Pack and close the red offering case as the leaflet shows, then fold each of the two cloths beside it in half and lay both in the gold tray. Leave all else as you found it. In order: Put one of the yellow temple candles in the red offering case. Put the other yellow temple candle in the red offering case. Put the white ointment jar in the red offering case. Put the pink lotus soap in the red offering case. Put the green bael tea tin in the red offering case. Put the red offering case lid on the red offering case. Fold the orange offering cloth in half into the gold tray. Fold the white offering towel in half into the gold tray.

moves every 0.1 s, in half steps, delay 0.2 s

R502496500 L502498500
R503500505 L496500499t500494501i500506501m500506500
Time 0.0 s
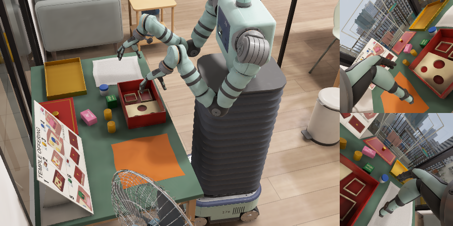C542 R461763644500600500401500487081t513490603i518589604m503590605e540763666 L492757572500600500599500513081t513510603i518411604m503411605e561766553

R505504515500502500500e505502521 L487504497t500489501i500511501m500512500e488496474
R508508535500506500500e509502549 L472512496500502500500t500489501i500512501m500512500e474490446
R511514557500508500500e513502577 L454520494500504500500t500488500i500511500m500512500e460480421
R515522577500512500500e527502582 L433526493500504502500t500496500i500502500m500501500e446466407
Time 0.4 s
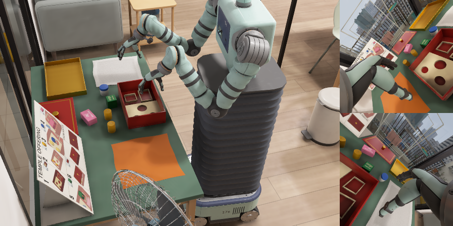C542 R462764646500600500401500488081t513490603i518589604m503590605e540763668 L489758572500600500599500512072t513503605i518419606m504418605e560765551

R516526591500514500500 L418534490500506502500t501481500i500512500m500506500e446460422
R517534595500514500500 L413538487502506502500t500497500i500503500e452460449
R519544592500514500500 L413540487502506502500t500489500i500506500e454464469
R516550578500514500500 L415546488500506502500t501477494i500516497m500512498e457466481
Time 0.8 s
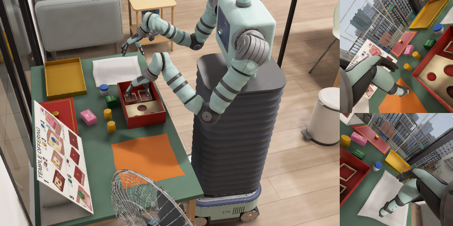C542 R465770664500600500400500498081t513490603i518589604m503590605e546764684 L473766570501600499600499509051t513490605i518429606m504425605e549759534

R511552559502512502500 L417552488500506502500t499503500i500499500m500501500
R508544537502508502500 L422558489500506502500
R506532519 L430568489500506502500
R504516507 L445568492501506504500t500508500
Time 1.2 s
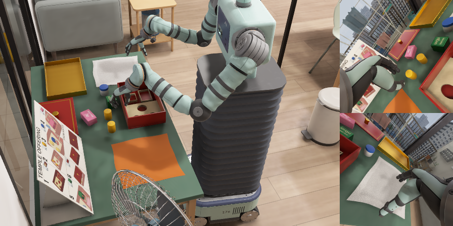C542 R468782680500600500400500507081t513490603i518589604m503590605e557764692 L455777568501600500600499505032t513480604i518437605m504433605e540751530

R502504502500500500500 L462564494501506504500
L477550497
L489532498
L498516498
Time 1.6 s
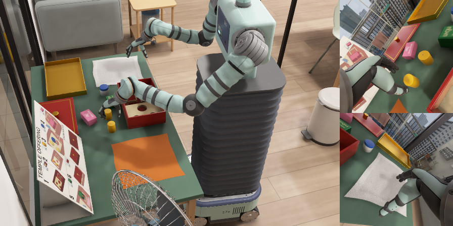C542 R468785682500600500400500508081t513490603i518589604m503590605e560764694 L443792567501600500600499501049t512492605i518430606m504429605e533746533

hold
hold
L502498500
hold
hold
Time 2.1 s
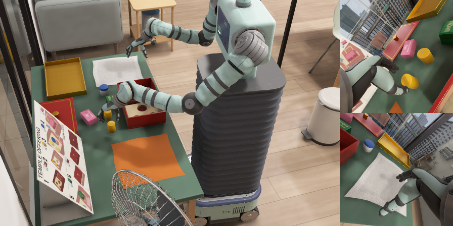C542 R468785681500600500400500508081t513490603i518589604m503590605e560764694 L442796567500600500600500500050t512492604i518430606m504429605e532746534

R503494497
hold
hold
R502496500 L502498500t500498500m500501500
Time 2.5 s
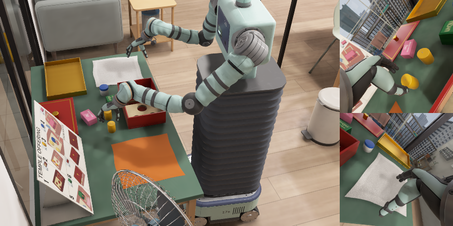C542 R468785681500600500400500508081t513490603i518589604m503590605e560765694 L442796567500600500600500500050t512492604i518430606m504429605e532746534

L502506502t500496500i500501500
L502514502502500500500t501488499i500506499m500504499
L504524501t500498500i500501500m500501500
L504530499t501489499i500507500m500505500
L502526500t500504500i500499500m500500501
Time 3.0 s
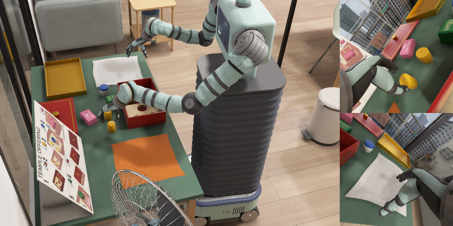C542 R468785681500600500400500508081t513490603i518589604m503590605e560765694 L442798567500600500600500500045t513488604i518431606m504431605e532746535

L502516500
L502506500m500499500
hold
hold
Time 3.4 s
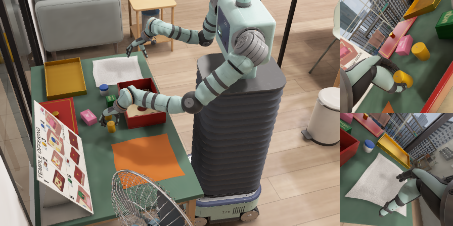C542 R468785681500600500400500508081t513490603i518589604m503590605e560765694 L442804567500600501600500500040t513486604i518434605m504433606e532746537

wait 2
L504496499
L504494499
hold
L503496497
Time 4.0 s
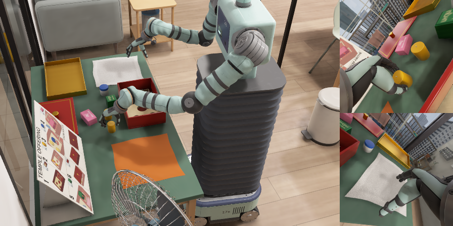C542 R468785681500600500400500508081t513490603i518589604m503590605e560765694 L442804567500600501600500500043t513488604i518432605m504433605e532746537

hold
hold
Lt500494500i500505500m500505500
hold
Li500505500m500505500
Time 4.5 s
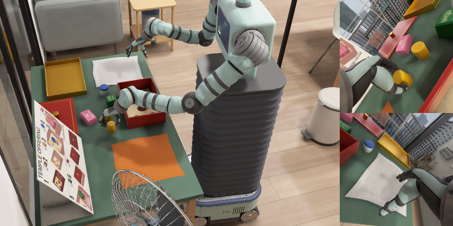C542 R468785681500600500400500508081t513490603i518589604m503590605e560765694 L442804567500600501600500500043t513488604i518432605m504433605e533747536

Lt500496500i500505500m500505500
Lt500497500i500505500m500505500
Lt500501500i500499500m500505500
Lt500498500i500501500m500501500
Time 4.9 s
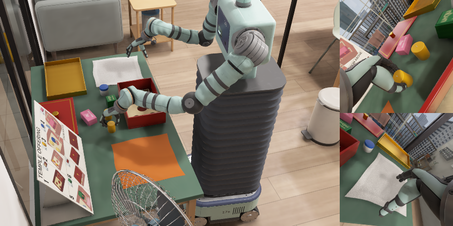C542 R468785681500600500400500508081t513490603i518589604m503590605e560765694 L442804567500600501600500500033t513483604i518437605m504438605e533747536

Lt500491499i500505499m500501499
Lt501484497i500510498m500503498
Lt501488498i500507499m500503499
L502492500t501488498i499508499m500505499
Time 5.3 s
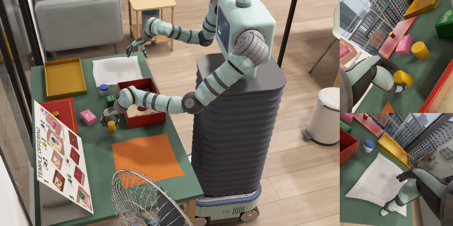C542 R468785681500600500400500508081t513490603i518589604m503590605e560765694 L442804567500600501600500500032t513484605i518439605m504440606e533747536

L502482500t501489498
L504464501500504500500
L511442504500510500500
L523426509500518500500e507496466
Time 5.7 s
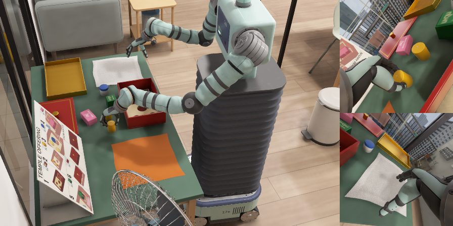C542 R468785681500600500400500508081t513490603i518589604m503590605e560765694 L442802567500600501600500500030t513482605i518439606m503440605e533747536

L543420517500524500500t501486497i500510498
L563424527500526500500t501484496i500511497m500506498
L578438536500526500500
L587456540500526498500
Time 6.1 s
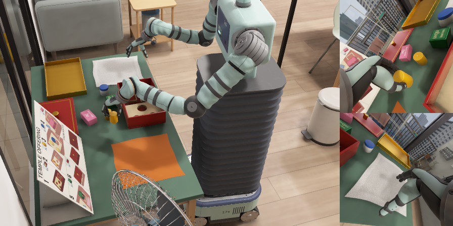C542 R468785681500600500400500508081t513490603i518589604m503590605e560765694 L447788569500600500599500488030t513482605i517439606m503440605e535747529

L594472544500526498500
L596486544502526498500t501483496
L596496546502526498500
L592506543500524498500
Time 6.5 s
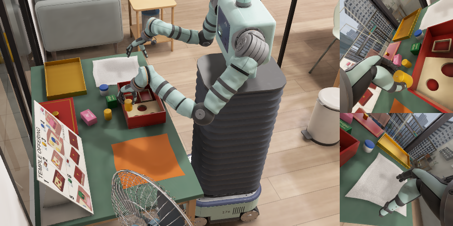C542 R468785681500600500400500508081t513490603i518589604m503590605e560765694 L466778578499600500595501469029t513482604i518440605m503441605e543751524

L580516535500520498500
L559520528502514498500
L537518518
L521512510
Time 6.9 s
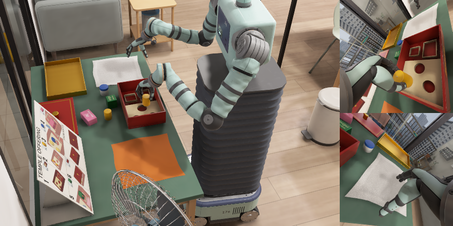C542 R468785681500600500400500508081t513490603i518589604m503590605e560764694 L485779587500600500588500453029t513482604i518440605m503441605e552756522

hold
L504500499
L502498500
hold
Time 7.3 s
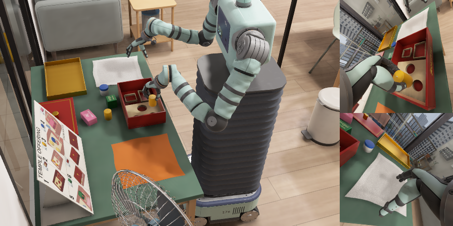C542 R468785681500600500400500508081t513490603i518589604m503590605e560764694 L490782589500600500587500451029t513482604i518440605m503441605e555758523

hold
L502508498
L502522498
L503540497
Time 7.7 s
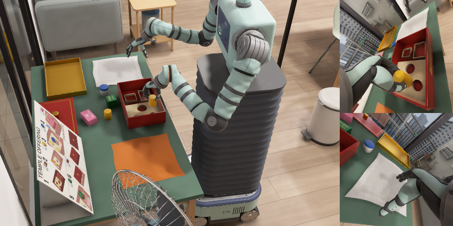C542 R468785681500600500400500508081t513490603i518589604m503590605e560764694 L490783589501600500587500451029t513482604i518440605m503441605e555758523

L503556497500502502500
L503554497
L503544497
L502532500
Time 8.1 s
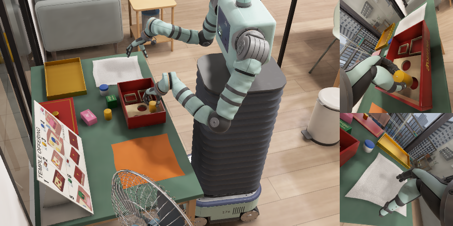C542 R468785681500600500400500508081t513490603i518589604m503590605e560764694 L490793589500600500587500450029t513482604i518440605m503441605e558759522

L502520500
L502514500
L502510500
L502504500
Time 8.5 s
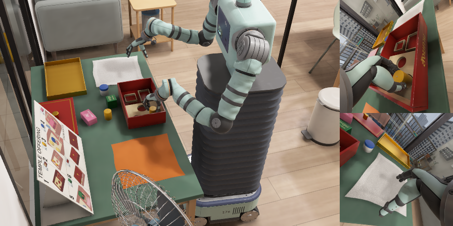C542 R468785681500600500400500508081t513490603i518589604m503590605e560764694 L490800589500600501586500450029t513482604i518440605m503441605e560760523

hold
L502498500
hold
hold
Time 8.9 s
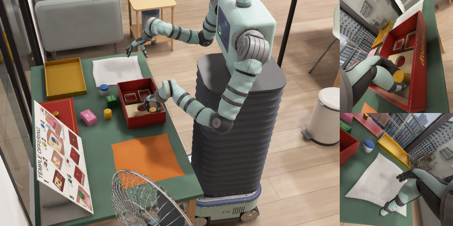C542 R468785681500600500400500508081t513490603i518589604m503590605e560764694 L490802589500600501587500450029t512482604i518440605m503441605e561761523

hold
Lt501491498i500505499m500503499
Lt499500500i500501500m500501500
Lt500501500i500499500m500499500
Lt500502500i500498500m500498500
Lt500502500i500498500m500497500
Lt500502500i500497500m500497500
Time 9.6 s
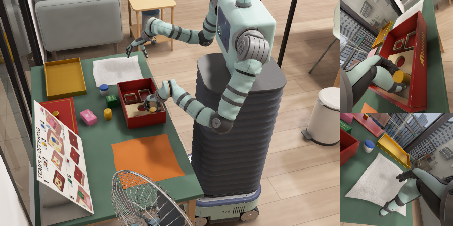C542 R468785681500600500400500508081t513490603i518589604m503590605e560764694 L490802589500600501586500450032t512484605i518439605m503440605e561761523

Lt500507500i500492500m500492500
Lt501507500m500492500
hold
hold
Lt500501500m501499500
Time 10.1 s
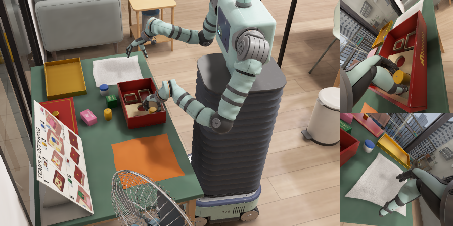C542 R468785681500600500400500508081t513490603i518589604m503590605e560764694 L490802589500600501587500450047t512490605i518431605m503431605e561761523

hold
L502492500
L502482500
L502464498500498500500
L502444498
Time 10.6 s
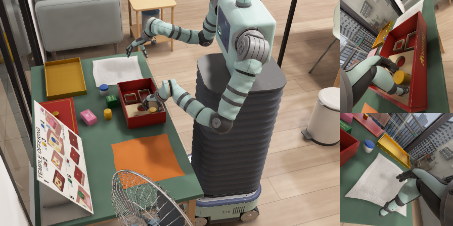C542 R468785681500600500400500508081t513490603i518589604m503590605e560764694 L490801589500600500586500450050t513492605i518430605m504430605e561761523

L497438478500494500500
L491446443500484500500
L485462415500478500500e510482453
L484478403500478500500
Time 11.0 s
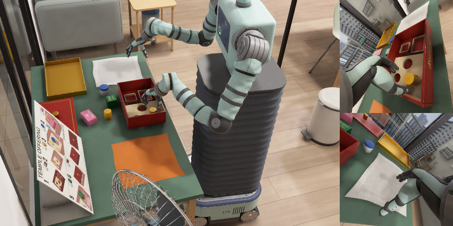C542 R468785681500600500400500508081t513490603i518589604m503590605e560764694 L489790585500600501589501454050t513492605i518430605m504430605e559759521

L484488401500478500500
L482494400500476500500
L482498400500476500500
L482500402498478500500
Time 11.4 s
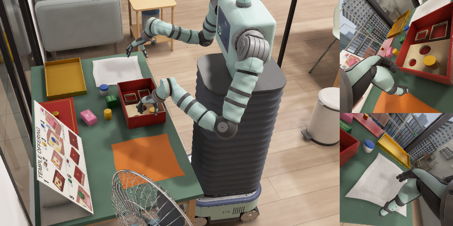C542 R468785681500600500400500508081t513490603i518589604m503590605e560765694 L485786564500600501595500469050t513492605i518430605m504430605e563755511

L484502401498478500500
L484506401498476500500
L482508402498476500500
L482510402500478500500
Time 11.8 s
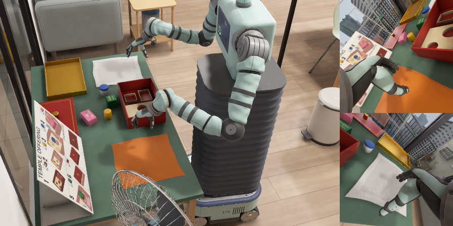C542 R468785681500600500400500508081t513490603i518589604m503590605e560765694 L481786542500600501599500487050t513492605i518430605m504430605e567751503

L484514403500478500500
L484518403498476500500
L485520413498480500500
L488522427498486500500
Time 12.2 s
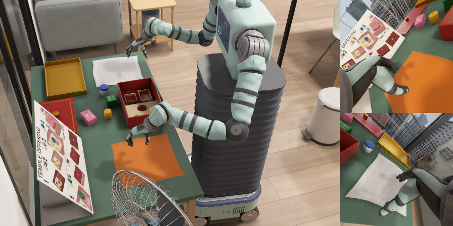C542 R468785681500600500400500508081t513490603i518589604m503590605e560764694 L477790520500600501600500504050t513492605i518430605m504430605e570747498

L492518444
L495514466
L498508484498498502500
hold
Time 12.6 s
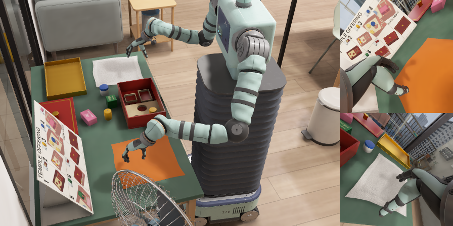C542 R468785681500600500400500508081t513490603i518589604m503590605e560765694 L474795505500600500599500513050t513492605i518430605m504430605e569746496

L502498502500500500500
hold
hold
B500500497
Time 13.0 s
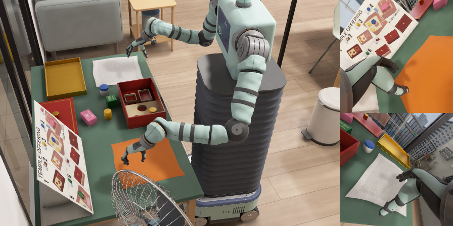C542 R468785681500600500400500508081t513490603i518589604m503590605e560765694 L473796504500600500599500513050t513492605i518430605m504430605e569746496

B500500488
B499501476
B498502464
B498502453
B498502443
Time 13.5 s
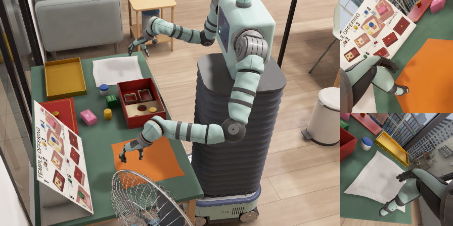C542 R471785685500600500401500512081t513490603i518589604m503590605e563765694 L470796508500600500600500510050t513492605i518430605m504430605e565746496

B497503435
B497504430
B497503426
B497503425
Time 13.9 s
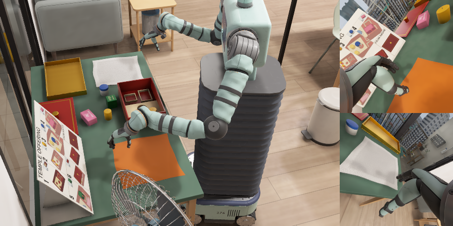C542 R487785703500600500404500528081t513490603i518589604m503590605e579765696 L455796528500600500600500493050t513492605i518430605m504430605e548746500

B497503426
B497503430
B497503435
B498503442
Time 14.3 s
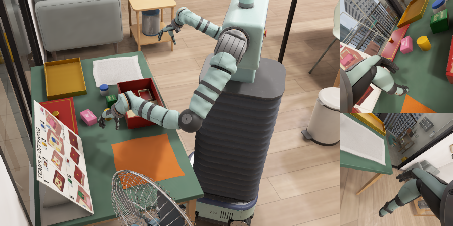C542 R512785721500600500413500549081t513490603i518589604m503590605e600765694 L442796559500600500595500470050t513492605i518430605m504430605e525746511

B498502452
B498502463
B499501474
B500500487
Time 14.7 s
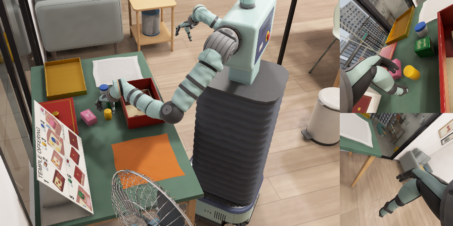C542 R534785732500600500423500564081t513490603i518589604m503590605e616764689 L436796584500600500589500454050t513492605i518430605m504430605e510746522

hold
hold
hold
hold
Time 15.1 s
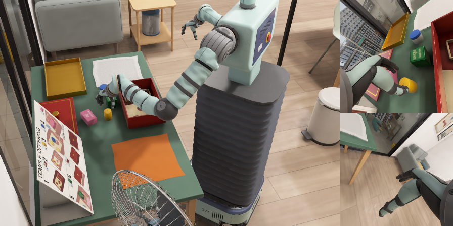C542 R541785734500600500426500568081t513490603i518589604m503590605e621764687 L436796592500600500586500449050t513492605i518430605m504430605e506746526

hold
hold
L502498500i500501500m500501500
L503504493t500498500
L503512487500498500500t500492500i500505500m500503500
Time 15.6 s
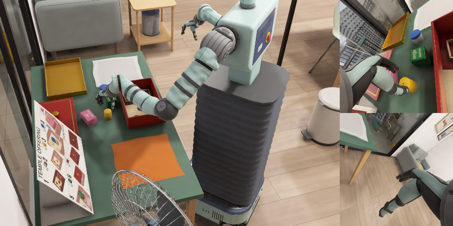C542 R541785734500600500426500568081t513490603i518589604m503590605e621765687 L436796591500600500586500449050t513492605i518430605m504430605e506746526

L501522487t500499500i500501500m500501500
L502530489t500493500i500505500m500503500
L503526493t500501500i499500500m500501500
L502516498
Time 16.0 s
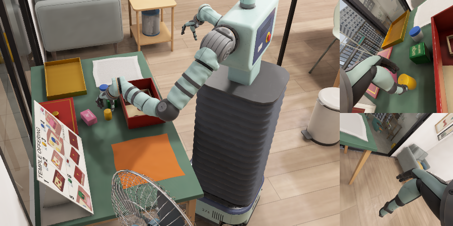C542 R541785734500600500426500568081t513490603i518589604m503590605e621765687 L436799589500600500587500450043t513488605i518433605m504432605e507746525

L502506500i500498500
hold
hold
hold
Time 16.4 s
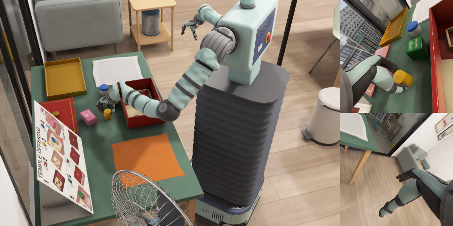C542 R541785734500600500426500568081t513490603i518589604m503590605e621765687 L436804589500600500587500450043t513488605i517433605m504433605e508747526

hold
L500498500
hold
L502496502
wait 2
Lt500497500i500503500m500503500
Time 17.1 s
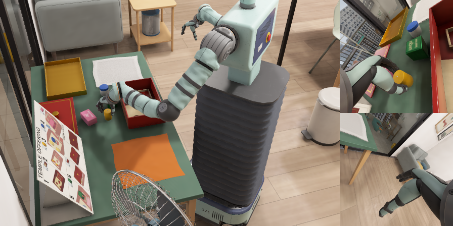C542 R541785734500600500426500568081t513490603i518589604m503590605e621765687 L436804589500600500587500450044t513489605i518432605m504433605e508747526

Lt500495500i500505500m500505500
Li500505500m500505500
Lt500495500i500505500m500505500
Lt500495500i500505500m500505500
Lt500495500i500505500m500505500
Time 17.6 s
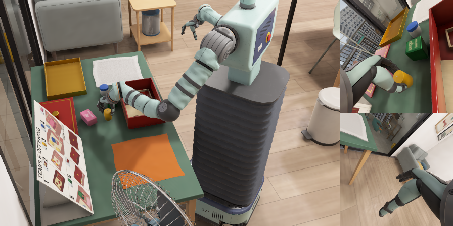C542 R541785734500600500426500568081t513490603i518589604m503590605e621765687 L436804589500600500587500450035t513485605i518437605m504437605e508748526

Lt500501500i500501500m500503500
Lt500493498i500504499m500502499
Lt501486497i500507498m500503498
Lt501481495i499510497m500504498
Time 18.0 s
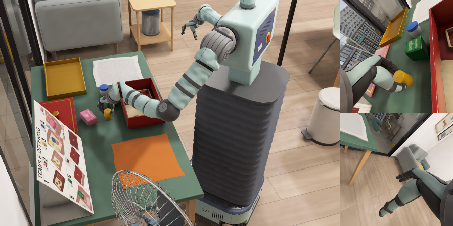C542 R541785734500600500426500568081t513490603i518589604m503590605e621765687 L436804589500600500587500450032t513485605i518439606m504441606e508748526

Lm500505498
L502488500i499511498m500506499
L502476500
L506458499498504500500
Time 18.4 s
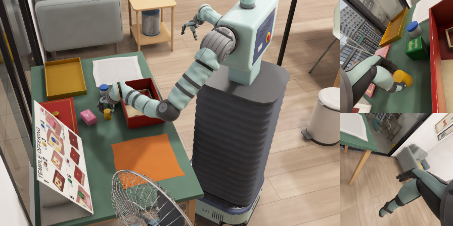C542 R541785734500600500426500568081t513490603i518589604m503590605e621765687 L436804589500600500587500450029t513482604i518439605m504440605e508748526

L512440497498508500500
L530428495500512500500
L550424493502516500500
L570434491500516500500
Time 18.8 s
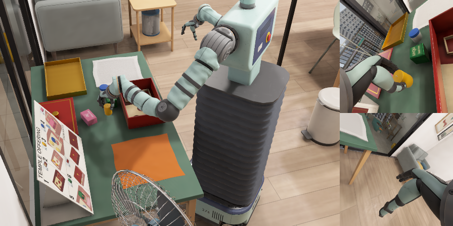C542 R541785734500600500426500568081t513490603i518589604m503590605e621765687 L438793589500600500585500447029t513482604i518439606m503440606e507745523

L584448489500516498500
L590466488500516498500
L592482488500516498500
L582496490502514498500
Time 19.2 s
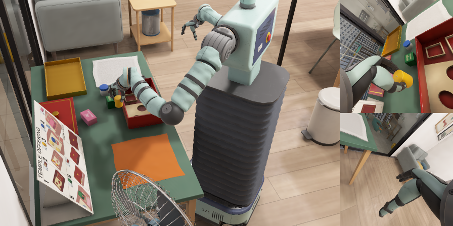C542 R541785734500600500426500568081t513490603i518589604m503590605e621765687 L453781586499600500577500437029t513482604i518439606m503440606e511738511

L566508491502510498500
L544514494500506500500
L526512496
L512506497500500498500
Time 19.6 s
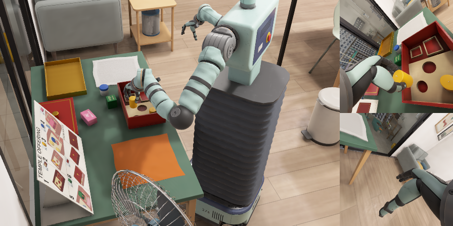C542 R541785734500600500426500568081t513490603i518589604m503590605e621764688 L469781584500600500572500430029t513482604i518439606m503440606e519736503

hold
hold
L502508500
L502520500502502500500
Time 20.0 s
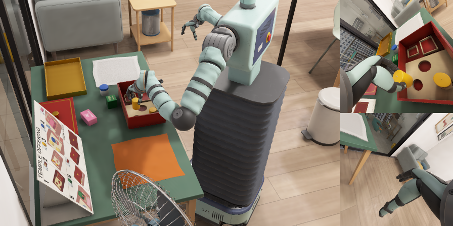C542 R541785734500600500426500568081t513490603i518589604m503590605e621764688 L471783584500600500571500430029t513482604i518439606m503440606e521736502

L504540499504502499500
L504554499504500499500
L502554500
L502546500
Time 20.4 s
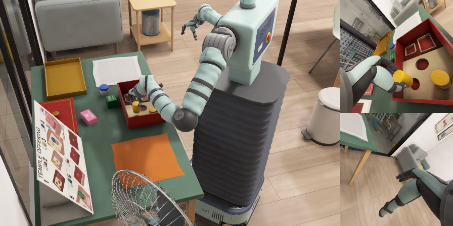C542 R541785734500600500426500568081t513490603i518589604m503590605e621764687 L471790584501600502571500429029t513482604i518439606m503440606e523738503

L502532500
L502518500
L502512500
L502510500
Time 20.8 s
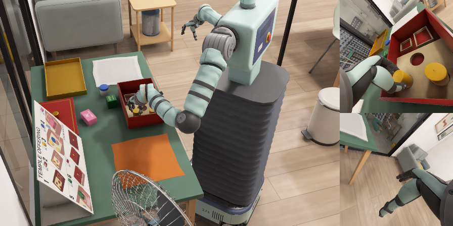C542 R541785734500600500426500568081t513490603i518589604m503590605e621765687 L471800584501600502571501429029t513482604i518439606m503440606e526743505

L502506500
hold
hold
Lt500492499i500506499m500503499
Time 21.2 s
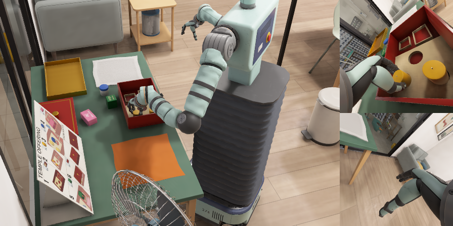C542 R541785734500600500426500568081t513490603i518589604m503590605e621764687 L471802584501600502571501429029t513482604i518439606m503440606e526744506

Lt500501500i500501500m500501500
Li500499500m500499500
Lt500501500i500498500m500498500
Lt500501500i500497500m500497500
Lt500502500i500497500m500497500
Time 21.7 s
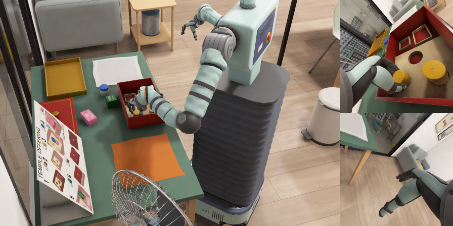C542 R541785734500600500426500568081t513490603i518589604m503590605e621764687 L471802584501600502571501430033t512484604i518438606m503439606e526744506

Lt500509500i500492500m500491500
Lt500511500i500490500m500488500
Lt500509500
hold
Lm500498500
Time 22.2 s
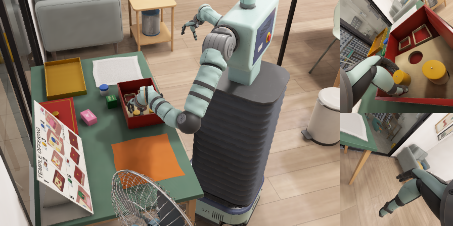C542 R541785734500600500426500568081t513490603i518589604m503590605e621764687 L471802584501600502571501430050t512492604i518429606m503429606e526744506

hold
L502490500
L502480500
L500460500
L497438503e488482490
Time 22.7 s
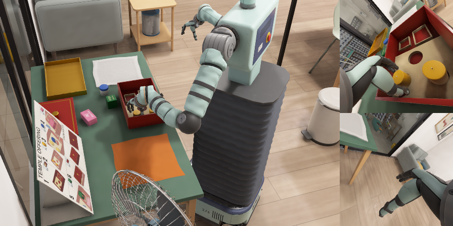C542 R541785734500600500426500568081t513490603i518589604m503590605e621764687 L471801584501600502571501429056t512495604i518427606m503426606e526744506

L482434522500496500500
L458450552500492500500
L439470573498488500500
L432484581498488500500
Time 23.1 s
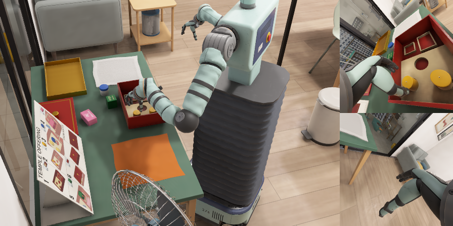C542 R541785734500600500426500568081t513490603i518589604m503590605e621764687 L469791586501600502572501430056t512495604i518427606m503426606e523742505

L431492583500488500500
L432498581500488502500
L434504580498488502500
L434508580498488502500
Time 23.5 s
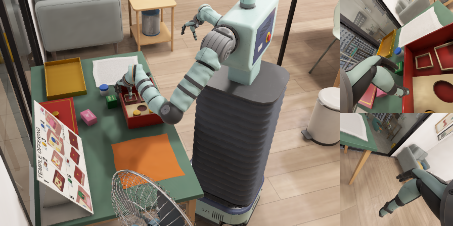C542 R541785734500600500426500568081t513490603i518589604m503590605e621764687 L455787603502600501578500437056t512495604i518427606m503426606e509747524

L432512581500488502500
L432516581500488502500
L439520573498488502500
L447524563498492502500
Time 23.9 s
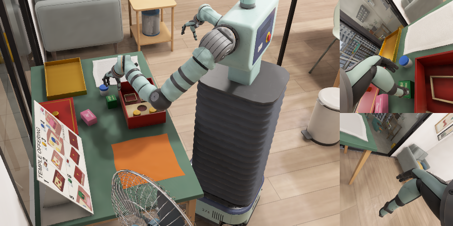C542 R541785734500600500426500568081t513490603i518589604m503590605e621764687 L440789621501600500583499444056t512495604i518427606m503426606e499747546

L461524546501496504500
L475518526
L488512511500498502500
hold
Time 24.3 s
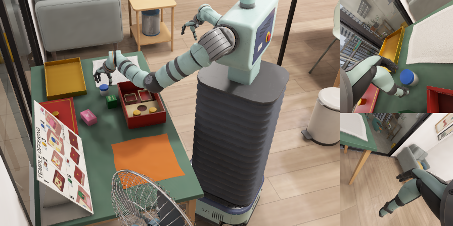C542 R541785734500600500426500568081t513490603i518589604m503590605e621764687 L428794636501600500586499450056t512495604i518427606m503426606e494742567

hold
hold
L502498500
Lt500499500i500501500m500501500
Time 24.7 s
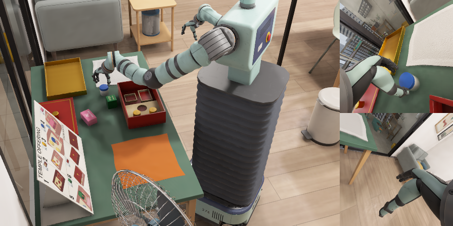C542 R541785734500600500426500568081t513490603i518589604m503590605e621764687 L426796637500600500587500450056t512495604i518427606m503426606e494741570

L502506498t501495500
L502514498t500499500
L502524498
L502530498t500501500
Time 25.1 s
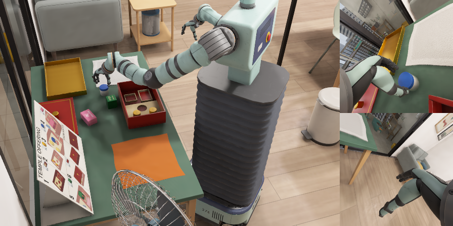C542 R541785734500600500426500568081t513490603i518589604m503590605e621764687 L426798637500600500587500450054t513493604i518427606m503427606e494741570

L502524500
L502516500
hold
hold
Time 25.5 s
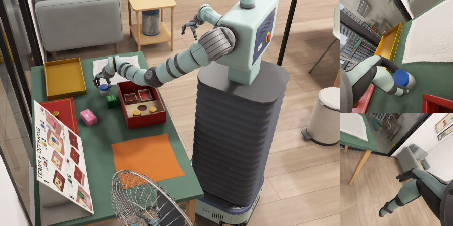C542 R541785734500600500426500568081t513490603i518589604m503590605e621764687 L426804638500600500587500450054t512494604i518427606m503427606e495741573

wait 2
L502498498t500497500i500501500m500503500
Lt500495500i500504500m500505500
hold
Lt500495500i500504500m500505500
Lt500496500i500504500m500506500
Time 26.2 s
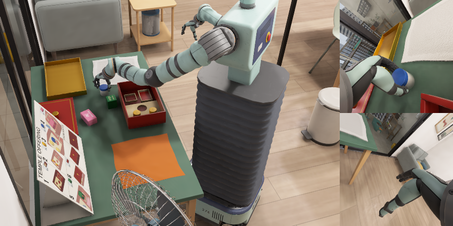C542 R541785734500600500426500568081t513490603i518589604m503590605e621764687 L426805637500600500587500450051t513492604i518428606m503429606e495741574

Lt500501500i500505500m500506500
Li500505500m500506500
Lt500497500i500502500m500501499
Lt501488499i500503499m500501499
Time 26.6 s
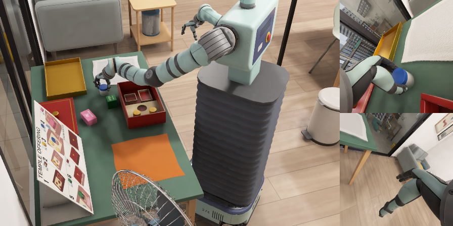C542 R541785734500600500426500568081t513490603i518589604m503590605e621764687 L426805637500600500587500450042t513489605i518433606m503435606e495741574

Lt501481497i500506498m500502498
L503494497t501481497i499509498m500505498
L503486497i499511498m500508498
L502474498
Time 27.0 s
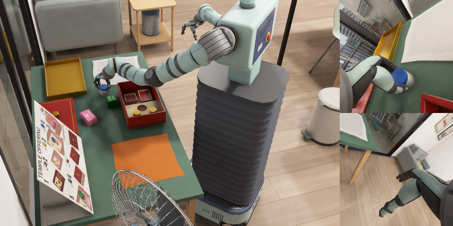C542 R541785734500600500426500568081t513490603i518589604m503590605e621764687 L426805637500600500587500450040t513487604i518434605m503435605e495741574

L505454497502494500500i500512499
L514434491502488500500m501507499
L530424479500482500500
L548422467500480500500
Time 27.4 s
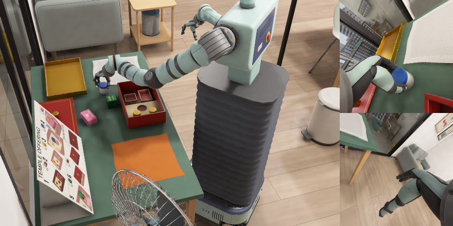C542 R541785734500600500426500568081t513490603i518589604m503590605e621764687 L426799637500600500588500452039t513487604i517434605m503436605e495742571

L562432455500478500500
L573446449500478500500e535536453
L580462445500478500500e544538457
L583474442498476498500e554542465
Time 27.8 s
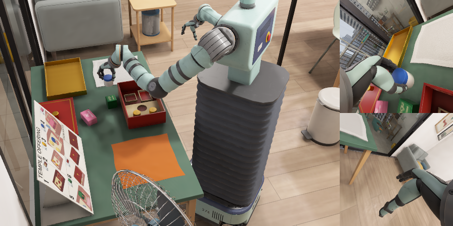C542 R541785734500600500426500568081t513490603i518589604m503590605e621764687 L436784630500600501594500465039t513487604i518435606m503436605e499748560

L585484442498476498500
L585494442500478498500
L585502440500478498500
L583510442498478498500
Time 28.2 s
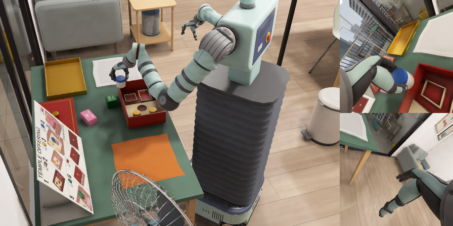C542 R541785734500600500426500568081t513490603i518589604m503590605e621765687 L453778618499600501598501482039t513487604i518435606m503436605e511757551

L575516450498482498500e570524472
L561520460500488498500
L539520473500494498500
L521516485
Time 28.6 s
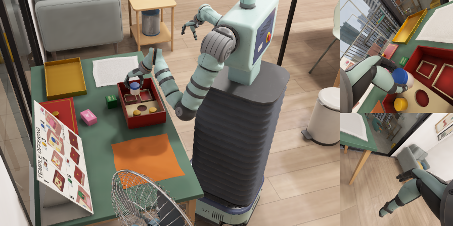C542 R541785734500600500426500568081t513490603i518589604m503590605e621765687 L470780606499600500600501497039t513487604i518435606m503436605e528765544

L511508493
hold
hold
hold
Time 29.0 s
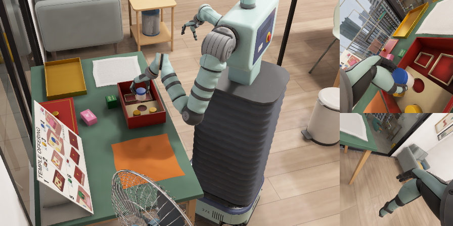C542 R541785734500600500426500568081t513490603i518589604m503590605e621764688 L476783602500600500600500500039t513487604i518435606m503436605e533766540

L503508497
L503520497
L503540497502500500500
L502556500e498492474
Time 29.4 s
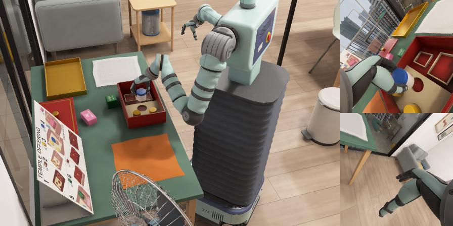C542 R541785734500600500426500568081t513490603i518589604m503590605e621764687 L476785602500600500600500500039t513487604i518435606m503436605e533766540

L502554500e495492477
L502544498e496496484
L502532498e500498490
L502520500e501498494
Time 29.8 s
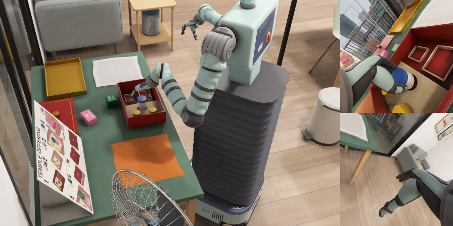C542 R541785734500600500426500568081t513490603i518589604m503590605e621764687 L477797602500600501600500500039t513487604i518435606m503436605e533764535

L502512500e499498496
L502510500
L502504500
hold
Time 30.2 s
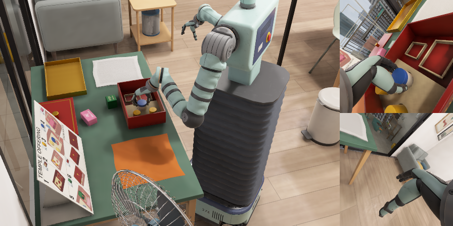C542 R541785734500600500426500568081t513490603i518589604m503590605e621764687 L477802602500600501600500500039t513487604i518435606m503436605e533764534

L502498498
hold
Lt501487498i499508499m500505499
Lt500496500i500503500m500502500
Lt500501500i500499500m500499500
Lt500501500i500499500m500499500
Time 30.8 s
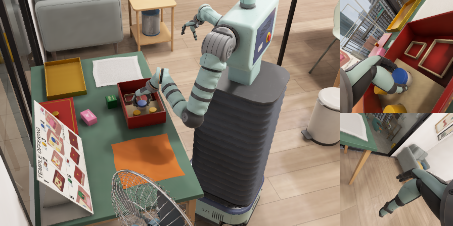C542 R541785734500600500426500568081t513490603i518589604m503590605e621764687 L477803602501600501600499500039t513487604i518435606m503435605e533764534

Lt500502500i500498500m500498500
Lt500502500i500498500m500497500
Lt500505500i500494500m500494500
Lt500509500i500491500m500490500
hold
Lt500505500
hold
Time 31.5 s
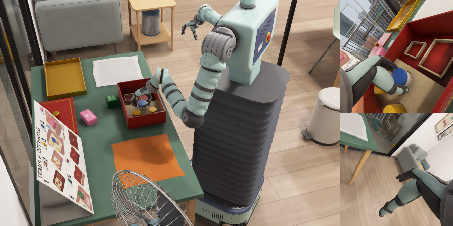C542 R541785734500600500426500568081t513490603i518589604m503590605e621764687 L477803602501600501600499500052t513493605i518428606m503429606e533764534

hold
L502496500
L502486500
L502472498500498502500
L500450498
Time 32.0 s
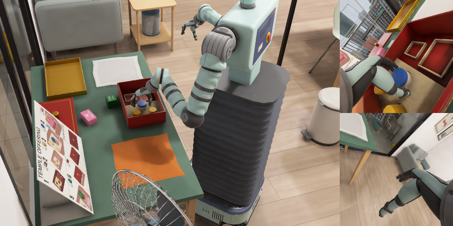C542 R541785734500600500426500568081t513490603i518589604m503590605e621764687 L477803602500600501600500500062t513498605i518423606m503423606e533764534

L493434497500496500500
L463440490500486500500e482502529
L428458481500476500500
L406476474500472500500
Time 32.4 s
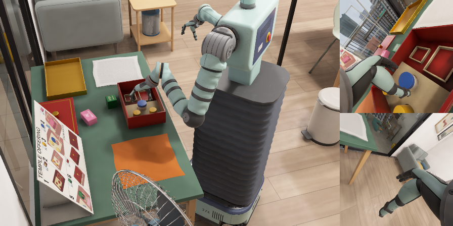C542 R541785734500600500426500568081t513490603i518589604m503590605e621764687 L476793601500600501600500502062t513498605i518423606m503423606e534765537

L399490471498470500500
L399500471498470502500e441482530
L400504473498470502500e438476524
L401508471500470502500e438470526
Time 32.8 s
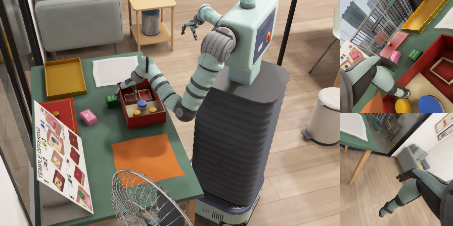C542 R541785734500600500426500568081t513490603i518589604m503590605e621764687 L457788597501600501598499522062t513498605i518423606m503423606e524763545

L401512471500470502500e437466529
L401518471498470502500e436460533
L404522472498470502500e435454537
L415526478498476502500
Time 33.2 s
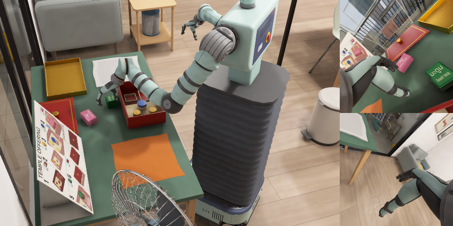C542 R541785734500600500426500568081t513490603i518589604m503590605e621764687 L435790591500600501590499543062t513498605i518423606m503423606e511757551

L432528480500484502500
L456520485501490504500
L475514491
L490506494
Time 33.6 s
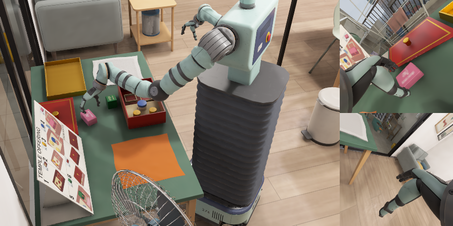C542 R541785734500600500426500568081t513490603i518589604m503590605e621765687 L416797587501600500581499559062t513498605i518423606m503423606e498747559

hold
L502498498
hold
hold
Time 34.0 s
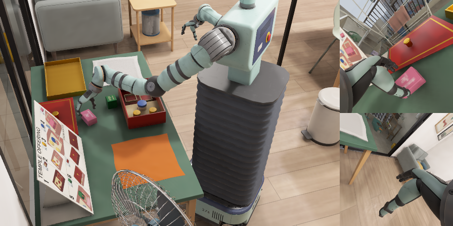C542 R541785734500600500426500568081t513490603i518589604m503590605e621765687 L413799586499600500580501560062t513498605i518423606m503423606e496745561

L502506500500502500500t500498500i500501500m500503500
L504514499i500499500m500501500
L504524499t500493500i499503500m500502499
L502530500500500498500t500498500m500501500
L502524502t500495500i500502500m500502500
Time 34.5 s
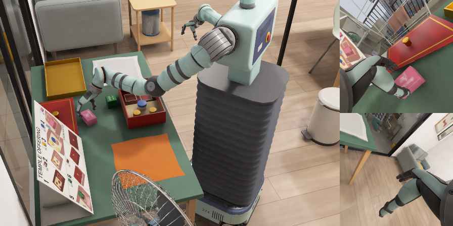C542 R541785734500600500426500568081t513490603i518589604m503590605e621765687 L413801586499600500580501560060t513497605i518424606m503425606e496745561

L502514502t500501500i500499500m500501500
L502506500i500501500
hold
hold
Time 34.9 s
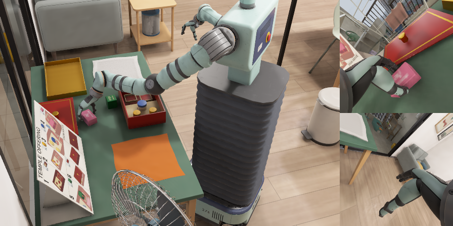C542 R541785734500600500426500568081t513490603i518589604m503590605e621765687 L413807586500600499580500560054t513493605i518426606m503426605e495744564

hold
Lt500496500i500503500m500505500
hold
Lm500505500
Lt500496500i500503500m500505500
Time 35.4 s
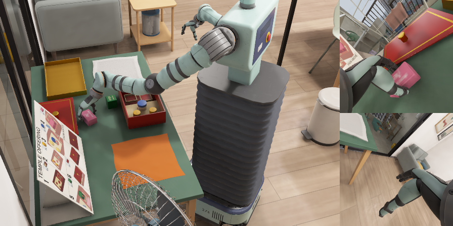C542 R541785734500600500426500568081t513490603i518589604m503590605e621765687 L413807586500600500580500560054t513494605i517427606m503427605e495744564

Lt500501500i500503500m500505500
Li500503500m500505500
Li500504500m500499500
Li500505500m500499500
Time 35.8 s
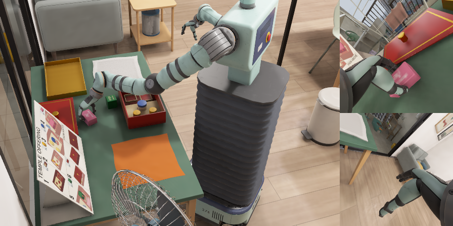C542 R541785734500600500426500568081t513490603i518589604m503590605e621765687 L413807586500600500580500560047t513492605i517431606m503433605e495744564

Li500505500
Li500501500m500501500
Lt500492500i500505499m500503499
Lt501484499i500509498m500506499
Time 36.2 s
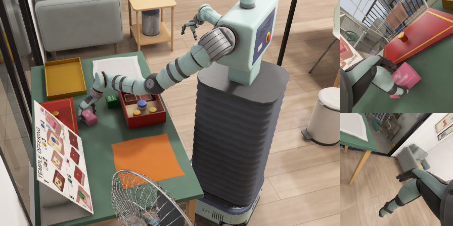C542 R541785734500600500426500568081t513490603i518589604m503590605e621765687 L413807586500600500580500560047t513493605i517435606m503433605e495744564

Lt501479497i500513497m500507498
hold
L502492500t501480497i500514498m500507499
L504482499i500514497
L509464502500502500500
L516444509500506502500
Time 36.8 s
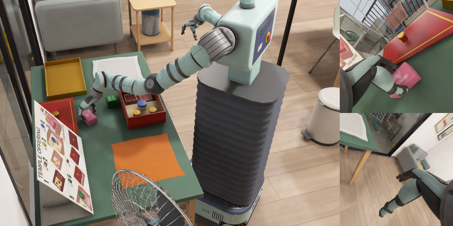C542 R541785734500600500426500568081t513490603i518589604m503590605e621765687 L413807586500600500580500560043t513491605i518436605m503435605e495744564

L533436519500510502500
L555436535500512500500e531530483
L572444545500514498500e538532494
L579456550500514498500e542534505
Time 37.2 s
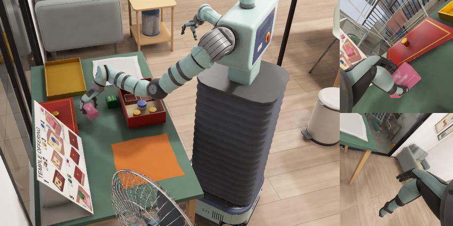C542 R541785734500600500426500568081t513490603i518589604m503590605e621765687 L416797588499600500583501556043t512491605i518436605m503435605e499748559

L584466553500514500500e546536514
L586474554500514500500e548534520
L588480556500514498500e548530524
L589484558500514498500e549526528
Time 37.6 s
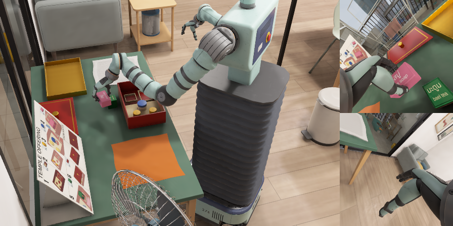C542 R541785734500600500426500568081t513490603i518589604m503590605e621765687 L433787598499600500588501547043t512491605i518436605m503435605e508756559

L587488558500514498500e540520522
L588492556500514498500e524512507
L588496556500514500500t503480497e522510507
L588500556500514500500e533512517
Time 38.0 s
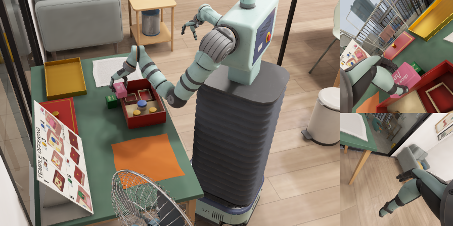C542 R541785734500600500426500568081t513490603i518589604m503590605e621765687 L452784611499600500593501537043t512491605i518436605m503435605e519762563

L582504553500512498500e539512526
L572506545500510498500e537510527
L555506535e529508520
L535508521
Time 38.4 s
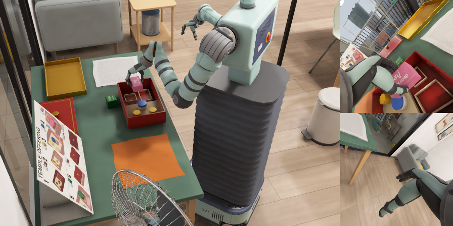C542 R541785734500600500426500568081t513490603i518589604m503590605e621764687 L471784623499600499596501528043t514491605i518436605m503436605e525764566

L518506508
L507500503
Lt500479497i499513498
hold
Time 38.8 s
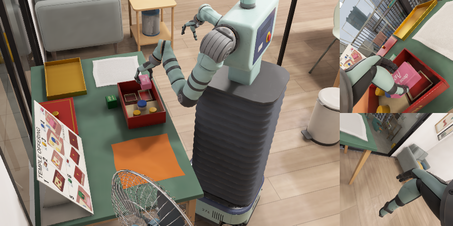C542 R541785734500600500426500568081t513490603i518589604m503590605e621765687 L479786628499600499597501526043t514491605i518436605m503436605e530766569

hold
hold
hold
L499498496
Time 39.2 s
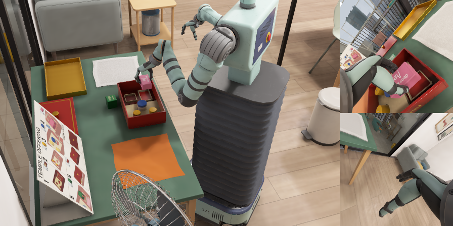C542 R541785734500600500426500568081t513490603i518589604m503590605e621765687 L479786628500600499597501526043t513491605i518436606m503436605e530766569

hold
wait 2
L502510498
L499524496500502498500
L497544497
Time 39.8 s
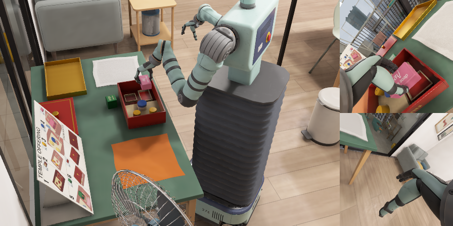C542 R541785734500600500426500568081t513490603i518589604m503590605e621765687 L479786628500600499597500526043t513491605i518436606m503436605e530766569

L497556497
L497548497500500500500e484496483
L500530498
L502512498
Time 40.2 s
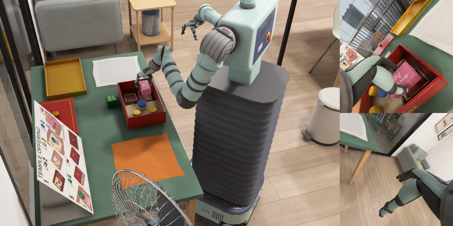C542 R541785734500600500426500568081t513490603i518589604m503590605e621765687 L479796628500600499597500525043t513491605i518436606m503436605e529766565

hold
hold
hold
hold
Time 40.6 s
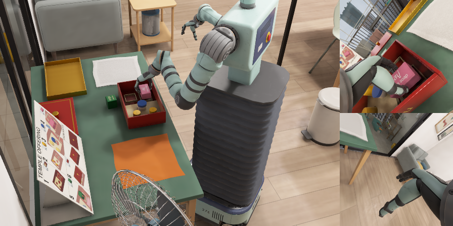C542 R541785734500600500426500568081t513490603i518589604m503590605e621764687 L479800628501600499597500525043t513491605i518436606m503436605e527765564

L500504500
L500510502498500500500
L502512500
L502512500
L502510498
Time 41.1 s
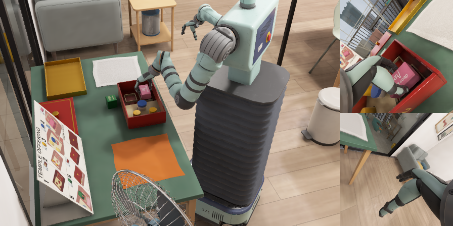C542 R541785734500600500426500568081t513490603i518589604m503590605e621764687 L478802628501600498597500525043t513491605i518436606m503436605e527765564

L502508498
L502506498
hold
hold
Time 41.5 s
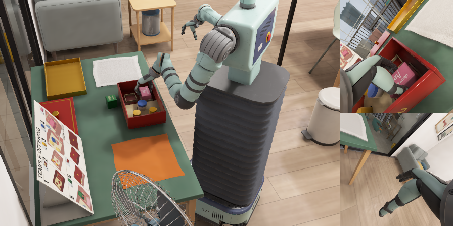C542 R541785734500600500426500568081t513490603i518589604m503590605e621764687 L479805628500600498597500525043t513491605i518436606m503436605e527765564

Lt500490499i500507499m501503499
Lt500501500i500501500m500501500
Li500499500m500499500
Lt500501500i500498500m500498500
Lt500501500i500498500m500497500
Lt500502500i500497500m500497500
Lt500508500i500489500m500490500
Lt500507500
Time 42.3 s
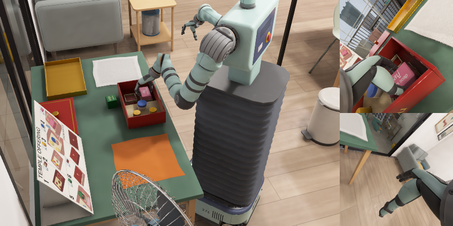C542 R541785734500600500426500568081t513490603i518589604m503590605e621764687 L479805628500600498597500525047t513494605i518434606m503433605e527765564

Lt500503500
hold
L500492498
L500482498
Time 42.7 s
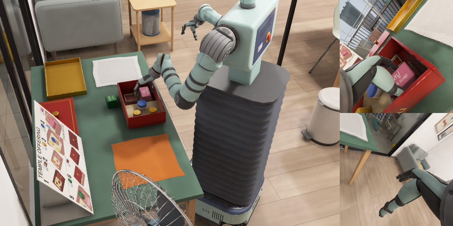C542 R541785734500600500426500568081t513490603i518589604m503590605e621764687 L479805628500600498597500525063t513500605i518424606m503424605e527765564

L502464500
L502442500t500499500e505502511
L495434497500508500500e495498503
L486442493500522500500e478494486
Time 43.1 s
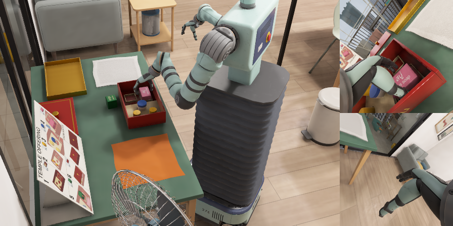C542 R541785734500600500426500568081t513490603i518589604m503590605e621764687 L479801628501600498597500525063t513499605i518423606m503424605e527765565

L479458488500530500500e464488467
L472474486500534498500
L468484485500536498500
L466490485502536500500
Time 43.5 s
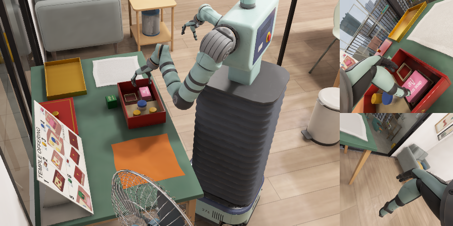C542 R541785734500600500426500568081t513490603i518589604m503590605e621765687 L476790627500600498599500511062t513498605i518423606m503424605e523764562

L466492485502536500500
L468492485502534500500
L468496485502534500500e454462451
L466496485500536500500
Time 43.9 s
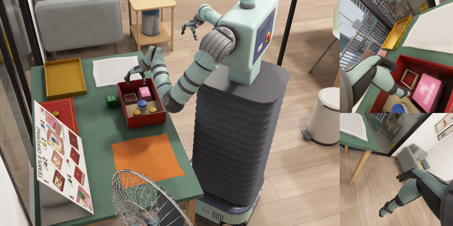C542 R541785734500600500426500568081t513490603i518589604m503590605e621765687 L468787624501600498599499483062t513498605i518423606m503424605e512758551

L465496483500536500500
L468498485502534500500
L466500485502534500500
L466500485502536500500
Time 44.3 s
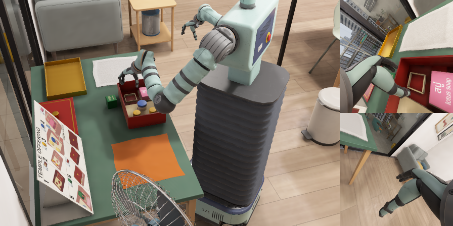C542 R541785734500600500426500568081t513490603i518589604m503590605e621765687 L461787621500600498590499457062t513498605i518423606m503424605e503750541

L468502485502536500500
L468504485500536500500
L468506485500536500500
L468506487500534500500
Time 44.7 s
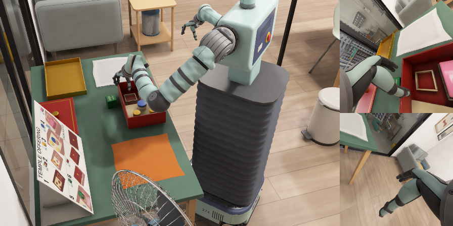C542 R541785734500600500426500568081t513490603i518589604m503590605e621765687 L453788618500600499576499434062t513498605i518423606m503424605e498742535

L468508487502534500500
L470510486502536500500
L472512486500534500500
L475516487500528500500
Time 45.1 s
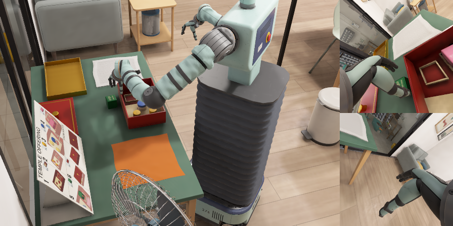C542 R541785734500600500426500568081t513490603i518589604m503590605e621765687 L445790616500600499555499417062t513498605i518423606m503424605e494736533

L479518490500520500500
L486516493500510502500
L493512495
hold
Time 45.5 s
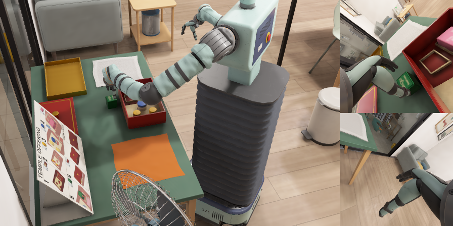C542 R541785734500600500426500568081t513490603i518589604m503590605e621765687 L439794613501600500537499407062t513498605i518423606m503424605e491734536

hold
hold
hold
hold
L502496502
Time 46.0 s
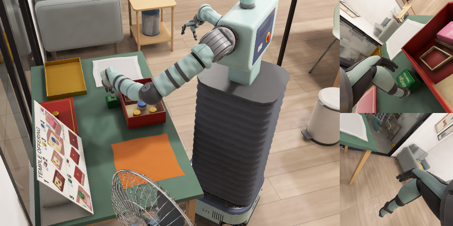C542 R541785734500600500426500568081t513490603i518589604m503590605e621765687 L438796613500600500536500407062t513498605i518423606m503424605e491735537

hold
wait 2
L502504500500502500500t500497500i500503500m500503500
L502514500t500495500i500502500m500502500
L500524500t500499500i500500499
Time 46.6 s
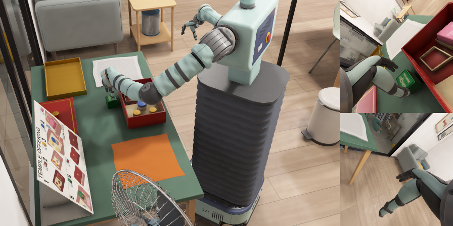C542 R541785734500600500426500568081t513490603i518589604m503590605e621765687 L438796613500600500536500407062t513498605i518423606m503424605e491735537

L500528500t500498500i500501500m500501500
L502524498t500491500i500506500m500504500
L504516499500500500500t500498500i500502500m500501500
L502506500t500501500
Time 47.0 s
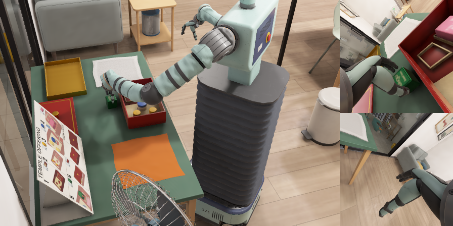C542 R541785734500600500426500568081t513490603i518589604m503590605e621765687 L438801613500600500535500406058t513495605i518424605m503426605e492737540

hold
hold
hold
Lt500498500i500503500m500503500
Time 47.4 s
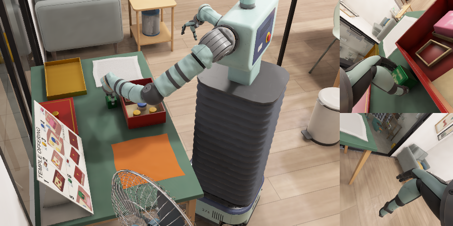C542 R541785734500600500426500568081t513490603i518589604m503590605e621765687 L438804613500600500535500406054t513494605i518427605m503427605e493738541

Lt500496500i500505500m500505500
Li500505500m500505500
Lt500496500i500505500m500505500
Lt500496500i500505500m500505500
Lt500501500i500505500m500505500
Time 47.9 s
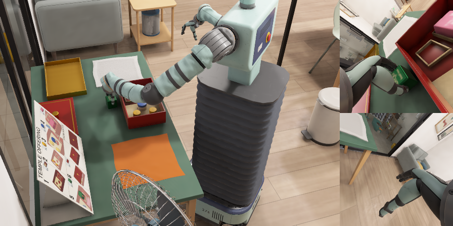C542 R541785734500600500426500568081t513490603i518589604m503590605e621765687 L438804613500600500535500406048t513491605i518431605m503431605e493738541

Lt500495500i500503500m500501500
Lt501484498i500508499m500504499
Lt501472495i500514498m500506498
Lt502471494i499516497m500508498
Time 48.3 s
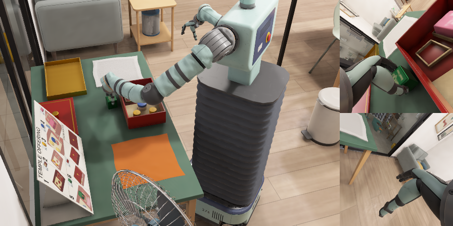C542 R541785734500600500426500568081t513490603i518589604m503590605e621765687 L438804613500600500535500406045t513492605i518434605m503434606e493738541

L502496500t502471493i499519496m500511497
L502488500
L502476502
L501456506500502500500
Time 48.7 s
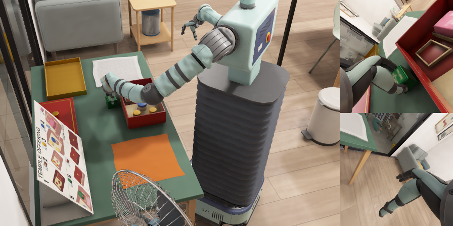C542 R541785734500600500426500568081t513490603i518589604m503590605e621765687 L438804613500600500535500406042t513488605i517434605m503433605e493738541

L502436510500504500500
L506420517500506500500
L513410524500506500500
L531412528500506500500
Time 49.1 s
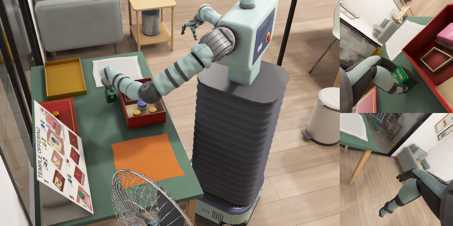C542 R541785734500600500426500568081t513490603i518589604m503590605e621765687 L438793614500600500533500406042t513488605i517434605m503434605e491735538

L550424532500506500500
L568454530500506498500
L582486527502506498500
L573516516502506500500
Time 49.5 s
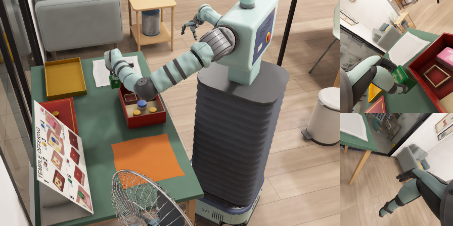C542 R541785734500600500426500568081t513490603i518589604m503590605e621765687 L446776621499600499529499404042t513488605i517434605m503434605e487728535

L555532506
L533530499
L518522496500502498500
L510510498
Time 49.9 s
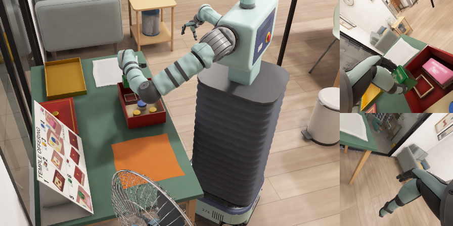C542 R541785734500600500426500568081t513490603i518589604m503590605e621765687 L460781624500600500526500403042t513488605i517434605m503434605e490730533

hold
hold
hold
L502508500
L502524500500500502500
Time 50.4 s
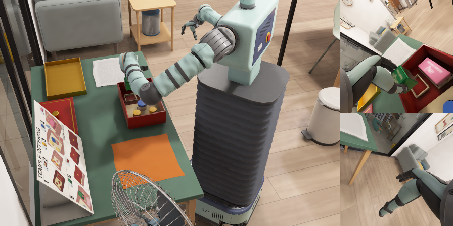C542 R541785734500600500426500568081t513490603i518589604m503590605e621765687 L461783623501600500525499403042t513488605i517434605m503434605e491732533

L500542498502502502500
L500554498502502502500
L502548498
L502532498
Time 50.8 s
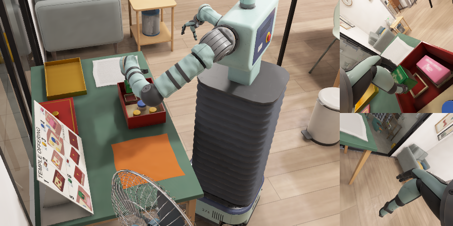C542 R541785734500600500426500568081t513490603i518589604m503590605e621765687 L461789623500600500524500403042t513488605i517434605m503434605e493735533

L504514499
hold
hold
hold
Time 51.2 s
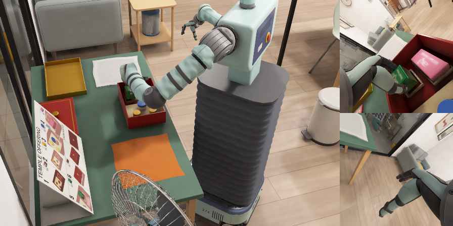C542 R541785734500600500426500568081t513490603i518589604m503590605e621765687 L461797623500600501524501403042t513488605i517434605m503434605e495739535

hold
L500502498
L500510498
L502512500
L502512500
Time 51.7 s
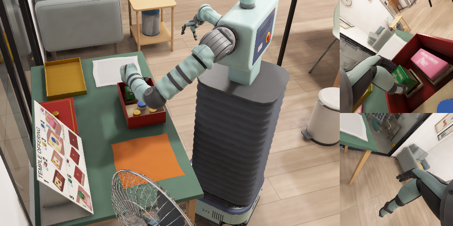C542 R541785734500600500426500568081t513490603i518589604m503590605e621765687 L461798623500600501524501403042t513488605i517434605m503434605e495739535

L502512500t501472493
L502510500
hold
hold
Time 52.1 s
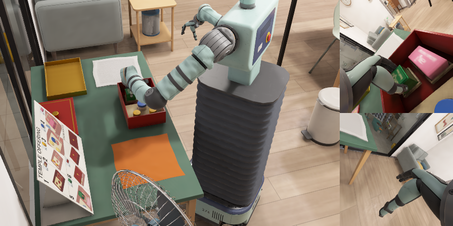C542 R541785734500600500426500568081t513490603i518589604m503590605e621765687 L461801623500600501524501403042t513488605i517434605m503434605e496740536

hold
Lt500485498i500510499m501506499
Lt499500500i500501500m500501500
Lt500501500i500499500m500499500
Lt500501500i500498500m500498500
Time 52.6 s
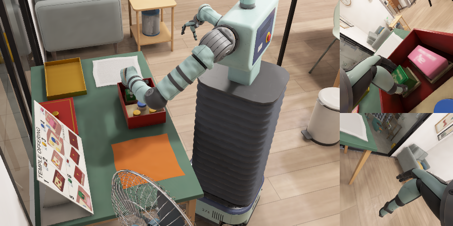C542 R541785734500600500426500568081t513490603i518589604m503590605e621765687 L461802623500600501524501403043t512489605i517434605m503433605e496741536

Lt501501500i500497500m500497500
Lt500502500i500497500m500497500
Lt500508500i500492500m500492500
Lt500507500i500494500m500494500
Lt500505500
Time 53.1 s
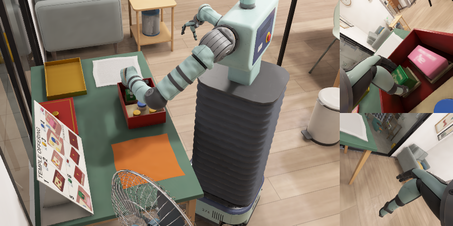C542 R541785734500600500426500568081t513490603i518589604m503590605e621765687 L461802623500600501524501403049t512492605i517430606m503430606e496741536

Lt500501500
L502492500
L502480500
L500460498500498500500
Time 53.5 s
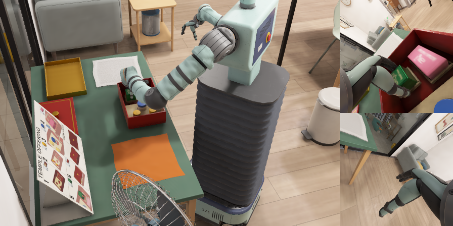C542 R541785734500600500426500568081t513490603i518589604m503590605e621765687 L461802623500600501524501403060t512498605i518425606m503425606e496741536

L497438495500494500500
L492436483500484500500
L480454468500472500500
L471472455500464500500
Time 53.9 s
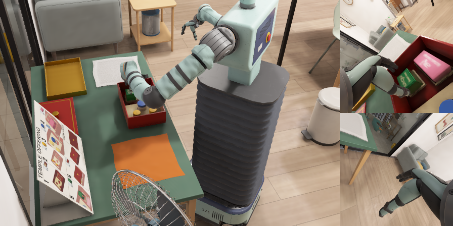C542 R541785734500600500426500568081t513490603i518589604m503590605e621765687 L460792622500600501528501404060t512498605i518425606m503425606e494737534

L469482452500462500500
L469488452500464500500
L469492452500464500500
L468494450498462500500
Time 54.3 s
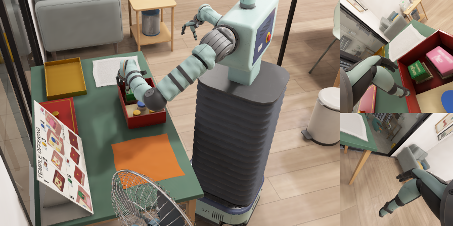C542 R541785734500600500426500568081t513490603i518589604m503590605e621765687 L454787613500600500552501415060t512498605i518425606m503425606e495734527

L466494450498462500500
L469496452500462500500
L469496452500462502500
L468498450498464502500
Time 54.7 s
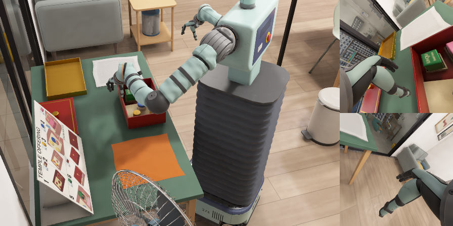C542 R541785734500600500426500568081t513490603i518589604m503590605e621765687 L446786602500600500574500433060t512498605i518425606m503425606e498733522

L466500450498464500500
L467502452500462500500
L469502452500462500500
L469502452498462500500
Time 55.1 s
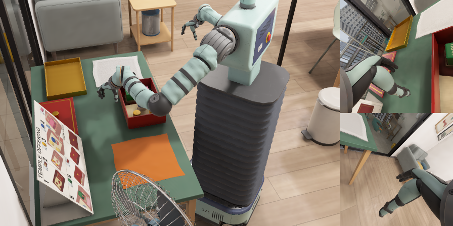C542 R541785734500600500426500568081t513490603i518589604m503590605e621765687 L438786591500600500590500457060t512498605i518425606m503425606e500734519

L469502452498462500500
L469504452498462500500
L469506452498464500500
L469506452500464502500
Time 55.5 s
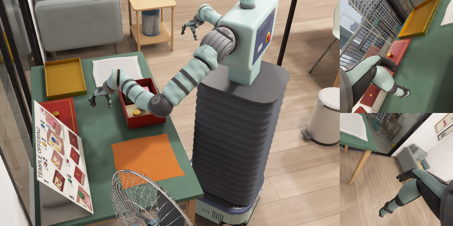C542 R541785734500600500426500568081t513490603i518589604m503590605e621765687 L431787581501600500599499485060t512498605i518425606m503425606e501735519

L469508452500462502500
L471510453498466500500
L471512453498474500500
L475514463500482500500
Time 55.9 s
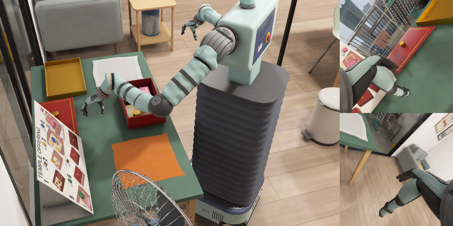C542 R541785734500600500426500568081t513490603i518589604m503590605e621765687 L423790570501600500599499513060t512497605i518425606m503425606e501737521

L484512473
L490508484
L498502492498500502500
hold
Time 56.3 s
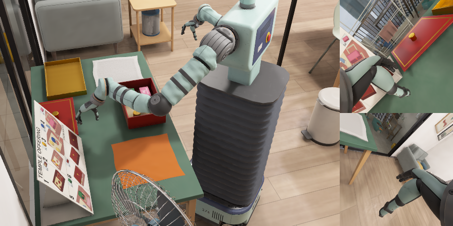C542 R541785734500600500426500568081t513490603i518589604m503590605e621765687 L418793562501600500597499524060t512497605i518425606m503425606e500737523

L502496502
hold
B501502495
L502496500 B506507481
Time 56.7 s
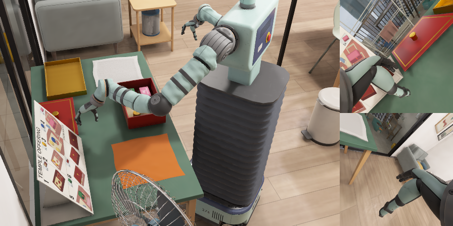C542 R541785734500600500426500568081t513490603i518589604m503590605e621765687 L418794562500600499597500524060t512497605i518425606m503425606e500737523

B512514464
B516520450
B518522443
B518521445
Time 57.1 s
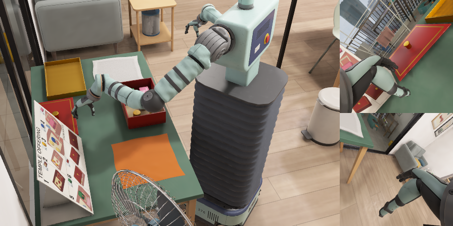C542 R547785736500600500432500573081t513490603i518589604m503590605e621765684 L411793574500600499599500516060t512497605i518425606m503425606e491737527

B515518454
B510512469
B504504487
hold
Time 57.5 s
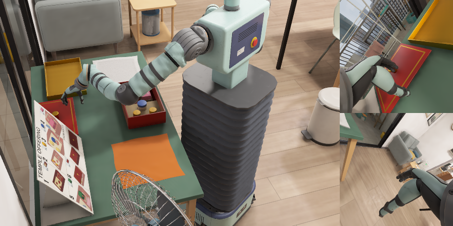C542 R555785737501600500444500583081t513490603i518589604m503590605e623765674 L396795598501600499600499501060t512497605i518425606m503425606e469737541

hold
hold
hold
hold
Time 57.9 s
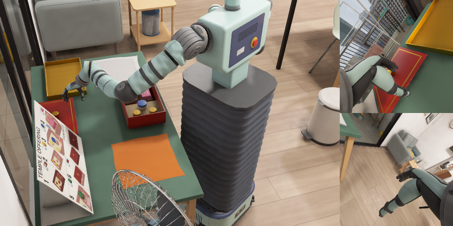C542 R558785737500600500445500583081t513490603i518589604m503590605e623765673 L397793600500600499600500500060t512497605i518425606m503425606e466737542

hold
hold
hold
hold
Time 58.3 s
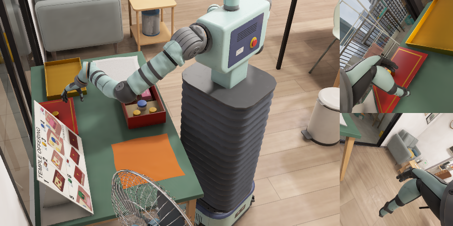C542 R556785737500600500445500583081t513490603i518589604m503590605e623765673 L396794600500600499600500500060t512497605i518425606m503425606e466737543

L495496495
L483498489
L469498480
L457496471
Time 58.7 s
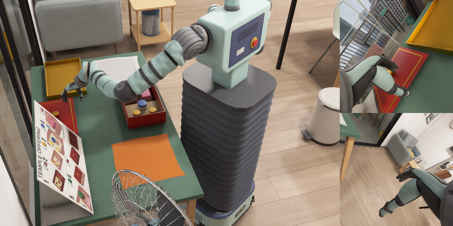C542 R557785737500600500445500583081t513490603i518589604m503590605e623765673 L395794599500600499600500500060t512497605i518425606m503425606e466737543

L442496462
L433500456
L440506460
L452510468
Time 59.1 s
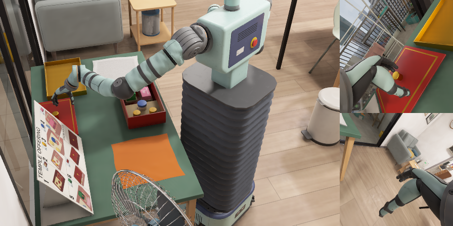C542 R557785737500600500445500583081t513490603i518589604m503590605e623765673 L384794592501600499600499500060t512497605i518425606m503425606e464735545

L469512480500500502500
L485510489
hold
L502498498
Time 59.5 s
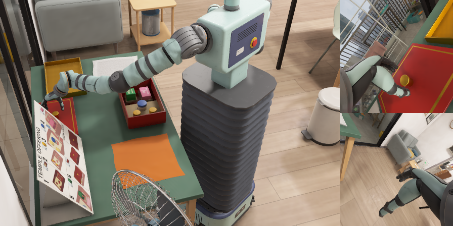C542 R556785737500600500445500583081t513490603i518589604m503590605e623765673 L374797587500600500600500500060t512497605i518425606m503425606e460732552

hold
hold
L502506502i500502500m500503500
L502516502t500494500i500507500m500508500
L504524501t500490500i500511500m500511500
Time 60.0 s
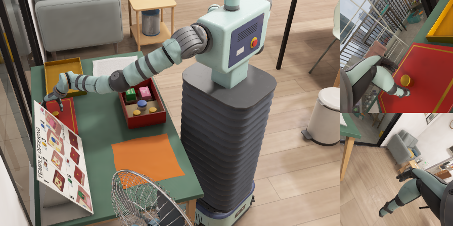C542 R557785737500600500445500583081t513490603i518589604m503590605e623765673 L374798586500600500600500500060t512497605i518425606m503425606e460732553

L504528501502498500500i500505500m500505500
L502524500t500493500i500504500m500504500
L502516500t501499499i500503499m500503499
L502506500t501491499i500510499m500506499
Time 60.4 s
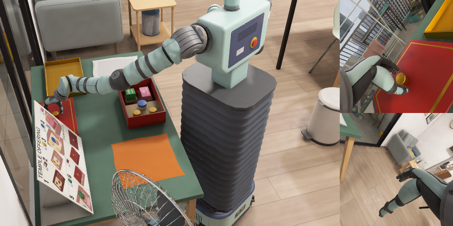C542 R557785737500600500445500583081t513490603i518589604m503590605e623765673 L374804587500600500600500501044t512490605i517433606m503433606e460733558

Lt500499500i500501500m500501500
L504496499t500491499i500505500m500502500
Lt500502500i500496500m500498500
Lt500502500
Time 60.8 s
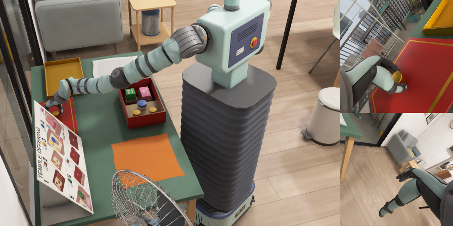C542 R557785737500600500445500583081t513490603i518589604m503590605e623765673 L374806586500600501600500501033t513484604i517439605m503437605e460734561

Lt500499500i500502500m500503500
Lt500496500m500505500
hold
Lt500496500i500504500m500505500
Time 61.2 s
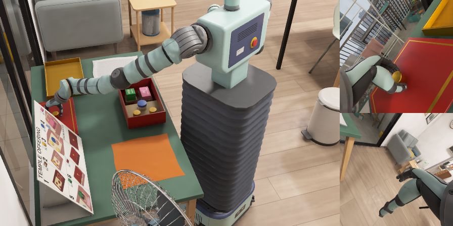C542 R557785737500600500445500583081t513490603i518589604m503590605e623765673 L374806586500600500600500501035t513484604i518437605m503436605e460734560

Lt500499500i500504500m500505500
Lt500501500i500504500
Li500504500m500505500
Li500504500m500505500
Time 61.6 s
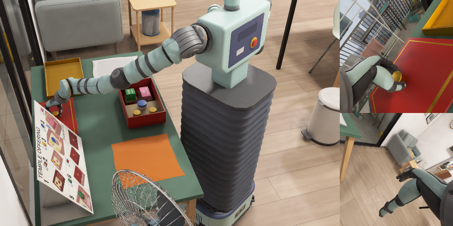C542 R557785737500600500445500583081t513490603i518589604m503590605e623765673 L374806587500600500600500501025t513480604i517442605m503443605e460734560

Li500504500m500505500
Lt500497500i500501500m500501500
Lt501489498i500505498m500502498
Lt501482496i500510497m501504498
L504494499t501481495i500512496m501506497
L502484500t500487497i500509497m501505498
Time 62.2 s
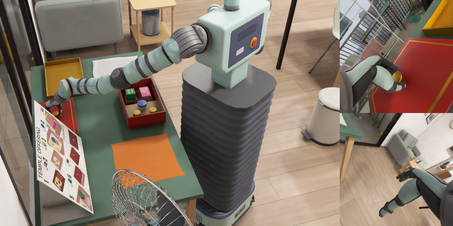C542 R556785737500600500445500583081t513490603i518589604m503590605e623765673 L374806586500600500600500501021t513481604i518446605m503447605e460734560

L502470502i499509497m500506498
L508446510t501486496i499510497
L518426514t502484495i499511496m500507497
L540416522t502482495i499512496m500508497
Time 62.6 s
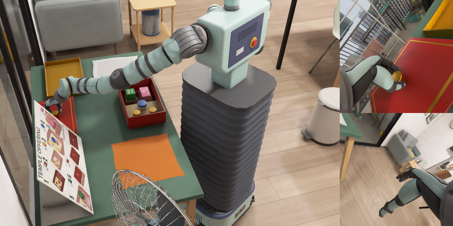C542 R556785737500600500445500583081t513490603i518589604m503590605e623765673 L374804587500600500600500501019t513479604i518447605m504447605e460734558

L564414529e509486432
L581426531e513488438
L593444530m501507497e517496447
L601458529e519504457
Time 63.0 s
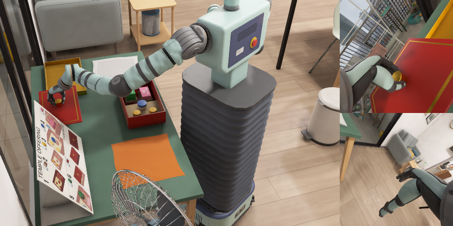C542 R556785737500600500445500583081t513490603i518589604m503590605e623765673 L382788591500600500600500501019t513479604i518447605m503447605e462731544

L605468528500502498500e521506465
L606476525e521510473
L608484525e520516481
L610490524e522522489
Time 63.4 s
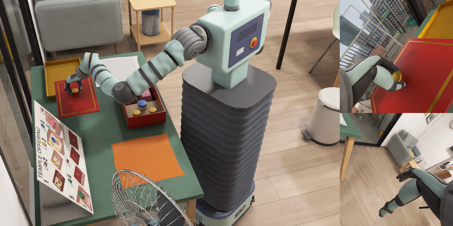C542 R556785737500600500445500583081t513490603i518589604m503590605e623765673 L403779597499600500600501500019t513479604i518447605m503447605e466732533

L610492524e523526495
L610498523e525532501
L609502521e528538506
L609504521e531544511
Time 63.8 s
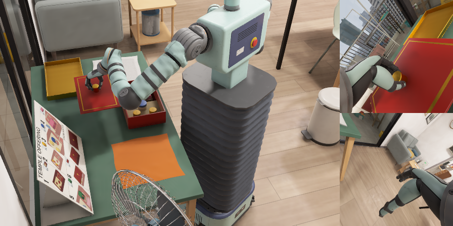C542 R556785737500600500445500583081t513490603i518589604m503590605e623765673 L426777602499600500600501500019t513479604i518447605m503447605e471736530

L611508518
L611512518
L608516517
L597518513
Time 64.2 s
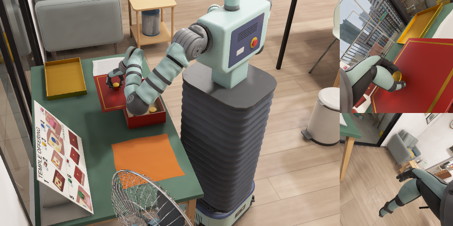C542 R557785737500600500445500583081t513490603i518589604m503590605e623765673 L449779606500600500600500500019t513479604i518447605m503447605e479746532

L580518509
L556514504
L533510501
L516504498
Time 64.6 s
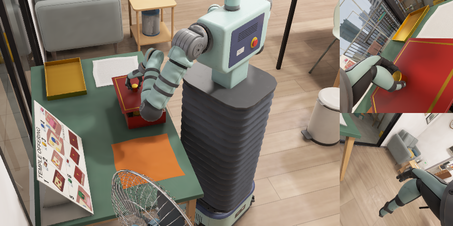C542 R557785738500600500445500583081t513490603i518589604m503590605e623765673 L470783609500600500600500500019t513479604i518447605m503447605e491757536

Le493496497
hold
hold
hold
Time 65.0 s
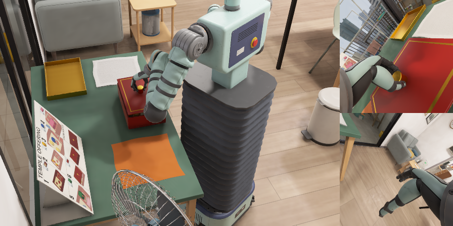C542 R557785738500600500445500583081t513490603i518589604m503590605e623765673 L475785609500600500600500500019t513479604i518447605m503447605e494758536

L505496495498502498500
L508500492497504497500
L505504495497502495500
L500504498499500494500
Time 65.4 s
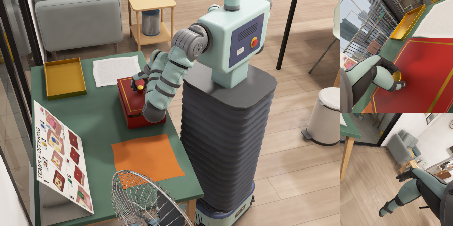C542 R557785738500600500445500583081t513490603i518589604m503590605e623765673 L475785609501600499600499499019t513479604i518447605m503447605e493758536

L496502501
L493502504
L491500504
L493498504500500502500
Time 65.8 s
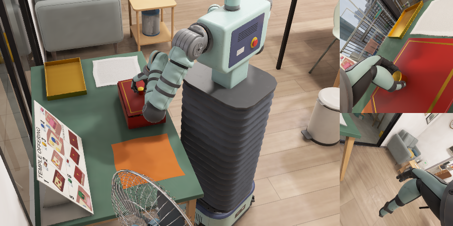C542 R557785738500600500445500583081t513490603i518589604m503590605e623765673 L475787608504600498600496498019t513479604i518447605m503447605e493757536

L498500500501500504500
L502504500501500506500
L504506499502500508500
L505504497504500507500
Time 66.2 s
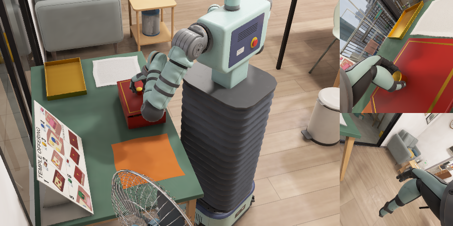C542 R557785738500600500445500583081t513490603i518589604m503590605e623765673 L473788609503600498600497498019t513479604i518447605m503448605e491757536

L503502497
L503500497
hold
hold
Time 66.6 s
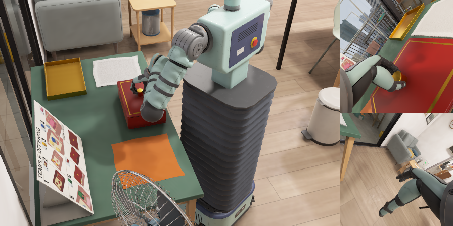C542 R557785738500600500445500583081t513490603i518589604m503590605e623765673 L474790609498600500600502499019t513479604i518447605m503448605e491756535

hold
Rt500505501i500495501m500494500 L502498500t501491498i499506498m500503499
Rt500511501i500489501m500489500 Lt500499500i500501500m500501500
Ri500488501m500488500 Lt500501500i500499500m500499500
Rt500506500i500495500m500490500 Lt500502500i500498500m500498500
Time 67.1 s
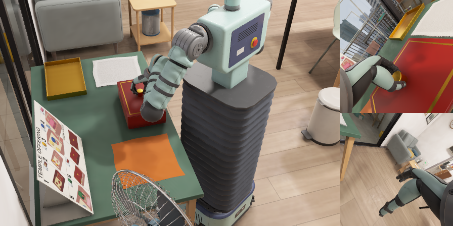C542 R557785738500600500445500583081t513492604i518586605m503587605e623765673 L474790609498600500600502499019t513479604i518447605m503447605e491756535

Rt500505500i500496500m500495500 Lt500502500i500498500m500497500
Rt500505500m500499500 Lt500502500i500497500m500497500
Rt501517500i500489500m500496500 Lt500507500i500491500m500490500
Rt500501500i500501500m500499500 Lt500512500i500486500m500485500
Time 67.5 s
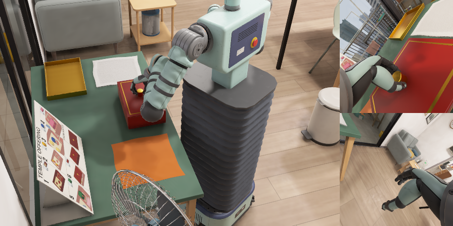C542 R557785738500600500445500583063t513501604i518577606m503576605e623765673 L474790609498600500600502499024t513482605i518445605m503445605e491756535

Rt500499500i500501500 Lt500509500i500487500
hold
Rt500497500
hold
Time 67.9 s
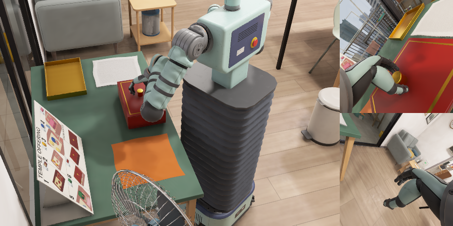C542 R557785738500600500445500583056t513506605i518575606m503574605e623765673 L474790609498600500600502499047t513491605i518431605m503431606e491756535

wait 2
R497494497 L502490498
R490486492 L502480498
R478476484500498500500 L498460498500504500500
R461466474 L492436502500512500500e496502509
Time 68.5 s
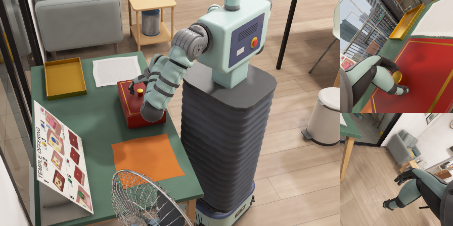C542 R556785737500600500445500583058t513504605i518575606m503575605e623765673 L474789609499600500600501499050t513492605i518430605m503429605e491756535

R445460463500496500500 L475422508498520500500e474490512
R430456454500496500500 L448420516498526500500e443470513
R421458448500496500500 L427428522500530500500
R416462447500494500500e441494513 L414442528500532500500
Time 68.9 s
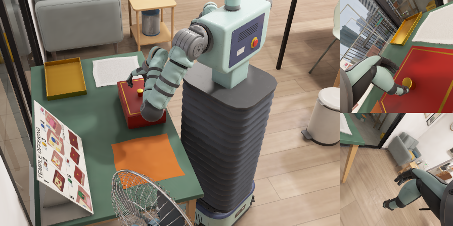C542 R548778732500600500443500582058t513504605i518575606m503575605e615766674 L472777610499600500599501490050t513492605i518430605m503429605e489756536

R416464447500494500500e453486529 L406452529500534500500
R420468446500494500500e451482527 L403460532500534500500
R420472446e446480526 L401468533500532502500
R418474445500496502500e443476527 L401474533500532502500
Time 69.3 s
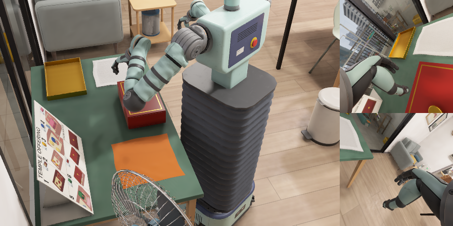C542 R530770721501600501440500580058t513504605i518575606m503575605e601764676 L453765616499600499594500466050t513492605i518430605m503429605e472742537

R418474445500494502500e444470533 L399482533500534502500
R418476445498494502500e439464530 L397488533502534502500
R418478445498494500500e437458529 L402494530502530502500
R416478445500494500500e434450533 L414500528500522502500
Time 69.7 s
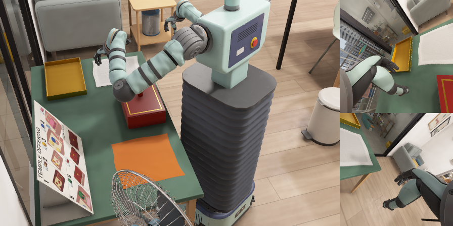C542 R511765709501600502437499578058t513504605i518575606m503575605e589759682 L431759624499600499582500443050t513492605i518430605m503429605e464732540

R418480447500494502500e434442535 L435504521500514502500
R418482447498496502500e431434532 L460508513
R418482445498496502500e428424524 L481506506
R418484445498494502500e426422510
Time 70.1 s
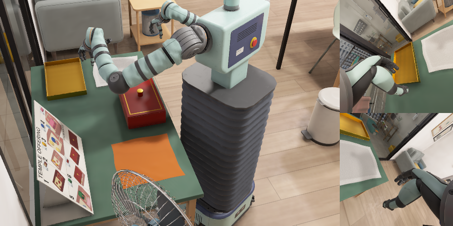C542 R492761697501600502434499575058t513504605i518575606m503575605e574748689 L411759630499600500571500430050t513492605i518430605m503429605e460729548

R418486447498494502500e425434486
R416488445498494502500e426446461 L504498499
R415490443498494502500e426448445
R415494443498494502500e429438440
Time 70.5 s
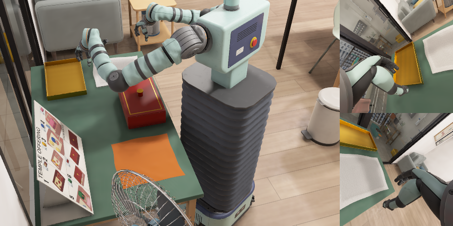C542 R473759685501600502432499573058t513504605i518575606m503575605e558733690 L409760631498600500571501429050t513492605i518430605m503429605e459730550

R423500448e433426441
R433504456e443426437
R449506466498498502500e455440436
R470504478e472464447
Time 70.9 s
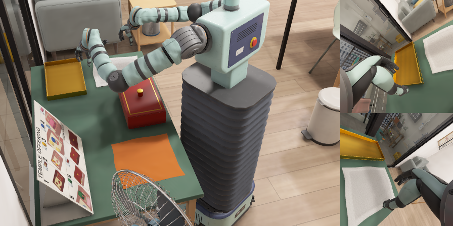C542 R454758673501600502430499571058t513504605i518575606m503575605e542719678 L408760631498600500571501430050t513492605i518430605m503429605e459730550

R487500489e484484465
Re493492485
R504498501
hold
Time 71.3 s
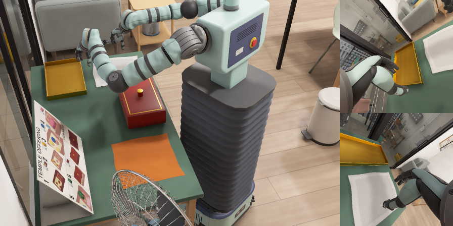C542 R445760668501600502429499571058t513504605i518575606m503575605e535710667 L408760631498600500571501430050t513492605i518430605m503429605e459730550

R504498499
hold
hold
hold
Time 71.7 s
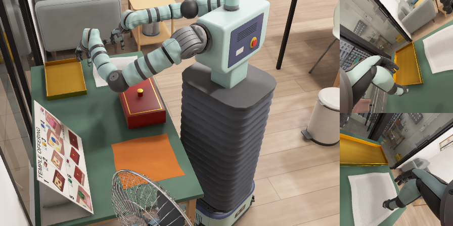C542 R445760668500600501429499570058t513504605i518575606m503575605e535709667 L409760631498600500571501430050t513492605i518430605m503429605e459730550

hold
R509496502 L504494501
R511496502
hold
hold
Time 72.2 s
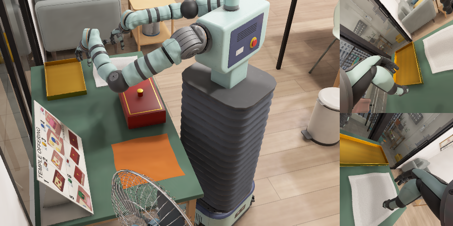C542 R445760668500600501429499570058t513504605i518575606m503575605e535710667 L409760631498600500571501430050t513492605i518430605m503429605e459730550

hold
B500500503
B499498509
B497496518
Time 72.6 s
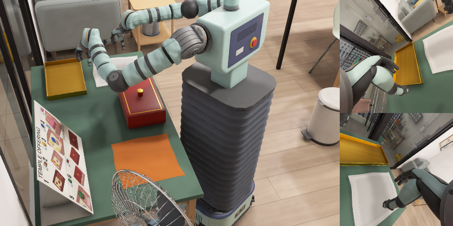C542 R446760668500600501429499570058t513504605i518575606m503575605e536710668 L409760631498600500571501430050t513492605i518430605m503429605e459730550

B496494528
B495492537
B494490545
B493489553
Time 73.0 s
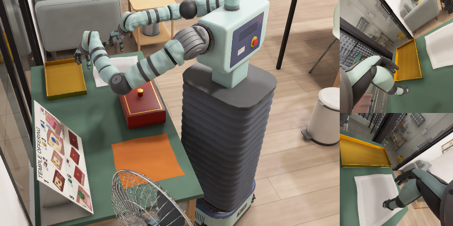C542 R444760662500600501425499567058t513504605i518575606m503575605e534710667 L409760623498600500575501433050t513492605i518430605m503429605e464730544

B492487559
R504496501 L502496502 B491486565
B490485570
B490484574
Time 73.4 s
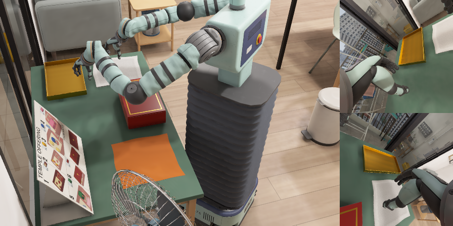C542 R441760642500600501416499554058t513504605i518575606m503575605e530710661 L413760598498600499584501446050t513492605i518430605m503429605e480730529

B490483578
B490482579
B489482580
B489483579
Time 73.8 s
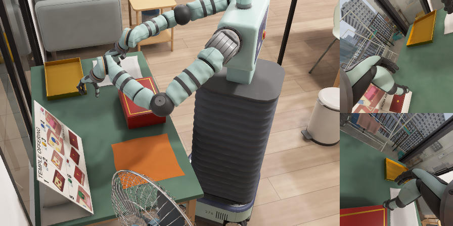C542 R443760614500600501406499534058t513504605i518575606m503575605e525710652 L426760565498600499594501466050t513492605i518430605m503429605e506730513

B490483578
B491483576
B491484572
B491486567
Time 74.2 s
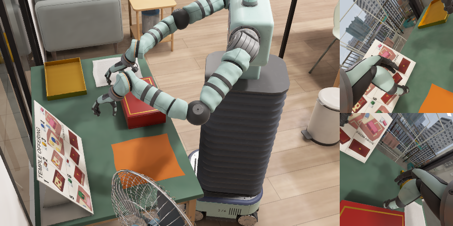C542 R453760585499600501400499510058t513504605i518575606m503575605e522710642 L447760533499600499600501490050t513492605i518430605m503429605e538730502

B492487561
B492488555
B493490548
B495492540
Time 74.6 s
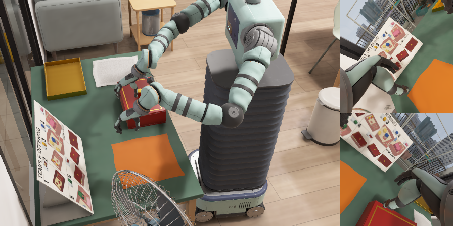C542 R466760562499600501401499489058t513504605i518575606m503575605e522710632 L471760510499600499599501511050t513492605i518430605m503429605e566730499

B496493531
B497495522
B498497513
hold
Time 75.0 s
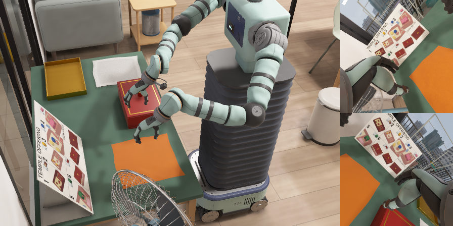C542 R476760550499600501403499476058t513504605i518575606m503575605e523710627 L488760499499600498597501524050t513492605i518430605m503429605e584730500

hold
hold
hold
hold
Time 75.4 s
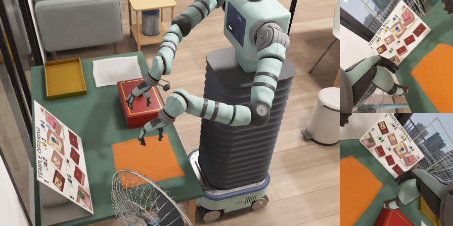C542 R478760548499600501403499474058t513504605i518575606m503575605e523710626 L491760498499600498597501526050t513492605i518430605m503429605e587730501

hold
R503502505 L503502503
R503514503e495504497 L500514502e497510497
R502528502e485512499 L500528502e498522490
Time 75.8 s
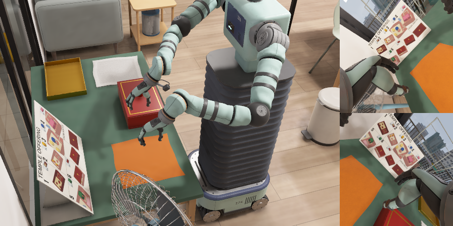C542 R478760548499600501403499474058t513504605i518575606m503575605e523710626 L491760498499600498597501526050t513492605i518430605m503429605e587730501

R500540502e482526500 L500540502e498536490
R498546502e483530498 L500546502e498540492
R501548504500500498500e485532497 L500548502500500500500e498538492
R503542503e485532499 L503542503e496536493
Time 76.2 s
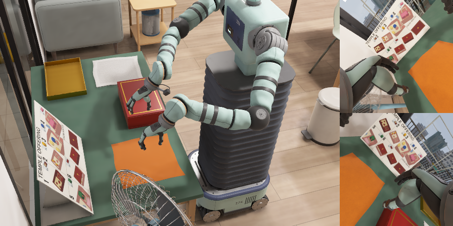C542 R478767548499600501403499474058t513504605i518575606m503575605e520713626 L491767498499600498597501526050t513492605i518430605m503429605e587734499

R503534503e483528498 L503536503e496536493
R503534505e483528498 L503534503500500500500e496536491
R503536503e483530498 L501534504e496534491
R501534504e483532498 L500536502e496534491
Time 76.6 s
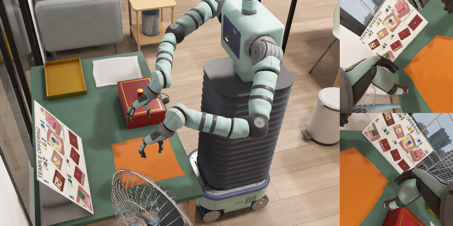C542 R478778548500600501403500474058t513504605i518575606m503575605e516720627 L491778498500600498597501526050t513492605i518430605m503429605e587743497

R501534504e484536500 L500534502e496534491
R501532504e484540500 L502532502e496532491
R503532503e484542500 L502532502e497532488
R503532503e481540498 L503532503e497530488
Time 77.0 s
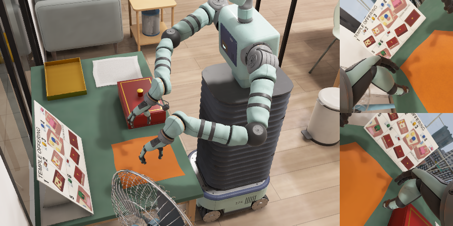C542 R478787548500600501403500474058t513504605i518575606m503575605e512727627 L491787498500600499597500526050t513492605i518430605m503429605e587750495

R503528503e481538498 L503526503e497526486
R503518503e480534500 L502516502e496520484
R502502502500500502500e487518499 Le497506488
hold
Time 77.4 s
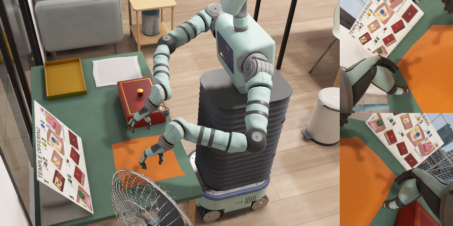C542 R478795548500600501403500474058t513504605i518575606m503575605e507736628 L491795498500600498597501526050t513492605i518430605m503429605e587756492

L503492503
hold
hold
R498510502 L498512500t500501500i500499500m500499500
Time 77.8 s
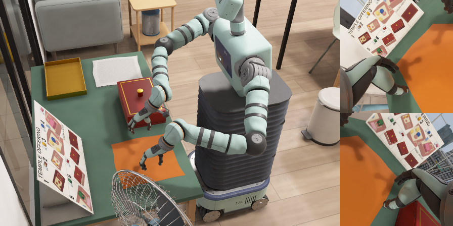C542 R478795548499600501403499474058t513504605i518575606m503575605e505738628 L491795498500600498597501526050t513492605i518430605m503429605e587757490

R496524501 L496526501t500504500i500496500m500496500
R496546499 L496546499
R495562497 L495560497
R498556498 L498558500
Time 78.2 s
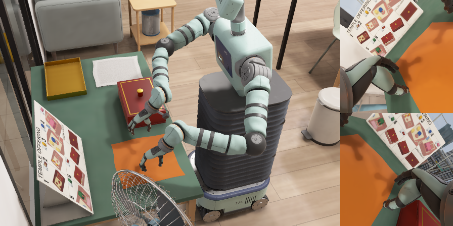C542 R477798548499600501403499474058t513504605i518575606m503575605e506739628 L491798498500600499597501526052t513493605i518429605m503428605e587758491

R500542502 L500544502
R501528504 L500528502
R503516503 L502516502
R503506503 L503508503
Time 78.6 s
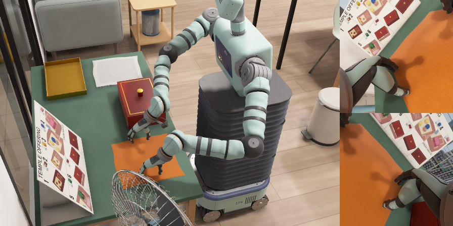C542 R476810547499600501403499474058t513504605i518575606m503575605e510747625 L490810497500600499597500526057t513496605i518426605m503426605e586765494

R501506504
Rt499499500 Lt500501500
Lm501500500
Rt499502500i500499500m500497500 Lt500497500i500503500m501503500
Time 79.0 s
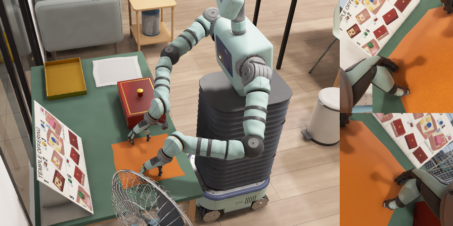C542 R476812547499600501403499474058t513505605i518575606m504575605e511748624 L490812497500600498597501526057t513495605i518426605m503425605e586766495

Rt499504500i500496500m500495500 L500506502t500495500i500505500m501505500
R502504502
R502502502t499505500 Li500505500m500505500
Ri500496500m500495500 L502504502t500499500i500505500m500505500
Rm500495500
Rt499500500i500496500m500495500 Li500505500m500505500
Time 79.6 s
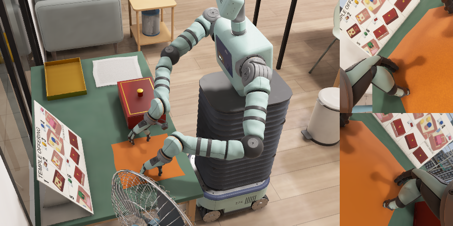C542 R476812547499600501403499474055t513505605i518573606m504572605e511748624 L490812497500600498596501526056t513496604i518429605m503426605e586766495

R501502504i500496500m500495500 Lm500505500
Ri500496500m500495500 Li500505500
Rt500501500i500496500m500495500 Lm500505500
Ri500496500m500495500 Li500505500m500505500
Ri500496500m500495500 Lm500505500
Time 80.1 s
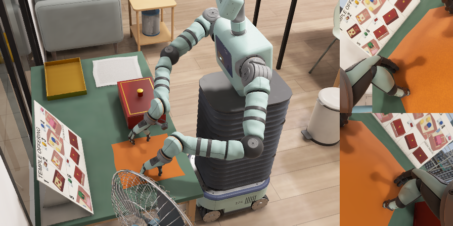C542 R476812547499600501403499474052t513504604i518569606m504568605e511748625 L490812497499600498597501526053t513497604i518432605m503430605e586766494

R503502503500500498500i500495500m500495500 Li500505500m500505500
Rt499501500m500497500 Lm500505500
Ri500495500m500499500 Li500505500m500505500
Ri500495500 L505506503i500505500m500505500
Li500505500m500505500
Rt500502500i500499499 Li500506500m500501500
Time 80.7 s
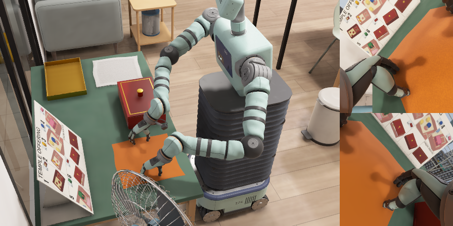C542 R476812547499600501403499474050t513504604i518567606m504567605e511748625 L489812497499600498597502526051t513497604i518433606m503434606e586766494

Rt500510500i500493499m500496499 Li500506499
Rt501519499i500488498m500494499 Li500502499
Rt501525497i500486497m500491498 Lt500489500i499507499m500504499
Rt501524496i499488497m500491498 L502504502t501481499i499510498m500508498
Rt502522496i499490498m500491499 Lt501475497i499513497m501511498
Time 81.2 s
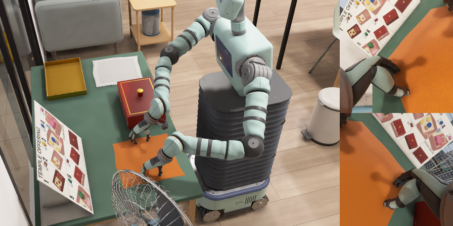C542 R477812547499600501404500474040t513509605i518559605m504564605e511748625 L490812497499600498597502526048t513496604i518437605m503432606e586766494

Rt501515496i500491499m500491499 L500506500t501475497i500512497m501509498
R500498502t499495503i501504503m500500502 L498498500t501476496i500509498m500507499
Rt498494503i501503503m500498502 Lt502479496i500507499m500507499
Rt499495503i500502502m500498502 Lt501487496i500507499m500508499
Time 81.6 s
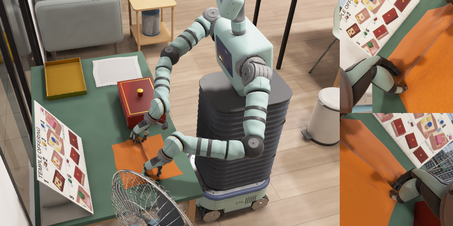C542 R477812547499600501403500474006t514532601i517547602m504553603e511748625 L490812497500600499597500526023t513483604i517450602m504443603e586766494

Rt499499501i500500501 L503496503t501492498i500507499m500507500
Rt499501501i500498501m500496501 Lt500493498i500507498m500507499
Rt499502501m500496500 Lt500492498i499508498m500505500
Rt500503501i500496501m499500500 Lt500491497i499509497m500505499
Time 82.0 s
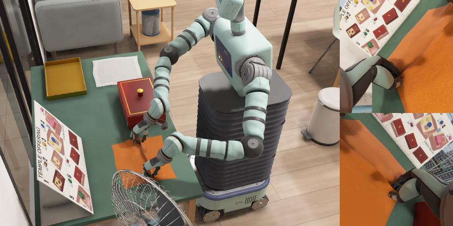C542 R476812547499600501403499474010t513528604i518549605m504552605e510748625 L490812497500600499597501526002t514468601i518456602m504451603e586766494

Rt500504500i500495500 Lt501490497i499510497m500504500
Rt500505500i500494500 Lt501489496i500511496m500505499
Rt500507498i500494498m500496499 Lt501488495i500511496
R503506503t501513495i499489495m501493498 Lt501487495i499512496m500505499
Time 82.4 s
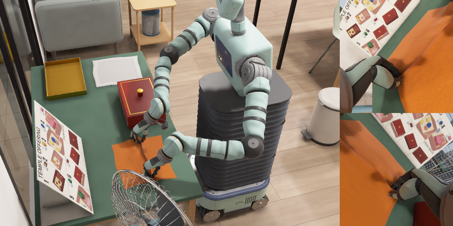C542 R476811547499600501403499474006t513531605i518547606m503551605e510747625 L490812497500600498597501526000t514468602i517456603m504456603e586765494

R505508503 Lt501486495
R505508503t501507497i499492497m500496499 Li499512495m500505499
Rt500505499i499493498m500498500 Lt502484494i502513495
Rt500504499 Lm501505498
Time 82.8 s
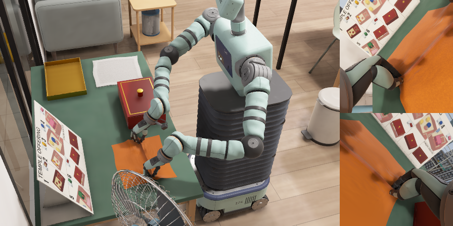C542 R476811547499600501403499474000t513535604i518546606m504548605e511748625 L490811497500600499597501526000t513469602i514457604m503458604e586765494

Ri499494498 Lt502483494i502514495m501505498
Rt500503499i500495498 Li501514494m501506498
Rt501507498i500492497m500497499 Lt502482493i501515494
Rt501514494i499488495m500495498 Lm500506497
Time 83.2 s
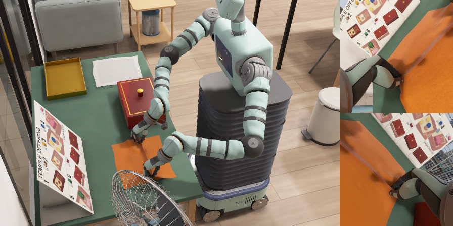C542 R476811547499600501403499474000t513533604i517545606m504548605e511748625 L490811497499600499597501526000t514469603i516458605m504459604e586765494

Rt502520491i498484493m500493497 Lt500481492
Rt502520491 Lt501480492i499515493m500505498
hold
Lm501505498
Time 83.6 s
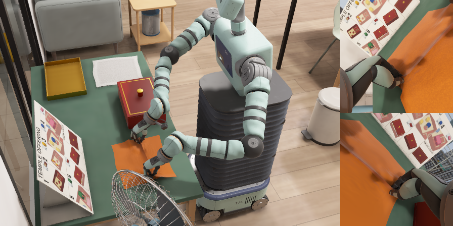C542 R476811547498600501403499474000t513534604i519545606m503547605e511748625 L490811497499600499597501526000t514469604i516459605m503461603e586765494

Lt501479492i499516493
hold
Lm501505497
Lt501479491
Lm500506497
hold
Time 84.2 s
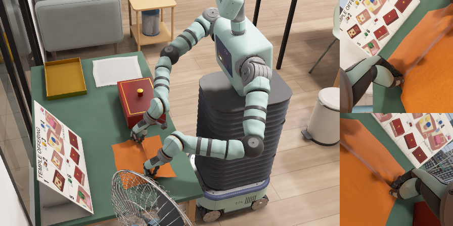C542 R476812548498600501403499474000t514534604i522544606m503547605e511748625 L490811497500600499597501526000t514469604i517459605m504461604e586765494

hold
Li498517492
Ri495486494
R508504500t501518492i495487494 L502500500t500481493i498515493
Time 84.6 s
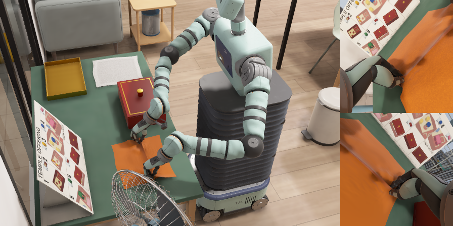C542 R476812548499600501403499474000t514534604i522544606m503547605e511748625 L490811497500600499597501526000t515469604i517458605m503464603e586765494

R506500501t501517493i496487494m501494497 L502496500t500482493m501502499
R501496506t502516493 L500492502i497514493m501502499
R503488503t502516494i499487495 L501486504
R503474503t502515494m500495498 L502474502t500484494i497514494
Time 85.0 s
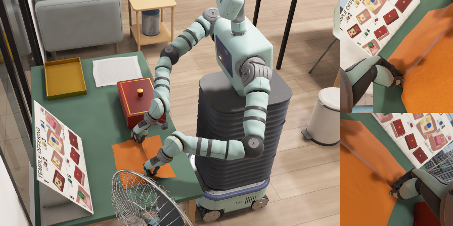C542 R476811547499600501403499474000t512534604i518544606m503547605e511748625 L490811497500600499597501526000t515468604i519458605m503464603e586765494

R503464503i499488495 L502464502
R503460503e492474500 L501460504
R503462503e494472499 L500462502t500485494
R501468504 L500470502
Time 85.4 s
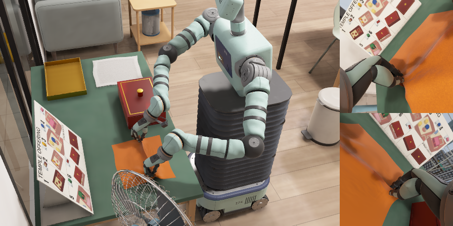C542 R476807547499600501403500474000t513533604i520544606m503547605e509745626 L490807497500600499597501526000t514468604i518458605m504464604e586763493

R501476504 L502478502
R503486503 L502486502
hold
R501496504
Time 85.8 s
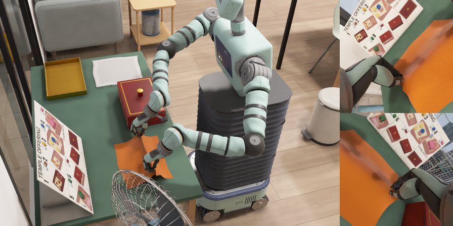C542 R476801547499600501403500474000t512534604i518544606m503547605e507741626 L490800497500600499597501526000t514468604i517458605m504464604e586760492

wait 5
L502498502
hold
hold
R503486503 L503486503
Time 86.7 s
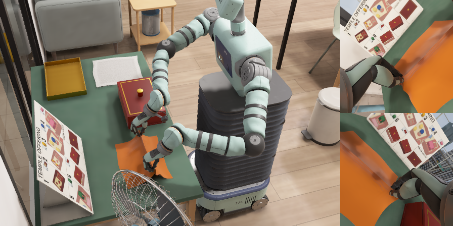C542 R476800547499600501403500474000t512534604i518544606m503547605e507740627 L490800497500600499597501526000t514468604i517458605m504464604e586759492

R503472503 L503474503
R501452504 L500452502
R503434503 L500432502
R501416504 L502414502
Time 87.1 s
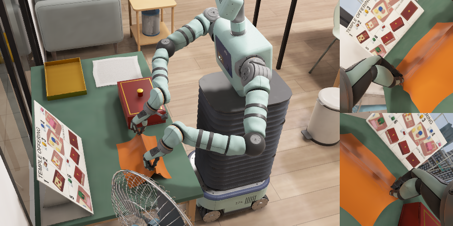C542 R476797547499600501403500474000t512534604i518544606m503547605e506739627 L490797497500600498597501526000t514468604i517458605m504464604e586758491

R503404503 L502404502
R501400504 L501400504
R499402504e502446498 L499400504
R490404510 L492402508
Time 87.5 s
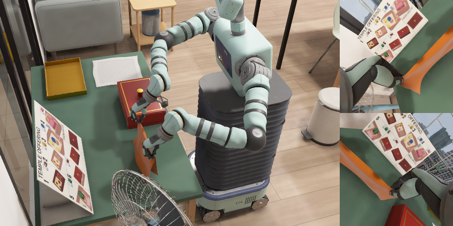C542 R476778547499600501403500474000t512534604i518544606m503547605e504730628 L490778497500600498597501526000t514468604i517458605m504464604e585749489

R479408517 L479408517
R460424532497500507500 L458426532497500507500
R441446546495500515500 L440446544495500515500
R430470553495500522500 L430468553495500522500
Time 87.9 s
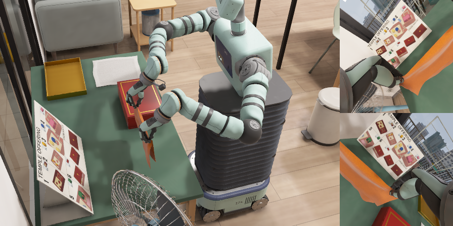C542 R473758549499600501403499474000t512534604i518544606m503547605e503719630 L486758499499600498597501526000t514468604i517458605m504464604e579739488

R424488556495500524500 L424486556493500524500
R424496556495500522500 L424496554493500524500
R424498556493500522500 L424500554493500524500
R424500556493500524500 L424500556493500524500
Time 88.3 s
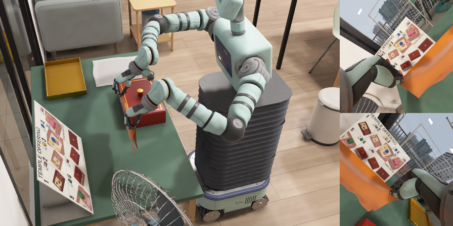C542 R456753560483598497405483474000t512534604i518544606m503547605e497716641 L470753510484599494595517526000t514468604i517458605m504464603e565741493

R424500556495500524500e482510549 L424500556493500524500
R424500556495500522500 L424502556493500524500
R424500556493500522500t502515494 L424502556493500524500
R424500556493500524500 L422500556493500524500
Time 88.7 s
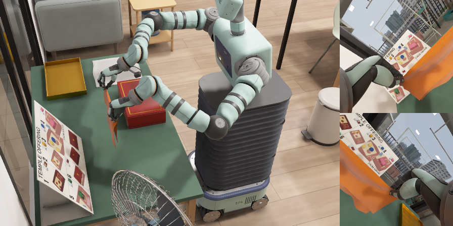C542 R438753572466594493409466475000t512534604i518544606m503547605e492719654 L452753522468594490591534525000t514468604i517459605m504464603e552746502

R426498555493500524500 L424502554493500524500m500502499
R433498550494500520500 L433502548493500522500
R444500543496500517500e496512517 L444500541494500520500
R462498531497500513500 L461500529495500515500
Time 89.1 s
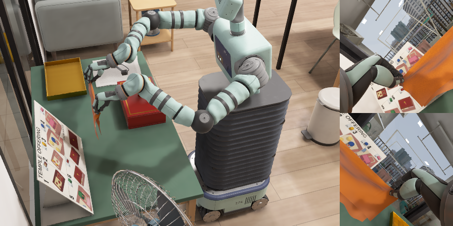C542 R421753584451586488417450477000t512534604i518544606m503547605e489723664 L434753533453587485584550523000t514468604i517459605m504465603e540750513

R480498519497500507500 L479500517
R494498508 L494500508499502504500
hold
L504498499500500502500
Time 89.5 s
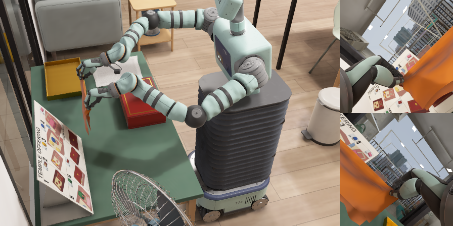C542 R413754590445582486421443478000t512534604i518544606m503547605e489724668 L426753539446582483579557521000t514468604i516459605m503465603e535751521

hold
R502496502
hold
R502496502500500502500
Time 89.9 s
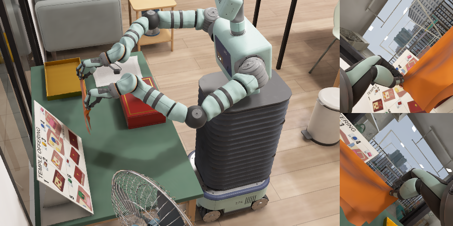C542 R412754589445582486421443478000t512534604i518544606m503547605e489724668 L426753539444582484579558521000t514468604i516459605m503465603e535751521

hold
L504496499
hold
hold
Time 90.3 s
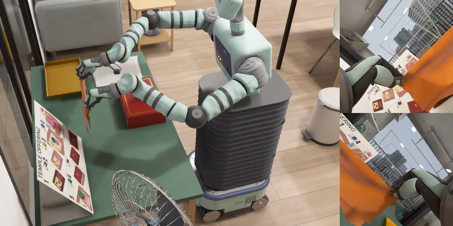C542 R412754589444582486421442478000t512534604i518544606m503547605e489724668 L426753539445582484579558521000t514468604i516459605m503465603e535751521

L502498500
hold
hold
hold
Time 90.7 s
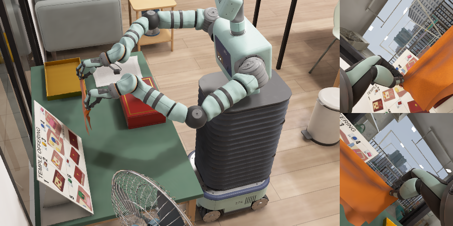C542 R412754589444582486421442478000t512534604i518544606m503547605e489724668 L426754539445582484579558521000t514468604i516459605m503465603e535751521

hold
hold
B501496500
B504488500
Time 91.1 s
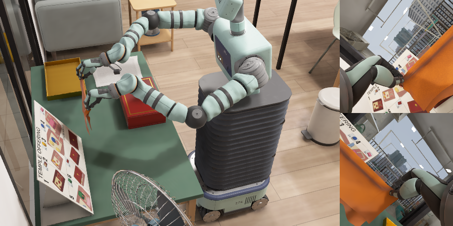C542 R412754589444582486421442478000t512534604i518544606m503547605e489724668 L426754539445582484579558521000t514468604i516459605m503465603e535751521

B507478500
B510469500
B512461500
B514454500
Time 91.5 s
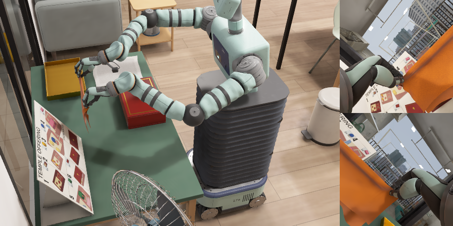C542 R409753594444582487421442478000t512534604i518544606m503547605e486725673 L423754544444582484579558521000t514468604i516459605m503465603e532751526

B517448499
B519443499
B519440500
B520437500
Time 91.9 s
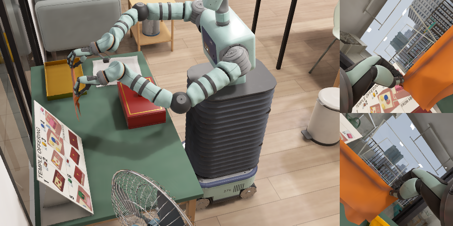C542 R397753614444582487421442478000t512534604i518544606m503547605e475725690 L410753564444582484579558521000t514468604i516459605m503465603e520751543

B520436499
B520436499
B520438499
B519441500
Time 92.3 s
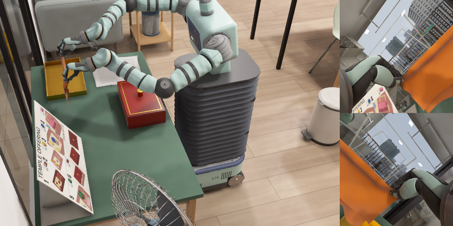C542 R380754639444582487421442478000t512534604i518544606m503547605e459724714 L394754589445582484579558521000t514468604i516459605m503465603e505751568

B517446500
B516451499
B514458499
L505496497 B511466500
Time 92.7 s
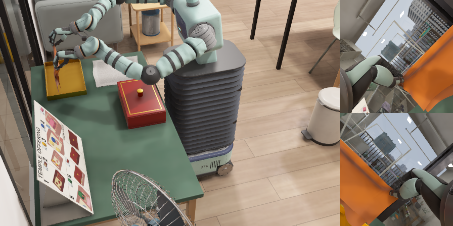C542 R366754662444582486421443478000t512534604i518544606m503547605e444724738 L379754612445582484579558521000t514468604i516459605m503465603e490751591

B508474500
B505483500
B502493500
hold
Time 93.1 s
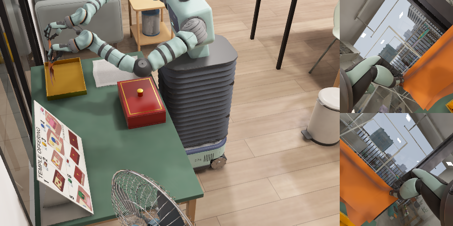C542 R357754675444582486421442479000t512534604i518544606m503547605e435724752 L371754625445582484579558521000t514468604i516459605m503465603e481751605

hold
hold
hold
hold
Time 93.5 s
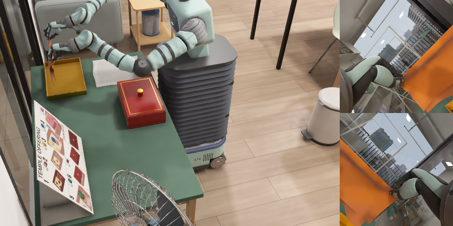C542 R358753675444582487421442478000t512534604i518544606m503547605e434724753 L371753624444582484579558521000t514468604i516459605m503465603e480751606

hold
hold
hold
hold
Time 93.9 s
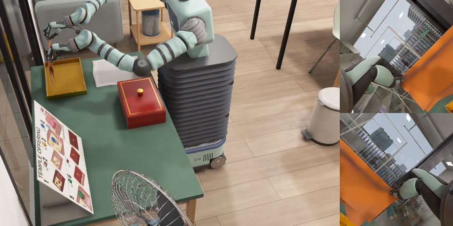C542 R357754675444582487421442478000t512534604i518544606m503547605e434724753 L371754625444582484579558521000t514468604i516459605m503465603e480751606

hold
hold
hold
hold
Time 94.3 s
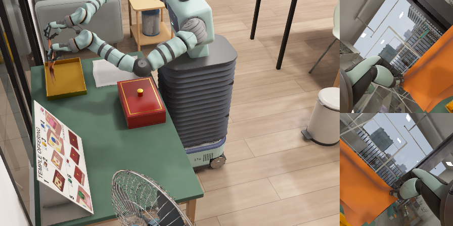C542 R357754675444582487421442478000t512534604i518544606m503547605e434724753 L371754625444582484579558521000t514468604i516459605m503465603e480751606

hold
hold
R495500507498500502500 L495502507500500502500
R487506513499500504500 L487508513499498504500
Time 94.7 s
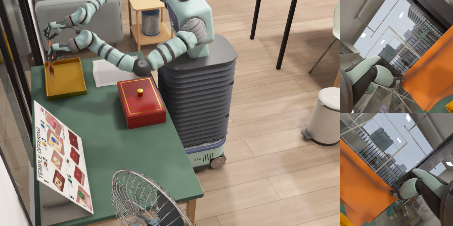C542 R357754675444582487421442478000t512534604i518544606m503547605e434724753 L371753625444582484579558521000t514468604i516459605m503465603e480751606

R473516525498500509500 L473516525498498509500
R459526536497500513500 L458526534497500513500
R448540542495500515500 L448538540495500515500
R447550545494500518500 L446546543494500518500
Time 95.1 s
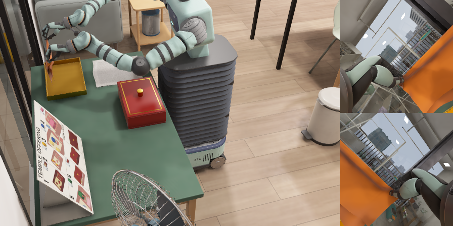C542 R353756679440579486424438479000t512534604i518544606m503547605e434727755 L366757628441579483576562521000t514468604i516459605m503465603e478752610

R461556535495500513500 L461554535495500513500
R482560520e506540482 L482560522
R502558510500500500500e505532487 L504556509500500500500
R520550506501500496500 L520552506501500496500
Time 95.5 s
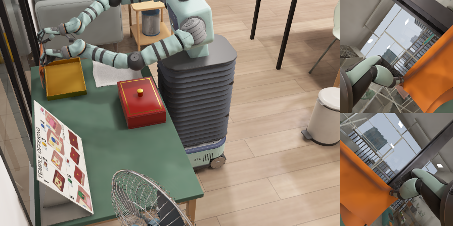C542 R342769687433572483430431481000t512534604i518544606m503547605e434737755 L355768636434572480570569519000t514468604i516459605m503465603e472755624

R533544509504500489500 L532546507504500489500
R541536511506500482500 L541536509504500483500e516518480
R546532512506500480500 L546532512506500480500
R546532512506500480500 L546532512508500480500
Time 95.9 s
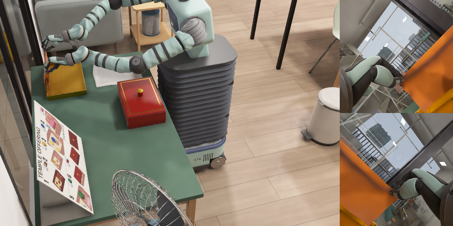C542 R346780688437576484427435480000t512534604i518544606m503547605e435742757 L359780638438576482573565520000t514468604i516459605m503465603e474760626

R541534511507500478500 L543534509507500478500
R539536510507500476500e499492506 L539536510505500476500
R537538510507500476500e498492502 L537540510505500476500
R537540510506500474500 L537542510507500476500
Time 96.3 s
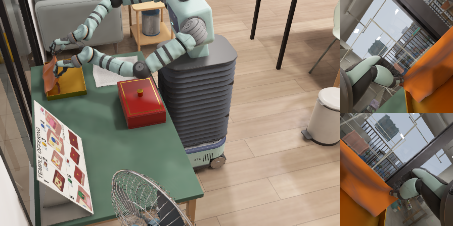C542 R356789691450586488417449477000t512534604i518544606m503547605e435742763 L369789640451586485583551523000t514468604i516459605m503465603e478765621

R535542511506500474500 L535540509508500474500
R535542511507500476500 L535540509508500474500
R535540509507500476500 L535542509507500476500
R530538508507500476500 L530538508505500478500
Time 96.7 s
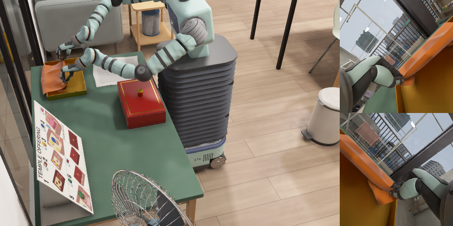C542 R364799693467594492409466475000t512534604i518544606m503547605e435741764 L377799643468594490591533525000t514468604i516459605m503465603e480769621

R524528507506500482500 L524526505504500483500
R517516504504500489500 L517516504504500489500
L509506502
R504498501 L504500499500500498500
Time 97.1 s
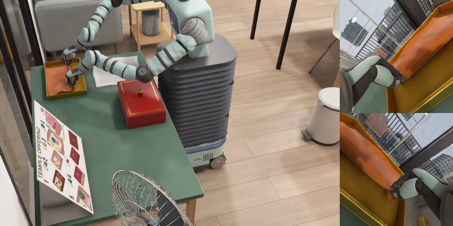C542 R370807695481598497405481474000t512534604i518544606m503547605e435742764 L383807644482598494595519526000t514468604i516459605m503464603e482771622

L502498500
hold
hold
hold
R502498498
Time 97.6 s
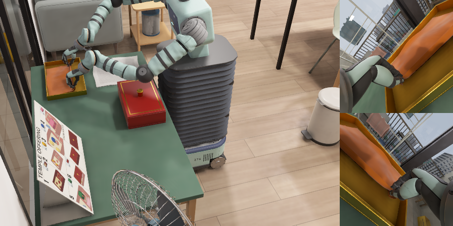C542 R370807695483598497405482474000t512534604i518544606m503547605e435742764 L384807644484599494595517526000t514468604i516459605m503465603e482771622

hold
hold
R502496500
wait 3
Le492482492
Le487462478
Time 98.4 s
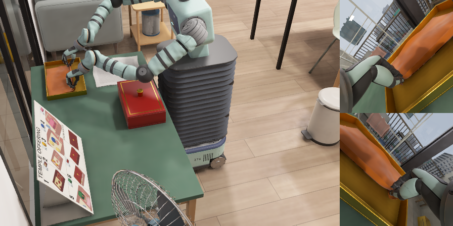C542 R370808695483598497405482474000t512534604i518544606m503547605e435742763 L384807644484598494595517526000t514468604i516459605m503465603e482771622

L502498500e482450473
Le480446476
Le480444482
Le481442488
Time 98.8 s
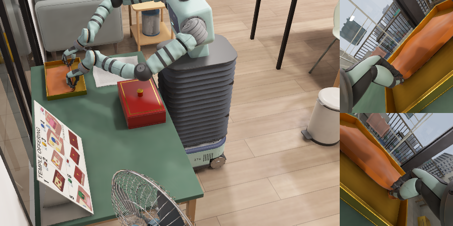C542 R370808695483598497405482474000t512534604i518544606m503547605e435742763 L384807645483598494595518526000t514468604i516459605m503465603e479765618

Le481442496
Le484452502
hold
hold
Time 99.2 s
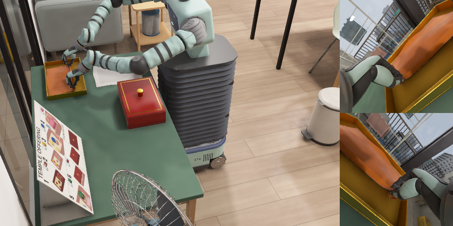C542 R370808695483598497405482474000t512534604i518544606m503547605e435742763 L384808645483598494595518526000t514468604i516459605m503465603e476752614

L502498500
hold
L502498500
R502494502t501510496i499493497m500499498 L504496501t500490496i500508496m500497501
R505494503t501493501i500509501m500511501 L506494501t499506501i502491502m499481504
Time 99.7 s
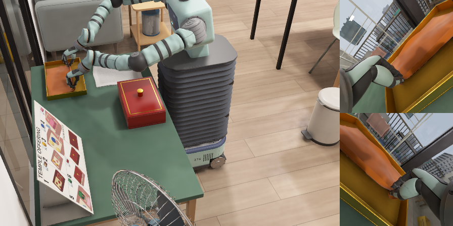C542 R370808694483598497405482474000t512534604i518544606m503547605e435742763 L384807644484598494595517526000t514468604i516459605m503465603e475749614

R507492503t500475501i500521501m500519501 L506492501t499523501i502476502m498470504
R509490502t500470501i500529500m500522501 L509490502t499528501i501470500m500468502
R511488502t500475500i500524499m500518500 L509488504t500524500i500475499m501479499
R509490502m500512499 L509490502t500513499i500485498m502486498
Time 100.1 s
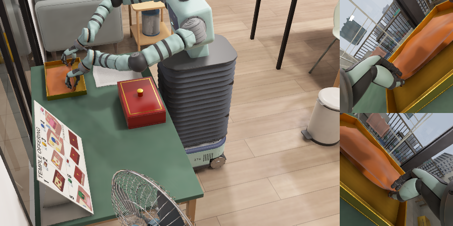C542 R371807695483598497405482474022t513523605i518556607m503559606e435742764 L385807644484598494595517526020t513478605i518446607m502444607e475749613

R509490502 L509490502t500505499i500494499m501493499
R509490502 L509490502
R509490502 L509488502
R509490502e498492498 L509488502
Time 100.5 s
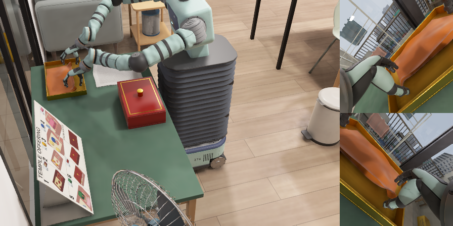C542 R372805695483598497405482474058t513504605i518574606m503574606e435741765 L386805645484598494595517526057t513496605i518426606m504426605e476748612

R509490502 L509488502
R509488502 L509488502e498490498
R509484502 L513480503
R513480503 L519468504
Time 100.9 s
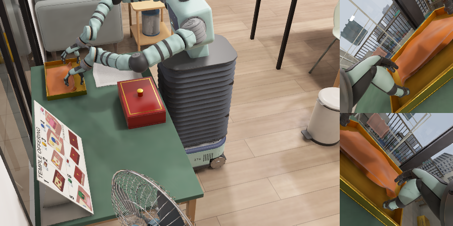C542 R374804696483598497405482474059t513504605i518575606m503575605e435739767 L387803645484598494595517526057t513496604i518426606m504426605e476748610

R520466506 L533458511500502498500
R528448508 L555454516501502496500
R553450515501502496500 L577462524503502493500
R579472525503502493500e506472536 L595478530502504491500e520484469
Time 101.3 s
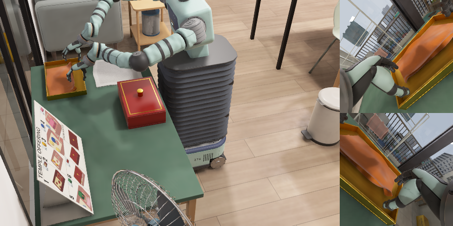C542 R377798697483598497405482474059t513504605i518575605m503575605e435736769 L393797647484599494595517525057t513496604i518426606m504426605e477744607

R595488530502504491500e507476539 L604490534502504489500e519486473
R599490531502504489500 L606492536501504487500e516490478
R602492533504504489500 L604496536503504487500e513494483
R602494533504504489500 L604498534503504487500e510494488
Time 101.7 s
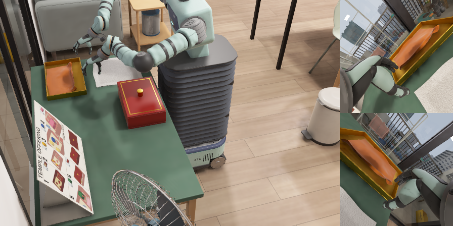C542 R394793702487599498404487476059t513504605i518575605m503575605e436730778 L414792654490599496597511523057t513496604i518426606m504426605e482740599

R599498531504504489500 L599504531502502489500e506498492
R599500531504504489500 L589508529502502491500
R593504530504502489500 L566512522503502493500
R579510525502502491500 L542514513
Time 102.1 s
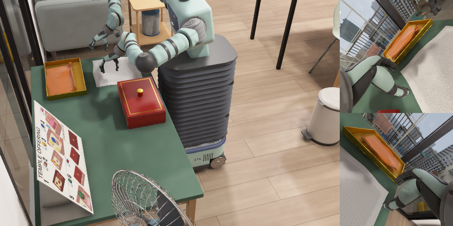C542 R416792709494600500402494479059t513504605i518575605m503575605e438726785 L435793660497600498598504521057t513496604i518426606m504426605e484738596

R559514517503502493500 L520510508
R538512512 L507502505500500498500
R520508506
hold
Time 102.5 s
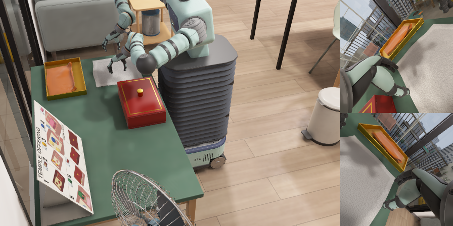C542 R431794714499600501402499480059t513504605i518575605m503575605e439727787 L443795663499600499598501520057t513496604i518426606m504426605e485740596

R504498499
hold
hold
R502504500 L502504500
R502516500 L504516499
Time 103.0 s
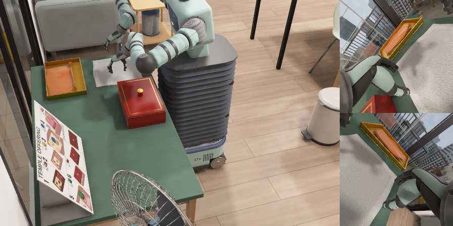C542 R433795714499600501402500480059t513504605i518575605m503575605e439728787 L443795663499600499598501520057t513496604i518426606m504426605e484740596

R502534500 L504534499
R502552500 L502552500
R502556500 L502556500
R502546500e501530494 L502544500
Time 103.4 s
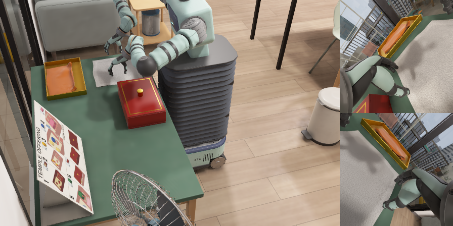C542 R433801714499600502402500480059t513504605i518575605m503575605e439731787 L443801663499600499598501520057t513496604i518426606m504426605e485743596

R502532502 L504530499
R502518502 L504520499500500500500
R504508499 L502510502
R504504499
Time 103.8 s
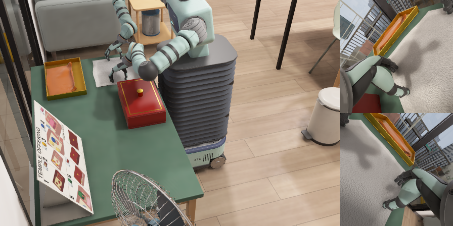C542 R432811714499600502402500480059t513504605i518575605m503575605e439738785 L443811663500600499598501520058t513496604i518426606m504426605e487750597

Rm501499500 L502504500
hold
Lt500498500
R502502500t500504500i500495500m501495500 Lt500494500i500504500m500505500
L502502500
R502500500
Ri500495500m500495500 Lt500498500i500505500
Rt500505500i500495500m500495500 Lm500505500
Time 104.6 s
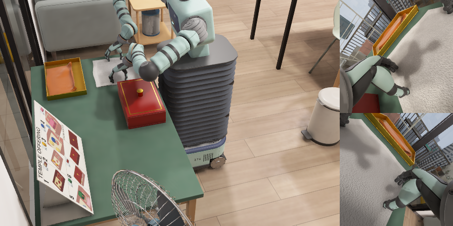C542 R433811714499600501402499480058t512504605i517574605m503575605e439739785 L443811663499600499598501520057t513495604i518426605m503426605e487751597

Rt501500500i500495500m500495500 L502500502m500501500
Ri500495500 Lt500498500i500505500
Ri500495500m500495500 L504502501
Ri500495500m500495500 Li500505500
Ri500495500
Ri500495500m500495500 L502502500
Rm500495500 Li500505500
Ri500495500m500495500
R504502501m500495500
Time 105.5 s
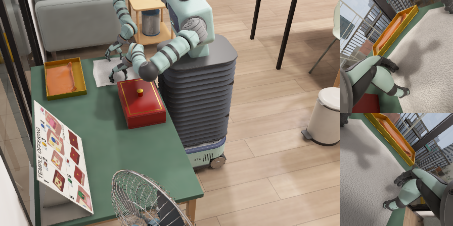C542 R432811714499600501402499480053t512504604i517568605m503571605e439739785 L443811663499600499598501520056t512496604i518429605m503426605e487751597

Ri500495500m500495500
Rm500497500
Ri500495500m500499500 Lt500497501i500501500
R504500501i500495500 Lt501488500i500506500m500503500
Lt501479499i500512499m500506500
Ri500494500 Lt501474497i499515498m500508499
R504502501i500494499 Lt501476497i499515498m500509499
Ri500493499 Lt502479495i500514497m500510498
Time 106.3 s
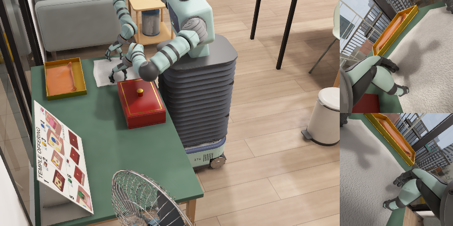C542 R432811714499600501402499480051t512504604i517565606m503570606e439739785 L443811663499600499598501520046t513490604i518434605m503428605e487751597

Rt500506500i500495499m500498499 Lt501484496i500512498m500510499
Rt501514499i500491498m500495499 L504502501t501489496i500512497m500510499
Rt501523498i500486497m500492499 Lt500492498i500510498m500508500
Rt502524497i500484496m500491499 L504502501t501491497i500510497m500507499
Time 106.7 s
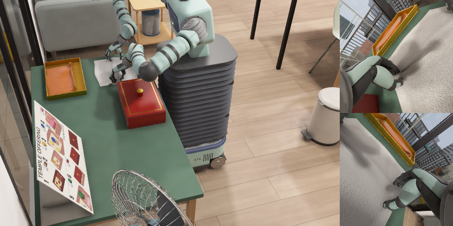C542 R432811714499600501402499480049t512505604i517563605m503570605e439739785 L443811663499600499598501520014t514469601i517445604m504439603e487751597

Rt501521497i500486497m500491499 Li500509498m500506500
Rt501516496i500488497m500491499 Lt501490497i499510498m500506500
Rt501512497i500489498m500492499
Rt501511497i499490498m500492499 Lt501489497i499511497m500506499
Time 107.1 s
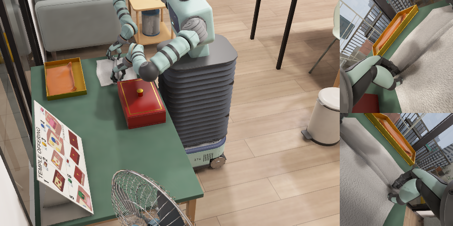C542 R433811714499600501402499480017t513526603i518550603m504560604e439739785 L443812663499600499598501520008t514467601i518449603m504444604e487752598

Rt501510497i499489497m500493499 Lt501488495i500512496m500507498
R502500500t501511496i499488496m500494499
Rt501513496i499487496m500494499 L504504499t501487495i500512496
Rm500494499
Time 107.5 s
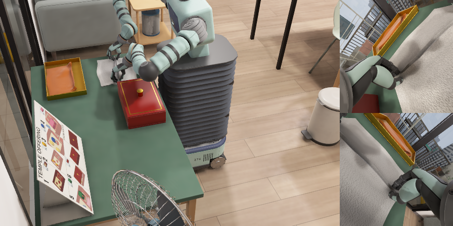C542 R433811714499600501402499480009t513529602i517547604m503553604e439739785 L443811663499600499598501520006t514467602i517450604m503447604e487751598

Ri499487496
R502500502500500500500m500495499 L504502499t501488496
R502496502 L504498499t501490497i500511497m500505499
R503492503t502513496 L504494501i500510497
R505488503i501488496m501496499 L502488502
R504478501 L502478502i499510496
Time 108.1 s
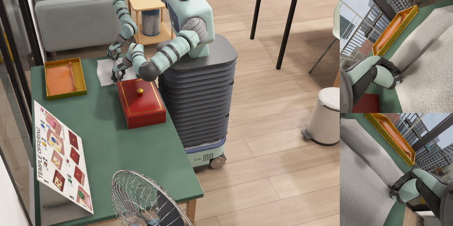C542 R432811713499600501402499480006t512528603i515545605m503549604e439739785 L443811663499600499598501520005t514467602i518450605m503447604e487751597

R502466500t502512496 L502466500
R502460500t501513496i500488495m500497499 L502460500
R502460500 L502460500t500490497i499510497
R502466500i500488496 L502466500
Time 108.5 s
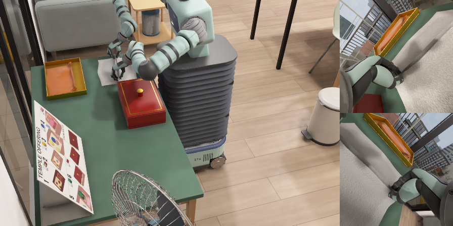C542 R433806714499600501402499480006t513527603i517544605m504547604e439736786 L443807663500600499598501520005t514467603i518450605m503448605e486749597

R502474500m500497499 L502474500
R502484502t501514496 L502482502i499511496m500505498
Rm500496499
Rt501516495i497488495m500496499 L502496500
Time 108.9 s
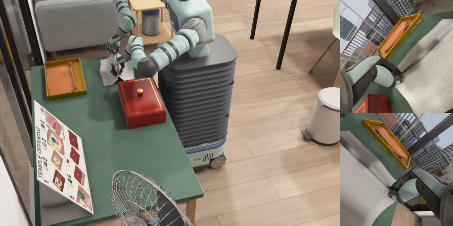C542 R433800714499600501402499480006t513527604i519543606m504547604e439731787 L443800663500600499598501520005t514467603i518451605m503448605e486744596

Rm500495499
Rt501517495
hold
hold
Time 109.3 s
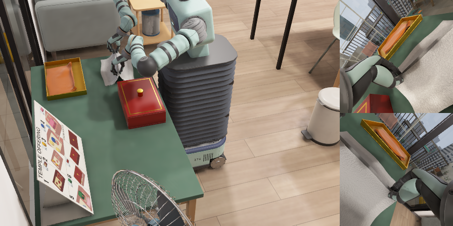C542 R433799714499600501402499480005t512526604i515542605m504545604e439731787 L443799663500600499598500520005t514467603i517451605m503449605e485744596

Ri502487495
R500494500 L502496500
R500486500 L502486500498500500500
R502474502t501518494m500496498 L502470500
R504454501m500495498 L502450502
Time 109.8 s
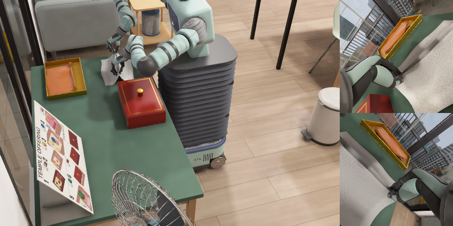C542 R433798714499600501402499480005t514526605i519542605m504545605e439731787 L443799663500600499598500520005t514467603i517451605m503449605e485744596

R500432498 L500432500
R489418496 L491418496
R478414493500500502500e508440508 L478414493500498502500
R456426485498498509500e507456503 L456426487498498509500
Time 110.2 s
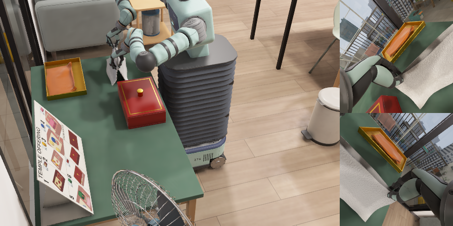C542 R432787714499600501402499480004t514526605i520541605m503544605e440724788 L443787663500600498598501520005t513467603i517451605m503449605e484737596

R434446480495498515500 L436446480495498515500
R419470475494498520500 L421470475494498520500
R412488473495498524500 L416486474495500524500
R410498473495498526500 L414496474494500526500
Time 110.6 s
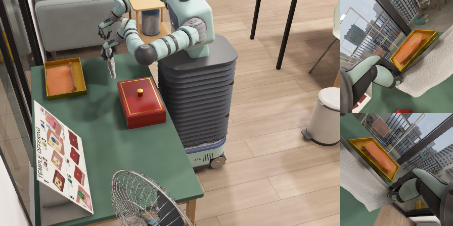C542 R420773710491600499403491479004t514526605i520541605m503545605e441715789 L431773659492600496597509521005t513467603i517451605m503449605e484728595

R412500473494498526500 L416500474494498526500t501490496e492522512
R412500473494498526500 L416500474494498526500m501505498e491520514
R412500475494498526500 L416500474494498526500e489522515
R410504475494498526500 L414504474494498526500e486524520
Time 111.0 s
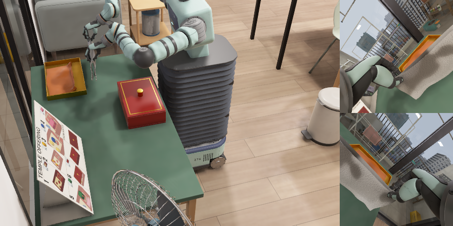C542 R399773704474597495406474478004t514526605i520542605m503545605e439720785 L411772653475596492594526521005t513467603i517450606m503448605e483732597

R410502473494498526500 L414504474494500526500e484524522
R410502473494498526500 L414502474494500526500e481522527
R412502473494498526500t500518494 L414502474495498526500e479520533
R412500473494498526500 L414500474495498526500e478518540
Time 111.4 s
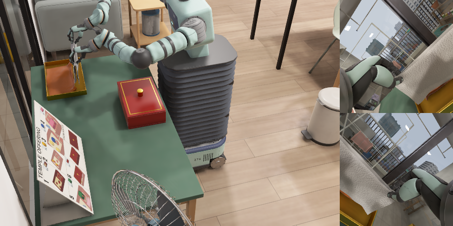C542 R378773698458590491412457479004t514527605i520542605m503545605e436726779 L391773647458590487588544521004t513466603i517450606m504448605e480736601

R414502474494496526500 L419502475494500526500e475520545
R421504477493496524500 L423502478493500524500e474520549
R427504477495498522500 L430502479495498522500e473520555
R436504481496498517500 L441504483496498519500e476518559
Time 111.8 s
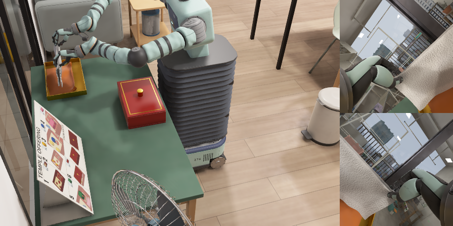C542 R358773692443581487422441480004t514527605i520542605m503545605e435732769 L371773642443581483578559520004t513466602i517450606m504448606e475739609

R456510485496498511500 L458510487497500513500
R491524496500500500500 L491524498500500500500
R522536505504500489500 L522538505503500487500
R539540510504500483500 L539540510504500483500
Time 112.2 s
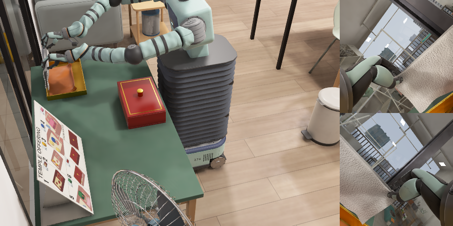C542 R345775688436575484428434481004t514527605i520542605m503545605e435738758 L358775638436574481572567520004t513465602i517449606m504448606e471742619

R543538511506500480500e499496515 L543538511506500480500
R541536511507500478500e498492511 L541538511507500478500
R539538510507500476500e499494506 L539538510507500476500
R537540510507500476500e500496502 L537540510507500476500
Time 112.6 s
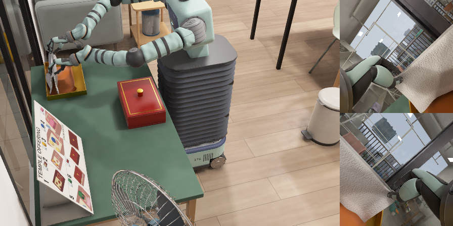C542 R353785690446583487420445478004t514526605i520542605m503545605e435739761 L366785640447583484580556522004t513466602i517450606m504448605e472745616

R537542510506500474500 L537542510506500474500
R537544510506500474500 L537542510506500474500
R537544510506500474500 L537542510506500474500e500502502
R535542509507500476500 L535542509507500476500e499502504
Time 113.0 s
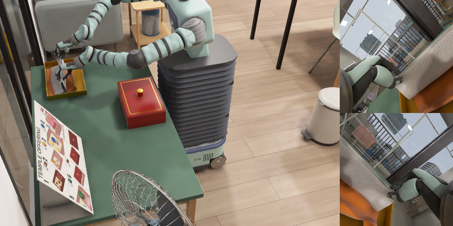C542 R361795692463592491411462476004t514526605i520541605m503544605e435737763 L375795642464592488589538524005t513467603i517450606m504448605e474746614

R531536509507500478500 L532538507507500478500
R524526507506500482500i496488495 L524528507504500483500
R517516504504498489500 L515516505502500489500
hold
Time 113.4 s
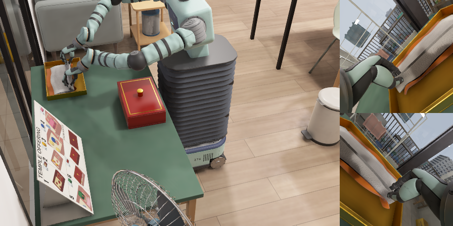C542 R368805695479598496406479475004t514525605i520540605m503544604e435738763 L382805644480598493594521526005t513467603i517451605m504449605e474747614

R504500501500500498500 L504498501502500498500
Rt500520494
hold
Rt500519494i496490495 L504496499t501490497i500510497
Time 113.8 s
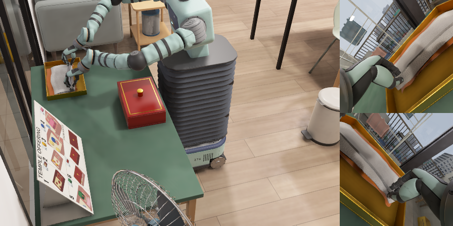C542 R370806695483598496405483474004t514525605i520540605m503544604e435738763 L383807645484598494595517526005t513467603i517451605m504449605e474748614

R504494501t499509497i498499499m500506501 L506494499t500500499i500501499m500497500
R507492503t499490500i498518502m500516502 L506492501t499517502i500485501m500484501
R509490502t499479499i499529501m500526501 L509490502t499527502i500475500m500477501
R509488502t499476499i499528499m500523500 L509488502t499529501i500475499m500481500
R509488502t500483499i498522498m500518499 L509488504t500518500i500485499m500488500
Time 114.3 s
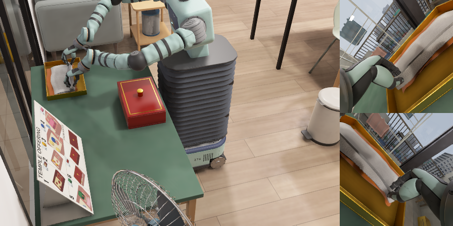C542 R370806695483598497405483474008t513526605i520544606m503549605e435738763 L384806645484598494595517526011t513470603i518449606m504445605e474747613

R511490502t500493499i498510498 L509490502t500507499i500495499m500496499
R511490502t500498500 L511490502
R509488502i500501500 L511490502
R509488502 L509490502
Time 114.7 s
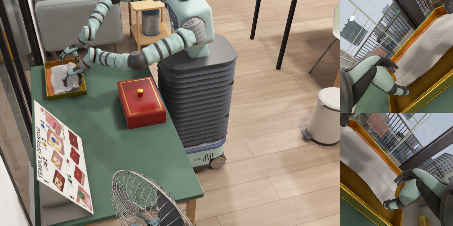C542 R372804695483598497405483474057t513504604i518574605m503573605e435737765 L385804645484598494595517526058t513496605i518425605m504426606e475747612

R509490502 L509488502
R509488502 L509486502
R511484504 L511484504
R516470507e497478505 L517470502
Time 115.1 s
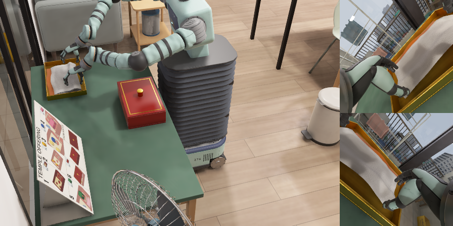C542 R373803696483598496405483474059t513503604i518575605m503575605e435736766 L387803645484598494595517526057t513496604i518426605m504426605e475746611

R517450513 L522450497
R515432531 L530432479e515460466
R509422549 L534422462e524450454
R503428557 L530428452
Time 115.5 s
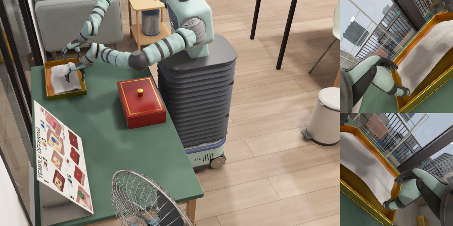C542 R376797697483598496405482474059t513504604i518575605m503575605e435731769 L390796646484598494595517526058t513496604i518426605m504426605e477743607

R496442556 L526442451
R495460540 L516458462
R497476523 L509476475
R498488511 L506488488
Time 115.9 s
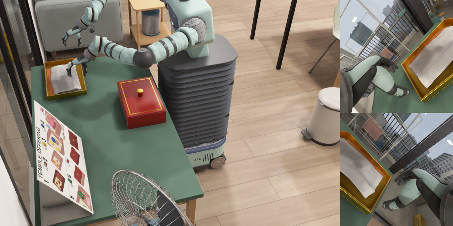C542 R376782709483598496405482474059t513504604i518575605m503575605e438721781 L396782636483598494595518526058t513496604i518426605m504426605e483733597

R501494504
hold
hold
hold
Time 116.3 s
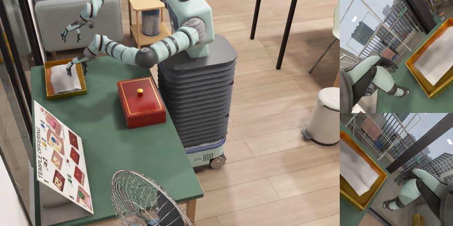C542 R375779712483598496405483474059t513504604i518575605m503575605e439719784 L397779633484598494595517526058t513496604i518426605m504426605e485731594

hold
hold
hold
hold
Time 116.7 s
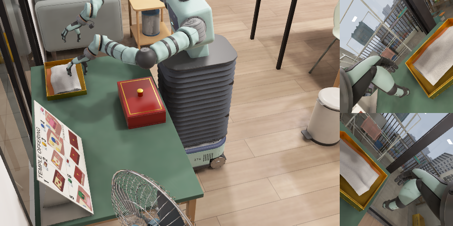C542 R375779712483598496405483474059t513504604i518575605m503575605e439719784 L397779633484598494595517526058t513496604i518426605m504426605e485731594

hold
hold
hold
hold
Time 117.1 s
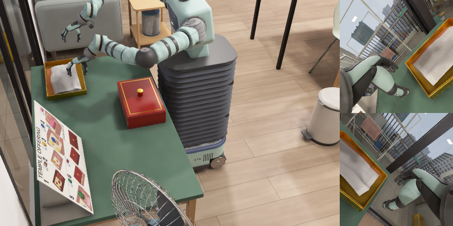C542 R375779712483598497405483474059t513504604i518575605m503575605e439719784 L397779633484598494595517526058t513496604i518426605m504426605e485731594

done
